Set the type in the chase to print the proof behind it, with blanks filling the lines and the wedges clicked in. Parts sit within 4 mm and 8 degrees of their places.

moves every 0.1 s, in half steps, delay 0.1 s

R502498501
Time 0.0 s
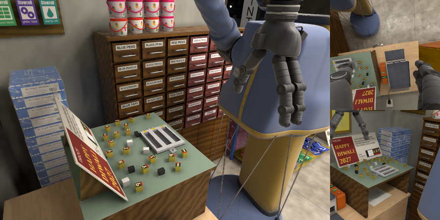C526 R560549368501600500531499405152t500408677i515590678m485590678e522459471

B497503500
B490510500
B481519500
B473527500
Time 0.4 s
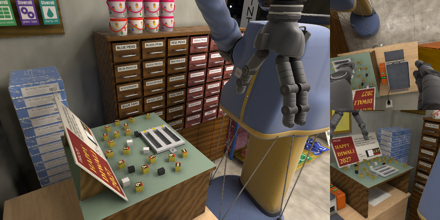C526 R565549366501600499531499405152t500408677i515590678m485590678e528459469

B466534500
B461540500
B458543500
B457543500
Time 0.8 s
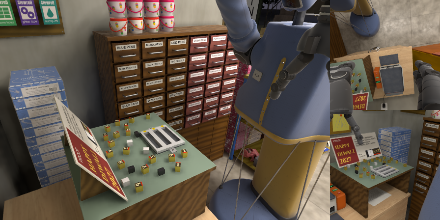C526 R587549354501600500531499405152t500408677i515590678m485590678e549459458

B459541500
B463537500
B469532500
B476524500
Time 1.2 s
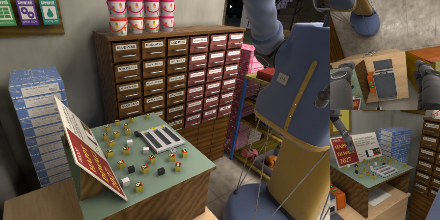C526 R608549343500600500531500405152t500408677i515590678m485590678e569459447

B485515500
hold
hold
hold
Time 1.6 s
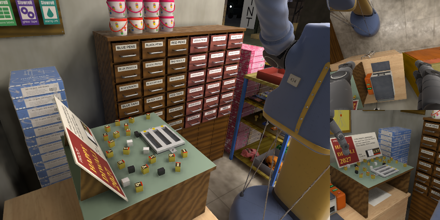C526 R612549341501600500531499405152t500408677i515590678m485590678e574459445

hold
hold
hold
hold
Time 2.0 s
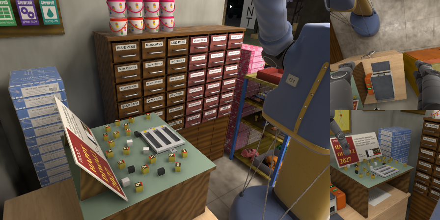C526 R613549341501600500531500405152t500408677i515590678m485590678e574459445

hold
R491502506500502500500t500505500i500495500m500495500e501490512
R479506514500506500500t500512500i500488500m500488500e503476526
R457514526498510500500t500511500i500489500m500489500e499466546
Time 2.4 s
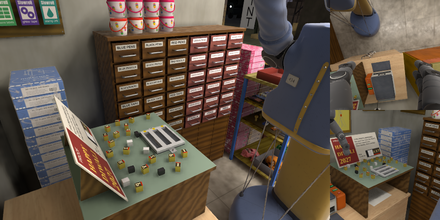C526 R610550342501600500529500404147t500414677i515584679m485584679e575456447

R435522535498514500500t500510499i500490499m500490499e492466558
R412528545498520500500t500507499i500490499m500490499e464488561
R399534551498522500500t500506500i500489500m500489500e434514558
R394538554498524500500t500506500i500488500m500488500e426526558
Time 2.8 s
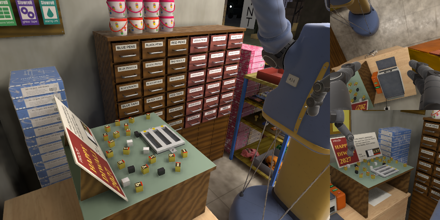C526 R591557351500600499515499401121t500426677i515570678m485570678e567453460

R394538554498524500500t500507500i500488500m500488500e430526557
R398536553500524500500t500508500i500488500m500488500e438526555
R400536553500524502500t500508500i500488500m500488500
R397538551499524502500t500508500i500488500m500488500
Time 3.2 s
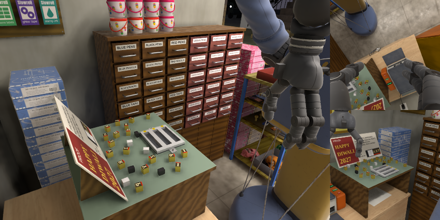C526 R567566363500600498496498400098t500435677i515555678m485555678e553459473

R397536551499524502500t500509500i500488500m500488500
R396538552500522502500t500509500i500488500m500488500e457528548
R396538552500524502500t500510500i500488500m500488500e461526547
R397536551500524502500t500510500i500488500m500488500e460530545
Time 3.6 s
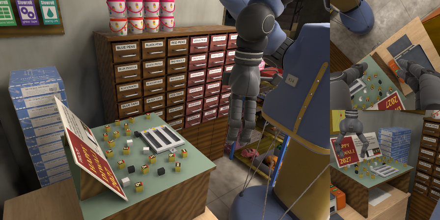C526 R543575375500600497478497402072t500446677i515541678m485541678e542466485

R397536549499524504500t500511500i500488500m500488500e462532545
R396538552499524504500t500512500i500488500m500488500e463534542
R399536549500524502500t500512500i500489500m500489500e467534540
R412530543500520502500t500512500i500495500m500495500
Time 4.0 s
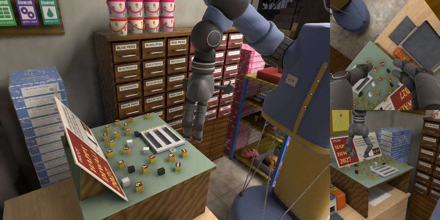C526 R519584386498600497460497408044t500460677i515526678m485526678e534473495

R430526534500516502500t500512500i500496500m500496500
R454516522499512504500t500513500
R474508513t500502499i500497499m500497499
R489500505500502502500t500503499i500495499m500495499
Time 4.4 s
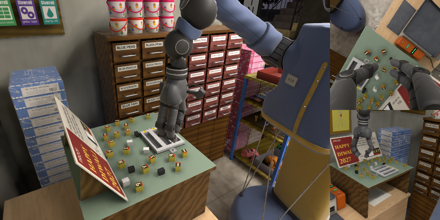C526 R507589392497600497453496412026t500473677i515522678m485522678e530477500

R498498500t500502500i500499500m500499500
Rt500506500i500498500m500498500
Rt500505499
Rt500501500i500502500m500502500
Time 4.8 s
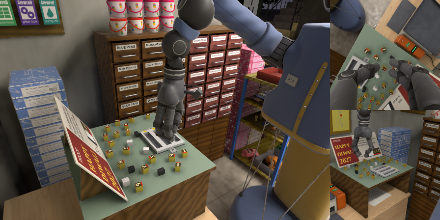C526 R507589392497600497452496412019t500478676i515520678m485520678e530477500

hold
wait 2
R503496497
R505496497
R505496497
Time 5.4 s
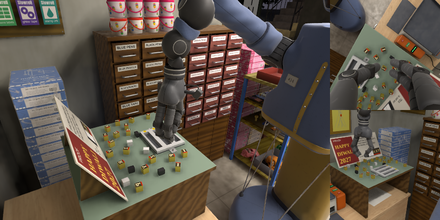C526 R507588392497600497452496412023t500477676i515522678m485522678e530477500

hold
hold
R495508503500502500500
R485524508500504500500
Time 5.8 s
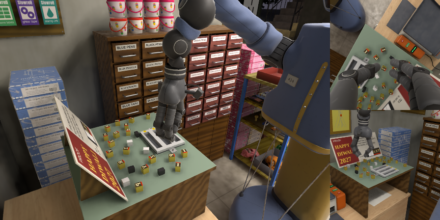C526 R507589392497600497452496413023t500477676i515522678m485522678e530478500

R469548516500506500500e481530507
R456566524500508500500e474540511
R452576529500510500500e468552512
R453572526499510502500e470550514
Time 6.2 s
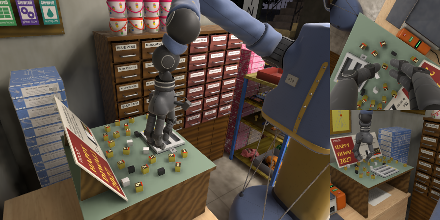C526 R497603397497600497447496416023t500477676i515522678m485522678e525486502

R466552519499506502500
R482526511500504502500
R495510503
R500502500
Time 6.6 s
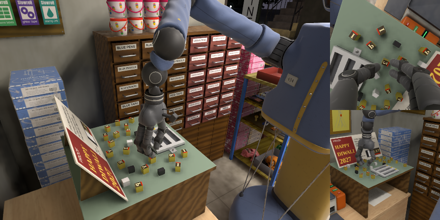C526 R492611400496600497443496418023t500477676i515522678m485522678e522491503

hold
hold
hold
R507500494
R510504491500498500500
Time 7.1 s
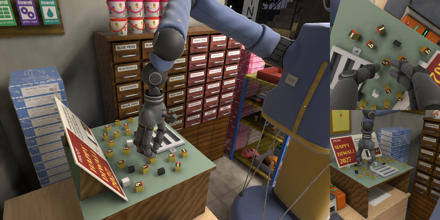C526 R491612400496600497443496418023t500477676i515522678m485522678e522491503

R510510491
R509516494
R505522497498500500500
R501524498
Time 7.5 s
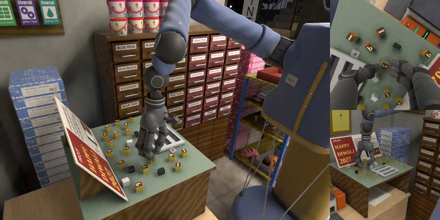C526 R493615399496600497444496417023t500477676i515522678m485522678e521494502

R502518500500500500500
R504510499
R504504499
R502500500
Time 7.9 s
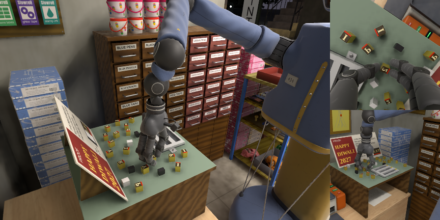C526 R493619399496600497444495417023t500477676i515522678m485522678e520496502

hold
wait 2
Rt500504500i500496500m500496500
hold
Rt500504500i500496500m500496500
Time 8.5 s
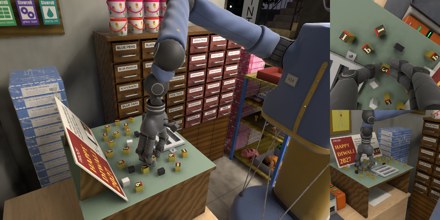C526 R493619399496600497444495417019t500479676i515521678m485521678e520496502

Rt500501500i500499500m500499500
Rt500503499i500499499m500498499
Rt500504498i500499499m500497499
Rt500505499i500498500m500496499
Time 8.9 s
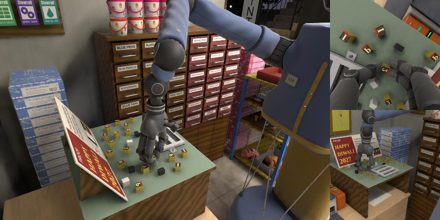C526 R493619399496600497444495417015t500480676i515518677m485519678e520496502

R501496498t500504499i500498500
R503488497t500503499e503494497
R504478499t500503499m500495499e506488499
R504468499i500499500e506488500
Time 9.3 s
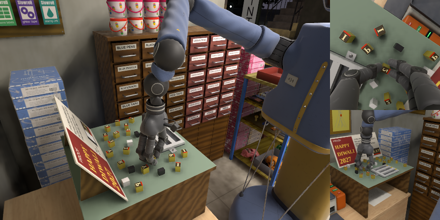C526 R493618399496600497444495417013t500482676i515516677m485520678e520494502

R502464500500498500500e507486502
R501468506500490500500
R503474512500478500500
R506482525500456500500
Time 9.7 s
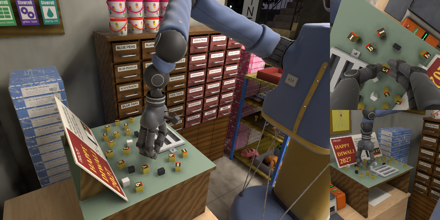C526 R493611400496600496449495414013t500482676i515515677m485519678e522490505

R508486537500436500500e508476533
R510492547500420500500e512470540
R511496551500410500500e513470542
R510498553500406500500e513474542
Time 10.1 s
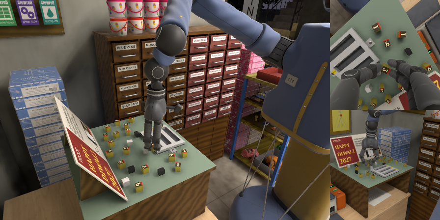C526 R494610408498600495499495400013t500482676i515515677m485519678e525483514

R510496553500406500500e514472540
R512498555500406500500e515472535
R511496553500406500500i500499500m500494498e518472530
R510496553500406500500e521472524
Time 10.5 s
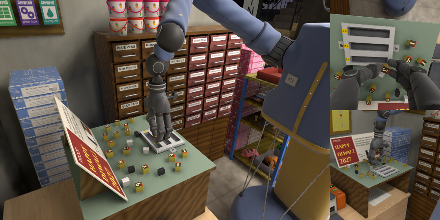C526 R496610421502600494566494425013t500482676i515515677m485519678e529476522

R510496553500406498500e521470519
R510496553500406498500e522468513
R511498553500404500500e523468509
R511496553500406500500e524468504
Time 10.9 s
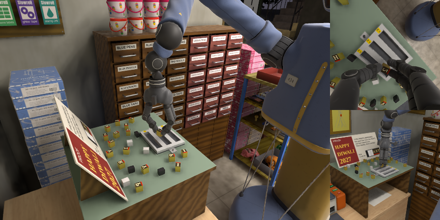C526 R498610433506600496599494488012t500482676i515514677m485519678e535468526

R511496553502406500500e527466499
R510496553502406500500e526468495
R511498549501414498500e508490515
R510500541500424498500e485520539
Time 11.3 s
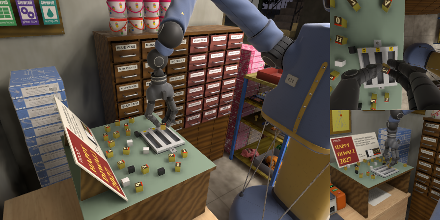C526 R500610445507600501582493556012t500482676i515514677m485519678e540461528

R506504531500444500500e476536541
R505504519502466500500e476534529
R506502507502484500500e479530516
R504504499e480528511
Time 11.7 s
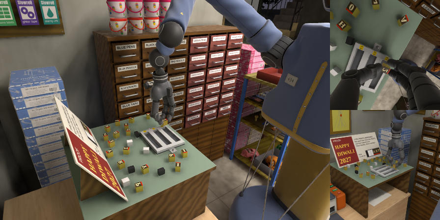C526 R501611452507600504557493582012t500482676i515514677m485519678e536468536

R501504498e482528509
Re486524510
hold
hold
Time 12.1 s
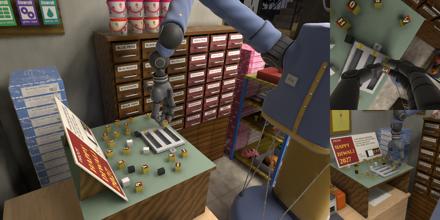C526 R501612451507600504556493582012t500482676i515514677m485519678e533472538

hold
R504498499500498500500
hold
hold
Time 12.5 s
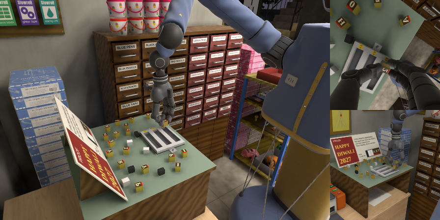C526 R501612451507600504555493583012t500482676i515514677m485519678e533472538

R501502496500500502500e487518499
R498510492502500501500e479528499
R499512494e479530499
R501512498e481530507
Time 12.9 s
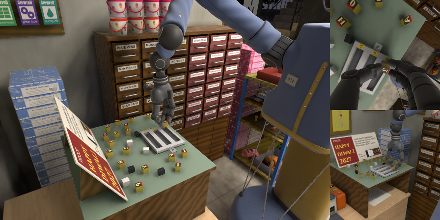C526 R500614451506600505555493583012t500482676i515514677m485519678e531476538

R504512499e482532511
R504512499e482532509
R500506500e484528510
R499502502e486526512
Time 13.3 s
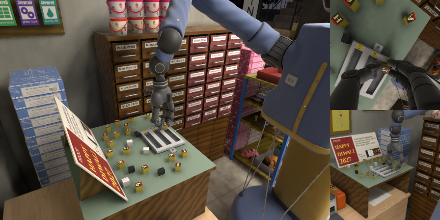C526 R500617451506600505555493583012t500482676i515514677m485519678e527481540

Re492518508
hold
hold
Rm500493498
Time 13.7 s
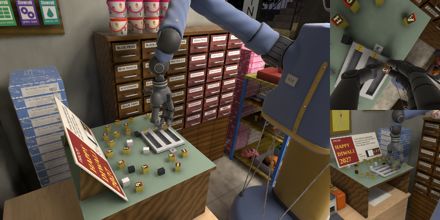C526 R500617451506600504555493583012t500482676i515514677m485519678e527483541

R502500500
R504496499e494510501
R503490497e491516506
R503480497e492516508
R503474497e496510509
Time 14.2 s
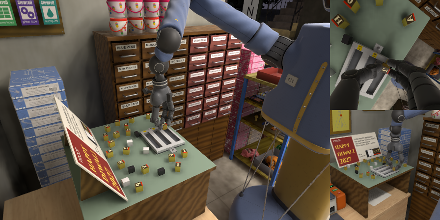C526 R500615451506600505555493583012t500481676i515514677m485519678e526485543

R503478497e497506505
R503486497e498502500
hold
hold
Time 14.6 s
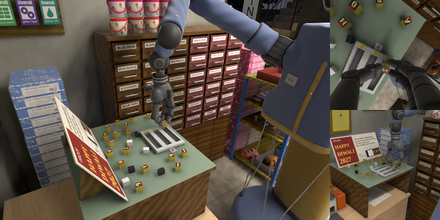C526 R500612451506600505555492583012t500481676i515514677m485519678e526485544

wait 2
R504502499
R504508499
R502512500
R502510500
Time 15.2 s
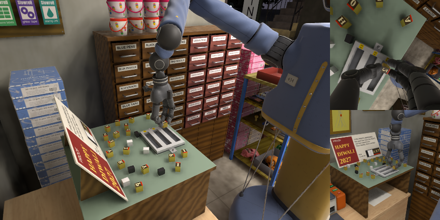C526 R501614451506600505555492583012t500481676i515514677m485519678e525486543

R502508500499500502500
R502506500
R502504500
R500500502
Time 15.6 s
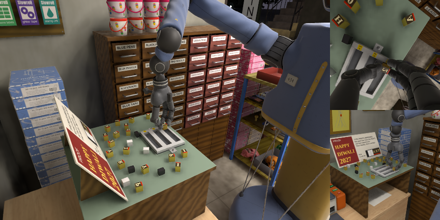C526 R500616451506600504556493583012t500481676i515514677m485519678e525487544

hold
hold
hold
Rt500502500m500497499
R502498500t500501500m500499500
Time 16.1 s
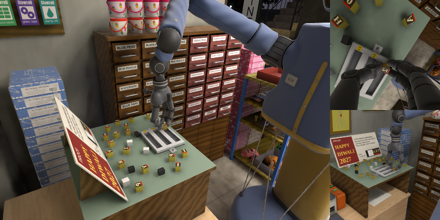C526 R500617451505600504556493583012t500481676i515514677m485519678e525487544

Rt500498500i500502500m500502500
Rt500497500i500503500m500503500
R502498500t500496500i500504500
R502496500m500502500
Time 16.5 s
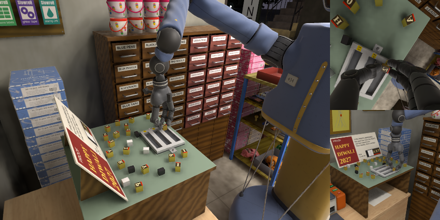C526 R500617452505600504556493583016t500480676i515516677m485521679e525487544

R502492500t500497500
R501488498t500499500i500502500
R503480497i500503501
R502476500m500500499
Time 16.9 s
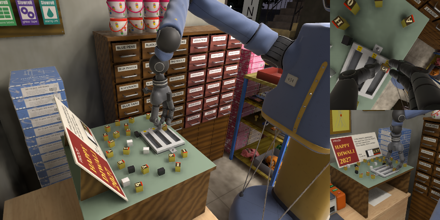C526 R500615452505600504556493583021t500477676i515519677m485523679e525486545

R498480500500508500500
R492488500500520500500i500501500
R480494501502538500500i500501500e494512501
R469496502502558501500e491518504
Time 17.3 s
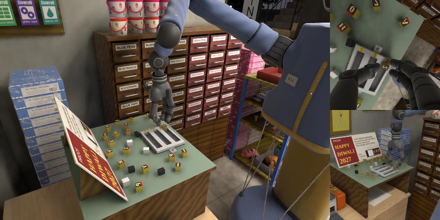C526 R498612452506600504564493576022t500477676i515521678m485522678e525486546

R461496502500574502500e488528511
R455498503500586502500e487532516
R452498504500592502500
R452496504500592502500
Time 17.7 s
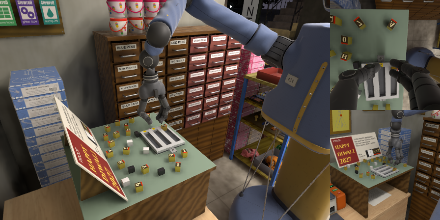C526 R489612452507600501596493527022t500477676i515522678m485523678e523492549

R451498502502594501500
R452498504502594501500e488528501
R453498502502592501500
R453496504502592501500e496506493
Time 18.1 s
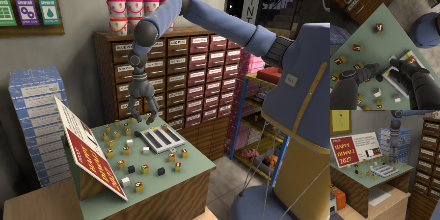C526 R477612453506600497590493457022t500477676i515522678m485523678e520499550

R454496506502592501500e498502490
R455494503502592501500e490518494
R453498504502592501500e486530495
R455500503502590500500e488528493
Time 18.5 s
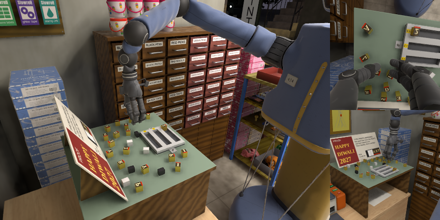C526 R466611454504600496540494408022t500477676i515522678m485523678e519501548

R461500502502580500500e494508485
R469498500500566500500e496500485
R481500499500544502500e496506491
R490500501500526502500
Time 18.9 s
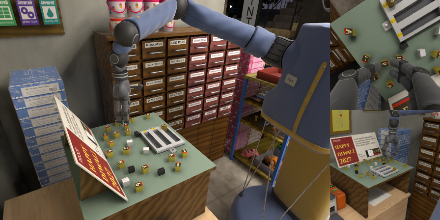C526 R458612455502600495485495401022t500477676i515522678m485523678e518502546

R496500501500512500500
R500498500500504500500
hold
hold
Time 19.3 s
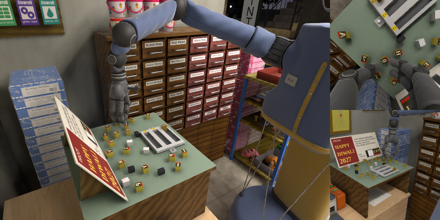C526 R456613455502600495476495403022t500477676i515522678m485523678e518503546

hold
R504504499
R506512499500502500500
R505520497
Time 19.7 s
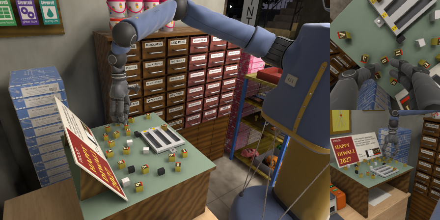C526 R457614455502600495476495403022t500477676i515522678m485523678e518504546

R503520497500500502500
R504516499
R504508499
R504504499
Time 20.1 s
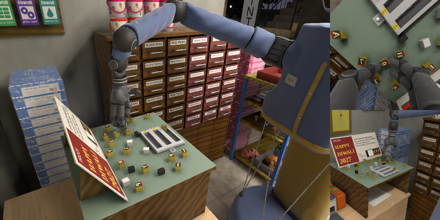C526 R457618455501600495476495403022t500477676i515522678m485523678e517506547

hold
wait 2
Rt500504500i500495500m500496500
hold
Rt500504500m500496500
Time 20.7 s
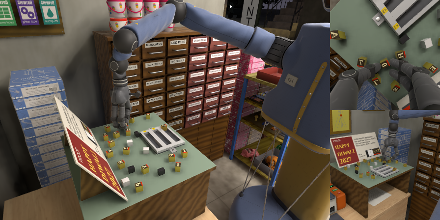C526 R457619455501600495476495403019t500479676i515520678m485521678e517506547

Rt500501500i500499500m500501500
Rt500503499i500497499m500499500
Rt500504498i500496498m500498499
Rt500505498i500495498m500497499
R501496498
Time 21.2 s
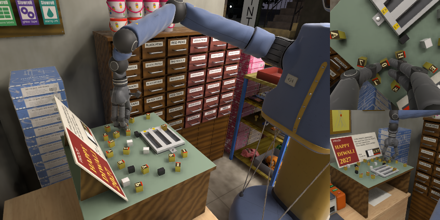C526 R457619455501600495476495403015t500481676i515519678m485518677e517506547

R501488498
R502478500
R502468500
R504464499500498500500
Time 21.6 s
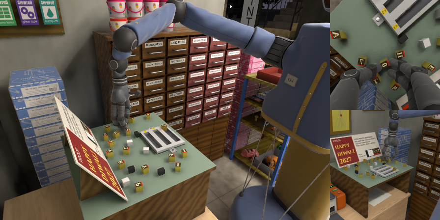C526 R457616455501600495476495403014t500481676i515519678m485517677e518505547

R512466497500490500500e505484495
R523472494500478500500e507480494
R541482490500460500500e508480498
R556486486500440498500e508478500
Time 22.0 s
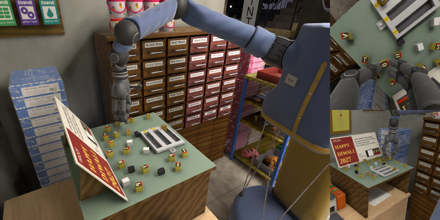C526 R460610454502600495489495401014t500481676i515519678m485517677e520499547

R574490481500420498500e510476498
R585494478500406498500e511472495
R590498479500402498500e512470489
R589496477500402498500e510470483
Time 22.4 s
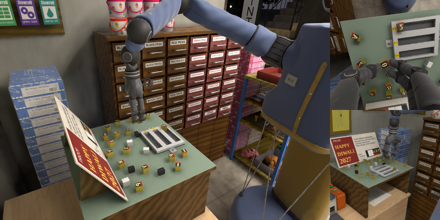C526 R477609450505600497550495414014t500481676i515519678m485517677e523492546

R589498477500402498500e511470479
R587498478501404496500e511468472
R579498480501414496500e509472471
R565500481500428498500e508478475
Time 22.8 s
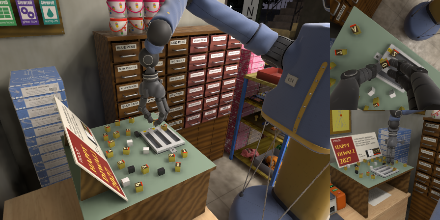C526 R496609446507600501595494470014t500481676i515519678m485517677e526484541

R546502488500450498500
R527504493501472498500
R512504497500488500500
R504504499
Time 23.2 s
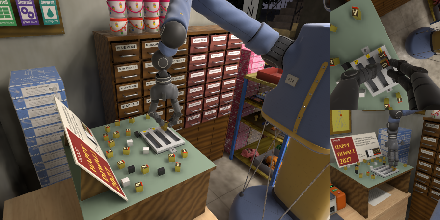C526 R504611444507600504600493503014t500481676i515519678m485517677e527482538

R502502500
R503500497
hold
hold
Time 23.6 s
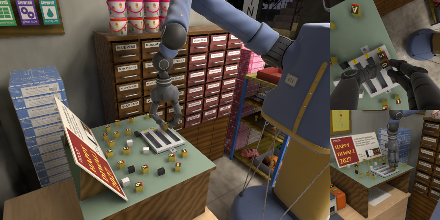C526 R504612444506600503600493503014t500481676i515519678m485517677e526483538

hold
R502504501500504500500
R503510503500506502500
R502512501
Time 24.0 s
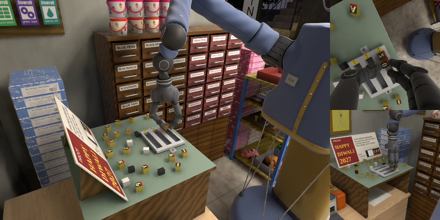C526 R504613444506600503600494500014t500481676i515519678m485517677e526484539

R502512500
R504512499
R504512499
R500506502
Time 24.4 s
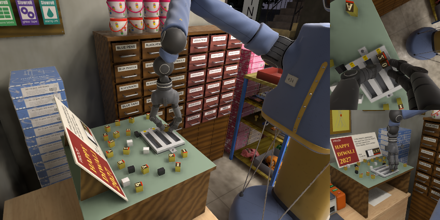C526 R504616444506600503600494500014t500481676i515519678m485517677e525486538

R499500502
R500500502500502500500
hold
hold
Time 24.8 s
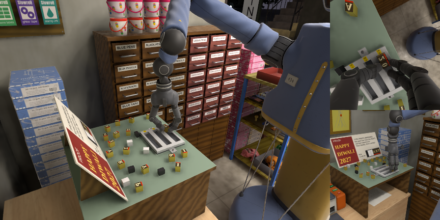C526 R504617445506600503600494499014t500482676i515519678m485517677e525486539

R504494499
R503486497500498500500
R503478497
R505474497e508486498
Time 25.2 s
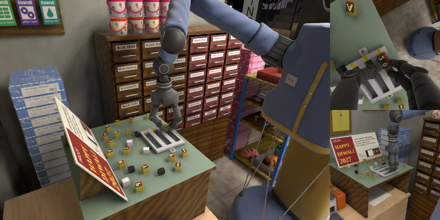C526 R504615444506600503600494500014t500481676i515519678m485517677e525485540

R505478497
R503486497
R501494498500502500500
R501496498
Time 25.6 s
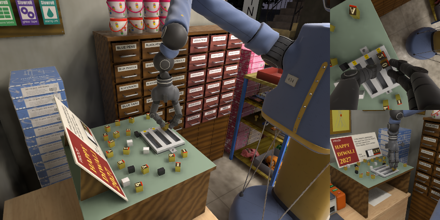C526 R504612444506600503600494500014t500481676i515519678m485517677e526483539

hold
hold
R502502500
R502510500500502500500
R502514500
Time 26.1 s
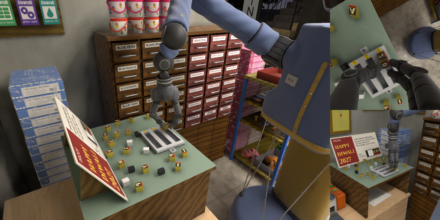C526 R504613444506600503600494499014t500481676i515519678m485517677e526484539

R502512500
R502510500
R502508500t500502500i500493498
R502502501
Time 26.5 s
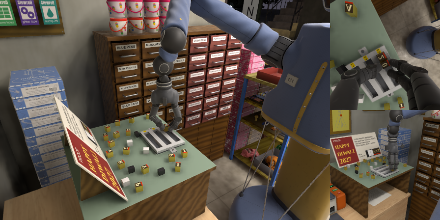C526 R504616444506600503600494498014t500481676i515519678m485517677e525486539

R501498504
Rt500504498i500495498m500499500
hold
hold
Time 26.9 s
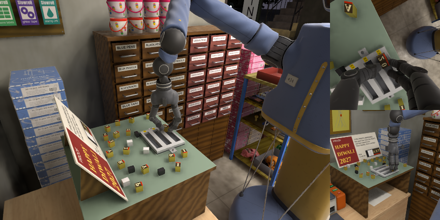C526 R504616445506600503600494498014t500480676i515518678m485516677e525486540

Rt500502500i500497499
Rt500500501i500499500m500501500
Rt500498500i500501500m500502500
Rt500497500i500503500m500504500
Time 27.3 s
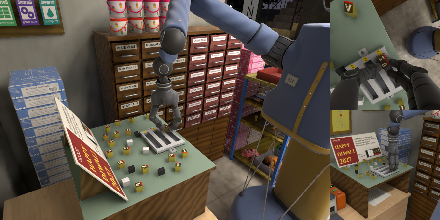C526 R504616445506600503600494498015t500480677i515519678m485516677e525486540

Rm500502500
R502496500t500498500m500502500
R502492500m500502501
R502488500
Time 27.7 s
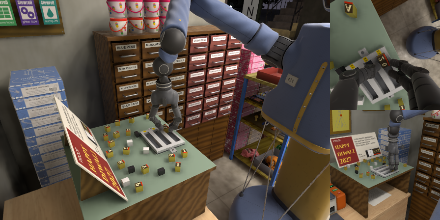C526 R504616445506600503600494498021t500477677i515522678m485519677e525486540

R502480500m500502501
R501476498500502500500
R493482489500504500500
R482490480500508500500m500501500e497500480
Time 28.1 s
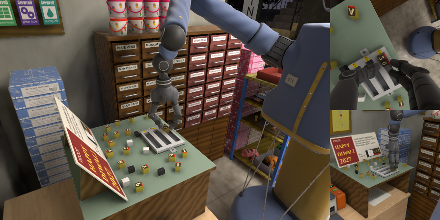C526 R504612445506600502600494497022t500477677i515522678m485521678e526484540

R464494464500514500500e491506463
R445496448500520500500e485516448
R426498430500526502500e480524429
R416496421499532502500e481528416
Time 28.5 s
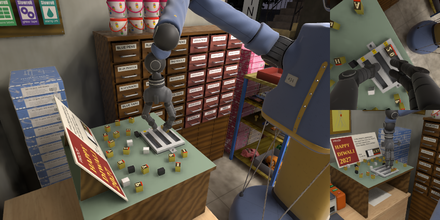C526 R493612435507600502599493485022t500477677i515522678m485522678e523486528

R411496418499534504500
R411498420499532504500
R424500429499528504500
R437500440499524504500
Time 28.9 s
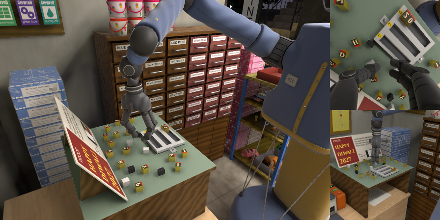C526 R474612418507600500592494462022t500477677i515522678m485522678e520493508

R457500460499518504500
R478500477499510502500
R491498490499504502500
R497498497
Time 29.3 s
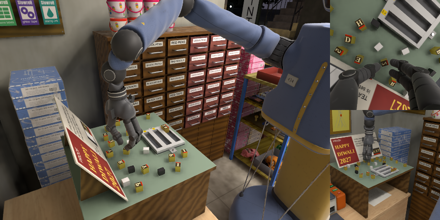C526 R465612410506600499587495451022t500477677i515522678m485522678e520497501

R501498498
hold
hold
hold
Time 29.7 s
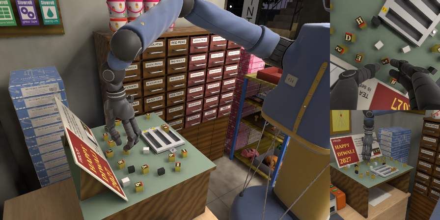C526 R465612410505600499587495451022t500477677i515522678m485522678e520497501

hold
hold
R504504499e499504490
R506512499
R506518500
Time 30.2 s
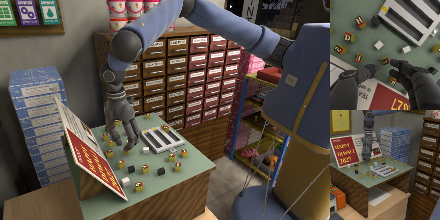C526 R465614410505600499587495451022t500477677i515522678m485522678e520497501

R502522501
R500518500
R502510500
R504502499
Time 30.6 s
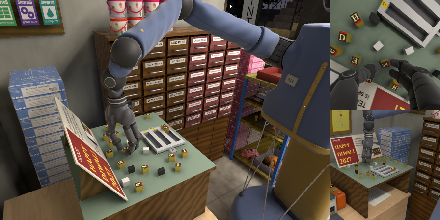C526 R465618410505600499587495451022t500477677i515522678m485522678e518499501

hold
hold
R502498500t500505500i500495500m500495500
hold
R503498497
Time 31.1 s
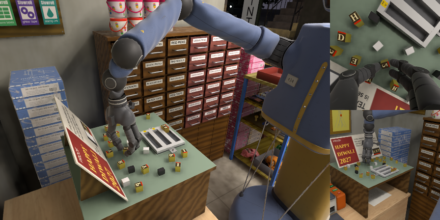C526 R465619410505600499587495451018t500479677i515520678m485520678e518500501

R503498497t500502499i500498499m500500499
Rt500504498i500497498m500499499
hold
Rt500505499i500495499m500497500
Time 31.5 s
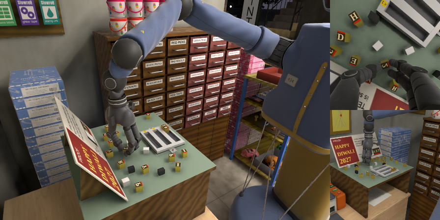C526 R465619410505600499587495451014t500481676i515519678m485517677e518500501

R502494500t500504499m500498500
R502488500
R504480499i500494498m500499500
R504470499t500504499
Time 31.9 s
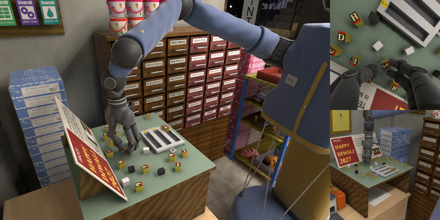C526 R465618410505600499587495451013t500482676i515519679m485515677e519499501

R504462501
R512466505502496500500
R522476515502492500500
R542482528500482500500
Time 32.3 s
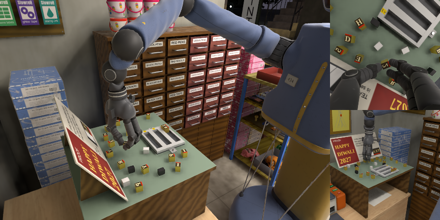C526 R467611411505600499588495453012t500482677i515519678m485515677e520494503

R563486544500474500500e508470554
R583490557501466498500e511468565
R596494566501460496500t500503499e513470573
R598498570501458496500e513474575
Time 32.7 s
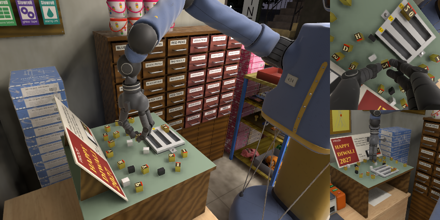C526 R482609422505600501596495474012t500482677i515519678m485515677e523486519

R596498568501460496500e514476571
R588500560501464498500
R573502549503470497500
R550502535503478497500
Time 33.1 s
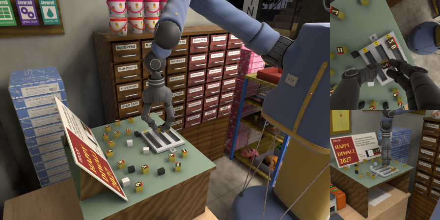C526 R501609436505600502600495502012t500482677i515519678m485515677e526481533

R530504519501488498500
R515506509501494498500
R507506502
R504504499
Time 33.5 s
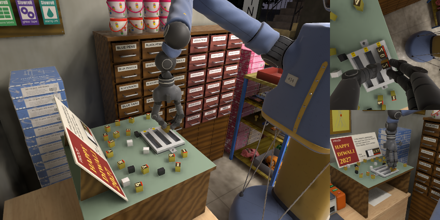C526 R506611441506600504599493511012t500482677i515519678m485515677e526481535

hold
hold
hold
R502504500498502500500
R502510501497502503500
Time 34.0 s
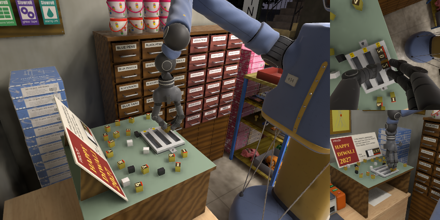C526 R507612441506600504599493511012t500482677i515519678m485515677e526482536

R502512501
R502512500
R502512500
R502510500e498506499
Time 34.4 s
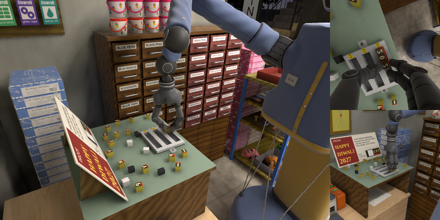C526 R506615441505600502599494510012t500482677i515519678m485515677e525484537

R500504502
R500498502
hold
R502498500
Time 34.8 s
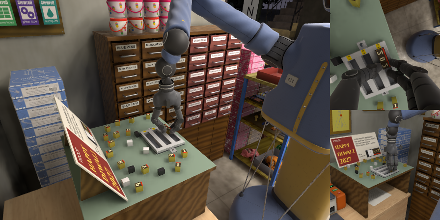C526 R506616442505600502599494510012t500482677i515519678m485515677e525484537

hold
hold
Rt500502499i500497499
R502498500t500501500i500499500
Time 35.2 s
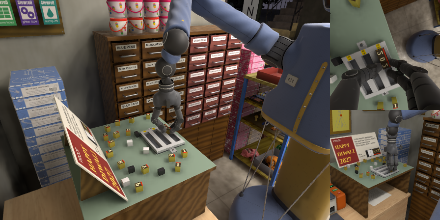C526 R506616442505600502599494510012t500482677i515519678m485515677e525484537

Rt500498500i500502500m500502500
Rt500497500i500503500m500503500
R502496500t500495500i500503499m500505500
R502492500i500502500
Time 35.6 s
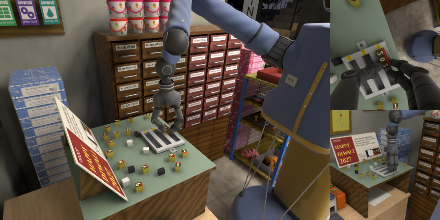C526 R506616442505600502599494510018t500479676i515522678m485517677e525484537

R502484500i500501500
R502476500500498500500m500502501
R497478503500490500500i500499500m500502501
R489484507500478500500
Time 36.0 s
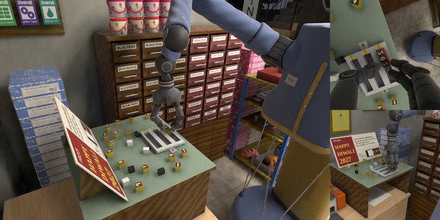C526 R505613442505600502599494513022t500477677i515523678m485520678e526482538

R475490517500458500500
R463492526500440502500m500501500e496510516
R455494532500428502500
R451498535500422500500
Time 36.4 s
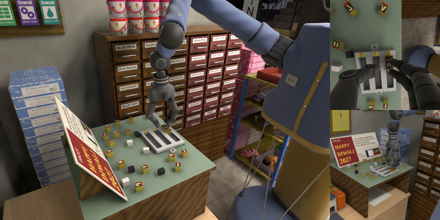C526 R497612448504600504585495553022t500477677i515522678m485522678e527482540

R451496533500418502500
R451496533500418502500
R451496535500418502500e511482503
R451496535500418502500e514480505
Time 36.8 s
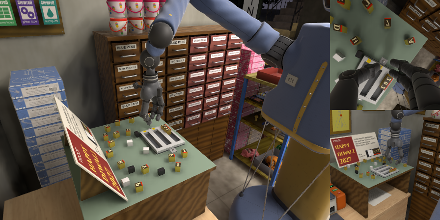C526 R486612455500600505538496593023t500477677i515522678m485522678e529478541

R452496537500416502500e512484505
R450498538500416500500e510488506
R447496536498416500500e510488506
R453498535498418500500e500506516
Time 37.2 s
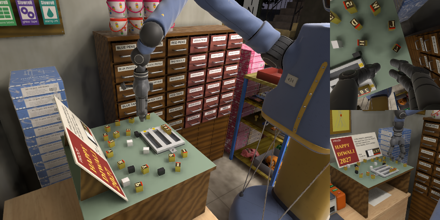C526 R474612464498600503474496597023t500477677i515522678m485522678e532474543

R457498532500426502500e485536537
R465500525500442502500e476552541
R480502518500462500500e477548533
R491500506500480502500e483536521
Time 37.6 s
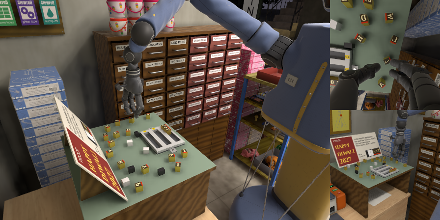C526 R466612470496600501435497576023t500477677i515522678m485522678e529482551

R498498500500492502500e486528512
R501496498e491520504
Re494514501
hold
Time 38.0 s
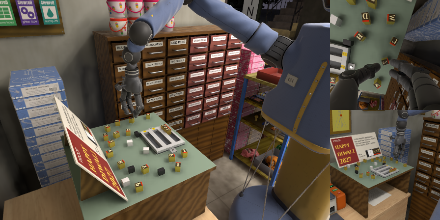C526 R465612470496600501432496574023t500477677i515522678m485522678e528485553

hold
R502504500500498500500e490516501
R502512500e485528504
R502520501e483534506
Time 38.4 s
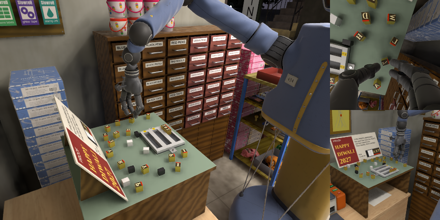C526 R465614470496600501432496573023t500477677i515522678m485522678e527488554

R502522500e485534504
R503516497e488526501
R504508499502500501500e491518498
R504502499e493510498
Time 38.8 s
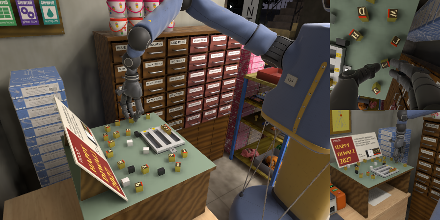C526 R465618470496600502432496573023t500477677i515522678m485522678e525492555

R504500499500500500500e496508499
R502498500
hold
hold
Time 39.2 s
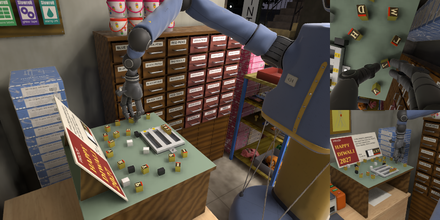C526 R465619470496600502432496573023t500477677i515522678m485522678e525492555

hold
R501496498t500505500i500494500m500495500
hold
Rt500502500i500499500m500499500
Rt500502499i500498499m500499499
Rt500504498i500496498m500498499
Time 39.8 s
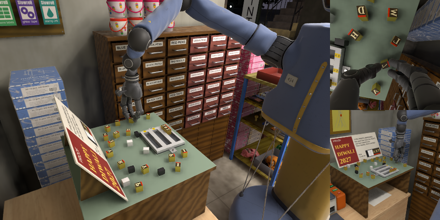C526 R465618470496600502432496573016t500480677i515519679m485518678e525492555

hold
Rt500504499i500495499m500497500
hold
R502488500
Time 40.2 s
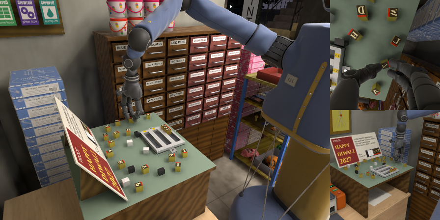C526 R465619470496600502432496573013t500481676i515519678m485516677e525492555

R502478500t500504499i500494498
R503468497
R505464497
R509468494500508500500
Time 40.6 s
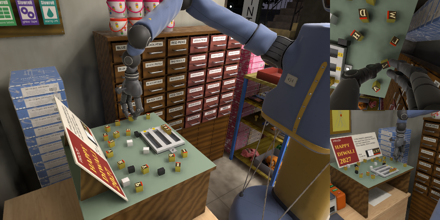C526 R465614470496600502432496573013t500481676i515519679m485515677e526490555

R517474487500522500500
R531482477500542502500
R543486466500560502500
R549492458500572500500
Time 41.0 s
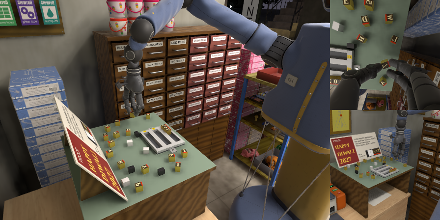C526 R470609467495600502451496587013t500481676i515519678m485515677e526489554

R555496455502576500500
R555498457502578500500
R557496456500580500500
R555496457500580500500
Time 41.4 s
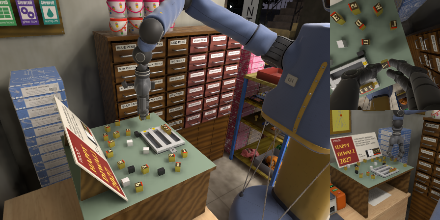C526 R481609457498600505508495600013t500481676i515519678m485515677e523493549

R557498456502580500500
R559498456502582500500
R557498456500582500500e488518476
R556498459500580498500e489518480
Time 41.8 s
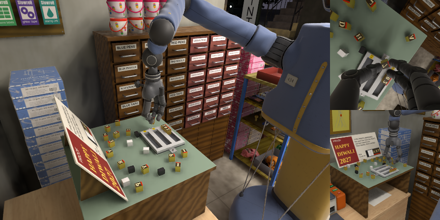C526 R494609448501600506565494576013t500481676i515519678m485515677e520496543

R556496459500578498500e490512478
R552500460501574498500e503482472
R549502465502566500500e514456467
R535500475500546500500e515462478
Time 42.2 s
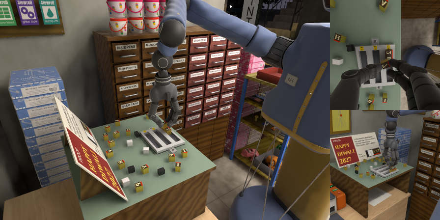C526 R505610439505600505596493529013t500481676i515519678m485515677e521492537

R521500484500528498500e506486492
R509506496500514498500e498504500
R502506500
R502502500
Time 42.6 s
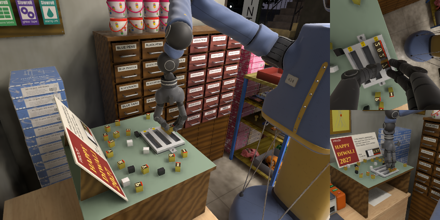C526 R509611437507600504599493510013t500481676i515519678m485515677e522490535

R504500499
hold
hold
hold
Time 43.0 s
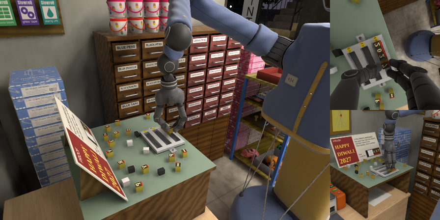C526 R509611437507600504599493510013t500481676i515519678m485515677e522490535

hold
R502504500499500502500
R500510502497500503500
R500512502
R502512500
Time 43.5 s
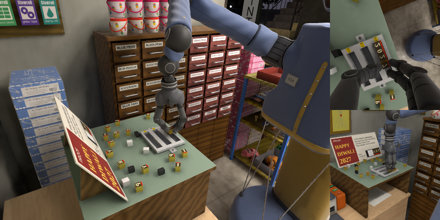C526 R508614437506600502599494510013t500481676i515519678m485515677e521492537

R504512499
R504510499
R500506502
hold
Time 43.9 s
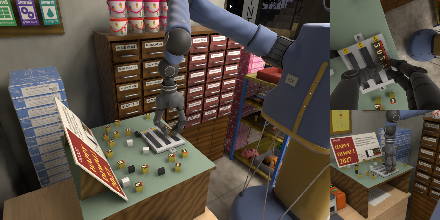C526 R508616437506600502599494510013t500481676i515519678m485515677e520494537

R500498502
hold
hold
hold
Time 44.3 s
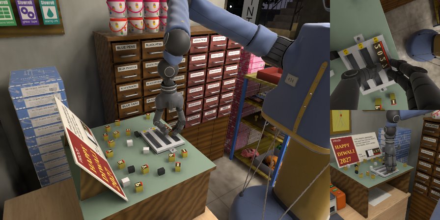C526 R508617438506600502599494510013t500481676i515519678m485515677e520494537

Rt500502500i500497499
Rt500499500i500499500
Rt500498500i500501500m500502500
R502498500t500497500i500503500m500503500
R502496500t500497500i500504500m500504500
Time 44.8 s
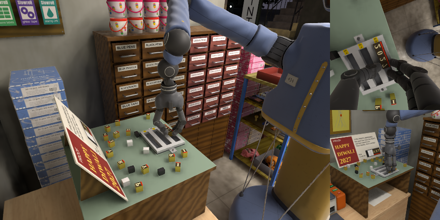C526 R508616438506600502599494510016t500480676i515520679m485516677e520494537

R502492500t500497500
R502484500i500501500m500503500
R502476500i500500499m500503500
R495478495500502502500i500499499
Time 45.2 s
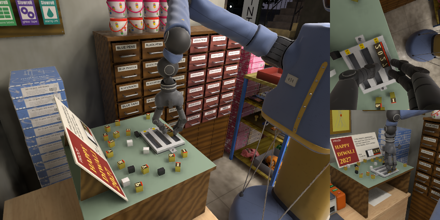C526 R508614438505600502599494510022t500477676i515523679m485520677e521493538

R481484490
R461488483500506500500m500501501e498500484
R442492476498510500500e495504474
R424494470500512502500
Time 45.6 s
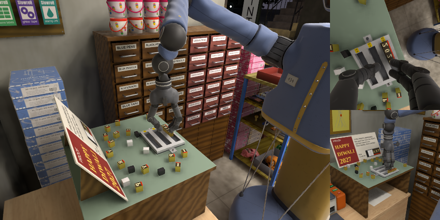C526 R499611435505600502600495506022t500477676i515522678m485522678e521492534

R411496465500512502500
R406498462500514502500
R406498464499514502500e489518443
R420500469499512504500e492514444
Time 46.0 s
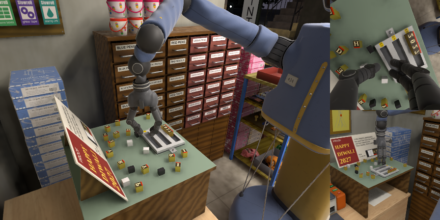C526 R479611427506600501600494496022t500477676i515522678m485522678e519495522

R436502475499510504500
R456504482500506502500
R475504490500504502500
R490502492
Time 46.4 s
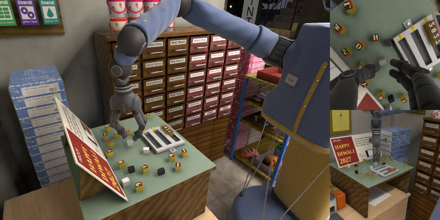C526 R468613423505600501599495490022t500477676i515522678m485522678e518498514

hold
hold
hold
R502494500
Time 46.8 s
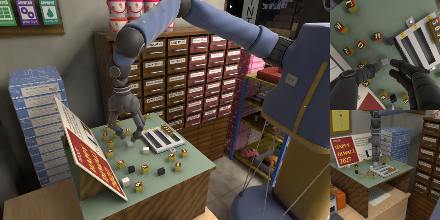C526 R467613423505600501599495490022t500477676i515522678m485522678e518498514

R502492500500502502500
R504496499
R504502499498500500500
hold
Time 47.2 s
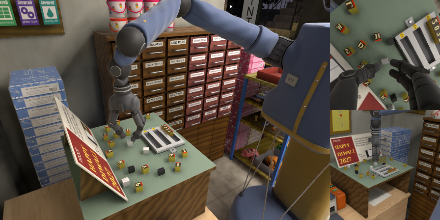C526 R467613423504600501599496489022t500477676i515522678m485522678e518498514

hold
hold
R504494499
R502492500502498500500
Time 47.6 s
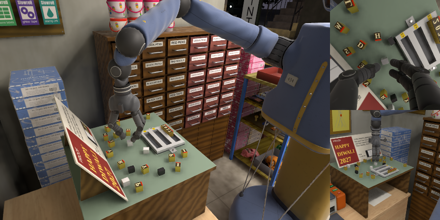C526 R467613423504600500599496489022t500477676i515522678m485522678e518498515

R502496500
R501502498
R502502500
hold
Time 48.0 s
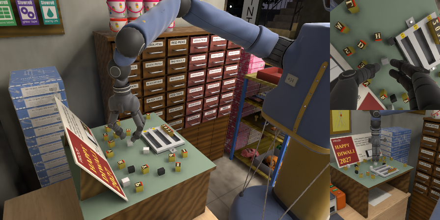C526 R467613423504600501599496490022t500477676i515522678m485522678e518498514

hold
hold
R504494499
R504492499500502500500
hold
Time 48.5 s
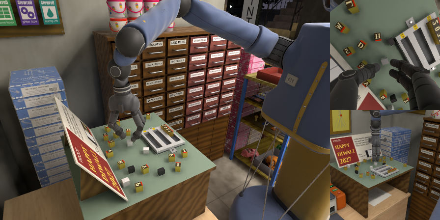C526 R467612423504600501599496490022t500477676i515522678m485522678e518498514

R502500500
hold
hold
hold
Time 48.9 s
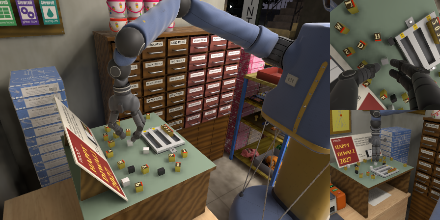C526 R467613423505600501599496489022t500477676i515522678m485522678e518498514

R503494497500498502500
R501492498
R502496500
R502502500
hold
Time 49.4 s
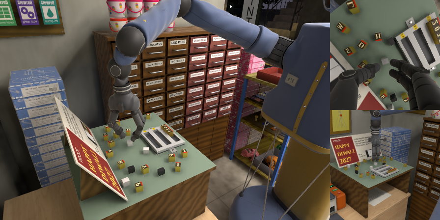C526 R467612423504600501599496490022t500477676i515522678m485522678e518498514

hold
hold
R504492499500514500500
R502490501500534500500
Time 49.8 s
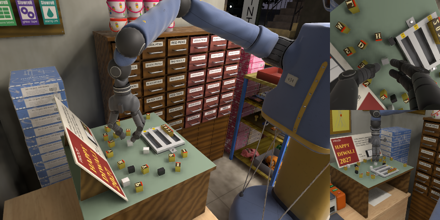C526 R467613423504600501599496489022t500477676i515522678m485522678e518498514

R499490504500562500500e491522515
R500492506500584500500e489530521
R500498506500594500500e488534524
R501502506500592498500
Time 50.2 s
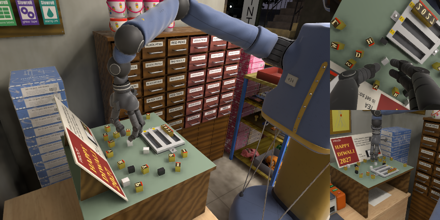C526 R466611424504600499580496441022t500477676i515522678m485522678e516503519

R500504502498568499500e493518514
R500504500500544500500e502494501
R502500500500522500500e505486495
R504496499500508500500
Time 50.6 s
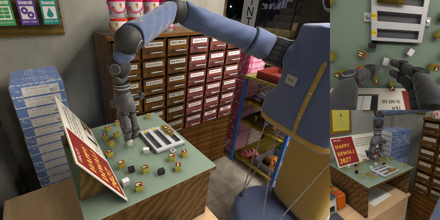C526 R466613425504600496546495411022t500477676i515522678m485522678e516503521

Re501498498
hold
R502498500
hold
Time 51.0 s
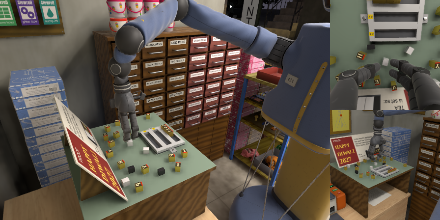C526 R466613425504600496544495410022t500477676i515522678m485522678e516502521

hold
R502496500
R502494500500500502500
R502496500
R502500500
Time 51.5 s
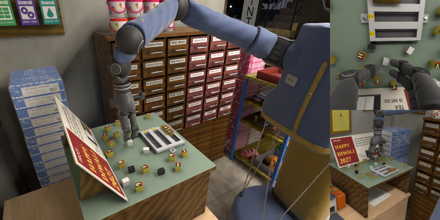C526 R466612425503600496544495410022t500477676i515522678m485522678e516501521

hold
hold
hold
R504494499
R504492499
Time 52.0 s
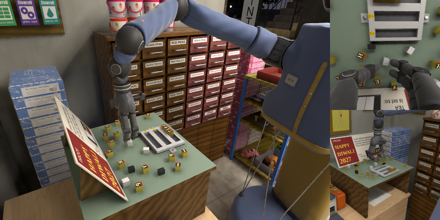C526 R466613425503600496544495410022t500477676i515522678m485522678e516501521

R504496499
R502502500
hold
hold
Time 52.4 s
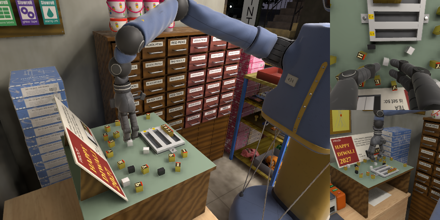C526 R466613425503600496544495410022t500477676i515522678m485522678e516502521

hold
R503492497500486500500
R503488495500468500500
R504490493500440500500e510478473
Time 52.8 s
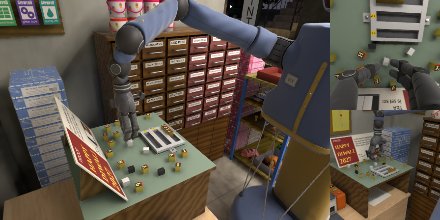C526 R466612425504600497554495416022t500477676i515522678m485522678e516500520

R506492492500414500500e513468464
R508496490500402502500e513470464
R506500490500406502500e513474462
R505504495502432500500
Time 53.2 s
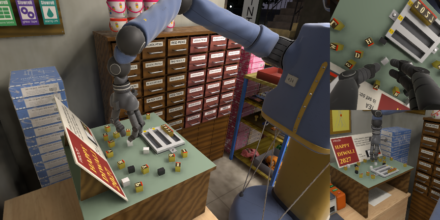C526 R467612423504600500595496471022t500477676i515522678m485522678e520493513

R503504497500460500500
R501502498500480502500
R502498500500492502500
R504496499
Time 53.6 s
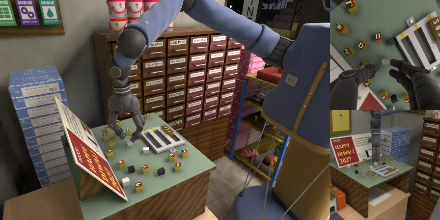C526 R467613423504600501599496490022t500477676i515522678m485522678e521491511

hold
hold
R504506499
R504514499500500498500
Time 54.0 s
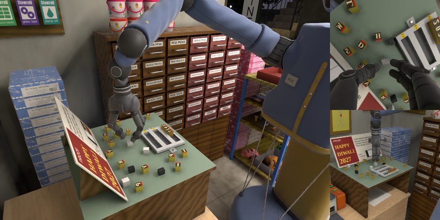C526 R467614423504600501599496490022t500477676i515522678m485522678e521491511

R504518499
R502520500
R504516499
R503510497
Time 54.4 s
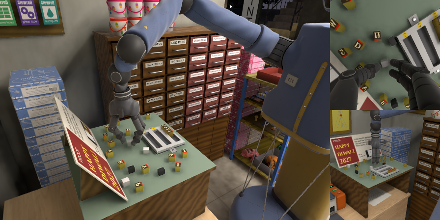C526 R467618423505600501599495490022t500477676i515522678m485522678e519494511

hold
R502500500
hold
hold
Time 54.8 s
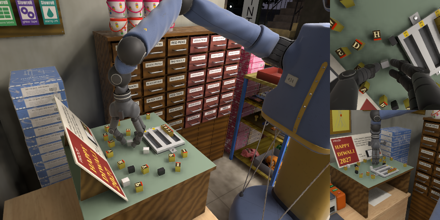C526 R467619423505600501599495490022t500477676i515522678m485522678e519495511

hold
Rt500505500i500495500m500495500
hold
Ri500495500
Ri500499499m500498499
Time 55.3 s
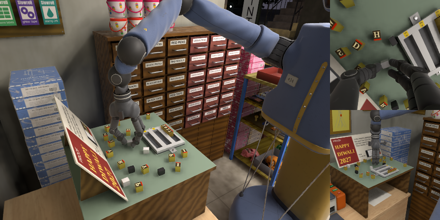C526 R467619423505600501599495490015t500480677i515519678m485518678e519495511

Rt500504498i500497498m500497498
Rm500498499
Rt500505498i500495499m500497499
Rm500498500
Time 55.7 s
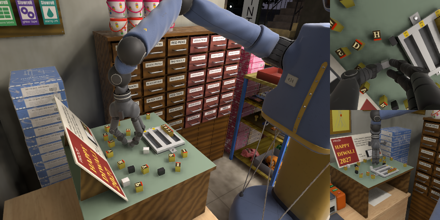C526 R467619423505600501599495490013t500482676i515520678m485515677e519495511

R502490500t500503499
R502480500
R503468497i500494498
R506464499
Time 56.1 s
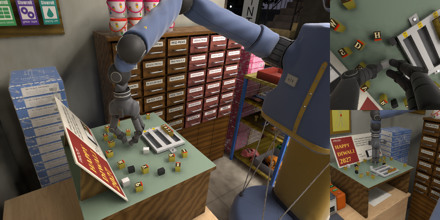C526 R467616423505600501599495490012t500482676i515519678m485514677e520493511

R513468501
R524474504500498500500
R546482509502494500500e508482516
R566488514501490498500e509480527
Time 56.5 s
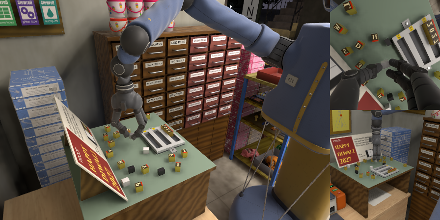C526 R473611424505600501600495492012t500482676i515519678m485514677e522489515

R585492519501488498500e508482537
R601494522501488498500e507486544
R604496521501486498500e508488539
R602498521501486498500e509488535
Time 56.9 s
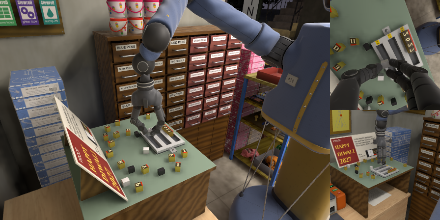C526 R493610429505600502600495502012t500482676i515519678m485514677e524484524

R591502518501488498500
R576502516501490498500
R554502511501492498500
R532504504
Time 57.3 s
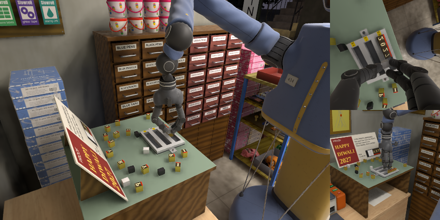C526 R509610433505600503599495510012t500482676i515519678m485514677e526482529

R516506500
R506506499501500498500
R502502500
hold
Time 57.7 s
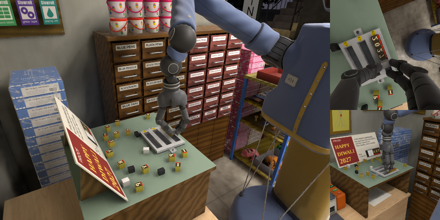C526 R511612433506600504599493510012t500482676i515519678m485514677e525483529

hold
R502504500
R500512502498500499500
R500514502
R502512501
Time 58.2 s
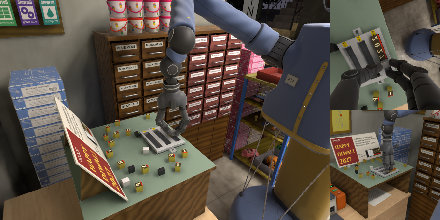C526 R511614433507600503599492510012t500482676i515519678m485514677e524485530

R504510499
R501506498e499502494
R500502500e500500498
R499498504
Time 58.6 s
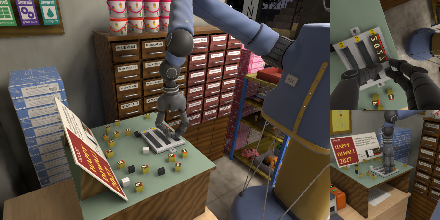C526 R511616433507600503599492510012t500482676i515519678m485514677e524485530

hold
hold
hold
Rt500502500i500495498
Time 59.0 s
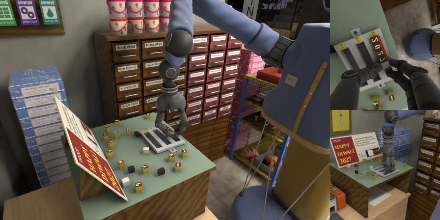C526 R510616434507600503599492510012t500482676i515519678m485514677e524486530

Rt500501500i500498500
Rt500499500i500501500m500501500
Rt500498500i500503500m500503500
Rt500497500i500503500m500504500
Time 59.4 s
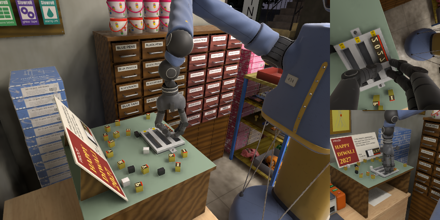C526 R510616434507600503599492510014t500481676i515520679m485514677e524486530

hold
R502492500i500501500
R502488500t500498500
R502480500t500499500m500503501
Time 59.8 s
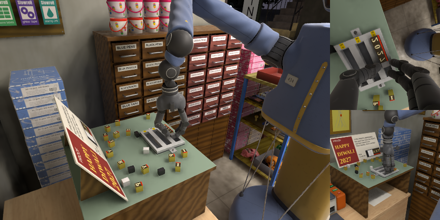C526 R510616434507600503599493510019t500478676i515523678m485517677e524485531

R501476498t500499500m500504501
R496480491500504502500t500499500
R485486481500510502500
R467492467500518500500
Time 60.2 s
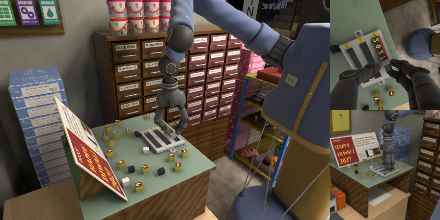C526 R509612433507600503599493508022t500477676i515523678m485521678e525484529

R451494453500526502500m500501500
R434496436499534504500e487520441
R426498428499540504500e486524431
R431500433499538504500e487528433
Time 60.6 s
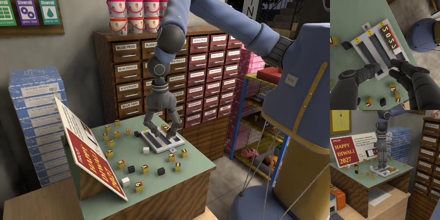C526 R496611422506600501599494486023t500477676i515523678m485522678e522488517

R443504447499530504500
R462504464499520504500
R480504478499512502500
R491500490
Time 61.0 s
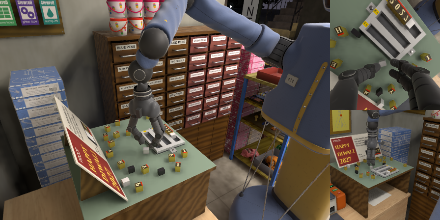C526 R485613411505600500594495466023t500477676i515523678m485522678e521492508

R499498496500502502500
hold
hold
hold
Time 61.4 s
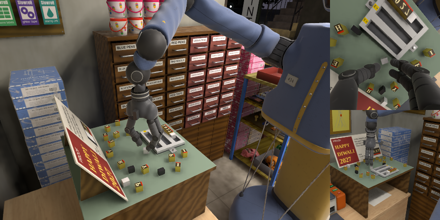C526 R484613410505600500593496464023t500477676i515523678m485522678e521492508

R501506498
R501514498500498500500
R504520499
R504522499
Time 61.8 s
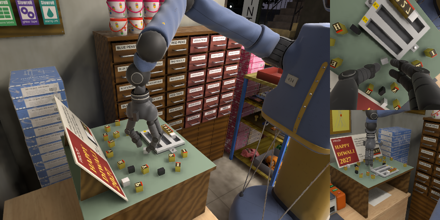C526 R484615410505600500594496465023t500477676i515523678m485522678e520494507

R502516500
R501510498
hold
R504500499
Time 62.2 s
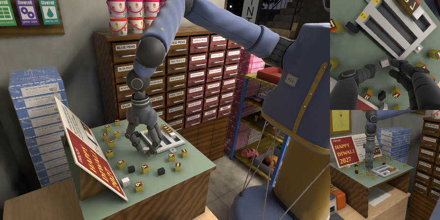C526 R484619410505600500594496465023t500477676i515523678m485522678e519496507

hold
hold
hold
Rt500504500i500494499m500496500
hold
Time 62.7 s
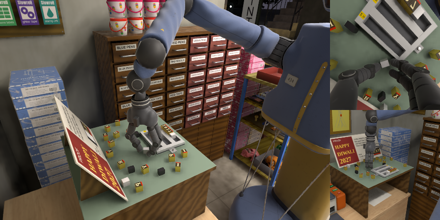C526 R484619410505600500594496465021t500478676i515522678m485521678e519496507

R502496500t500504500i500495500m500496500
Rt500501500i500499500m500499500
Rt500503499i500497499m500498499
hold
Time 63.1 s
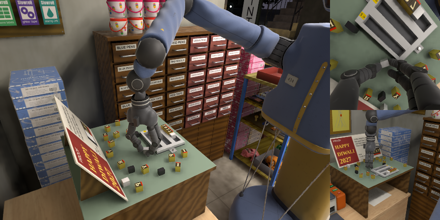C526 R484619410505600500594496465015t500480676i515519678m485518678e519496507

Rt500505498i500495498m500497499
hold
R502488500t500504499
R502480500
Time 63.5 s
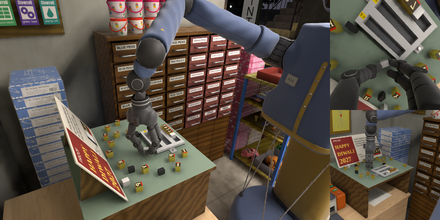C526 R484618410505600500594496465013t500481676i515519678m485515677e519496507

R504470499
R506464499e508482500
R511468503500496500500e509480504
R521476511500490500500
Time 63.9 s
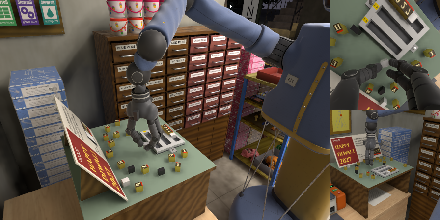C526 R485612411505600500594496466013t500481676i515519678m485515677e521491509

R541482524500482500500
R561486536501474498500
R578492548501466498500
R588496552501462498500e512476546
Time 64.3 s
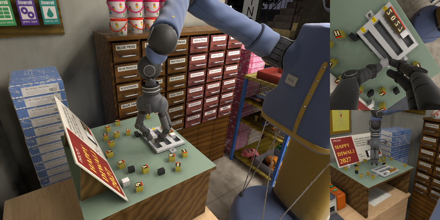C526 R497610419505600501599495485013t500481676i515519678m485515677e523486518

R584500547503464495500e512478538
R570502538503470495500e507488529
R548506527501478498500e503496520
R529504517501486498500
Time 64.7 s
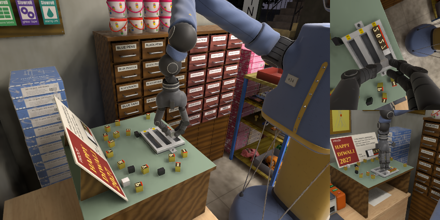C526 R512611428505600503600494508013t500481676i515519678m485515677e525482525

R514504507
R504506501
R502504500
hold
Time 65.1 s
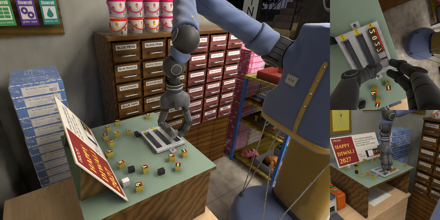C526 R513612429507600504599493510013t500481676i515519678m485515677e525483526

R504498499
hold
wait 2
R502504500
R502510500499500502500
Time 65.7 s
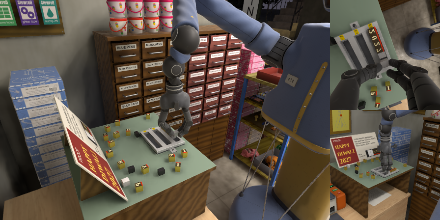C526 R514613429507600504599493510013t500481676i515519678m485515677e525483526

R502512500
R502512500
R504510499
R504506499
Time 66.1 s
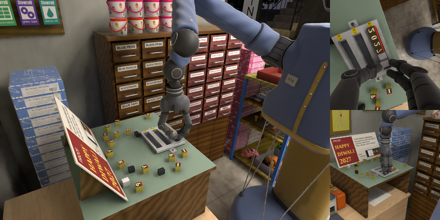C526 R513616429506600503599494510013t500481676i515519678m485515677e524485526

R502502501
R501500504
R500498502
hold
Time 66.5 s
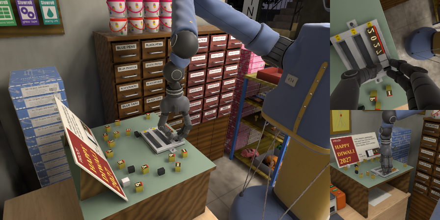C526 R513616430506600503599494510013t500481676i515519678m485515677e524486526

hold
hold
Rt500502499i500497499
R502498500t500501500i500499500
Rt500498500i500502500m500502500
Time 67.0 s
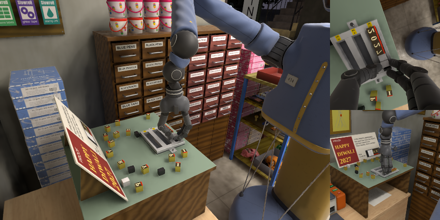C526 R513617430506600503599494510013t500481676i515519678m485515677e524486526

Rt500497500i500503500m500503500
R502498500t500497500m500504500
R502496500
R502492500t500498500m500501500
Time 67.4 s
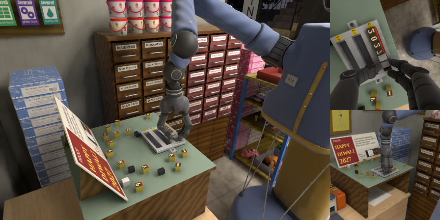C526 R513616430506600503599494510019t500479676i515522678m485518677e524486526

R502488500m500501500
R502480500m500502501
R503476497m500503501
R501480487
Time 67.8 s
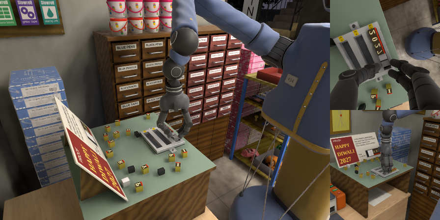C526 R513613430506600503599494510021t500477676i515522678m485520677e525484527

R495488474t500499501
R487492450500498502500e500498451
R482494428e499502430
R476496407e496510412
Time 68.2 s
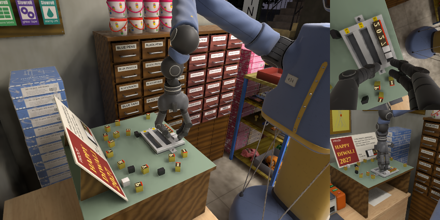C526 R510611419505600503599494511023t500476677i515522678m485521678e525483517

R471498394e497516402
R469498388499500502500e502520396
R472498390e507522397
R475500403497500503500e510520409
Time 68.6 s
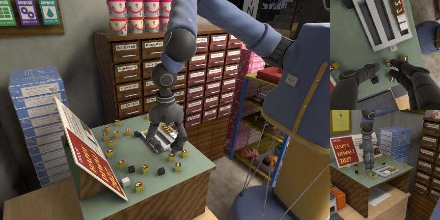C526 R503611396505600503599494511023t500476677i515522678m485521678e526486494

R479502419
R487504448
R493504471
R497502486
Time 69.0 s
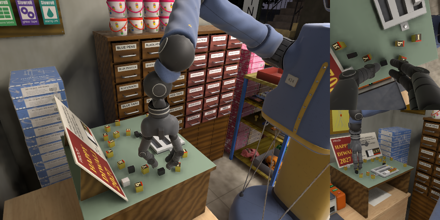C526 R499613383505600502599495511023t500476677i515522678m485521678e528489482

hold
hold
R503496497
hold
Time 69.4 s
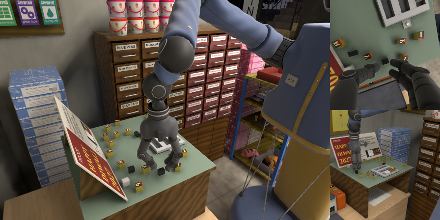C526 R499613382504600502599496511023t500476677i515522678m485521678e528490481

R502498500
hold
hold
hold
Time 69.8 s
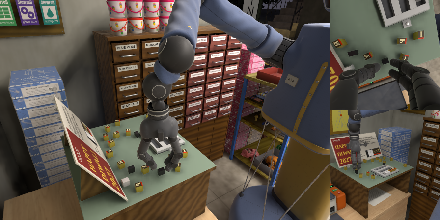C526 R499613382504600502599496511023t500476677i515522678m485521678e528490481

R502498500
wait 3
R504506501500498502500
R504514501
R504518499
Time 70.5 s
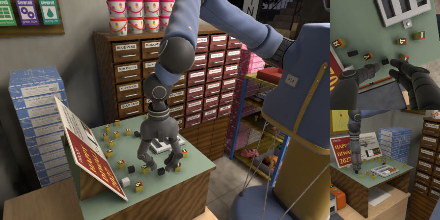C526 R499615383503600502599496512023t500476677i515522678m485521678e527490481

R502520500
R502518500
R504512499
hold
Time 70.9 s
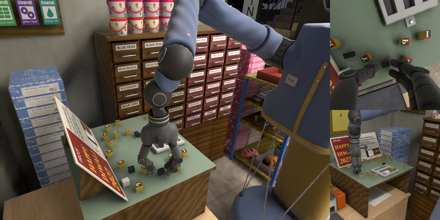C526 R499619383503600502599496512023t500476677i515522678m485521678e526493481

hold
R502498500
hold
hold
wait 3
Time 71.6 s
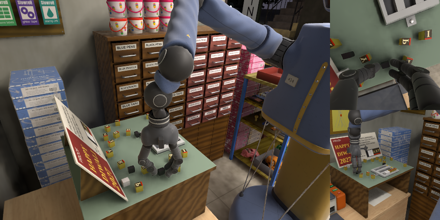C526 R499619383503600502599496512023t500476677i515522678m485521678e526493481

R503496497
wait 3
Rt500506500i500495500m500496501
R501498498
Ri500495500m500496500
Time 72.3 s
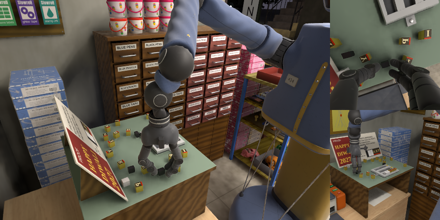C526 R500619382503600502599496512018t500479677i515520678m485520678e526493481

Rt500503499i500497499m500498499
Rt500504498i500496498m500498499
Rt500503498i500497498m500499499
Rt500504499i500495499m500498500
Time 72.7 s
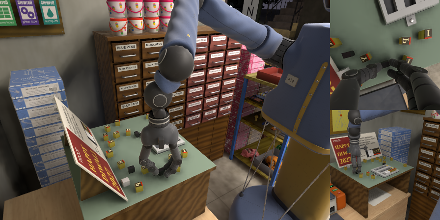C526 R499619382503600502599496512014t500482677i515519678m485517678e526493481

R504496499t500505499i500494499
R504488499m500498499
R502480500
R502470500t500503499i500495498
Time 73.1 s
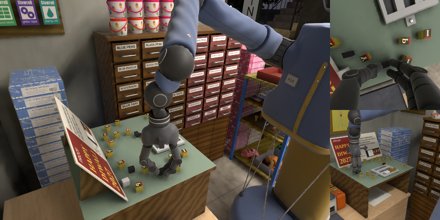C526 R500618382503600502599496512012t500482677i515519679m485514677e527492481

R502466501t500502499m500501501
R506468509i500496498m500502501
R511476520501500498500t500502499i500496499
R519482541
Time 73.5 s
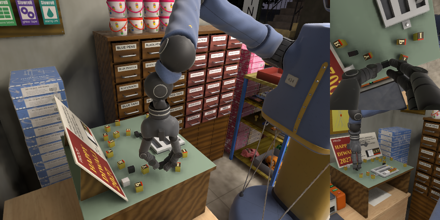C526 R500611384503600502599496512013t500482677i515519678m485515677e528488484

R525488564i500495499e492484558
R532492585502502500500t500503499e491482579
R537496596501502498500e490488589
R538498600e491492593
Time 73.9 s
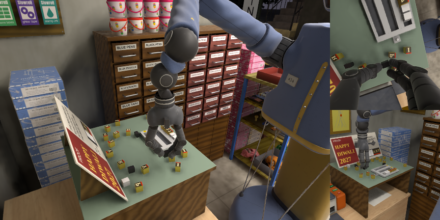C526 R506609400504600502599496511013t500482677i515519679m485516677e526484502

R537498598e494494590
R535500586503502497500e497496577
R529502571e497500561
R521502548e498504542
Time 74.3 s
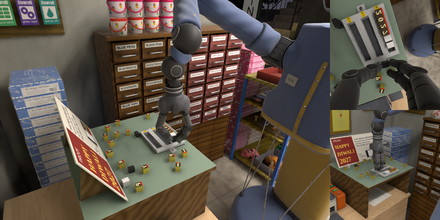C526 R513610420505600503599494510013t500482677i515519679m485516677e525482520

R513504528501500498500e498506523
R507506511t500502499
R502504501
R502504500
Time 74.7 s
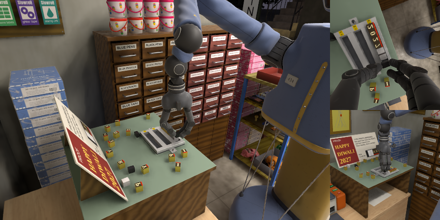C526 R515611426506600503599493510013t500481677i515519679m485516677e525483524

Rt500503499i500495498
Rt500504499m500499500
hold
Ri500495498
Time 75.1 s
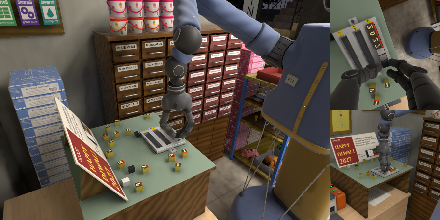C526 R515612426507600503599493510013t500481677i515519678m485515677e525483524

hold
Rt500503499
R504504499500498500500
R504512499498496500500i500496499m500501500
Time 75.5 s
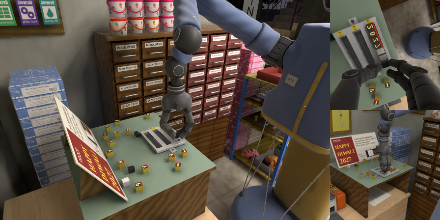C526 R515612426507600503599493510013t500482677i515519678m485515677e525483523

R504514499
R502512501
R502510500
R504508499
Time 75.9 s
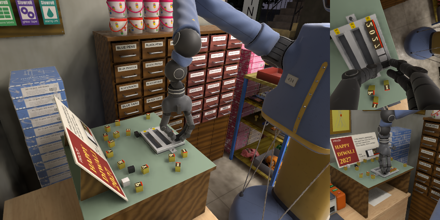C526 R515615426506600503599493512013t500482677i515519679m485516677e524485524

R504504499
R502500500i500495498
Rm500499500
hold
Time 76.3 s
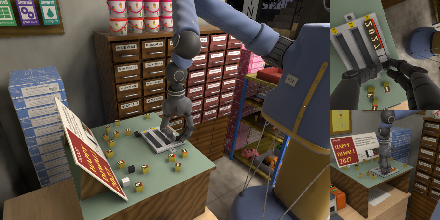C526 R515616426506600503599493512013t500482677i515519678m485516677e523486524

hold
R502494500
R503488497
R503482497
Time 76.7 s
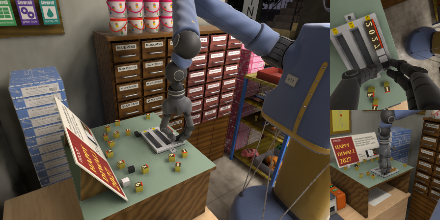C526 R515616426506600503599493512013t500482677i515519678m485515677e524485524

R503478497
R502480500
R502488500
R501494498
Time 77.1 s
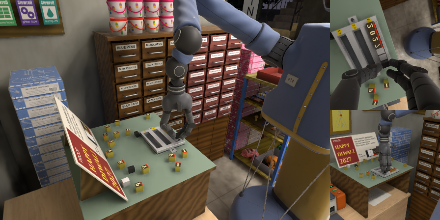C526 R515612426506600503599493512013t500482677i515519678m485515677e525484524

hold
hold
hold
R504498499507498502500
R503498497513498503500
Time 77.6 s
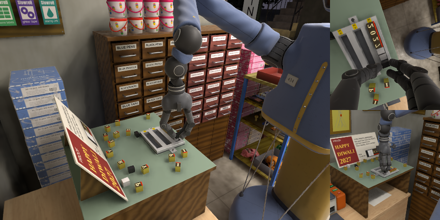C526 R515612426506600503599493512013t500482677i515519678m485515677e525483522

R503504495515498502500
R501510498511498501500
R502512500e500502477
R502512501e497506488
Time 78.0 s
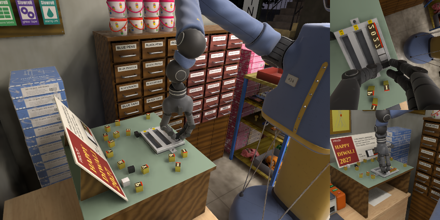C526 R515614426505599512599493513013t500482677i515519678m485515677e526482514

R504510499
R501508498
R501504498
hold
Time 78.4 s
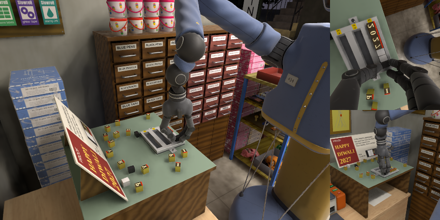C526 R515616426505599512599494513012t500482677i515519678m485515677e525483514

hold
Rt500501500i500497499
R502498500t500501500i500499500
Rt500498500i500501500m500502500
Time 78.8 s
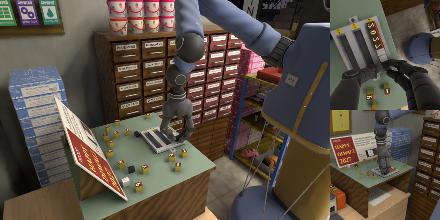C526 R515616426505599512599494513013t500482677i515520678m485515677e525483514

Rt500497500i500503500m500503500
Rt500496500m500504500
R502498500t500497500
R502494500i500499500
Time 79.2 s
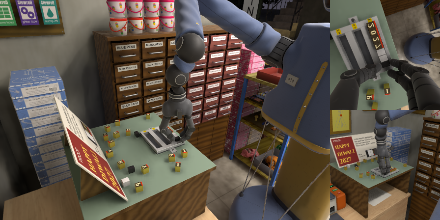C526 R515616426505599512599494513019t500479676i515522678m485518677e525483514

R502490500500502500500t500498500i500499500
R502484500500510502500m500501500
R502482500499518502500m500502500
hold
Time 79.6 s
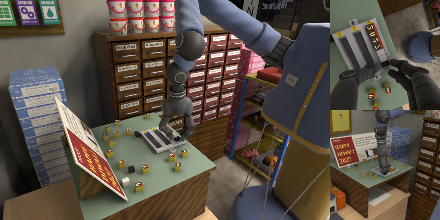C526 R515614426505599511600495506021t500477676i515521678m485520677e525482516

R502494500500504500500
hold
hold
R502498500499508502500t500504500i500495499m500497500
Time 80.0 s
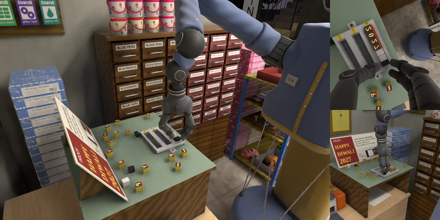C526 R515613426505599511600494504021t500477676i515521678m485521678e525482516

R502498500497518503500t500505500i500494499
R502498501497528503500i500495500m500496501
R502498501497534503500t500505500i500496500m500496500
R502498500495536503500t500505500i500496500m500496500e493514522
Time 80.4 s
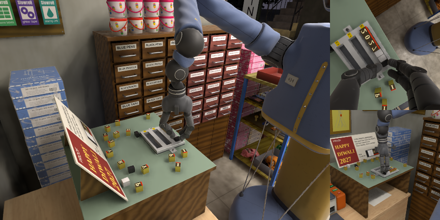C526 R515613426505600507599496485011t500482676i515516678m485517678e524485520

R501498498495536503500t500505500i500495500m500495500
R502498500495534503500t500505500i500495500m500496500
R502500500497530503500t500505500i500495500m500495500
R502502500497520503500t500505500i500495500m500495500
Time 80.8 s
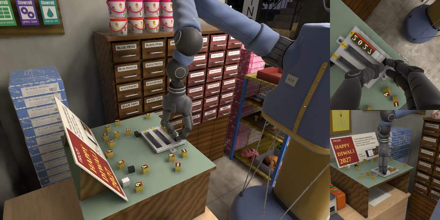C526 R515614426504600503592498460000t500489676i515510678m485512678e522487525

R501502498499512502500t500503500m500495500
R504502499t500502499i500498499m500498499
R504504499500502500500t500510496i500492497m500493497
R504510499t500517491i500487494m500488494
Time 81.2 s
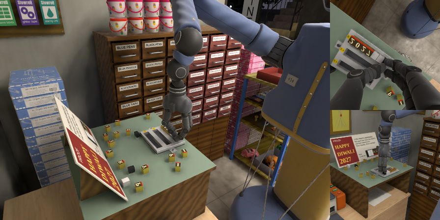C526 R515614426503600502589498455000t500493676i515506677m485507677e522489526

R502514500t500519490i500485493m500486493
R502520500m500487494
R502524500
R502530500
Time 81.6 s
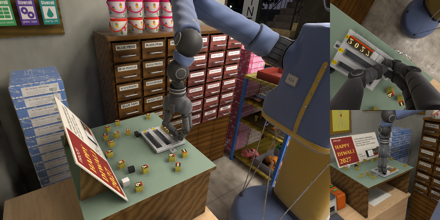C526 R515615426503600502589498454000t500496674i515504676m485505676e521489526

R502536500
R502538500
R504540499t500515493
hold
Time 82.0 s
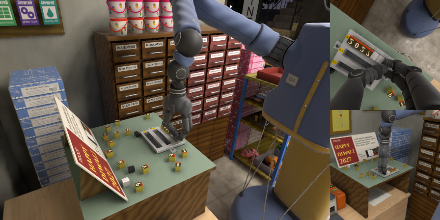C526 R514615426502600502589499454000t500497673i515505675m485505676e521490526

R504540499
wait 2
R504526499t500512494i500489496m500490495
R504512499t500499500i500500499m500501499e499502502
R504498499t500485503i500512502m500512501
R502484500t500483503i500515502m500514502
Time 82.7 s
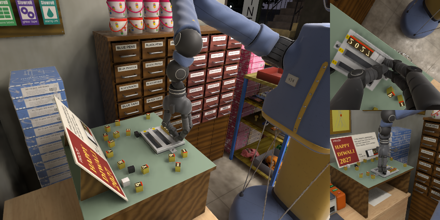C526 R514615426503600502589498454000t500494673i515508676m485509676e522489525

R492478502498490500500t500482503i500514502m500514502
R479482505498478500500t500489502i500508501m500508501
R455488510500460500500t500495501
R431492512500444500500e509482494
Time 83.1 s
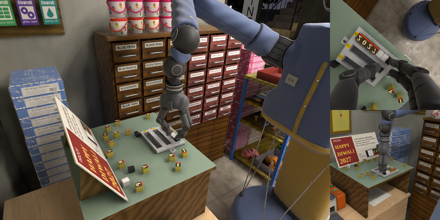C526 R508612428503600502595498470022t500476677i515521678m485522678e523487527

R415496514498434500500e515472488
R407496516498428500500e513478484
R406496518498426500500e506488482
R406496518498426500500e504492476
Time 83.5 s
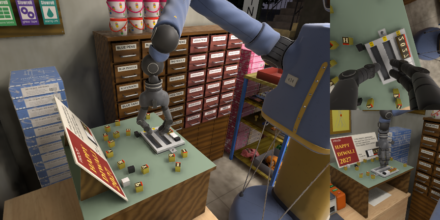C526 R488611431503600502597497523023t500476677i515522678m485522678e526481524

R406498518498424500500e502494468
R405498516498424499500e502496460
R405496516498424500500
R409498515500426500500e491518459
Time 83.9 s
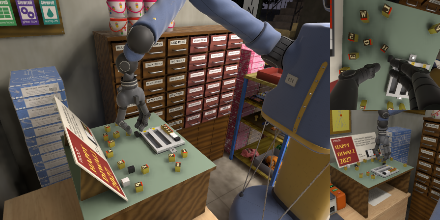C526 R466611435504600502568496573023t500476677i515522678m485522678e527479515

R415498514500430500500e478542471
R435502511500448500500e474550486
R461504508500468502500e478544493
R484502502500482502500e483532498
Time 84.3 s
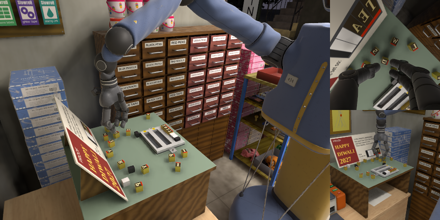C526 R451612438504600503534496594023t500476677i515522678m485522678e523487512

R496498499500492502500e488526501
R500496500500498502500e490520501
R502498500e493514498
hold
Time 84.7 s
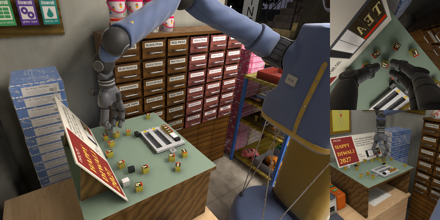C526 R450612438503600503531496595023t500476677i515522678m485522678e522490513

hold
hold
R504504499
R504514499e487526497
R502520500e482538501
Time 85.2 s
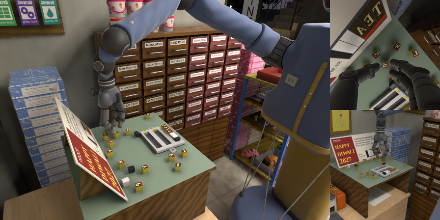C526 R450613438503600503531496595023t500476677i515522678m485522678e521491513

R501522498e482538501
R501518498e485532500
R504510499e486530502
Re488528501
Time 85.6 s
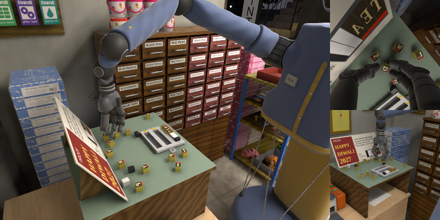C526 R450618438503600503531496595023t500476677i515522678m485522678e518497515

Re490524501
Re491522498
R503498497e491522498
hold
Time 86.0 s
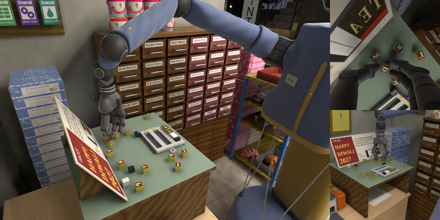C526 R450618438503600503531496595023t500476677i515522678m485522678e517499516

hold
R502496500t500505500i500497500m500496500
Ri500496500m500495500
R502498501t500505500i500496500m500495500
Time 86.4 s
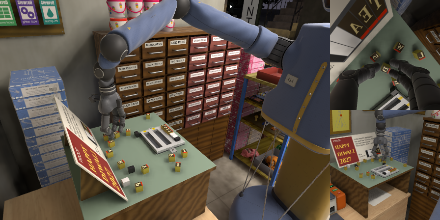C526 R450618438503600503531496595019t500479677i515520678m485521678e517499516

Rt500502499i500499500m500499499
Rt500504498i500498499m500497499
R503498497t500504498
Rt500505499i500498500m500496499
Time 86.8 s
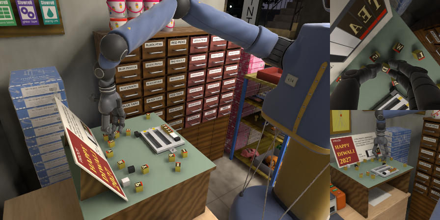C526 R450619438503600503531496595014t500481676i515517677m485519678e517499516

R504496499t500504499i500498500m500495499
R502488500
R502480500
R504468499m500494498
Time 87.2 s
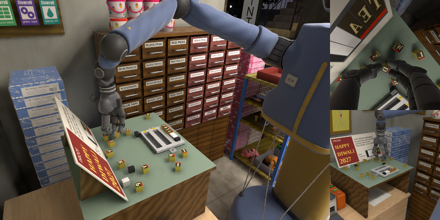C526 R450617438503600503531496595013t500482676i515515677m485520678e518498516

R506462499t500504499
R515466500502502500500
R532474502502506500500
R560482507501510498500
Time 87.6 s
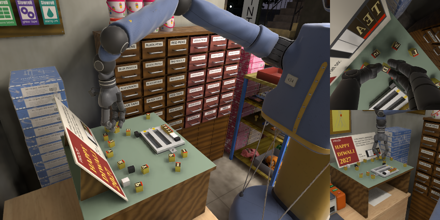C526 R452611438503600503532496595012t500482676i515515677m485520678e519494518

R584486514501516498500
R610490517501522498500
R626496517501524498500e507494568
R616500516501522498500e506498556
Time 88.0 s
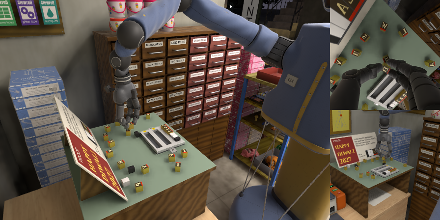C526 R472609442504600504544495589012t500482676i515515677m485520678e521491533

R598502512501518496500e503506543
R568504507501512496500
R540504504501508496500
R518504499
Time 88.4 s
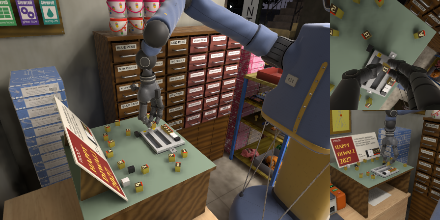C526 R490610444505600504555494584012t500482676i515515677m485520678e522492540

R506506499500502498500
hold
R504500499
hold
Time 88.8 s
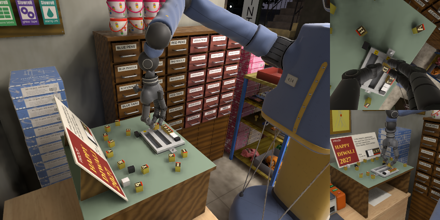C526 R492611445507600503556493583012t500482676i515515677m485520678e521493540

hold
R502496500
hold
R502498500
R502504500500500502500
R500510502
R502512501500498502500
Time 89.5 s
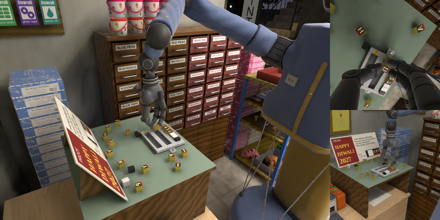C526 R491613445506600503556494583012t500482676i515515677m485520678e521494540

R502510500
R503510497
R503510497
R500506502
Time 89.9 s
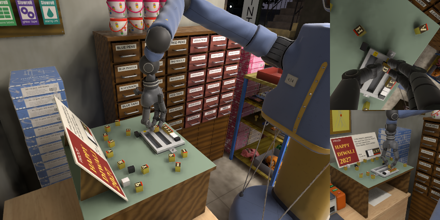C526 R491616445506600504555494583012t500482676i515515677m485520678e520495540

R499500504
hold
hold
hold
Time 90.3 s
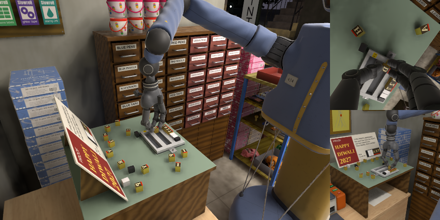C526 R491616446506600504555494583012t500482676i515515677m485520678e520496540

Rt500502500m500497499
R502498500t500499500m500499500
Rt500498500i500502500m500502500
Rt500497500i500503500m500503500
R502496500t500496500i500504500m500504500
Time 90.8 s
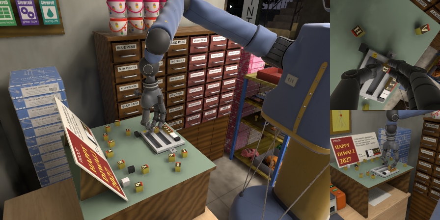C526 R491616446505600504555494583015t500481677i515517677m485521678e520496541

R502492500
R502484500i500502500
R503476497m500502500
R507478488t500499500i500502501m500499500
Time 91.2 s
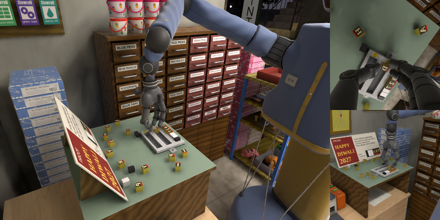C526 R491614446505600504555494583022t500477677i515519677m485524679e521494541

R512484476
R521488453500498502500e498492459
R532492432500496502500i500501500e497492439
R541494409500496502500i500501500e495496423
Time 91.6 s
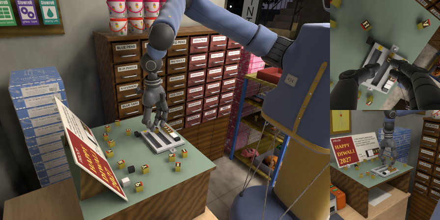C526 R495611436505600504554494584022t500477677i515521678m485523678e521492532

R545496395500494502500
R547498393500494502500
R549500392499494504500
R547496393499494504500e505502406
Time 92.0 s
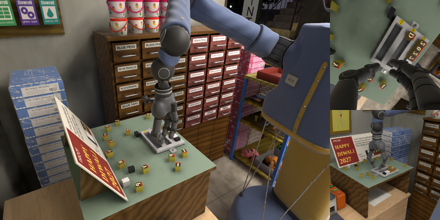C526 R505611413502600505550495586023t500477677i515522678m485523678e521492511

R545496395499496502500e511502404
R542500407499496502500e511506415
R534502425499496502500
R524502448
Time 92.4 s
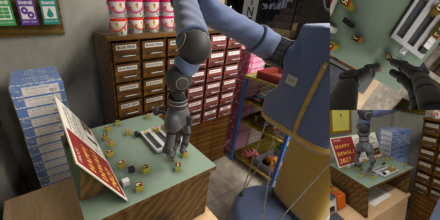C526 R513612392501600505548496588023t500477677i515522678m485523678e524492492

R515502471
R507500488
R505498495
R503498497500498500500
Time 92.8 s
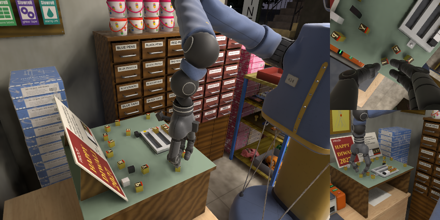C526 R515612388501600504547496588023t500477677i515522678m485523678e524493489

hold
hold
hold
R502504500
R502514500500502500500
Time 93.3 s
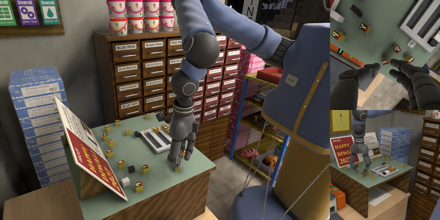C526 R515612388501600504546496588023t500477677i515522678m485523678e524493489

R502520500
R502522500
R504518499
R504512499
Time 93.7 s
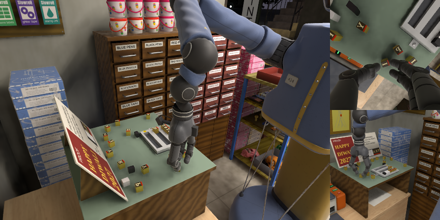C526 R515617388501600504547496588023t500477677i515522678m485523678e523496488

hold
hold
R501498498
hold
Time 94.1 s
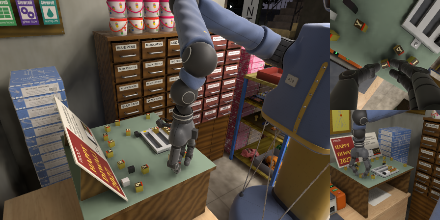C526 R515619388501600504547496588023t500477677i515522678m485523678e522497488

R502498500
hold
Rt500504500i500496500m500495500
Rt500505500i500495500m500494500
Rt500501500i500499500m500499500
Rt500503499i500497499m500497499
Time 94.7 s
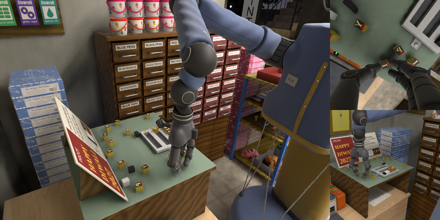C526 R515618388501600504547496588016t500480677i515519678m485518679e522497488

Rt500505498i500496498m500497498
hold
Ri500496499m500497499
hold
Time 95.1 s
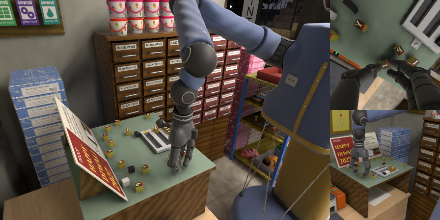C526 R515619388501600504547496588013t500481676i515519678m485516677e522497488

R504496499m500499500
R504488499i500495499
R502480500
R502470500
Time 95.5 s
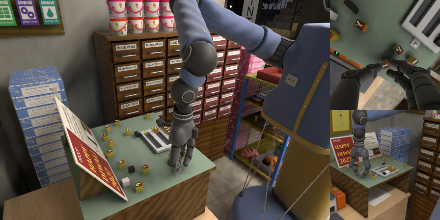C526 R515617388501600504547496588013t500481676i515519678m485515677e523496488

R502466501e509478502
R499468511500506500500e514466507
R492474525500514500500e514464515
R481482548502528500500e502482539
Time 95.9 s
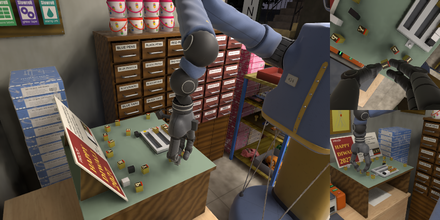C526 R514610391501600504552496585013t500481676i515519678m485515677e526488491

R473486573502540500500e488500565
R461492597502554500500e478514590
R456496610502562500500e477520603
R456498617502566500500e493498601
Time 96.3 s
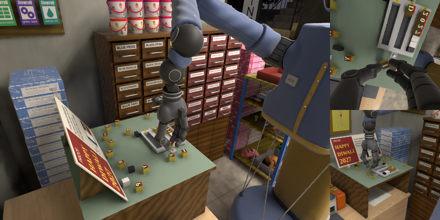C526 R506609411503600504580495559013t500481676i515519678m485515677e522489511

R458498616504564499500e504490594
R463496598504556499500e499504585
R471500580502548500500e496516571
R479504555502532500500
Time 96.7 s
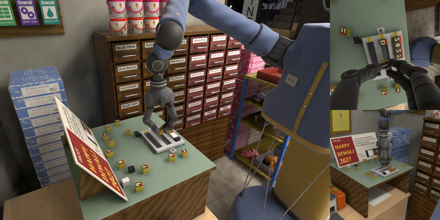C526 R497609434506600503598494519013t500481676i515519678m485515677e522489531

R488504534502518500500
R495504514502508500500
R500504502
R503502497
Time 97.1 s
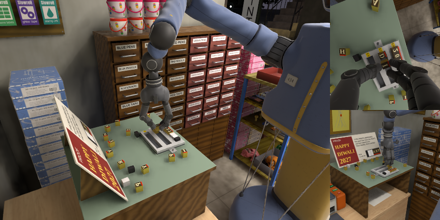C526 R495611439507600503599493511013t500481676i515519678m485515677e522491535

hold
R504498499
hold
hold
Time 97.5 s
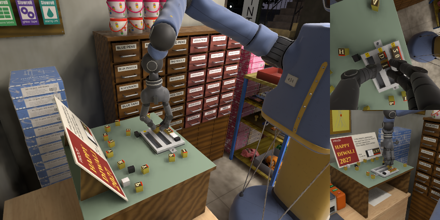C526 R495612439507600504599493511013t500481676i515519678m485515677e521491535

hold
R502502500500502502500
R500510502
R500514502
R502512500
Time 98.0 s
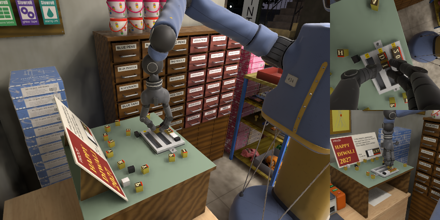C526 R495614439506600504599494510013t500481676i515519678m485515677e521492535

R504510499i500494498
R504510499
R502506501
R500502502498500500500
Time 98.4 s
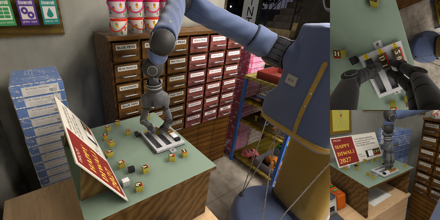C526 R495616439506600504599494510013t500481676i515519678m485515677e520494535

R500498502
hold
hold
hold
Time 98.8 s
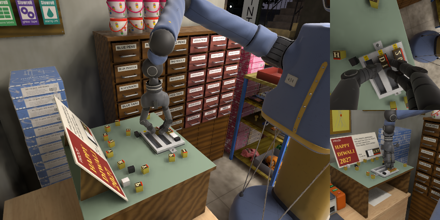C526 R495617440506600503599494510013t500481676i515519678m485515677e520494536

Rt500501500i500497499
Rt500499500i500499500
Rt500498500i500502500m500502500
R500498500t500497500i500503500m500503500
R500496500i500503500m500503500
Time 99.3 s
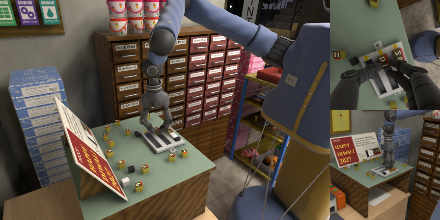C526 R495617440506600503599494510015t500480676i515520678m485515677e520494536

R502492500
R504484499i500502500
R502476500500502502500m500502501
R492478502500508502500t500499500m500503501
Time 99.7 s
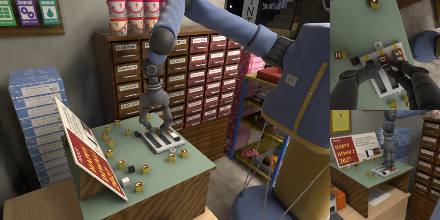C526 R494614440506600503599494510019t500478676i515522678m485518677e521493537

R480484503500514500500m500503501
R458488507500528500500m500503501e498506499
R435490511500542500500e493512498
R417494515500554500500i500499500e489522499
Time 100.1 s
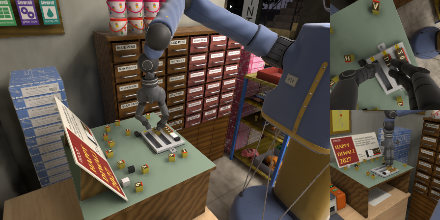C526 R487611441506600502600494493022t500477676i515523678m485521678e520494537

R403496517500564502500
R397498518500568502500
R395496519501570504500e485532483
R397498516501568504500e493512471
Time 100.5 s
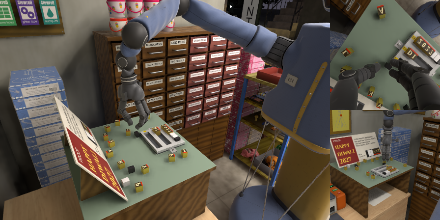C526 R465611445507600499584494447022t500477676i515522678m485522678e518500535

R401496515501566504500e492510463
R412496512501558504500
R429500512501548504500
R450502507501534504500
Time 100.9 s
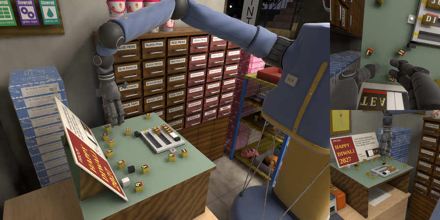C526 R444612449505600497551494414022t500477676i515522678m485522678e516503528

R474500503501520504500
R490498501
R498496500500502502500
hold
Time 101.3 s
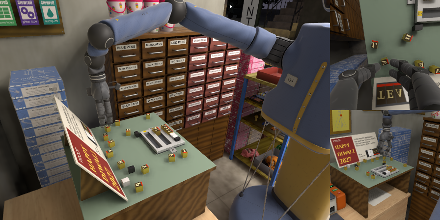C526 R438612450503600496539495408022t500477676i515522678m485522678e515505527

hold
R502506500500502500500
R502514500
R504518499
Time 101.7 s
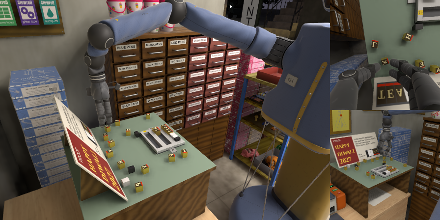C526 R437614450503600496538495408022t500477676i515522678m485522678e514506527

R503520497
R503516497
R502510500
R502504500
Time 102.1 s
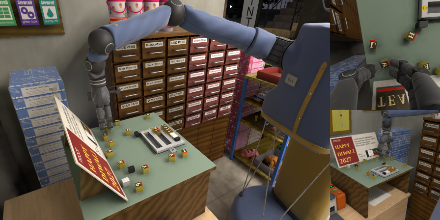C526 R437618450504600496538495408022t500477676i515522678m485522678e514509527

hold
hold
hold
R504496499t500504501i500495500m500495500
hold
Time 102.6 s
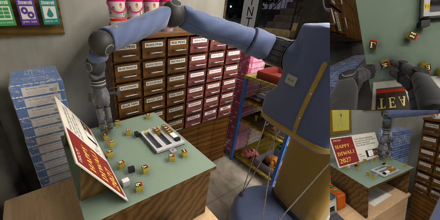C526 R437619450503600496538495408020t500478677i515521678m485521678e514509527

Rt500502500i500499500m500499500
Rt500503499i500497499m500498499
Rt500505497i500495498m500497498
Rt500504498
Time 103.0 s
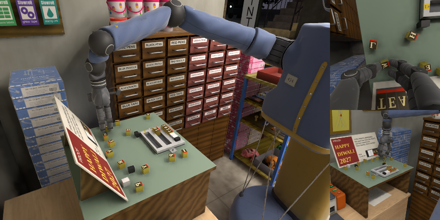C526 R438619450503600496538495408015t500481676i515519678m485517677e514509527

Rt500504498i500495498m500497499
R504494499m500498500
R504488499
R502478500t500503499
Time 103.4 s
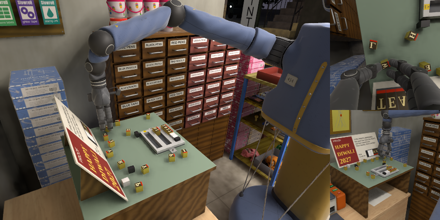C526 R438618450503600496538495408012t500481676i515519678m485514677e514509527

R501468498
R505464497500498500500e505484488
R515468496500492500500
R528474495500484500500
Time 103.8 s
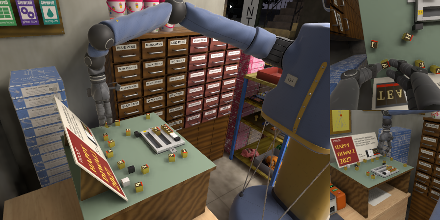C526 R439611449503600496541495409012t500481676i515519678m485514677e515504527

R549482489500472500500
R570488482500458498500
R591490475500444498500
R606494471500436498500e513470511
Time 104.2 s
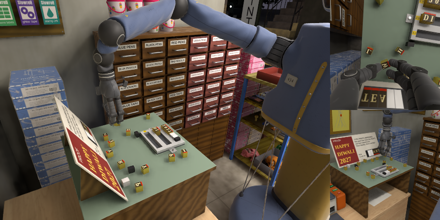C526 R453609446505600497567495426012t500481676i515519678m485514677e518499532

R614496471501432498500e516466506
R614496471501432498500e513472501
R614498471501432496500e512474497
R608498472501432496500e512474491
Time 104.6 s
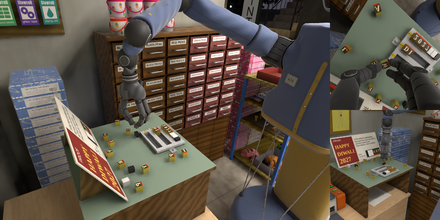C526 R478609440506600501595495469012t500481676i515519678m485514677e521491533

R597500475501440496500e511478487
R581502479501452496500e507484486
R558502483500466498500
R534502489500478498500
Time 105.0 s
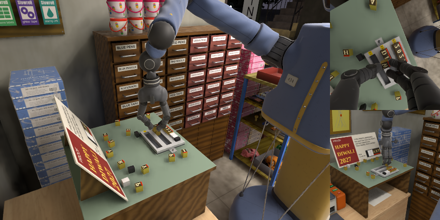C526 R495610435506600503600494506012t500481676i515519678m485514677e524486531

R517506496
R506506499
R502502500
hold
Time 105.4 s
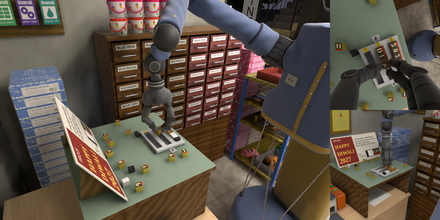C526 R497611435507600503599493510012t500481676i515519678m485514677e523486530

R503498497
hold
hold
R502496500
hold
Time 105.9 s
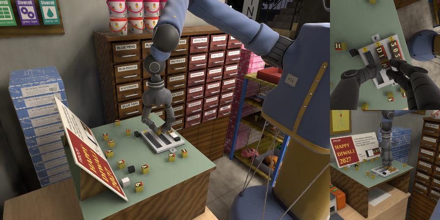C526 R497611435507600503599493510012t500481676i515519678m485514677e523486530

R502504501500500502500
R503510503499500502500
R500512502
R502510500i500494498
R503512497
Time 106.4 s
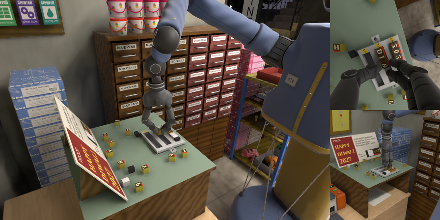C526 R497614436506600503599494510012t500481676i515519678m485514677e522488531

R502512500
R500506502
R500500502
R500496502
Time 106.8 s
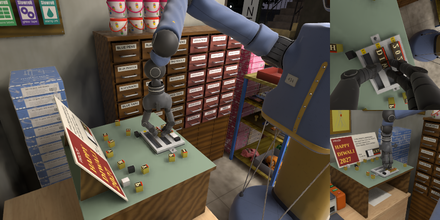C526 R497617436506600503599494510012t500481676i515519678m485514677e522489531

hold
hold
hold
Rt500501500i500497499
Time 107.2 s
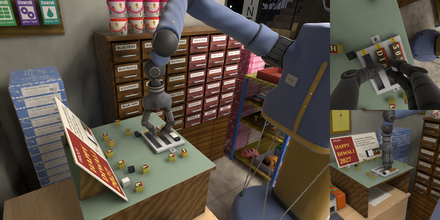C526 R497616436506600503599494510012t500481676i515519678m485514677e522489531

Rt500499500i500499500
Rt500499500i500502500m500502500
Rt500497500i500503500m500503500
R502496500m500503500
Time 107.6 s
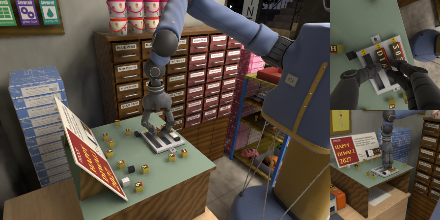C526 R497616436506600503599494510015t500480676i515520678m485515677e522489531

R502492500t500499500
R502484500
R502478500t500499500m500503501
R500478508500494502500m500504501
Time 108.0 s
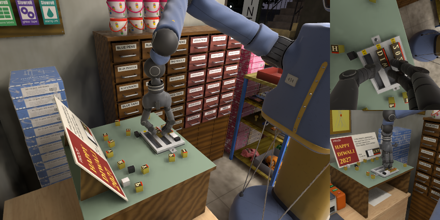C526 R496614436506600503599494510019t500478676i515522678m485517677e523488532

R497482521500486502500m500504501e509484512
R490486542500472500500e513482526
R484490560500456500500e514486540
R479496580500444500500m500501500e518484553
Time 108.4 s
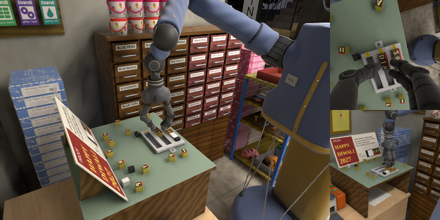C526 R494611443505600503596495526022t500477676i515522678m485521678e526484538

R474496591500434500500e512502571
R473496598500430500500e507518583
R473498596500432500500
R478498582500440502500e515508566
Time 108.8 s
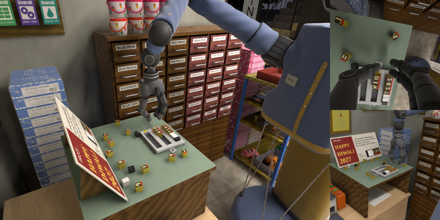C526 R488611464502600504572495569022t500477676i515522678m485522678e529484555

R484500566500450502500e506528563
R489502546500466500500e501528545
R492502527500480500500e500516523
R499500511
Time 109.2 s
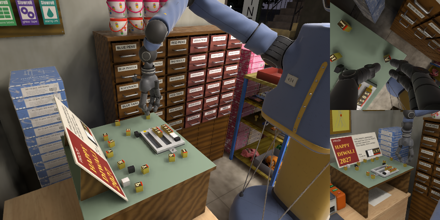C526 R484612477501600503545497589022t500477676i515522678m485522678e531488566

R502498501502498501500
R502496500
R502496500500500500500
hold
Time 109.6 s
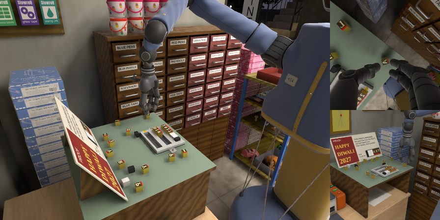C526 R484612478500600504543496590022t500477676i515522678m485522678e531488566

hold
R502504500
R504512499
R504520499
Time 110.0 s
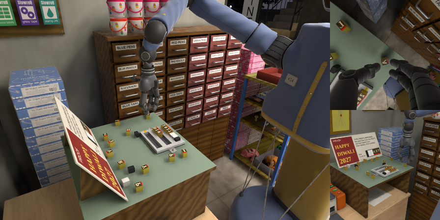C526 R484613478500600504543496590022t500477676i515522678m485522678e530489566

R502522500
R502516500
R501510498
R503504497
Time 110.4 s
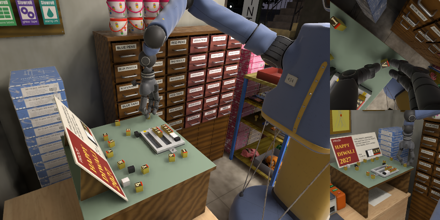C526 R484618479500600504543496590022t500477676i515522678m485522678e529491566

hold
hold
hold
Rt500504500i500495500m500496500
hold
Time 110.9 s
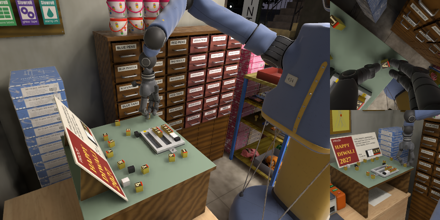C526 R484618478500600504543496590020t500478676i515521678m485521678e529491566

Rt500504500m500496500
Rt500501500i500498499m500499500
Rt500503498i500496498m500499499
Rm500499499
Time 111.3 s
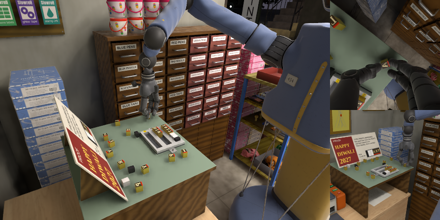C526 R484618478500600504543496590015t500480676i515519678m485518678e529491566

Rt500505498i500495498m500497499
Ri500495499m500498500
R504488499t500504499
R504478499
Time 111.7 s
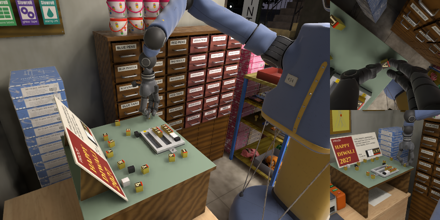C526 R484618478500600504543496590013t500481676i515519678m485515677e529491566

R502468500
R501464498e507484496
R505466486500506500500
R510474473502516500500
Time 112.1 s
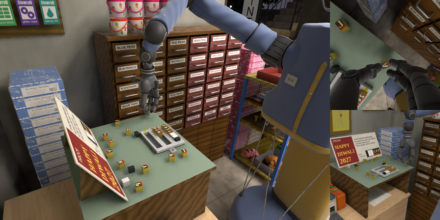C526 R484611477500600504545497589013t500481676i515519679m485515677e531488566

R517482452502530500500
R523488430502542500500
R532492407502554500500e473508428
R537494394502566500500e472510416
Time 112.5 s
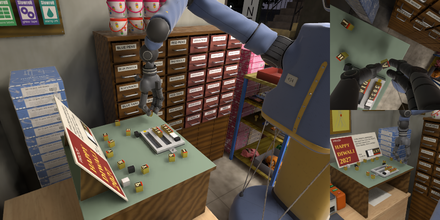C526 R489609463502600505570495571013t500481676i515519679m485515677e527487554

R540498389502568500500e472516416
R538498389502568500500e473522418
R533500405500560500500e478522429
R527502421500550500500e488508439
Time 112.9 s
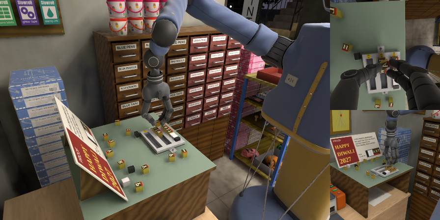C526 R497609440505600505596494528013t500481676i515519679m485515677e522490536

R519502446500534500500e496496453
R514500467500520500500e501492473
R509504485e499500490
R503506497e496508499
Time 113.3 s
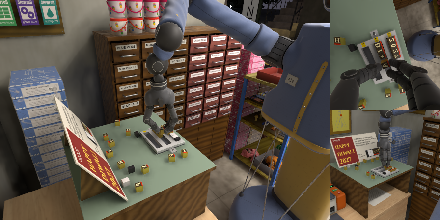C526 R500610431506600504599493511013t500481676i515519679m485515677e522489528

R500504500498500499500e497508503
Re499506502
hold
hold
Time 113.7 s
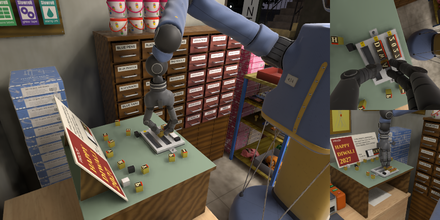C526 R499611431507600503599493511013t500481676i515519679m485515677e522489528

hold
hold
R502504501500502502500
R503510503501502504500
R502512501
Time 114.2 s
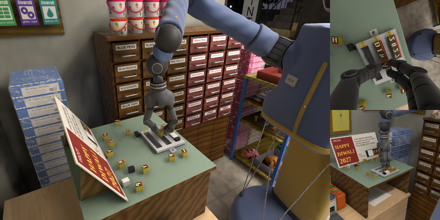C526 R499612431506600503599494510013t500481676i515519679m485515677e522490528

R504512499
R504512499
R502510500
R500506502
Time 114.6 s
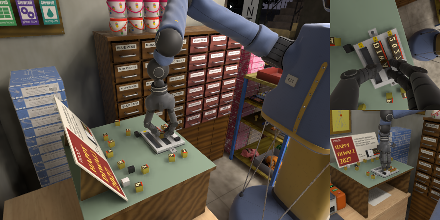C526 R500616432505600504599494510013t500481676i515519679m485515677e521492528

R500500502
Rt500503500i500494498
R502498500
R502498500
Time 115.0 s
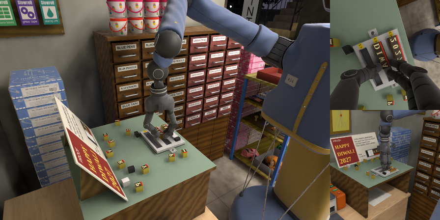C526 R499616432505600504599494510013t500481676i515518679m485515677e520492529

hold
Ri500495498m500499500
Rt500501500i500498500m500499500
Rt500499500i500501500m500501500
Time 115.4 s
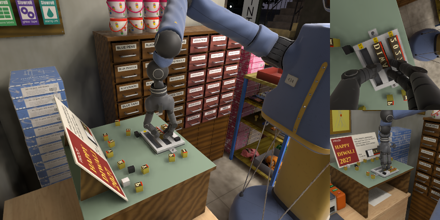C526 R499616432505600503599494510013t500481677i515519679m485515677e520492529

R502498500t500497500i500502500m500503500
Rt500496500i500503500m500505500
R502496500i500503500
R502492500i500503500
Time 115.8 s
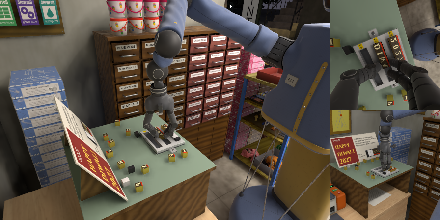C526 R499616432505600504599494510019t500478677i515520679m485519677e521492529

R504484499i500503500
R502478500
R493478504i500500499m500501501
R480482511500502500500i500499500m500502501
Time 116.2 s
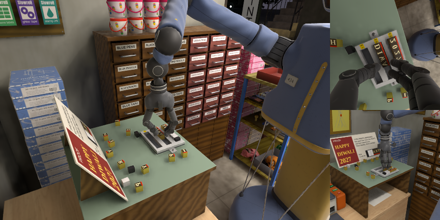C526 R498613433505600503599494510022t500477677i515523678m485520677e521490530

R462488522500506500500i500499500
R442492533499508502500
R424494542499510502500m500501500e499506521
R412496550500510500500e498506517
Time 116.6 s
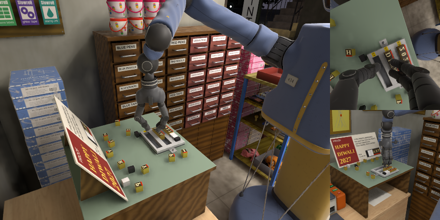C526 R485611440505600502600495504022t500477677i515522678m485521678e522491534

R408496551500510502500
R406498553500512502500
R406496553499512502500
R410496550499512504500
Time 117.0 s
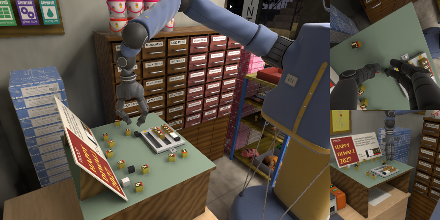C526 R464611452506600501600494496022t500477677i515522678m485522678e520494537

R419498546501510504500
R435502537500508502500e493514487
R458502523500506502500
R477500514
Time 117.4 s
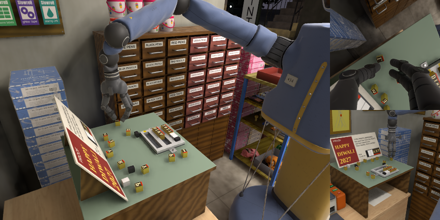C526 R449612460505600500599495489022t500477677i515522678m485522678e519496536

R491498506
hold
hold
hold
R501504498500502502500
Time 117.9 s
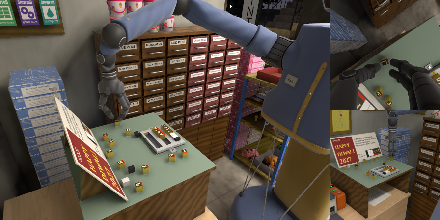C526 R447612461505600501599495489022t500477677i515522678m485522678e519496536

R501512498
R504520499
R504520499
R504516499
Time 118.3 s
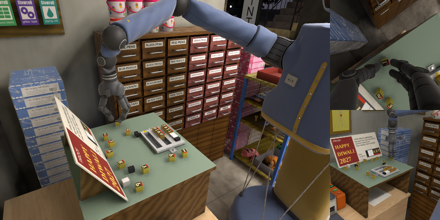C526 R447616461504600501599496488022t500477677i515522678m485522678e518499537

R501510498
R501504498
hold
hold
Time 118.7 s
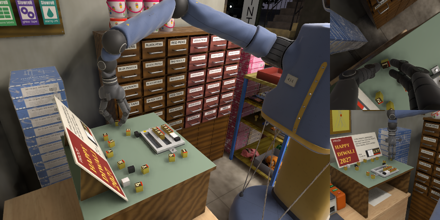C526 R447619461504600501599496488022t500477677i515522678m485522678e518500536

R504496499t500504500i500495500m500496500
Rt500505500i500494500m500495500
hold
Rt500502499i500498499m500499500
Rt500504498i500496498m500498499
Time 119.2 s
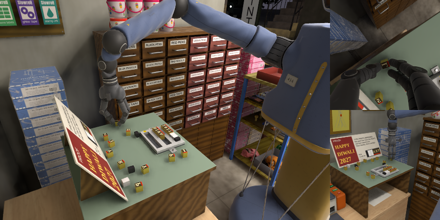C526 R447618461504600501599496488015t500480677i515519679m485517678e518500537

Rm500499499
Rt500505498i500495498m500497499
Rt500505499
R504488499
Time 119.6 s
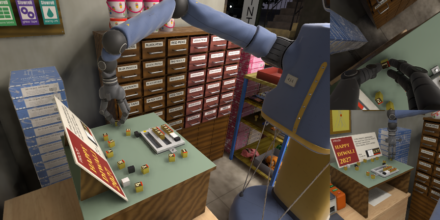C526 R447619461504600501599496488013t500481676i515519678m485515677e518500537

R502478500i500494498
R502468500
R506464499
R513468493500498500500
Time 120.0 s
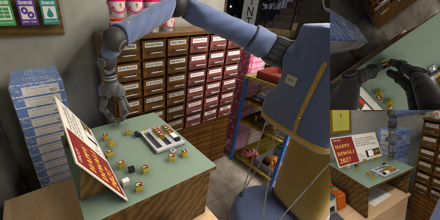C526 R447614461504600501599496488012t500482676i515519678m485514677e519497537

R525474485
R544480472502494500500
R564486461501492498500e504488491
R584492448501490498500e504488491
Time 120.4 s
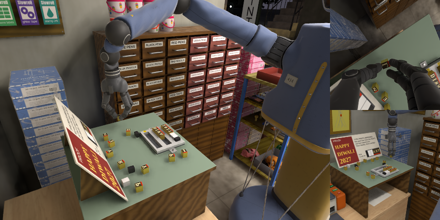C526 R455609457504600501600496491012t500482676i515519678m485514677e521493537

R598496438501488498500e503490487
R601498437501488498500e502492483
R603496434500488498500e501494479
R603496436501488496500e499496473
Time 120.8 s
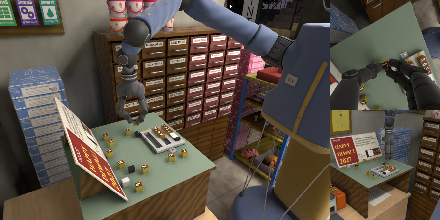C526 R476609444505600502600495500012t500482676i515519678m485514677e522490534

R601498437501488496500e498498468
R589500444501490498500e498500469
R573502454500492498500e497502472
R552502468e497504480
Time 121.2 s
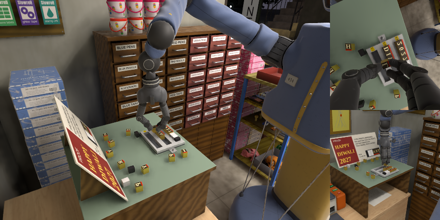C526 R496609431505600504600494508012t500482676i515519678m485514677e522488527

R532504481500496498500
R514506490
R505506497500500498500
hold
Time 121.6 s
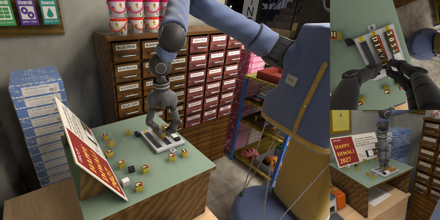C526 R502611427506600504599494511012t500482676i515519678m485514677e522489525

R502498500
hold
hold
R502504500500500502500
R502510501499502504500
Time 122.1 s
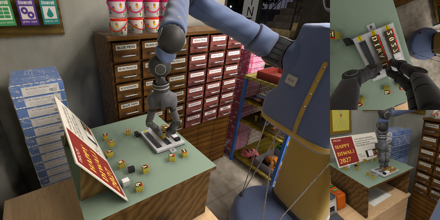C526 R502611427506600503599493510012t500482676i515519678m485514677e521490525

R502512501
R502512500
R502512500
R502512500
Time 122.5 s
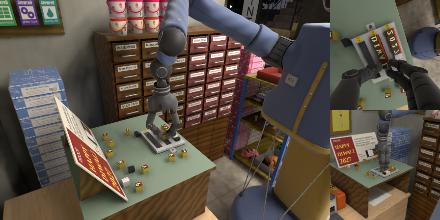C526 R502615428505600503599495509012t500482676i515519678m485514677e520492526

R502506501
R500500502
hold
hold
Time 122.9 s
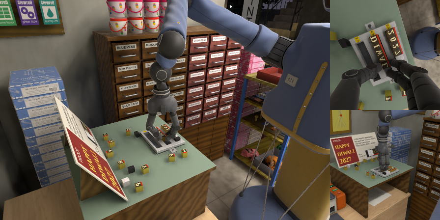C526 R501616428505600503599495509012t500482676i515519678m485514677e520492526

hold
R502498500t500502499i500497499
Rt500499500i500499500
Rt500498500i500501500m500502500
Rt500497500i500503500m500503500
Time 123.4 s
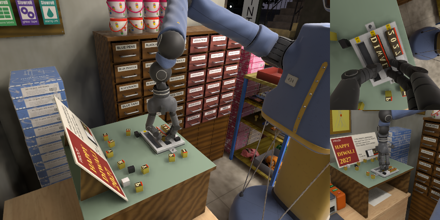C526 R501617428505600503599495509014t500481676i515520679m485515677e520492526

R502496500t500496500i500504500m500504500
R502492500t500497500
R502484500t500498500i500500499m500503500
R504476499m500503501
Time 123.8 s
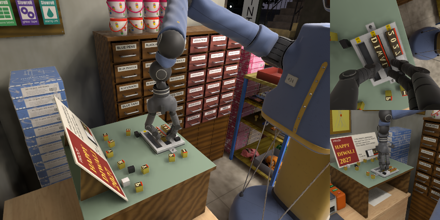C526 R501615429505600503599495509021t500477676i515523678m485518677e520492527

R507478494500508500500i500499500m500503501
R510484491500520500500
R514488484500540500500e495508497
R521492476500558500500e493514496
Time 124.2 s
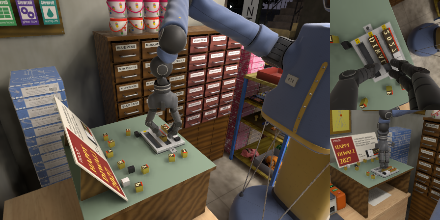C526 R503612427505600502600495492022t500477676i515522678m485521678e521491527

R529496470500570500500e488524495
R532498465500580502500e486530493
R532496465500584502500e485532491
R534498464500584500500m500501500e487530491
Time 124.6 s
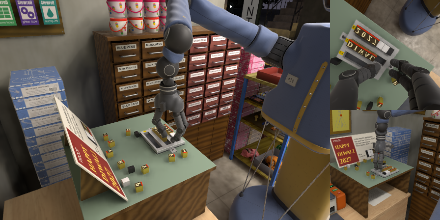C526 R509611420505600499578496438022t500477676i515522678m485521678e518496525

R534498464498584500500e489526488
R532498465498586500500e488528486
R530498465500582500500e496508478
R527500470500572500500e505488472
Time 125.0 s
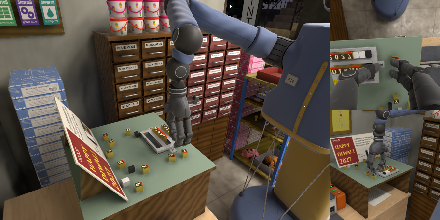C526 R516611412503600496526495404022t500477676i515522678m485522678e517499521

R525500475500558500500e503492479
R516502483500538500500
R508502492500520500500
R503500497500508500500
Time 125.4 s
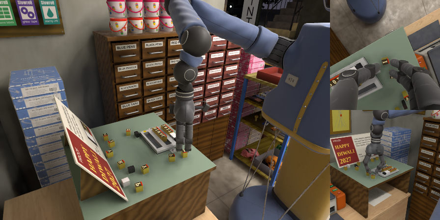C526 R519612408502600496495496400022t500477676i515522678m485522678e517499517

hold
hold
R503504497498502500500
R502514500
R502520500
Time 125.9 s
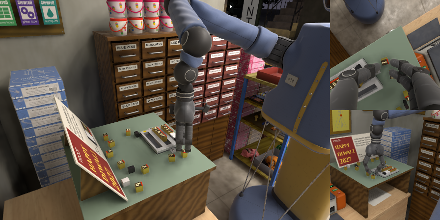C526 R519613408501600495493495400022t500477676i515522678m485522678e517500517

R502520500500498500500
R504516499
R504510499
R502504500
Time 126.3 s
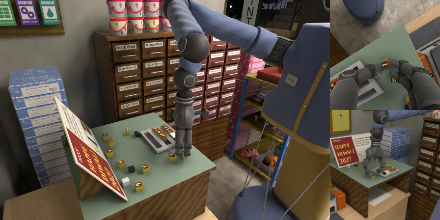C526 R519618408502600495494495400022t500477676i515522678m485522678e516503517

hold
R501500498
hold
hold
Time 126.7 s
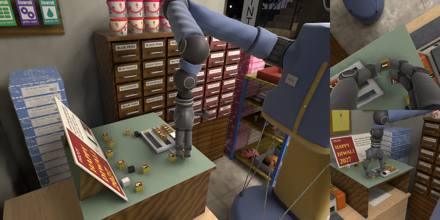C526 R519619408502600495494495400022t500477676i515522678m485522678e515503517

hold
Rt500505500i500494499m500496500
hold
Ri500495500m500496500
Rt500501500i500499500m500501500
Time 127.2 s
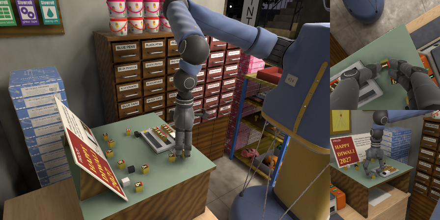C526 R519618408502600495494495400015t500480677i515519678m485518678e516503517

Rt500503498i500497498m500499499
R502498500t500504498i500497498
Rt500505498i500495498m500497499
R502496500i500495499
R504488499m500498500
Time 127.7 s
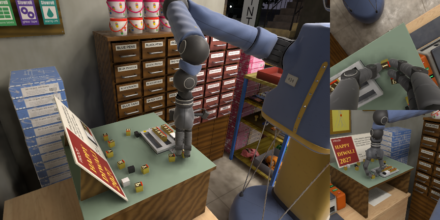C526 R519619408502600495494495400014t500482676i515519678m485517677e515503517

R504478499
R502470500e507482502
R502464500
R500468502500492500500
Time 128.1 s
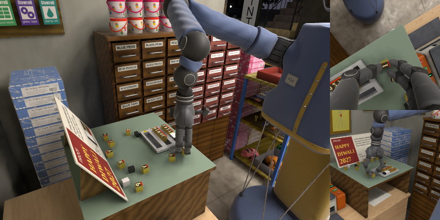C526 R519614408501600495494495400013t500482676i515519678m485516677e517499518

R495476505500480500500
R490482511500460500500
R486486516500442500500e509482512
R481492521500428500500e509480512
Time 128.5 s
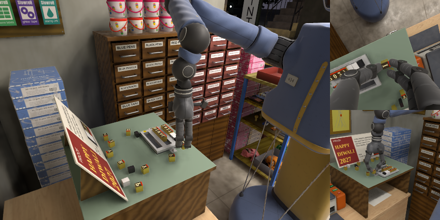C526 R517609410503600495517494402013t500482676i515519678m485516677e519495520

R477494524500420500500e509482510
R475496525502416500500e508482506
R477498524501414498500e509480502
R477496522500416498500e512476499
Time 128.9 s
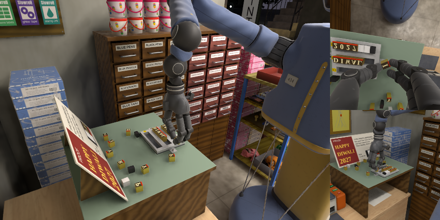C526 R512609416506600498571494430013t500482676i515519678m485516677e521490522

R477498524500416500500e513476495
R479498524502418500500e512476491
R482498519502428500500e510478489
R486502516500442500500e508486490
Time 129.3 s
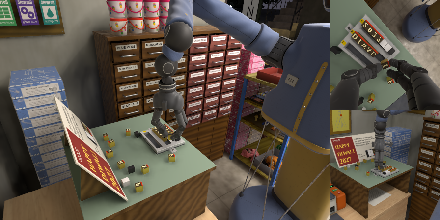C526 R506609421507600502599493484013t500482676i515519678m485516677e524484521

R490502511500462500500
R495504505500480502500
R500506500500492502500
R504506499
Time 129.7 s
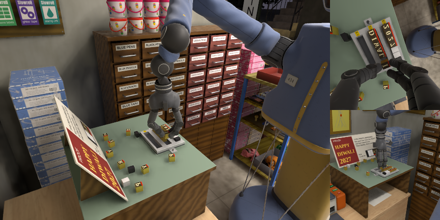C526 R504610424506600503599494510013t500482676i515519678m485516677e525483520

hold
hold
hold
R502504501
R500510502
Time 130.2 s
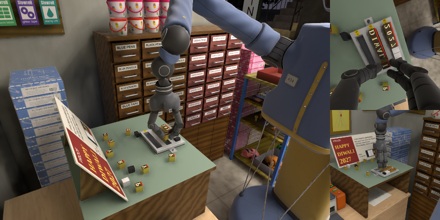C526 R504611424506600503599494510013t500482676i515519678m485516677e524484520

R500514502t500503499i500494498
R502512500
R502512500
R502510500
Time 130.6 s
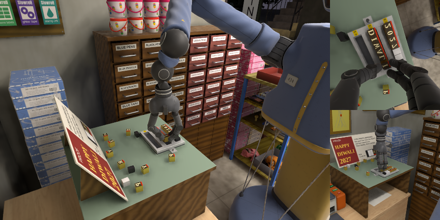C526 R504615424506600503599493510013t500482676i515519678m485516677e523486520

R500506502
hold
R500498502
hold
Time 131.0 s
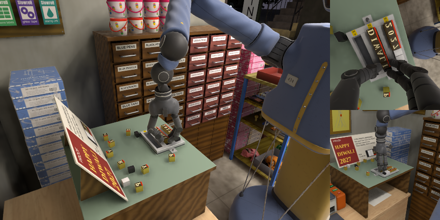C526 R503617425506600503599494510013t500482676i515519678m485516677e523487520

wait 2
Rt500501500i500497499
Rt500499500i500499500
Rt500498500i500502500m500502500
Rt500497500i500503500m500503500
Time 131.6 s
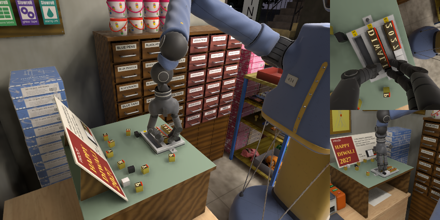C526 R503616425506600503599494510014t500481676i515520678m485516677e523487520

R502496500m500503500
R502492500
R504484499t500499500m500502500
R502476500t500499500m500502501
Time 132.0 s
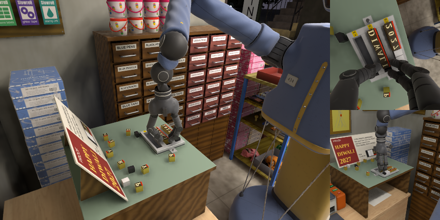C526 R503616425506600503599494510019t500478676i515522678m485519677e523486521

R494478501500510500500t500499500m500503501
R485482506500522500500t500499500e499502511
R470488514500542500500e495512520
R456490522500562502500e490522532
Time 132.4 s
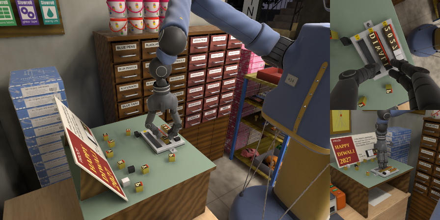C526 R501612426507600502600493497022t500477676i515522678m485521678e523486524

R441494529500582502500e484536541
R432496532499596502500e482542544
R428500533500600502500e483542539
R428498533501600504500e484540533
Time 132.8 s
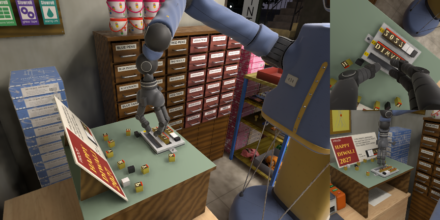C526 R486611433506600498577494437022t500477676i515522678m485522678e520493533

R439500528501588504500e486536526
R450502523500572502500e490530517
R469504516500548502500
R482502509500528502500
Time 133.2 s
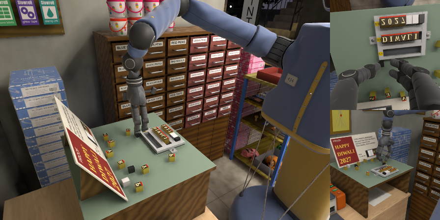C526 R473612439504600495526495404022t500477676i515522678m485522678e518499538

R494500501500514502500
R500498500
R502498500
R502498500500500500500
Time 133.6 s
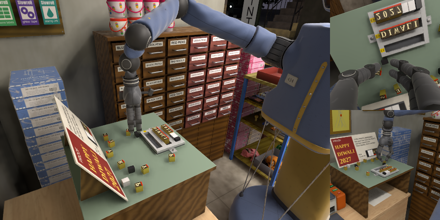C526 R471613440502600495517495402022t500477676i515522678m485522678e518500538

hold
hold
R503504497
R503512497
R501520498
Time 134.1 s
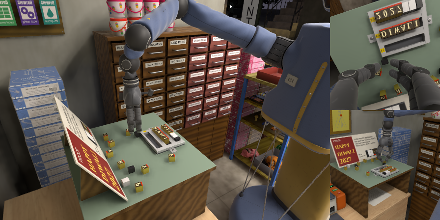C526 R471614440503600495517495402022t500477676i515522678m485522678e517501538

R502522500
R502516500
R502508500
R504504499
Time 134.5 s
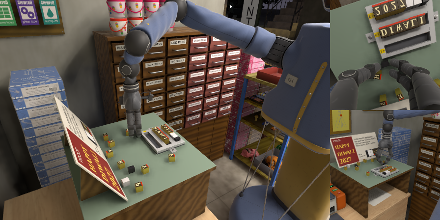C526 R471619440503600495517495402022t500477676i515522678m485522678e516504538

hold
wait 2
Rt500504501i500494500m500496501
hold
R502496500t500504500m500495500
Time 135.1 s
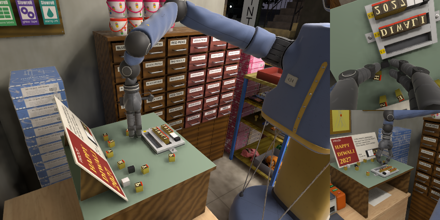C526 R471619440503600495517495402018t500479677i515520678m485520678e516504538

Rt500503499i500498499m500498499
Rt500504498i500496498m500498498
Rm500499499
Rt500505498i500494498m500497499
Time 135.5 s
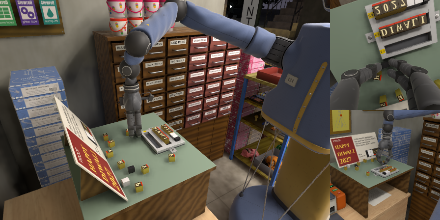C526 R471619440503600495517495402014t500481676i515519678m485516677e516504538

R501496498
R501488498
R504480499
R504470499
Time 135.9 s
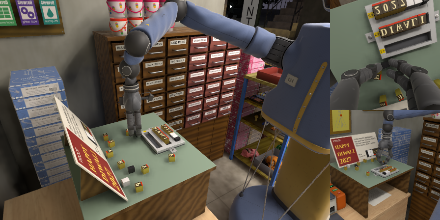C526 R471618440503600495517495402012t500481676i515519678m485514677e517503538

R504464499
R509468496502490500500e507478488
R520476489502478500500
R538482478500458500500
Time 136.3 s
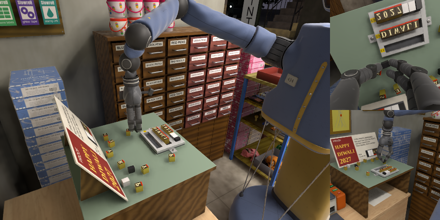C526 R472612439503600496522495403012t500481676i515519678m485514677e518498537

R552486470500436498500
R567492462500418498500e508472467
R579496455500404498500e511466456
R585496451500398498500e512466449
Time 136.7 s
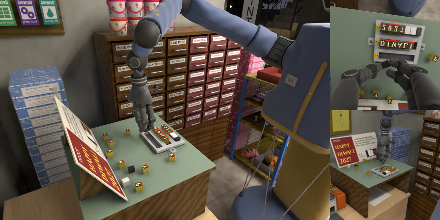C526 R485610432505600498569495428012t500481676i515519678m485514677e521491530

R581498454501400498500e512470449
R572498459500412498500e512472449
R560502468501428498500e511478456
R542502477501450498500e506488467
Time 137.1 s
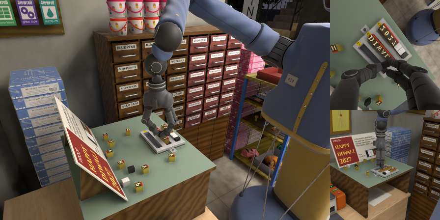C526 R501610423506600502599494490012t500481676i515519678m485514677e524484520

R525504485500470498500e501498481
R513506493500486498500
R506506499
hold
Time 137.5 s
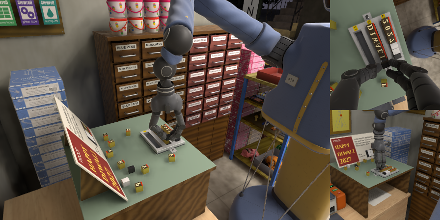C526 R506611421507600504599493511012t500481676i515519678m485514677e525484517

R502500500
hold
hold
hold
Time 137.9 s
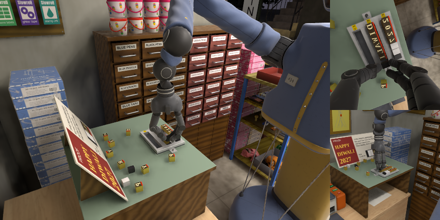C526 R506612421507600504599493511012t500481676i515519678m485514677e524484517

R502504500
R502510501500502500500
R502514501
R502512500
R502510500
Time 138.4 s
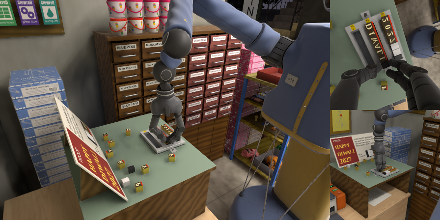C526 R506615421507600504599493510012t500481676i515519678m485514677e523486517

R502508500
R504504499
R503500497
hold
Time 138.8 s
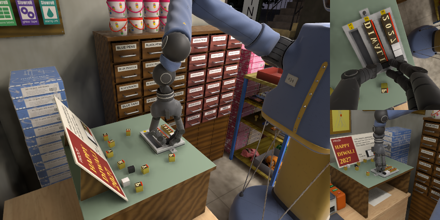C526 R506616421507600504599493510012t500481676i515519678m485514677e523487517

hold
hold
R502498500t500502500i500497499
Rt500499500i500499500
R502498501t500498500i500502500m500502500
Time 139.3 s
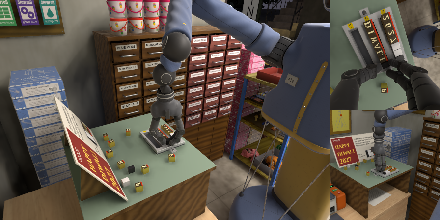C526 R506616421507600504599493510013t500481676i515519678m485514677e523487517

Rt500497500i500502500m500503500
R502498500
R501496498500498500500i500501500
R501494498
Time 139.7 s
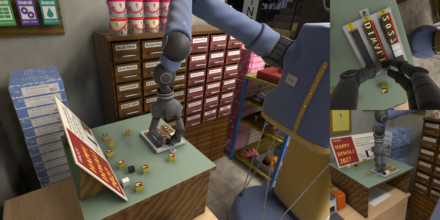C526 R506616421507600504599493510017t500479676i515521679m485517677e523487517

R502490500500502500500m500502500
R504484499500510502500m500503501
R504480499500516502500t500499500m500503501
R502486500500512502500m500503501
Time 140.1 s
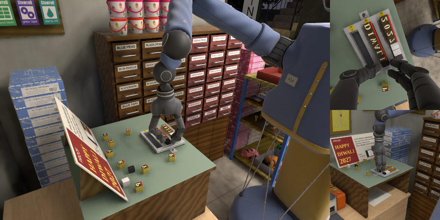C526 R506614421506600503600494504019t500478676i515521679m485519677e523486518

hold
hold
R503498497500508500500t500504500i500495499m500497500
R503498497500518502500i500494499m500496500
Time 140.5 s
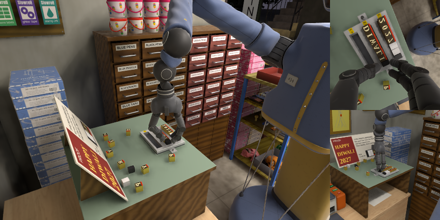C526 R506613421506600503600494499019t500479676i515521678m485520678e523486518

R502498500499524502500t500504500m500496500e498506507
R502498500499530502500t500504500i500495500m500496500
R502496500501534504500t500504500i500496500m500496500
R501498498501534504500t500504500i500496500m500496500
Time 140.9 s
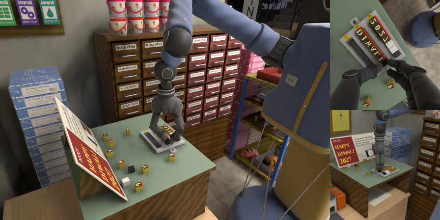C526 R506613421505600502597496477008t500484676i515514678m485515678e522487520

R501500498500532502500t500504500i500495500m500496500
R502500500500528502500t500504500m500496500
R504502499500520502500t500504500i500495500m500496500
R504504499500512502500t500504500m500496500
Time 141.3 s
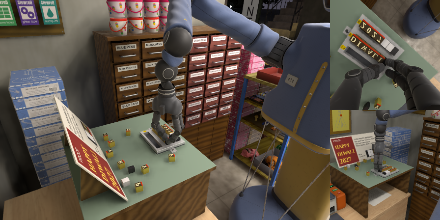C526 R505614421503600501590498457000t500489676i515509678m485510678e521490521

Rt500501500i500499500m500499500
R504506499t500506498i500494498m500494498
R504512499500500500500t500513494i500488495m500489495
R504516499t500517491i500484492m500485493
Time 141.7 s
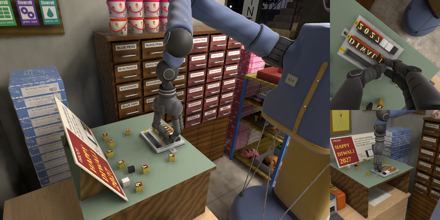C526 R505615421503600501589498455000t500494674i515505677m485506677e521490521

R502518500t500514493i500488495m500488495
R502524500t500515492i500487494m500488494
R502530500
R502534500
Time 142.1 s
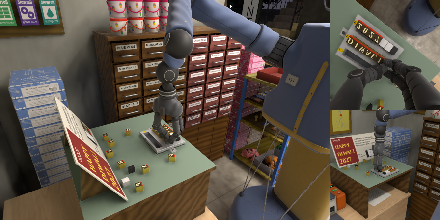C526 R505615421502600501589498455000t500496673i515505676m485505676e520491521

R502538501
hold
R502538501
hold
R504538499
hold
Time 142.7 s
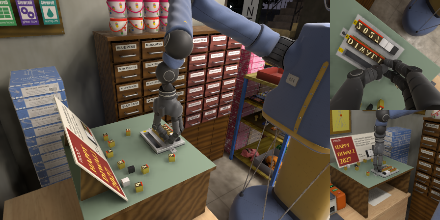C526 R505615421502600501589499454000t500496673i515505675m485505676e520492520

R504536501t500513494
R504524501t500506497i500493498m500495497e495510505
R504510501t500491502i500507502m500508501e499502504
R504496499t500482504i500515503m500514502e501498506
R502482501500500500500t500480504i500517503m500515502e502494508
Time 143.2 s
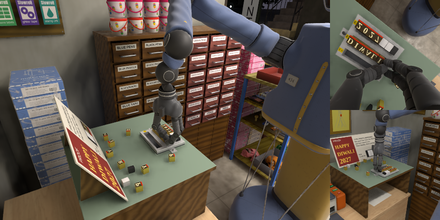C526 R505615421503600501589498455000t500491673i515509676m485511677e521491520

R495478505498508500500t500482504i500518503e501494512
R481482513498520500500t500487503i500507501
R460488523500538500500t500497501i500501500
R438492532500558500500t500501500m500501500
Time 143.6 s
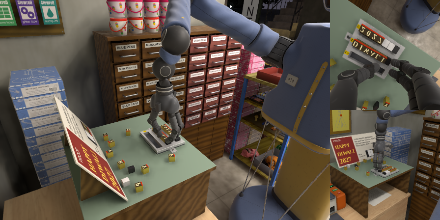C526 R500611424503600500580498440026t500474677i515524678m485521678e521490525

R420496543498576499500t500502500
R406498553498588500500t500502500e487538547
R400498554498594500500e490534540
R404498552498594500500e488536534
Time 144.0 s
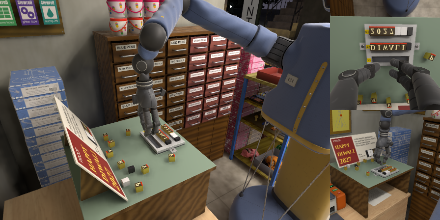C526 R479611435504600497528496404023t500476677i515523678m485522678e518498535

R416500544500582502500e490532525
R431500536501566504500e500504508
R455502524500546502500e502496500
R476498512500526502500e500500500
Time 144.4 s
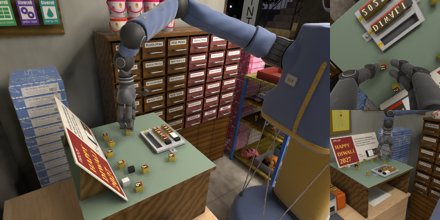C526 R464612443502600495477496403023t500477677i515523678m485522678e518500538

R489500507500512502500
R496498501500504502500
hold
hold
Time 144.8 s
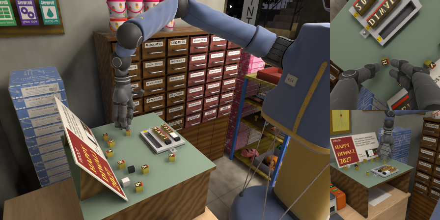C526 R462612444501600495471496404023t500477677i515523678m485522678e518500538

hold
R503504497
R504512499499500502500
R502520500
R502522500
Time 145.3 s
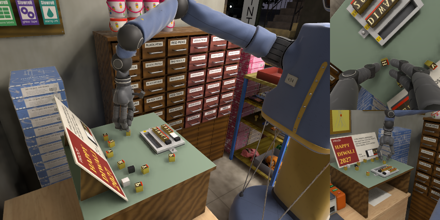C526 R462615444500600495471495404023t500477677i515523678m485522678e517501539

R503516497
R503510497
hold
hold
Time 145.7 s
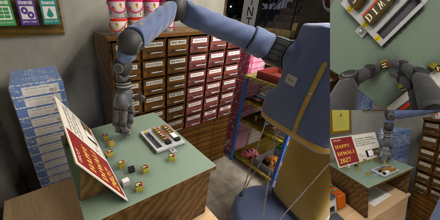C526 R462618444500600495472495404023t500477677i515523678m485522678e517503539

hold
R502498501t500506500i500495500m500495500
hold
Ri500495500
Rt500502499i500498499m500499499
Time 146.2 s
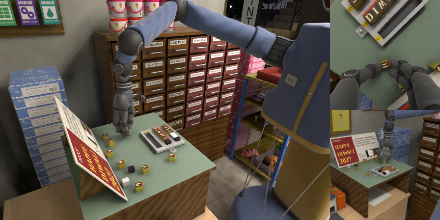C526 R462618444500600495472495404015t500481677i515520678m485518678e517503539

Rt500504498i500496498m500498499
Ri500497498m500499499
Rt500505498i500495498m500497499
hold
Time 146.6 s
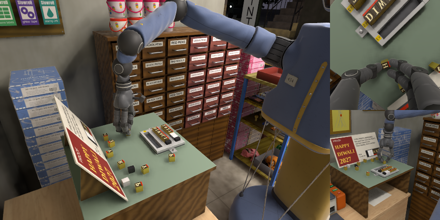C526 R462618444500600495472495404013t500482676i515520678m485516677e517503539

R502488500m500498500
R502478500i500494499
R501468498
R503464497
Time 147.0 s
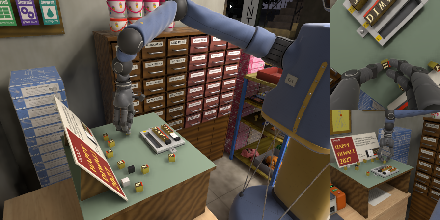C526 R462616444500600495472495404012t500482676i515520678m485514677e517502540

R508468498500492500500
R510476498502480500500e506484492
R515482496502462500500e507480488
R523486492500446500500e508480490
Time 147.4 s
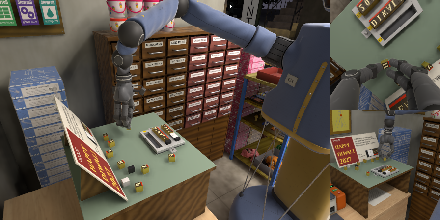C526 R463610444500600495482495402012t500482676i515519679m485514677e519497539

R530492490500430498500e507480488
R532494490500418498500e506480482
R536496487500414498500e507478478
R536498487500412498500e510474475
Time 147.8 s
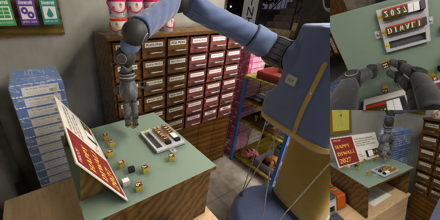C526 R469609442504600496538494407012t500482676i515519679m485514677e521491536

R536496487500412498500e511472470
R536496487500414498500e504488476
R534496489500414500500e498498478
R534498487502414500500e502492475
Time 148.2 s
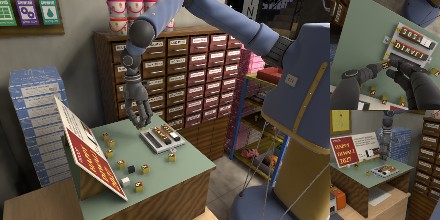C526 R477609439507600499587494451012t500482676i515519679m485514677e523487531

R532500488501424498500e507482469
R528502489501438498500e501496479
R519502493500458500500e491518496
R512504497500474500500e489520499
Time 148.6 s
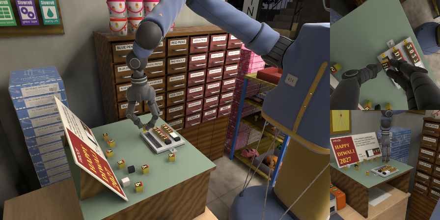C526 R483610437507600503600493502012t500482676i515519679m485514677e524485528

R506504499500488500500
R503504497
R503502497
R504500499500500500500
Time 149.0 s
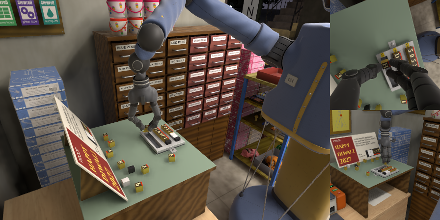C526 R484611437506600503599493510012t500482676i515519679m485514677e523487528

hold
hold
hold
R500504500
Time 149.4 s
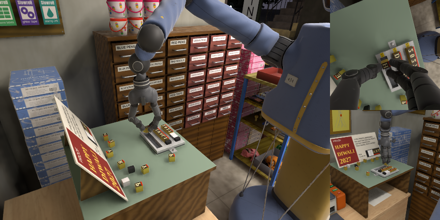C526 R484611437506600503599493510012t500482676i515519679m485514677e523487528

R499510502498498499500
R500512502
R502510501
R502512500
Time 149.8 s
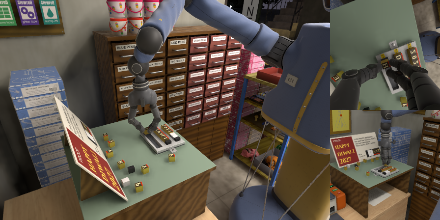C526 R483614438507600502599492511012t500482676i515519679m485514677e522489529

R502512500t500503499i500493497
R500506502
R501500504
R500496502
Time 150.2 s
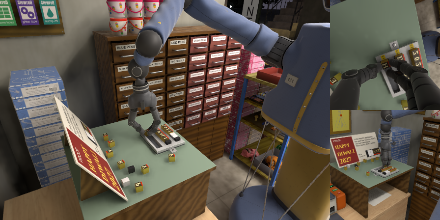C526 R483617438507600502599493511012t500482676i515519678m485514677e521490529

hold
hold
hold
Rt500502499i500497499
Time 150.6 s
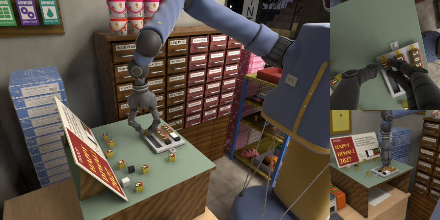C526 R483617438507600502599493511012t500482676i515519678m485514677e521490529

Rt500501500i500499500
R502498501t500498500i500501500m500502500
Ri500502500
R502496500m500502500
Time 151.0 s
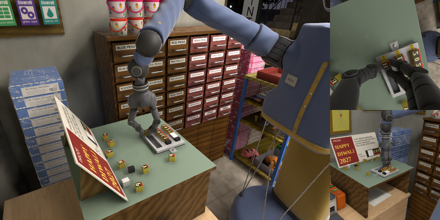C526 R483617438507600502599493511015t500480677i515520678m485515677e521490529

R502492500
R502482500t500499500m500502500
R501476498500498500500i500499500m500503501
R498478492500492500500m500503501
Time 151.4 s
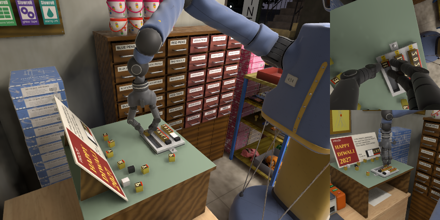C526 R483614438507600502599493512018t500479677i515521678m485517677e522489530

R492484485500480500500
R478488472500460502500e506484453
R467490461500444502500m500501500e499498440
R463492454500432502500e493512440
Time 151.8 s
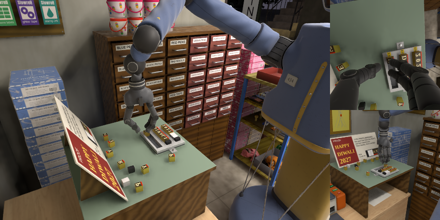C526 R478611433506600504592493539018t500479677i515520678m485519678e523486521

R459498455499426502500e499506432
R457498451499422502500
R453496444499412502500
R450494441499408502500
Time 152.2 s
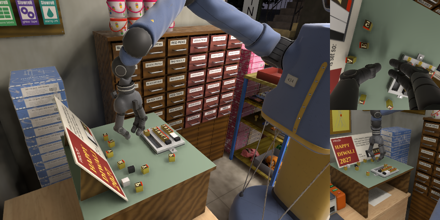C526 R467611422502600505553494585018t500479677i515520678m485520678e525485504

R448496441499406502500
R453498446497412503500
R459500453497424503500e494530454
R471500466499444502500e479548476
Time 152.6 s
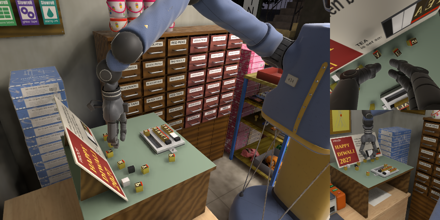C526 R456611410498600504490496599018t500479677i515520678m485520678e527486488

R482504480498464500500e479546489
R493502487498480500500e484534496
R499498494e489524499
R503496497500498502500e491518498
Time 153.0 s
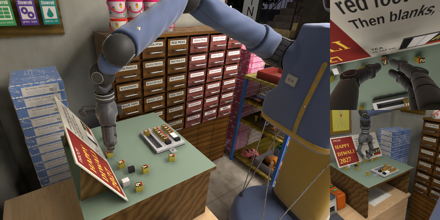C526 R453612407498600503472497596018t500479677i515520678m485520678e524493488

hold
R501498498
hold
hold
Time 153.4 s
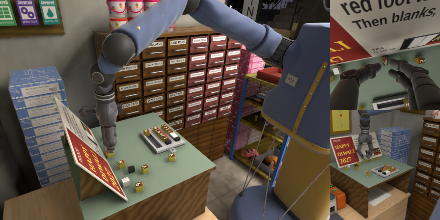C526 R453612407497600503472496596018t500479677i515520678m485520678e524493488

R502504500
R502512500500502500500e488528501
R502520500e482540503
R502522501500500500500e484536502
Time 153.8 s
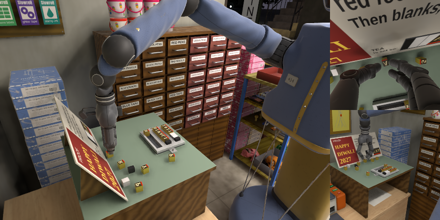C526 R453615407497600503472496596018t500479677i515520678m485520678e522497489

R502518501
R504510499
R503502497
hold
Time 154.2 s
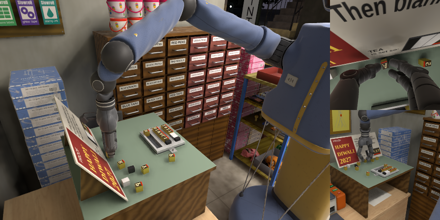C526 R453618407497600503472496596018t500479677i515520678m485520678e521499490

hold
Rt500504500i500496500m500496500
Rt500505500i500495500
Rt500505500i500495500m500496500
Rt500502499i500498499m500499499
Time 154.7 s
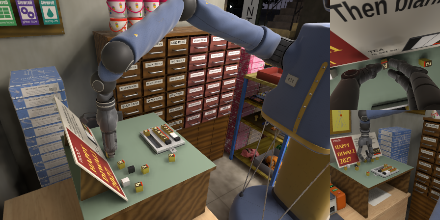C526 R453618407497600503472496596012t500482677i515517678m485517678e521499490

Rt500504498i500497498m500498499
hold
Ri500496499m500498500
hold
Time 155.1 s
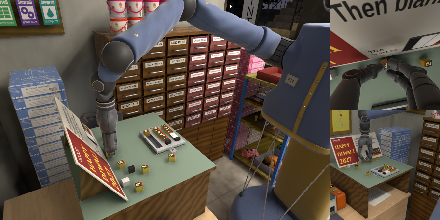C526 R453619407497600503472496596010t500484676i515517678m485515677e521499490

R504488499i500495499
R504478499
R502468500
R502464500
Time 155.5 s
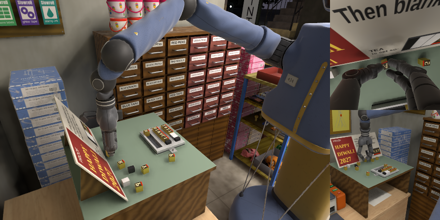C526 R453616407497600503472496596009t500484676i515517678m485514677e521497490

R506468500500508500500
R513476501500518500500
R520484505502534500500
R525488510502552500500
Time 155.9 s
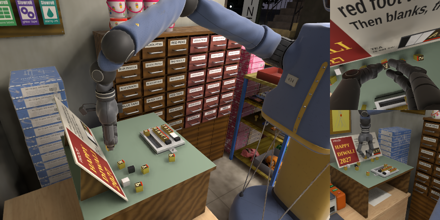C526 R455610408498600503482496598009t500484676i515517678m485514677e522495491

R535492514502566501500
R539496517502578501500
R541498516502582500500
R541500516504582499500e488522519
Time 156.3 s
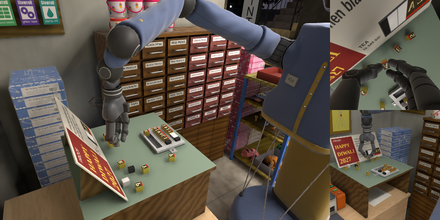C526 R462609411499600505535495594009t500484676i515517678m485513677e519499499

R536500513504572499500e502494508
R530502511502560500500e510476499
R520502507502542500500e506488499
R514508505501524498500e498506500
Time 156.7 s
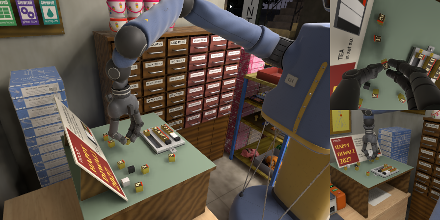C526 R469610414503600506576494565009t500484676i515517678m485513677e520495501

R507520502500512498500
R502530501
R502528500
R503522497
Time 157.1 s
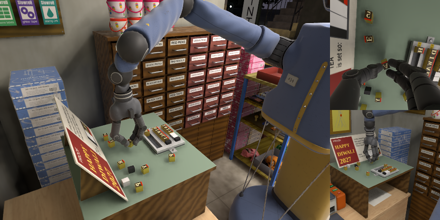C526 R470616415504600506581493558009t500484676i515517678m485513677e518499502

R503512497
R504504499
R504500499
hold
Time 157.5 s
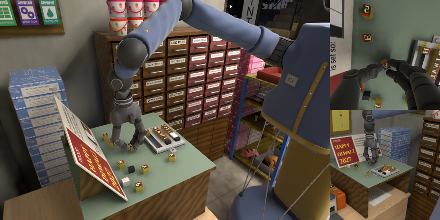C526 R470618415504600506581493559009t500484676i515517678m485513677e518500502

R502498500
hold
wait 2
Rt500502500i500497499
Rt500499500i500499500
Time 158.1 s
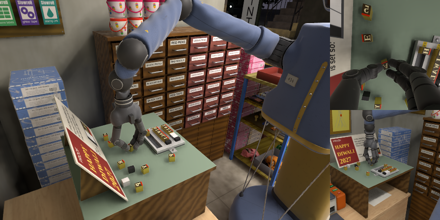C526 R470619415504600506581493559009t500484676i515517678m485513677e518500502

Rt500498500i500502500m500502500
Rt500497500i500503500m500503500
Rt500496500i500504500m500505500
R502494500i500504500m500505500
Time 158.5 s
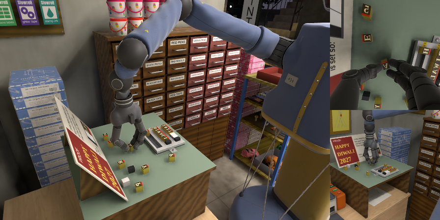C526 R470619415504600506581493559014t500481676i515519678m485515677e518500502

R502484500t500497500m500505501
R504474499
R504470499
R501470498t500499500m500502500
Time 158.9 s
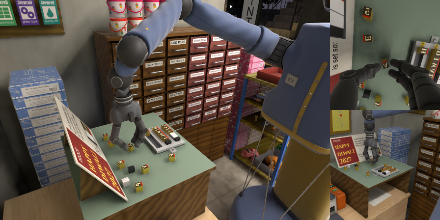C526 R470615415504600506581493559021t500477676i515522678m485521678e519498502

R501478498500492500500
R504486499500480500500m500501500
R504492501500462500500
R505494503500446502500
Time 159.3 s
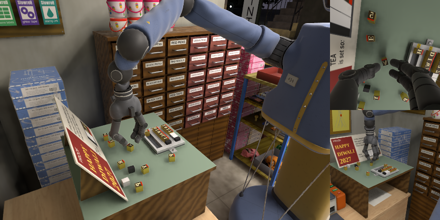C526 R470611415503600506574493567023t500477676i515522678m485522678e520495502

R505496505499430502500e514474497
R505496503498418500500
R503496505498414499500
R503496505498414499500
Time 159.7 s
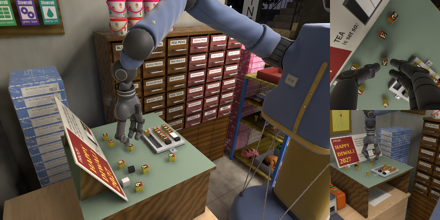C526 R470611415499600506526495596023t500477676i515522678m485522678e524488502

R503498505498414500500
R505498503498414500500
R505498503500424498500e497502513
R505500503500438498500e479530524
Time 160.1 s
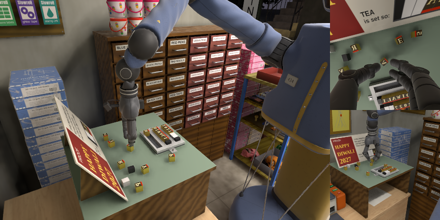C526 R471611417496600503462496593023t500477676i515522678m485522678e526483504

R503504503500458500500e477536522
R502502501500476500500
R504500499500488500500e489522507
hold
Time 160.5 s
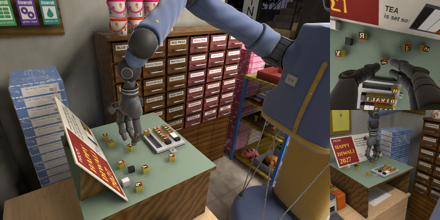C526 R471612417496600502438496578023t500477676i515522678m485522678e523488508

Re490518502
R501496498500500500500
hold
hold
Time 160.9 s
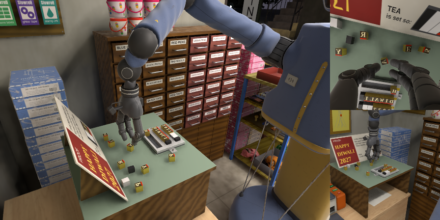C526 R471612417496600502437496578023t500477676i515522678m485522678e522490509

R503506497500504500500
R503514497500506500500
R503520497500504500500
R503520497500502500500
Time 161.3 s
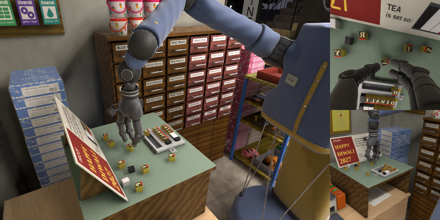C526 R471615417496600502439496579023t500477676i515522678m485522678e521492509

R502516500500502500500
R502510500
R502504500
hold
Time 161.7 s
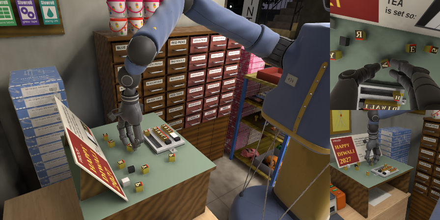C526 R471618417497600502440497580023t500477676i515522678m485522678e520494509

R504498499
hold
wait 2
Rt500504500i500494499m500496500
hold
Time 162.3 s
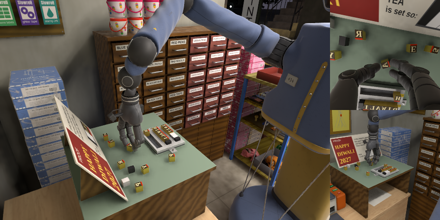C526 R471619417497600502440497580023t500477676i515522678m485522678e520494509

Rt500504500i500495500m500495500
Rt500501500i500499500m500499500
Rt500503499i500497499m500498499
Rt500504498
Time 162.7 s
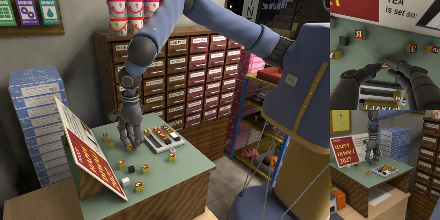C526 R471619417497600502440497580016t500480677i515519678m485518678e520494509

Rt500505498i500495498m500497499
R501496498
R501488498t500504499
R502478500
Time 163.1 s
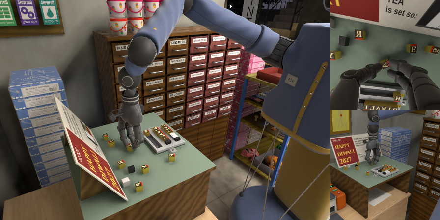C526 R471618417497600502440497580013t500481676i515518678m485515677e520494508

R502468500
R504464499500502500500
R504466501500510500500
R507474504502520500500
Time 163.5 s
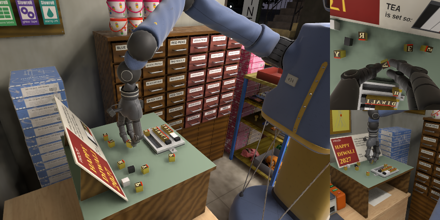C526 R471612417497600501441497581013t500481676i515518678m485515677e521490510

R511482510502538500500
R516488514500558502500
R521494519500576502500
R524496523502588501500e488524519
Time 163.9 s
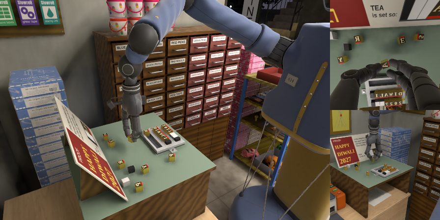C526 R473609420497600503473496596013t500481676i515518678m485515677e520492514

R524496523502592501500e490522519
R526496522502594500500e487528522
R527498524502596500500e486530524
R523498525502596500500e489528528
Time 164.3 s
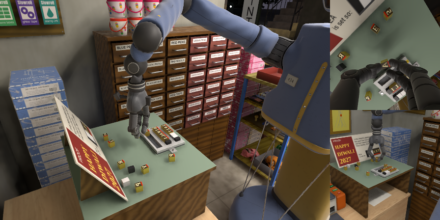C526 R479609425500600505543495590013t500481676i515518678m485515677e518497520

R524498523502594500500e489530530
R524498523502592500500e491526529
R522498521501580498500e504492522
R521500517501566498500e515464509
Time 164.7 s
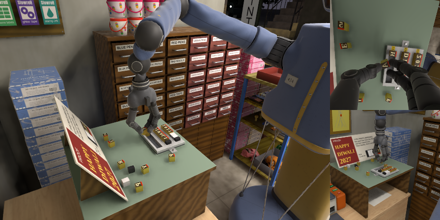C526 R483609431504600505591494541013t500481676i515518678m485515677e517499527

R513500511502548500500e515464502
R510502506500528500500e512474497
R505506503500512500500e504490499
R500506502500504500500
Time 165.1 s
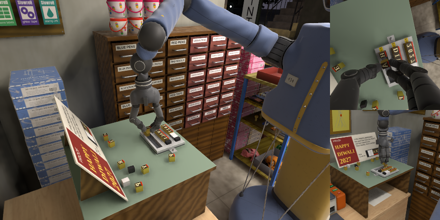C526 R486610433506600504599493511013t500481676i515518678m485515677e520492527

R502504500
hold
hold
hold
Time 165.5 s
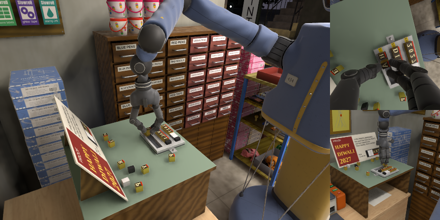C526 R486612433507600504599493510013t500481676i515518678m485515677e520493528

hold
R502504500499500502500
R502510501
R503512503499500502500
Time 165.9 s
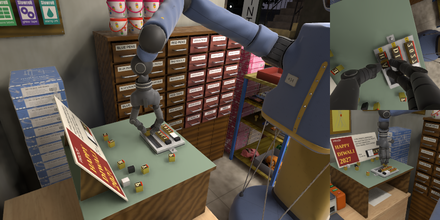C526 R486613434506600503599494510013t500481676i515518678m485515677e519494529

R502510501
R502510500
R503510497
R502506500
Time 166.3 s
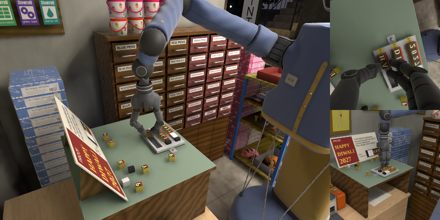C526 R486616434505600502599495510013t500481676i515518678m485515677e519496529

R501502504
hold
hold
R501496498
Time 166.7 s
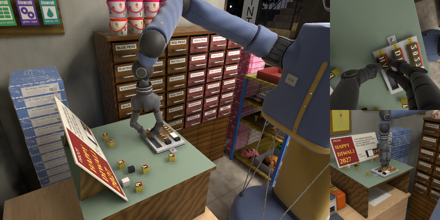C526 R485617434505600502599495510013t500481676i515518678m485515677e519496530

hold
hold
hold
Rt500502500i500497499
Rt500501500i500499500
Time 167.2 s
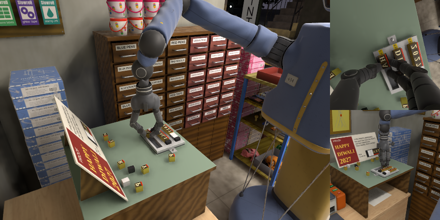C526 R485617434505600502599495510013t500481676i515518678m485515677e519496530

R502498500t500499500i500502500m500502500
Rt500497500i500503500m500503500
R502494500m500503500
R502492500
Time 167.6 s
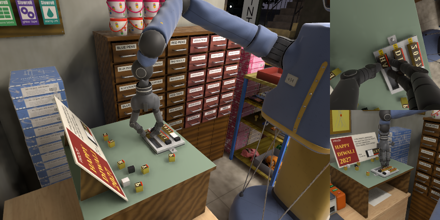C526 R485616434505600502599495510018t500478677i515521678m485517677e519496530

R502484500i500502500m500502500
R503476497t500499500i500501500m500503501
R503478487m500503501
R501484471m500503501
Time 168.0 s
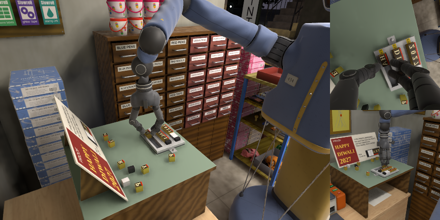C526 R485613433505600502599495510021t500477677i515522678m485520677e519494529

R500488444500502500500e498500445
R498492418500504500500e499502422
R497496393500506502500e499510399
R497498377500506502500e500518380
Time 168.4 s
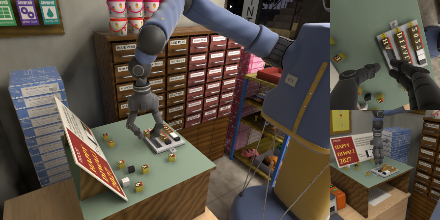C526 R484611416505600502600495507022t500477677i515522678m485521678e519494512

R498498370500506502500e505522375
R496496371499506502500e511524375
R498498370499506502500e517530374
R498498372499506502500e527526371
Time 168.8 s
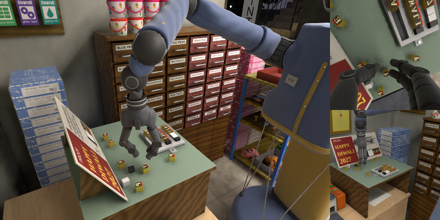C526 R483612388505600502600495503022t500477677i515522678m485521678e522499484

R498498387499506502500e539510378
R497500408499504502500e540508397
R499500440499504502500
R500500467
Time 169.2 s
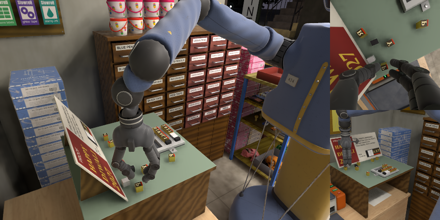C526 R483612368505600502600495499022t500477677i515522678m485521678e530500462

R498500486
R500500494
hold
hold
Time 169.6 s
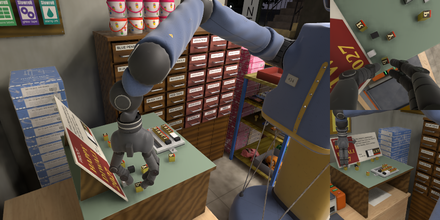C526 R482612365504600502600496499022t500477677i515522678m485521678e531501460

hold
R504504501
R504514501498498500500
R504520501
R504520499
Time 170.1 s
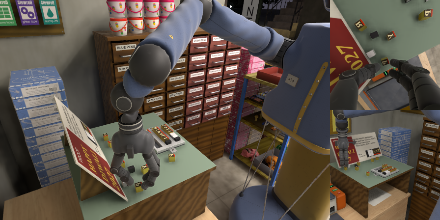C526 R482615366504600501600496500022t500477677i515522678m485521678e530503461

R502516500500502500500
R502510500
hold
R504500499
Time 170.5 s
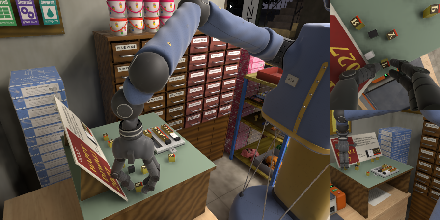C526 R482618366504600501600496499022t500477677i515522678m485521678e529505461

hold
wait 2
R502498501t500505500i500495500m500496500
hold
Ri500495500m500496500
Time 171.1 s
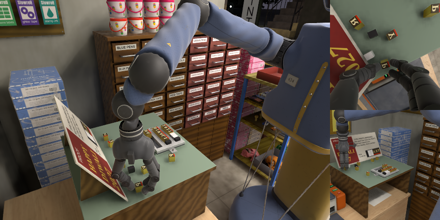C526 R483619366504600501600496499016t500480677i515519678m485519678e529505461

Rt500502499i500498499m500499500
Rt500504498i500497498m500498499
Rm500499499
Rt500505498i500495498m500497499
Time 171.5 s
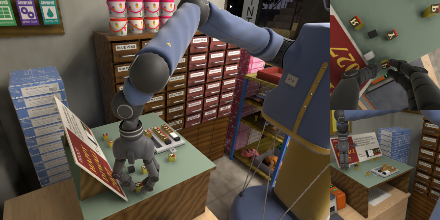C526 R483619366504600501600496499014t500481676i515519678m485517677e529505461

R502496500
R502488500t500504499i500494499
R502478500
R504470499
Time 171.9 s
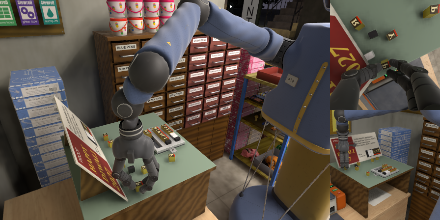C526 R482617366504600501600496499012t500482676i515519678m485515677e529504462

R502464501
R502466510
R504474524500498500500
R507484550502496500500
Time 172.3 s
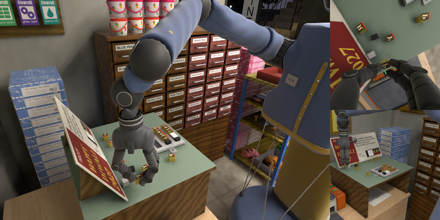C526 R483610368504600501600496499012t500482676i515519679m485514677e529499465

R509488576502496500500e482478567
R511492598501496498500e476476593
R512494612501494498500e475480605
R512496619501494498500e478482609
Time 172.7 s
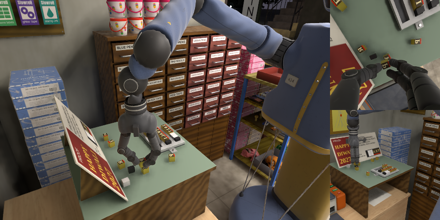C526 R484609389504600502600496503012t500482676i515519679m485514677e525493486

R514498618501494498500e484484607
R514498618503494497500e488488604
R513496616503494497500e492490599
R511498600501494498500e497492585
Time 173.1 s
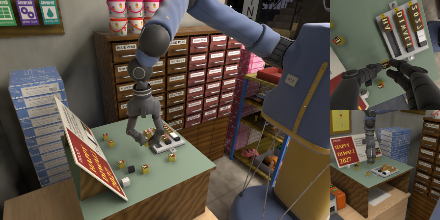C526 R487609415505600502600495508012t500482676i515519679m485514677e522489511

R511502582501496498500
R508502556503496497500
R504502532
R503504512
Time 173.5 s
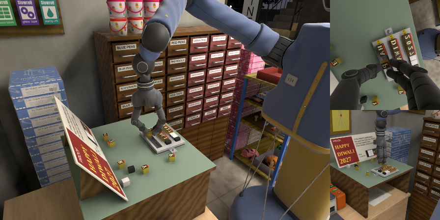C526 R488610429506600503599493511012t500482676i515519679m485514677e522488523

R503506503
hold
R502500500
hold
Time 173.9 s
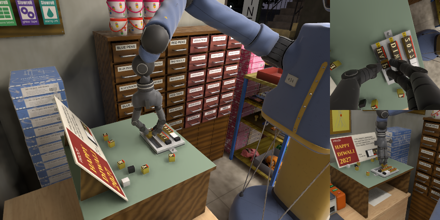C526 R488611430507600504599493510012t500482676i515519679m485514677e522489523

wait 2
R502504500499500502500
R500510502499502502500
R502512501498502500500
R502512500
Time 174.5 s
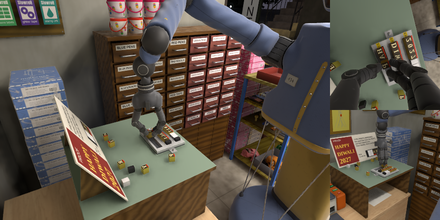C526 R488613430506600503599494510012t500482676i515519679m485514677e521490524

R502512500
R502510500
R500506500
R500502502
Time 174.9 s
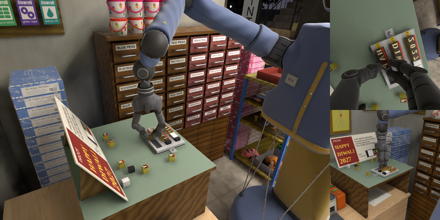C526 R488616430506600503599494510012t500482676i515519679m485514677e520492524

R500498502
Rt500503499i500493497
hold
hold
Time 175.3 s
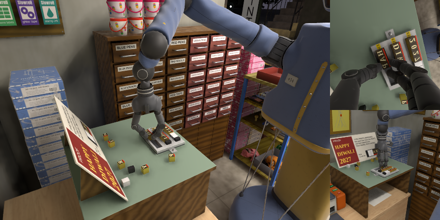C526 R487617431506600503599494510012t500482676i515519678m485514677e520492525

Rt500502500i500497499
Rt500501500i500500501
R502498501t500498500i500502500m500502500
Rt500497500i500502500m500503500
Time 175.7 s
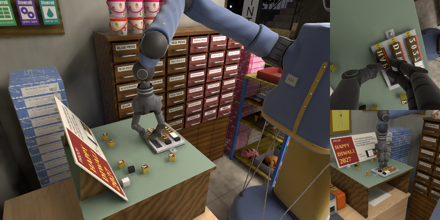C526 R487617431506600503599494510013t500482677i515520679m485514677e520492525

R502496500t500496500i500503500m500504500
R502492500i500503500
R504484499i500503500
R505476497
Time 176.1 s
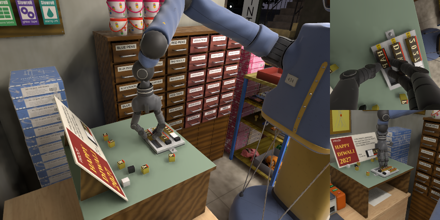C526 R487616431506600503599494510020t500478677i515522678m485518677e520492525

R510478489500502500500i500500499m500502501e506488490
R517482477500506502500t500499500i500499500m500503501e504492483
R530486455500512502500e499502471
R544490437500518500500e496508460
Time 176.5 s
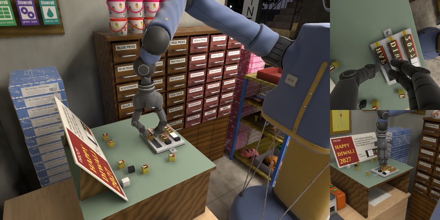C526 R490612427505600502600495506022t500477677i515523678m485520677e521489522

R557494417499522502500e494512444
R563498407499524502500e494516436
R561502414500524500500e496518437
R550502429500520500500e497518447
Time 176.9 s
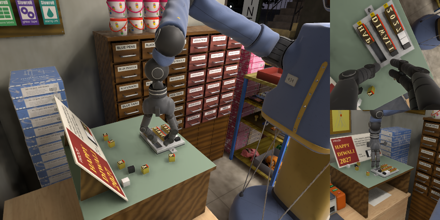C526 R502611409505600501599495489022t500477677i515522678m485521678e521491508

R533500452498512500500e497514466
R520502474498508500500
R512502489
R505498495
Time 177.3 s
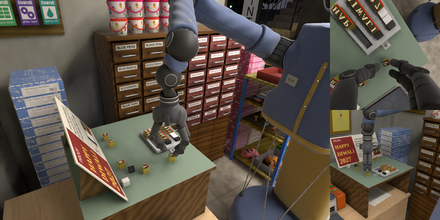C526 R508612400505600501598496480022t500477677i515522678m485521678e521493503

hold
R503498497
hold
hold
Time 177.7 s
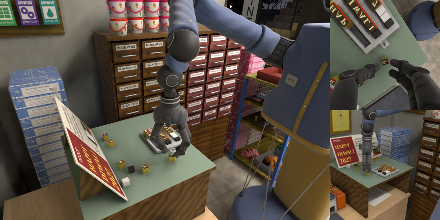C526 R508612400505600500598495480022t500477677i515522678m485521678e521493503

R502504500
R502514500
R504520499
R503520497
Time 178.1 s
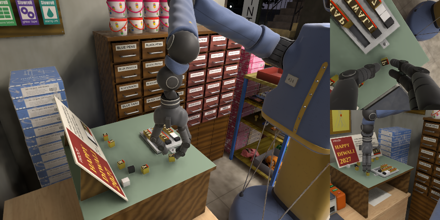C526 R508615400505600500598495480022t500477677i515522678m485521678e520495503

R501516498
R502512500
hold
R504500499
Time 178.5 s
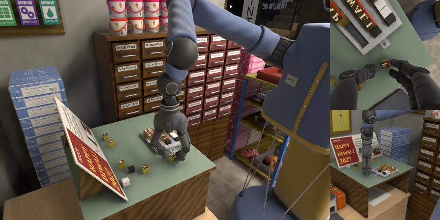C526 R508618400505600500598495480022t500477677i515522678m485521678e519497502

hold
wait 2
Rt500505500i500494500m500496501
hold
Rm500496500
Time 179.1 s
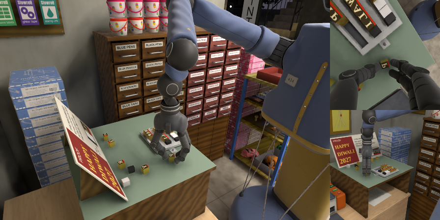C526 R508619400505600500598495480018t500479677i515520678m485520678e519497502

Rt500502499i500498499m500499499
Rt500504498i500496498m500498498
hold
Rt500505498i500495498m500497499
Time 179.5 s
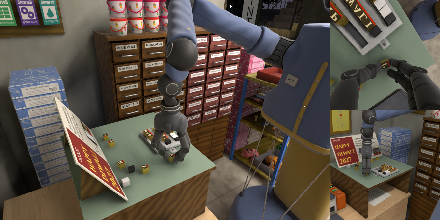C526 R508619400505600500598495480014t500481676i515519678m485516677e519497502

R502496500m500498500
R502488500t500504499
R501478498i500494498
R503470497
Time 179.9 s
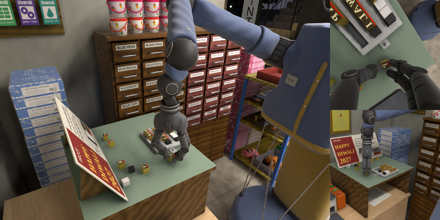C526 R508617400505600500598495480012t500481676i515519678m485514677e520496503

R502466500
R496468507502498500500
R490474517502494500500e506482509
R478482535502488500500e504484524
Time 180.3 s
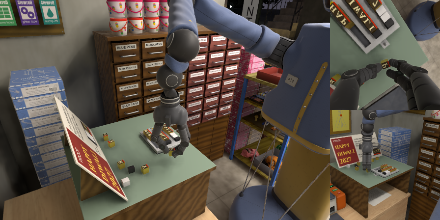C526 R507611401505600501598495481012t500481676i515519678m485514677e521492504

R466486552502482500500e501488537
R455492567501478498500e500492548
R449496575501474498500e500494549
R452500570501476498500e501496543
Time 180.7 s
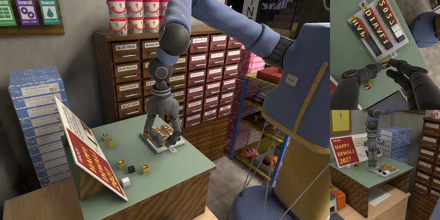C526 R499609414506600502600494496012t500481676i515519678m485514677e522489515

R463500557502480500500e502498531
R476502537502486500500e500500516
R487502522502492500500
R494504510
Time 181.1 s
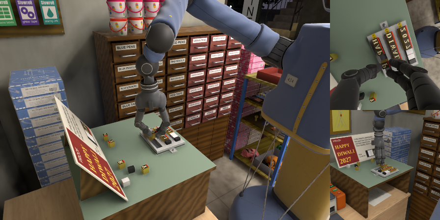C526 R491610425507600503599493509012t500481676i515519678m485514677e522488520

R500506502
hold
hold
hold
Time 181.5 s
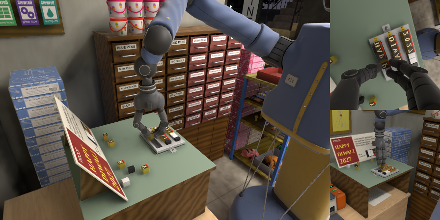C526 R490611426507600504599493510012t500481676i515519678m485514677e522489520

R504504499499500502500
R502512501497498505500
R502514501
R502512500
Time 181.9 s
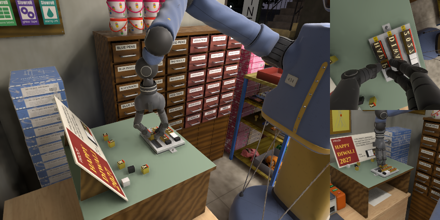C526 R490613426505600503599495511012t500481676i515519678m485514677e521490522

R502512500
R502512500
R502506501
R501500504
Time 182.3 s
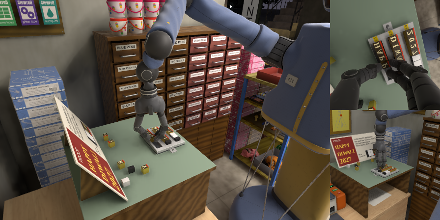C526 R490617426505600503599495511012t500481676i515519678m485514677e520492522

hold
hold
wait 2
Rt500502499i500497499
Rt500501500i500499500
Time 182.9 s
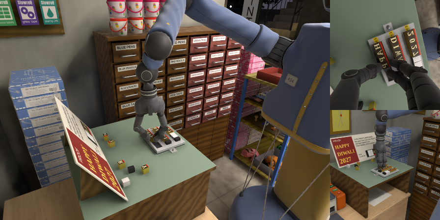C526 R490617427505600503599495511013t500481676i515519678m485514677e520492522

Rt500499500i500501500m500501500
Rt500497500i500503500m500503500
R502496500t500497500i500504500m500504500
R502492500
R504484499
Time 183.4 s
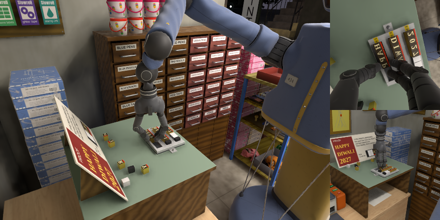C526 R490616427505600503599495511019t500478676i515521678m485517677e520491522

R503478497i500502500
R501478489t500499500m500502501
R500482477i500499500m500503501
R497488455500498502500i500499500m500503501
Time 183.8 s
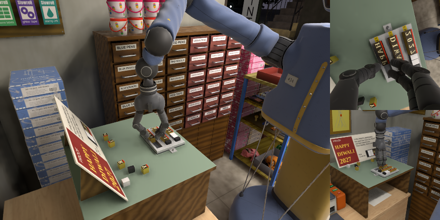C526 R490612425505600502599495511021t500477676i515523678m485519677e521490520

R496492435500496502500e503500437
R495494417500494500500e502506419
R494496404498494500500m500501500e503512408
R493498401499494502500
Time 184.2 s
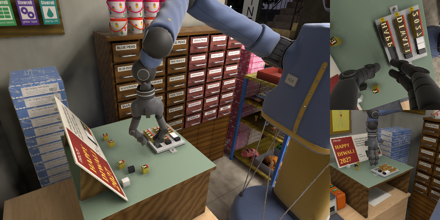C526 R488611407505600502599495515022t500477676i515522678m485521678e522490503

R494498403499494502500
R495498415499494502500
R497500431500494500500
R498502453
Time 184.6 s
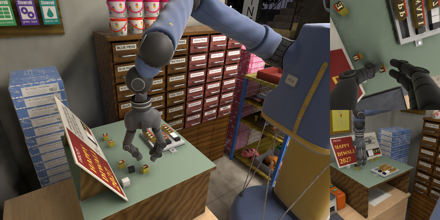C526 R486612389504600503598495519022t500477677i515522678m485522678e525493484

R499502471499498502500
R501498487
R503498495
hold
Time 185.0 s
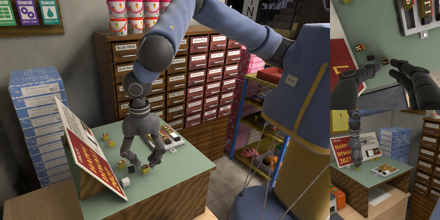C526 R486612385504600502598496520022t500477677i515522678m485522678e526494481

hold
hold
R504504499
R504512499500502500500
R504520499
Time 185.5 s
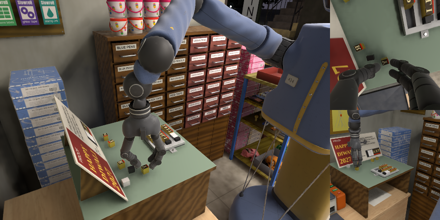C526 R486614385504600502598496520022t500477677i515522678m485522678e525495481

R502522500
R502518500
R502512500
R504504499
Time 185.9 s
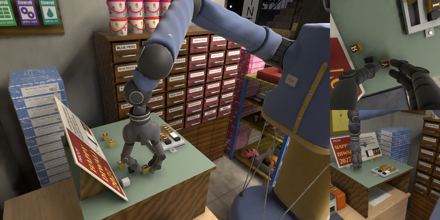C526 R486618385504600502598496519022t500477677i515522678m485522678e524498481

hold
hold
hold
Rt500504500i500496500m500497500
Rt500505500i500495500m500496500
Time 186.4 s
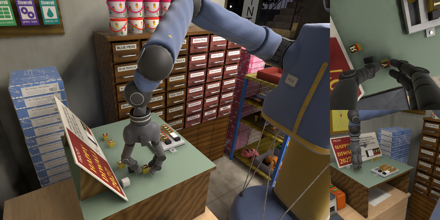C526 R486619385504600502598496519021t500478676i515521678m485521678e524498481

Ri500495500m500496500
Rt500501499i500499499m500500499
Rt500503498i500497498m500499499
Rt500504498
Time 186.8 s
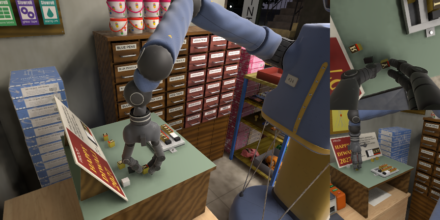C526 R486619385504600502598496519016t500480676i515519678m485518677e524498481

Ri500496499m500498500
R502496500
R502488500
R502478500e505490495
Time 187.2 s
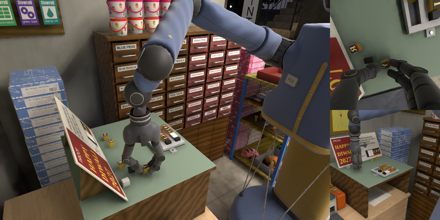C526 R486618385504600502598496519014t500481676i515519678m485517677e524498481

R502470500e507484496
R504464499i500495499
R504468509
R506474525
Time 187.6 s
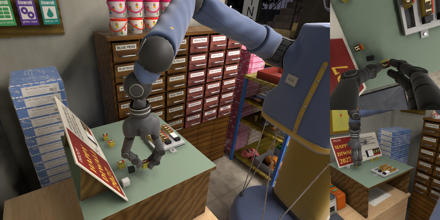C526 R486612386504600502598496519014t500481676i515519678m485516677e526493482

R511482551500504498500
R515488575501506498500
R519492596501506498500
R523494606503508497500e490488598
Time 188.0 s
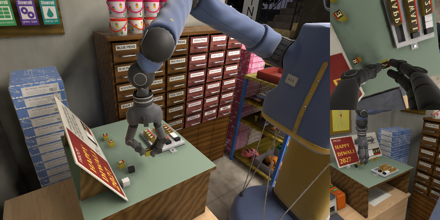C526 R489609402505600502599495516014t500481676i515519678m485516677e523490499

R520498600503508497500e495490586
R517502582503506497500
R512504557501504498500
R508502533
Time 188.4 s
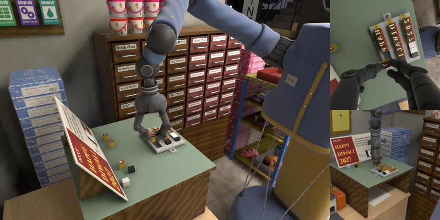C526 R492610420506600503599494511014t500481676i515519678m485516677e522488516

R506504515502502500500
R504506501
R501504498502500500500
hold
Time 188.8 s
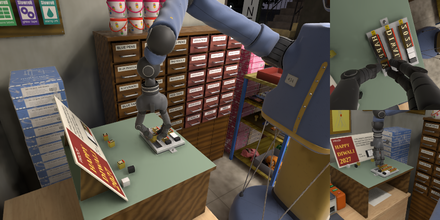C526 R492611422506600503599493510014t500481676i515519678m485516677e522489517

hold
hold
R502504501
R502510501498500500500
R502512501
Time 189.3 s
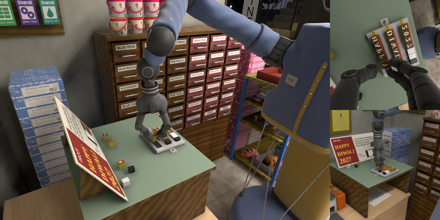C526 R492613422506600503599493510014t500481676i515519678m485516677e521490518

R502512501
R504512499
R502510500
R500506500
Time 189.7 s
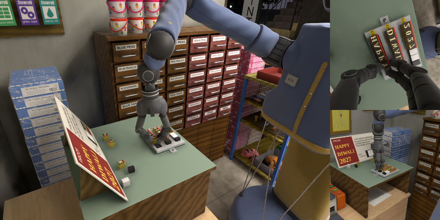C526 R492616423506600503599493510014t500481676i515519678m485516677e520492518

R499500502
hold
hold
Rt500503500i500494498
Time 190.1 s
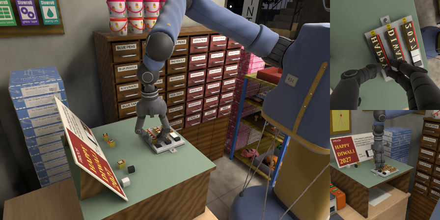C526 R492617423506600503599493510014t500481676i515519678m485516677e520493519

hold
Rt500502499i500496498
Rt500501499i500499499
R502498501t500499499i500501500m500501500
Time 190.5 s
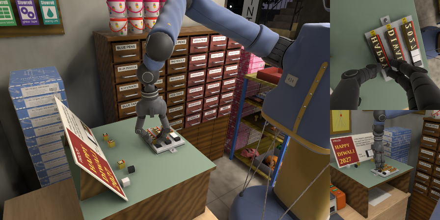C526 R492617423506600503599493510014t500481676i515519678m485516677e520493519

hold
hold
R502496500
R502492500
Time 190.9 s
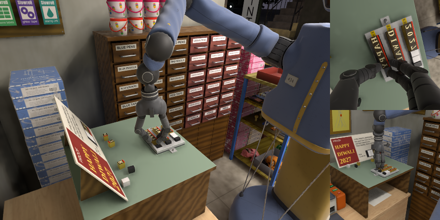C526 R492616423506600503599493510016t500480676i515520678m485517677e520492519

R504484499i500501500
R503476497500498502500
R499478488500490502500m500501500
R494484477500480500500t500499501m500502501e508486467
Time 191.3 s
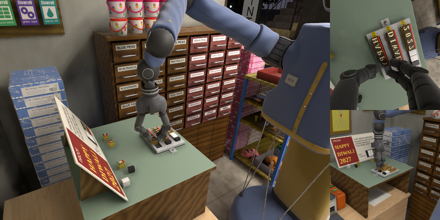C526 R492613422505600503599494514016t500480676i515520678m485517677e521490518

R487490458500464500500m500502501
R482490439500448500500t500499501m500502501
R476494422500430502500
R470496409499418502500
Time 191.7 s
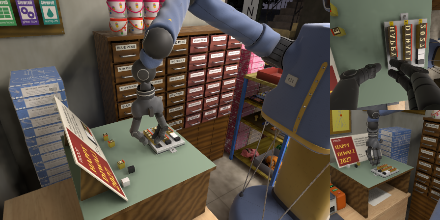C526 R487611410504600505586494550018t500479677i515521678m485519678e524487502

R469496405499414502500e530490383
R467496405499412502500e536492383
R469498405498412500500e537500385
R470500407496414501500e533512395
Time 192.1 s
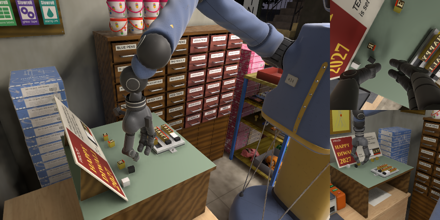C526 R480611389501600506536494593019t500479677i515521678m485520678e532485476

R473500418497424503500e516532419
R479504435499438502500e498552445
R487506456498458500500e492546463
R492506475498476500500e495532479
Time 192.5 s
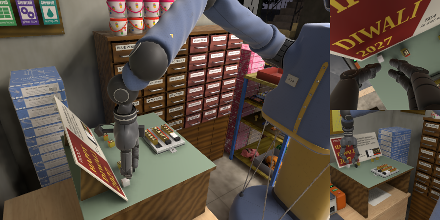C526 R474613374499600504490496599019t500479677i515521678m485520678e535492462

R498502486499488502500e493524489
Re493520496
hold
R502498500500500500500
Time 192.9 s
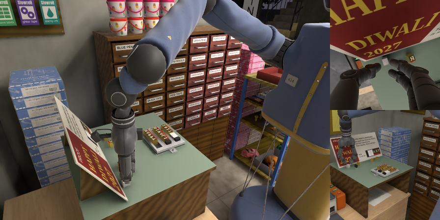C526 R474613373498600503484496599019t500479677i515521678m485520678e534494462

hold
hold
R502506500
R502514501e485528500
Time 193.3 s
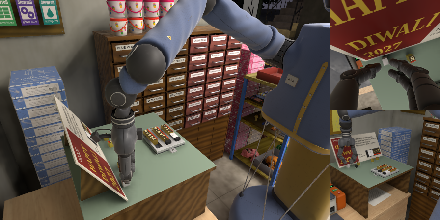C526 R474614372498600503484496599019t500479677i515521678m485520678e534494461

R502520501e480538503
R502522500e485534500
R504518499e491526496
R504508499
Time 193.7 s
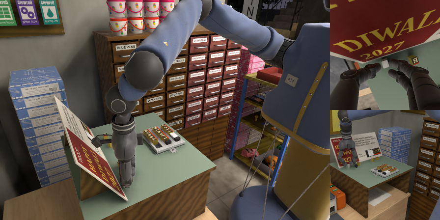C526 R474619373498600503484496599019t500479677i515521678m485520678e530500463

R502502500
hold
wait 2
Rt500505500i500494500m500495500
hold
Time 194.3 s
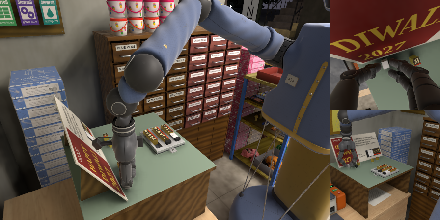C526 R474619373498600503484496599018t500479677i515520678m485519678e530500463

Rt500502500i500498500m500499500
Rt500503499i500498499m500498499
Rt500505498i500496498m500497499
hold
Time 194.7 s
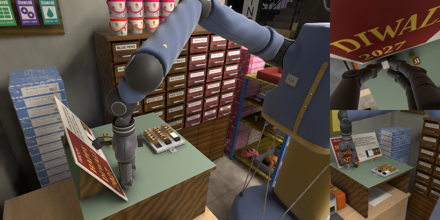C526 R474619373498600503484496599011t500483677i515517678m485516678e530500463

Ri500495498m500497499
hold
R504490499
R504480499
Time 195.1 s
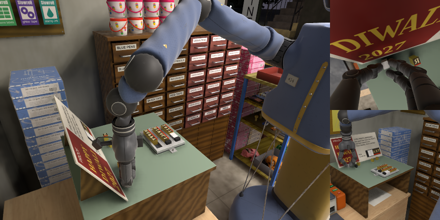C526 R474619373498600503484496599008t500484676i515517678m485513677e530500463

R502468500
R502464500500502500500
R505468503500510500500
R506478507500520500500
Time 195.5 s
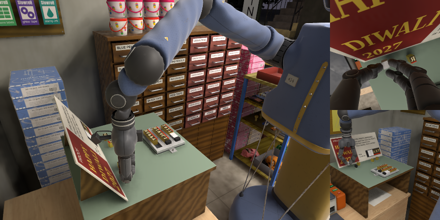C526 R474613373498600503486496599008t500484676i515517678m485512677e531496464

R507484511500538500500
R508488516502558500500
R510494524502578500500
R513498528502590501500
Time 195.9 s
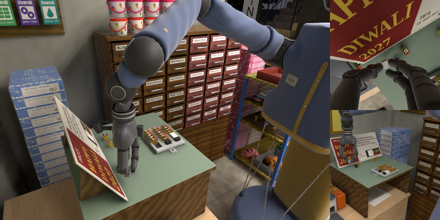C526 R475610376499600504522496598008t500484676i515517678m485512677e528498468

R514498531502594500500
R514498531502596500500
R514498530502598500500
R513498528501596498500e479528532
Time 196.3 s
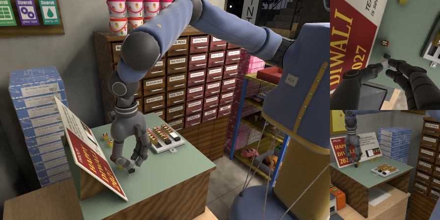C526 R477610383502600504581495559008t500484676i515517678m485512677e522504478

R514498530501594498500
R514496530501590498500
R513500526501580498500e488506534
R512506522501568498500e502478522
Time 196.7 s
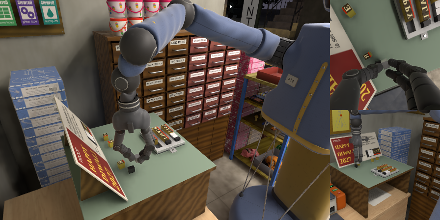C526 R480610390507600502599494492008t500484676i515517678m485512677e518507488

R510504514502550500500e507472513
R506506509500530500500e506482507
R503516503500514500500e506488499
R502528501e504496491
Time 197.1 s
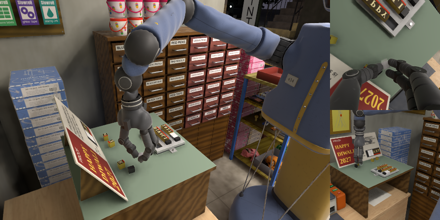C526 R481612393507600500592493460008t500484676i515517678m485512677e520502491

R502530500e499506490
R502524500500500500500e497512495
R502514500
R502506500
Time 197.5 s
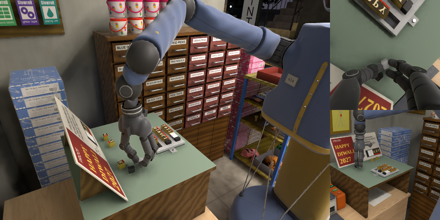C526 R481619393508600500591493459008t500484676i515517678m485512677e519502490

R504502499
hold
hold
Rt500503499i500496499
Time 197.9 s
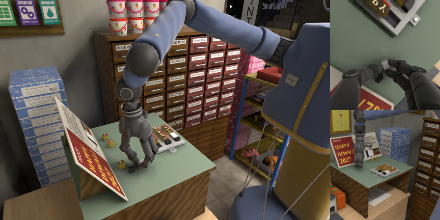C526 R481619393508600500591493460008t500484676i515517678m485512677e519503490

Rt500501500i500499500
R501500498t500499500i500501500m500501500
Rt500498500i500502500m500502500
R504496499t500496500i500503500m500504500
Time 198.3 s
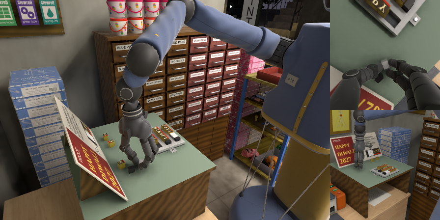C526 R481620393508600500591493460010t500483676i515518678m485513677e519503489

R504492499t500496500i500504500m500505500
R502484500t500496500m500506501
R502476500t500497500m500505501
R502466500m500504501
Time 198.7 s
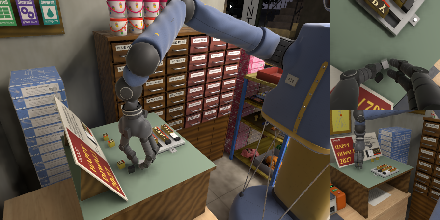C526 R481618393508600500591493460019t500478676i515522678m485518677e520501490

R504464499
R504474499500492500500t500499500
R504488499500480500500
R504494499500464500500m500501500
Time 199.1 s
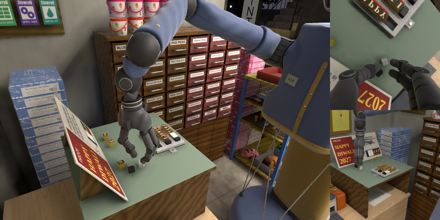C526 R481612393508600500593493464022t500477676i515522678m485521678e521498490

R504494499500446502500e517478477
R508494498500430502500
R510496499499418502500
R508496500499414502500e523466478
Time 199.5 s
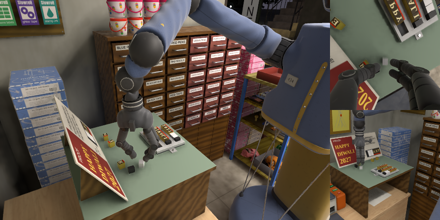C526 R482611393506600503599494509023t500476676i515522678m485522678e525491486

R506498500498414500500e525466475
R508496500498412500500
R508498500498414500500
R508500500498424500500e500500498
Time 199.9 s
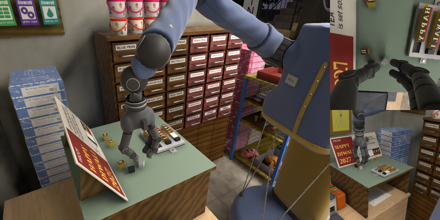C526 R483611393502600504572495569023t500476676i515522678m485522678e531483482

R506504500498438500500e480526511
R504506501500458500500e482528509
R504506499500476500500
R503502497500488502500
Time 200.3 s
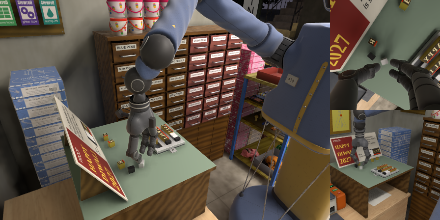C526 R484613394501600504539496592023t500476676i515522678m485522678e529486485

hold
R504496499500500500500
hold
hold
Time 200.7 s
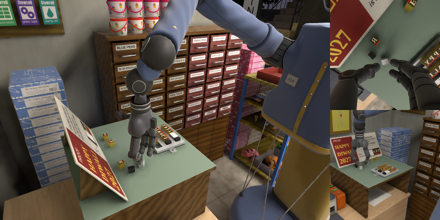C526 R484613393500600504536496593023t500476676i515522678m485522678e529486484

hold
R503506497500502500500
R503514497500504500500
R501518498500504500500
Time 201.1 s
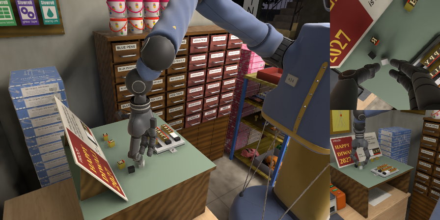C526 R484614393500600504537496593023t500476676i515522678m485522678e528487484

R501520498500504500500
R502516500
R502510500
R502504500
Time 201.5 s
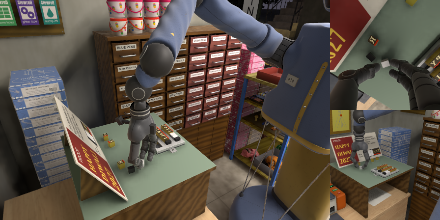C526 R484618393501600504539496592023t500476676i515522678m485522678e527490484

hold
hold
Rt500504500i500495499m500497500
Ri500494499m500496500
Rt500504500i500495500m500496500
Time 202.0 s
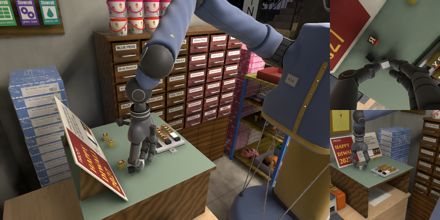C526 R484619393500600504539496592019t500478676i515520678m485521678e527490484

Rt500501500i500499500m500501500
Rt500503499i500498499m500499500
R504498499t500504498i500497498m500499499
Rt500505498i500496498m500497499
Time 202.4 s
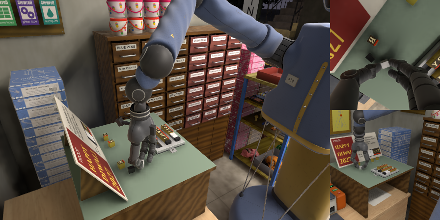C526 R484619393500600504539496592016t500480676i515519678m485519678e527490484

R502496500
R502488500i500495499m500498500
R502480500
R504470499
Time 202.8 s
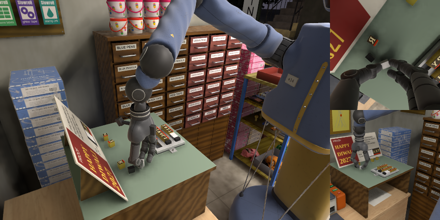C526 R484618393500600504539496592014t500481676i515519678m485516677e527489484

R504464501500502502500
R509466510500514502500
R515474525500532500500
R523484548502560500500e484506552
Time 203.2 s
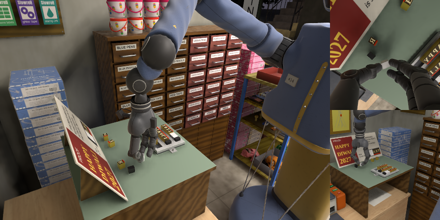C526 R485611395500600504546496589013t500481676i515519678m485516677e528486489

R530490567504584499500e477514570
R536494575503592497500e472524586
R536500575503594497500e473530587
R530502562503578497500e478530574
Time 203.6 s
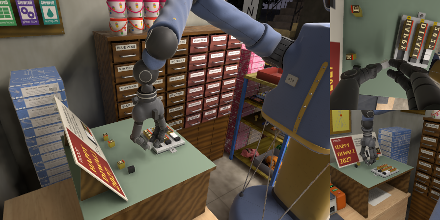C526 R491610410504600504589495545013t500481676i515519678m485516677e522489508

R521504542501554498500e484524552
R514506521501530498500
R508506506
R504504499502502500500
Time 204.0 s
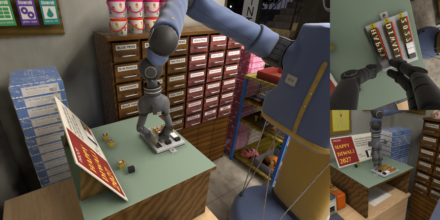C526 R495611418506600503599493510013t500481676i515519678m485516677e520492516

hold
hold
R502498500
R502504500
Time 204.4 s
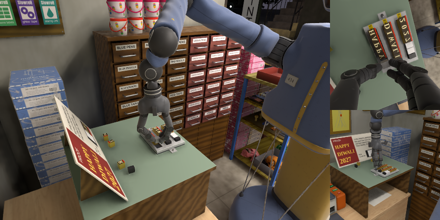C526 R495612418506600504599493510013t500481676i515519678m485516677e520492515

R500510502500502498500
R500514502
R502514500
R503510497
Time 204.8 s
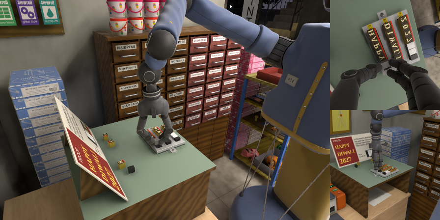C526 R494615419508600503599492509013t500481676i515519678m485516677e519495516

R502506500
R500502502
R500500502
R500498502
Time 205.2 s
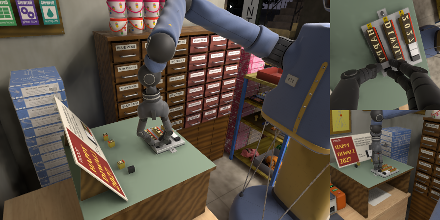C526 R494617419508600503599492509013t500481676i515519678m485516677e519495516

hold
Rt500502500i500494498
hold
Ri500495499
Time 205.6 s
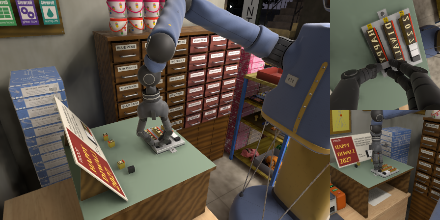C526 R494617419507600503599492509013t500481676i515519678m485516677e519495516

Rt500501500i500498500
Rt500499500i500501500m500501500
Rt500498500i500502500m500503500
Rt500497499i500502499
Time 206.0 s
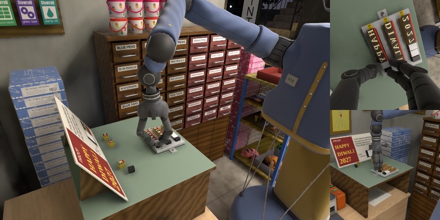C526 R494617419507600503599492509015t500481676i515520679m485517677e519495516

hold
R502496500t500499500i500502500
R502492500
R504486499
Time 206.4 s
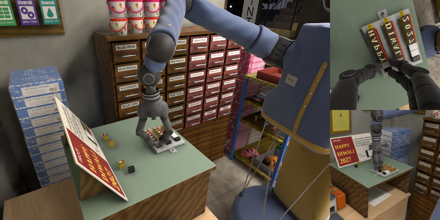C526 R494616420508600503599492509019t500478676i515522678m485519677e519495516

R504480499t500499500m500502500
R501476498m500503501
R495480489t500499501
R489486474499502502500t500499501
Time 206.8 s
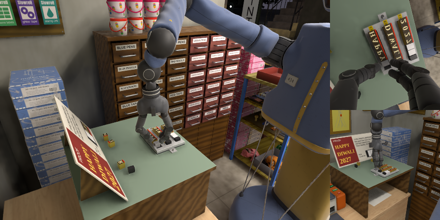C526 R493612419507600503599492509021t500478676i515522678m485521678e520493516

R475492451
R463494429m500501500
R451496407500502502500e506514395
R445498397499502504500e513516381
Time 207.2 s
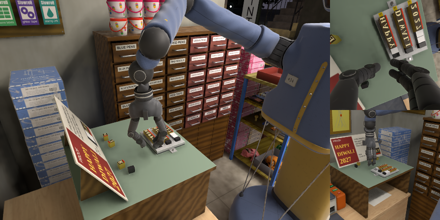C526 R485611404507600503599493508022t500477677i515522678m485522678e520495499

R448500404500502506500
R457502420499502504500
R472504447497502505500
R484504471
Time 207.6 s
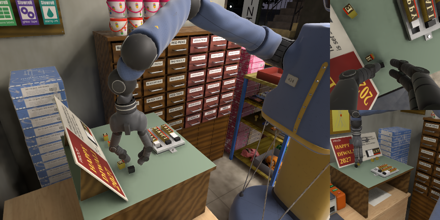C526 R475612387505600502600495506022t500477677i515522678m485522678e524499480

R495500487
R499498494
hold
hold
hold
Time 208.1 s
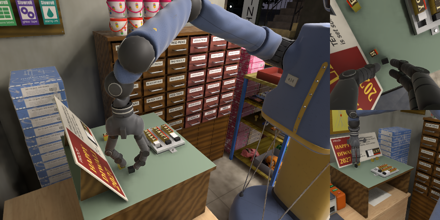C526 R474613385504600501600496506022t500477677i515522678m485522678e524500478

hold
R504506499
R504514499
R502520500
R502520500
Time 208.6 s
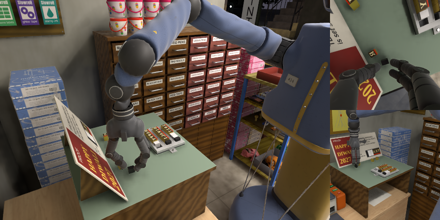C526 R474616385504600502600496506022t500477677i515522678m485522678e523502478

R502516500
R502510500500500500500
R504504499
R503500497
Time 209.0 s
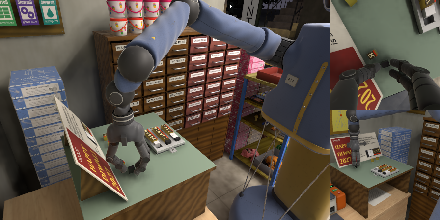C526 R474619385504600502600496506022t500477677i515522678m485522678e522504478

hold
R502498500
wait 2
Rt500505500i500496500m500496500
Ri500495500m500495500
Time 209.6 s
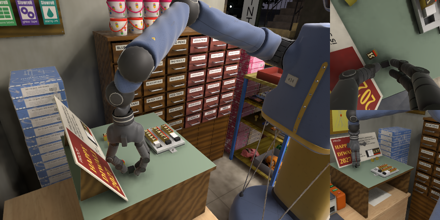C526 R474619385504600501600496506021t500478677i515521678m485521678e522504478

Ri500495500m500495500
Rt500503499i500498499m500499499
Rt500505498i500496498m500498499
Rm500499499
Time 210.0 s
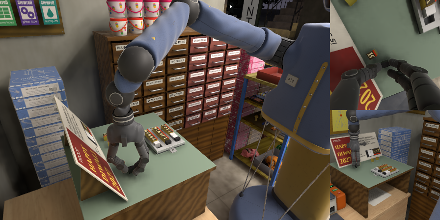C526 R474619385504600501600496506014t500481677i515519678m485517677e522504478

Rt500505498i500495498m500498499
R502496501m500498500
R502488501
R502478500t500504499
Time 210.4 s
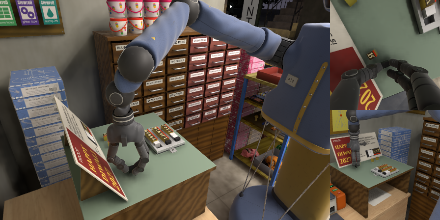C526 R474618385504600501600496506012t500482676i515519678m485515677e522503478

R503470497
R504466501
R511468510
R518474520
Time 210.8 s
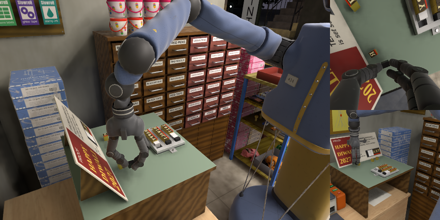C526 R475612386504600501600496506012t500482676i515520678m485515677e523500480

R533482539501498498500
R548488558e492480564
R559492578501496498500e489478587
R568496590e489482594
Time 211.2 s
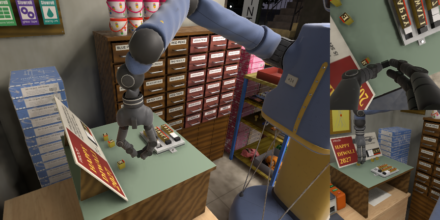C526 R484610398505600502600495508012t500482676i515520678m485515677e522494495

R565498583503498497500
R555502569503496495500
R539504546
R523504527
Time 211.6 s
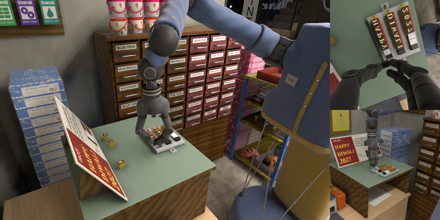C526 R495610413506600503599494510012t500482676i515520678m485515677e520492512

R511506512
R505506503
R502504500
hold
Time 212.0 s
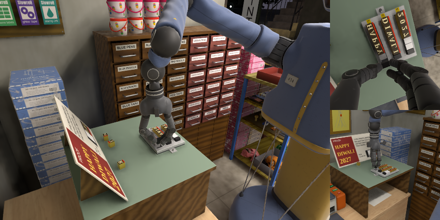C526 R497612415507600503599493510012t500482676i515520678m485515677e520493513

hold
R504498499
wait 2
R501504498500498500500
R500510500
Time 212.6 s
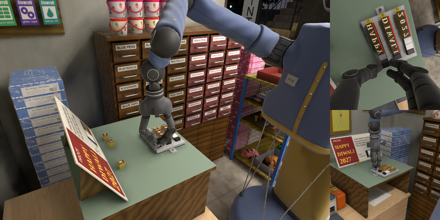C526 R497612415507600503599493511012t500482676i515520678m485515677e520493513

R500514500498498500500
R502512500
R502510500
R503508497
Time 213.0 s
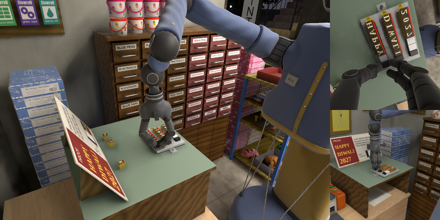C526 R496616415507600503599493512012t500482676i515520678m485515677e519495514

R503504497
hold
hold
Rt500502499i500497499
R502498500t500501500i500499500
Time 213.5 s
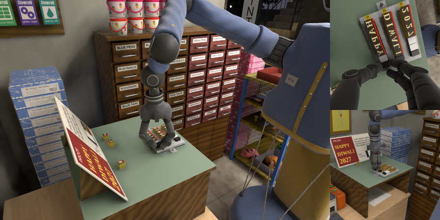C526 R496617415507600503599493512012t500482676i515520678m485515677e519496513

Rt500498500i500501500m500502500
Rt500497500i500503500m500503500
Rm500503500
R502496500
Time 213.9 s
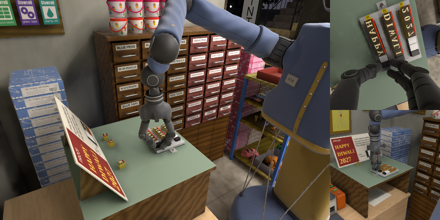C526 R496617415507600503599493512017t500480676i515522678m485517677e519496513

R502492500t500498500i500499500m500503501
R502488500
R502484500500510502500
R502482500500518502500m500502500
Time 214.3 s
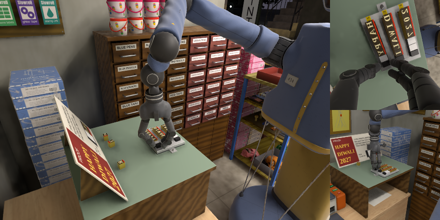C526 R496615415506600502599494509020t500478676i515522678m485520678e519495514

R504486499
R504492499502504500500
hold
R501498498
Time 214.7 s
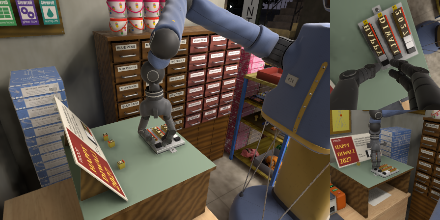C526 R496613415506600503600494503021t500478676i515521678m485521678e519495514

Rt500504500i500496500m500496500
R502498500500508502500t500505500i500495500
R502498500500518502500i500495500m500496500
R504498499500526502500t500505500i500495500m500495500e497506505
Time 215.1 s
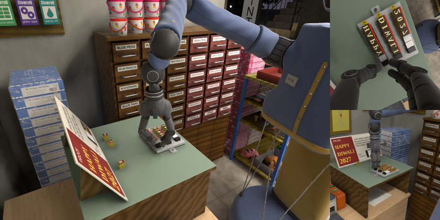C526 R496613416506600503600494496013t500482676i515517678m485518678e519495515

R502498500501532504500t500505500i500495500
R502498500501534504500t500505500i500495500m500495500e499502502
R501498498501536504500t500505500i500494500m500495500e507486496
R501498498501534504500t500505500i500494500m500495500
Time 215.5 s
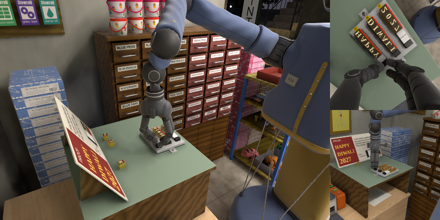C526 R496614416504600502596497471001t500488676i515511678m485512678e519494515

R504498499501528504500t500504500m500495500e498504500
R502502500500520502500t500502499i500498499m500498499
R502502500500512500500t500508496i500493497m500494497
R502504500500506500500t500515493i500488494m500489495
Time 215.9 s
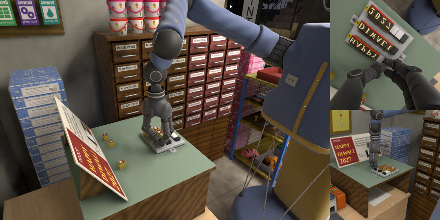C526 R496614416503600502590498456000t500493675i515507678m485507677e519494515

R501502498t500519491i500484493m500485494
R503506497t500517491
R504512499
R504518499i500487494
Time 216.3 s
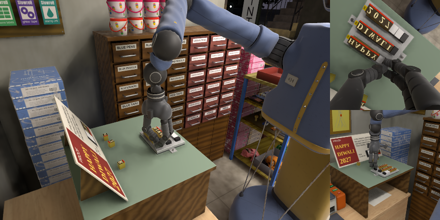C526 R496615416503600502589498455000t500496674i515504677m485505677e519495515

R504524499i500486493
R504530499
R502536500i500486494
R504538499
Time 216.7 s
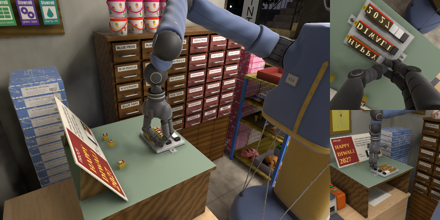C526 R496615416502600502589499454000t500496673i515505676m485505676e519496515

R504540499
hold
hold
R504544499e492522500
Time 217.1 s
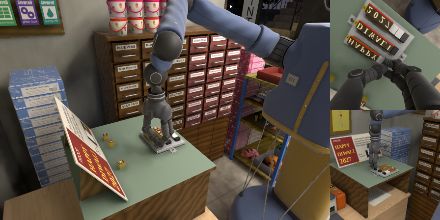C526 R496615416502600502589499454000t500496673i515505676m485505676e518496514

R504548499e490524501
R504550499e488528501
hold
hold
R504530499t500511495i500490497m500492496
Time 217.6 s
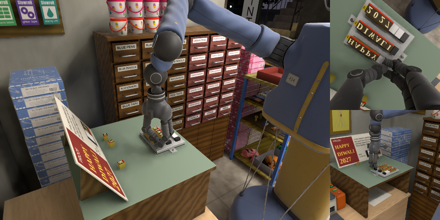C526 R496615416502600502589499454000t500496673i515505675m485504676e519495514

R504512499t500495500i500505500m500506499
R504496499t500480503i500522502m500516501
R504472499t500472504i500520502m500522502
R506408500t500474504i500518502m500523502e522450513
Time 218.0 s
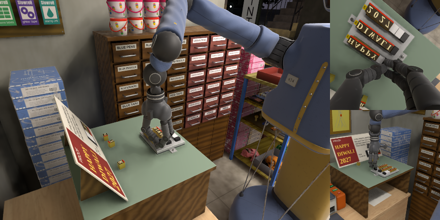C526 R495615415503600502589498455006t500486674i515515676m485514676e519494515

R506352500t500485501i500514501e540418510
R506362499t500494500e551406497
R506410499i500506501e543428489
R501456498e520468491
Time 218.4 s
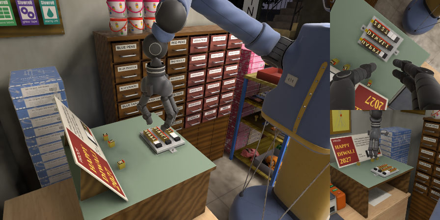C526 R496589416502600501589498455044t500465676i515532678m485532678e529476516

R498488499e503496495
hold
hold
hold
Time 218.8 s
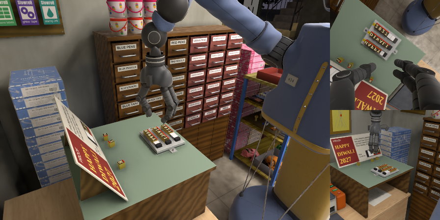C526 R495586416503600502589498455045t500465676i515533678m485533678e530474516

hold
hold
hold
hold
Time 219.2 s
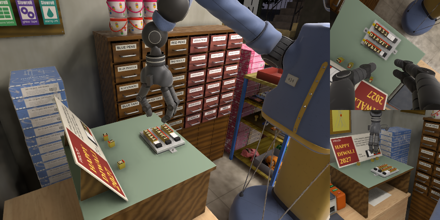C526 R496585416503600502589498455045t500465676i515533678m485533678e530474516

hold
hold
hold
hold
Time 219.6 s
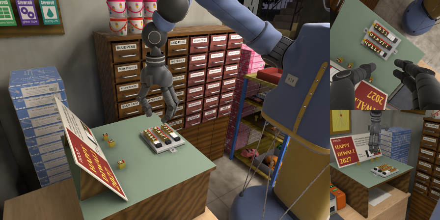C526 R496586416503600502589498455045t500465676i515533678m485533678e530474515

hold
hold
hold
hold
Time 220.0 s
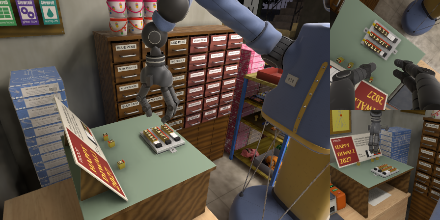C526 R496586416503600502589498455045t500465676i515533678m485533678e530474515

done
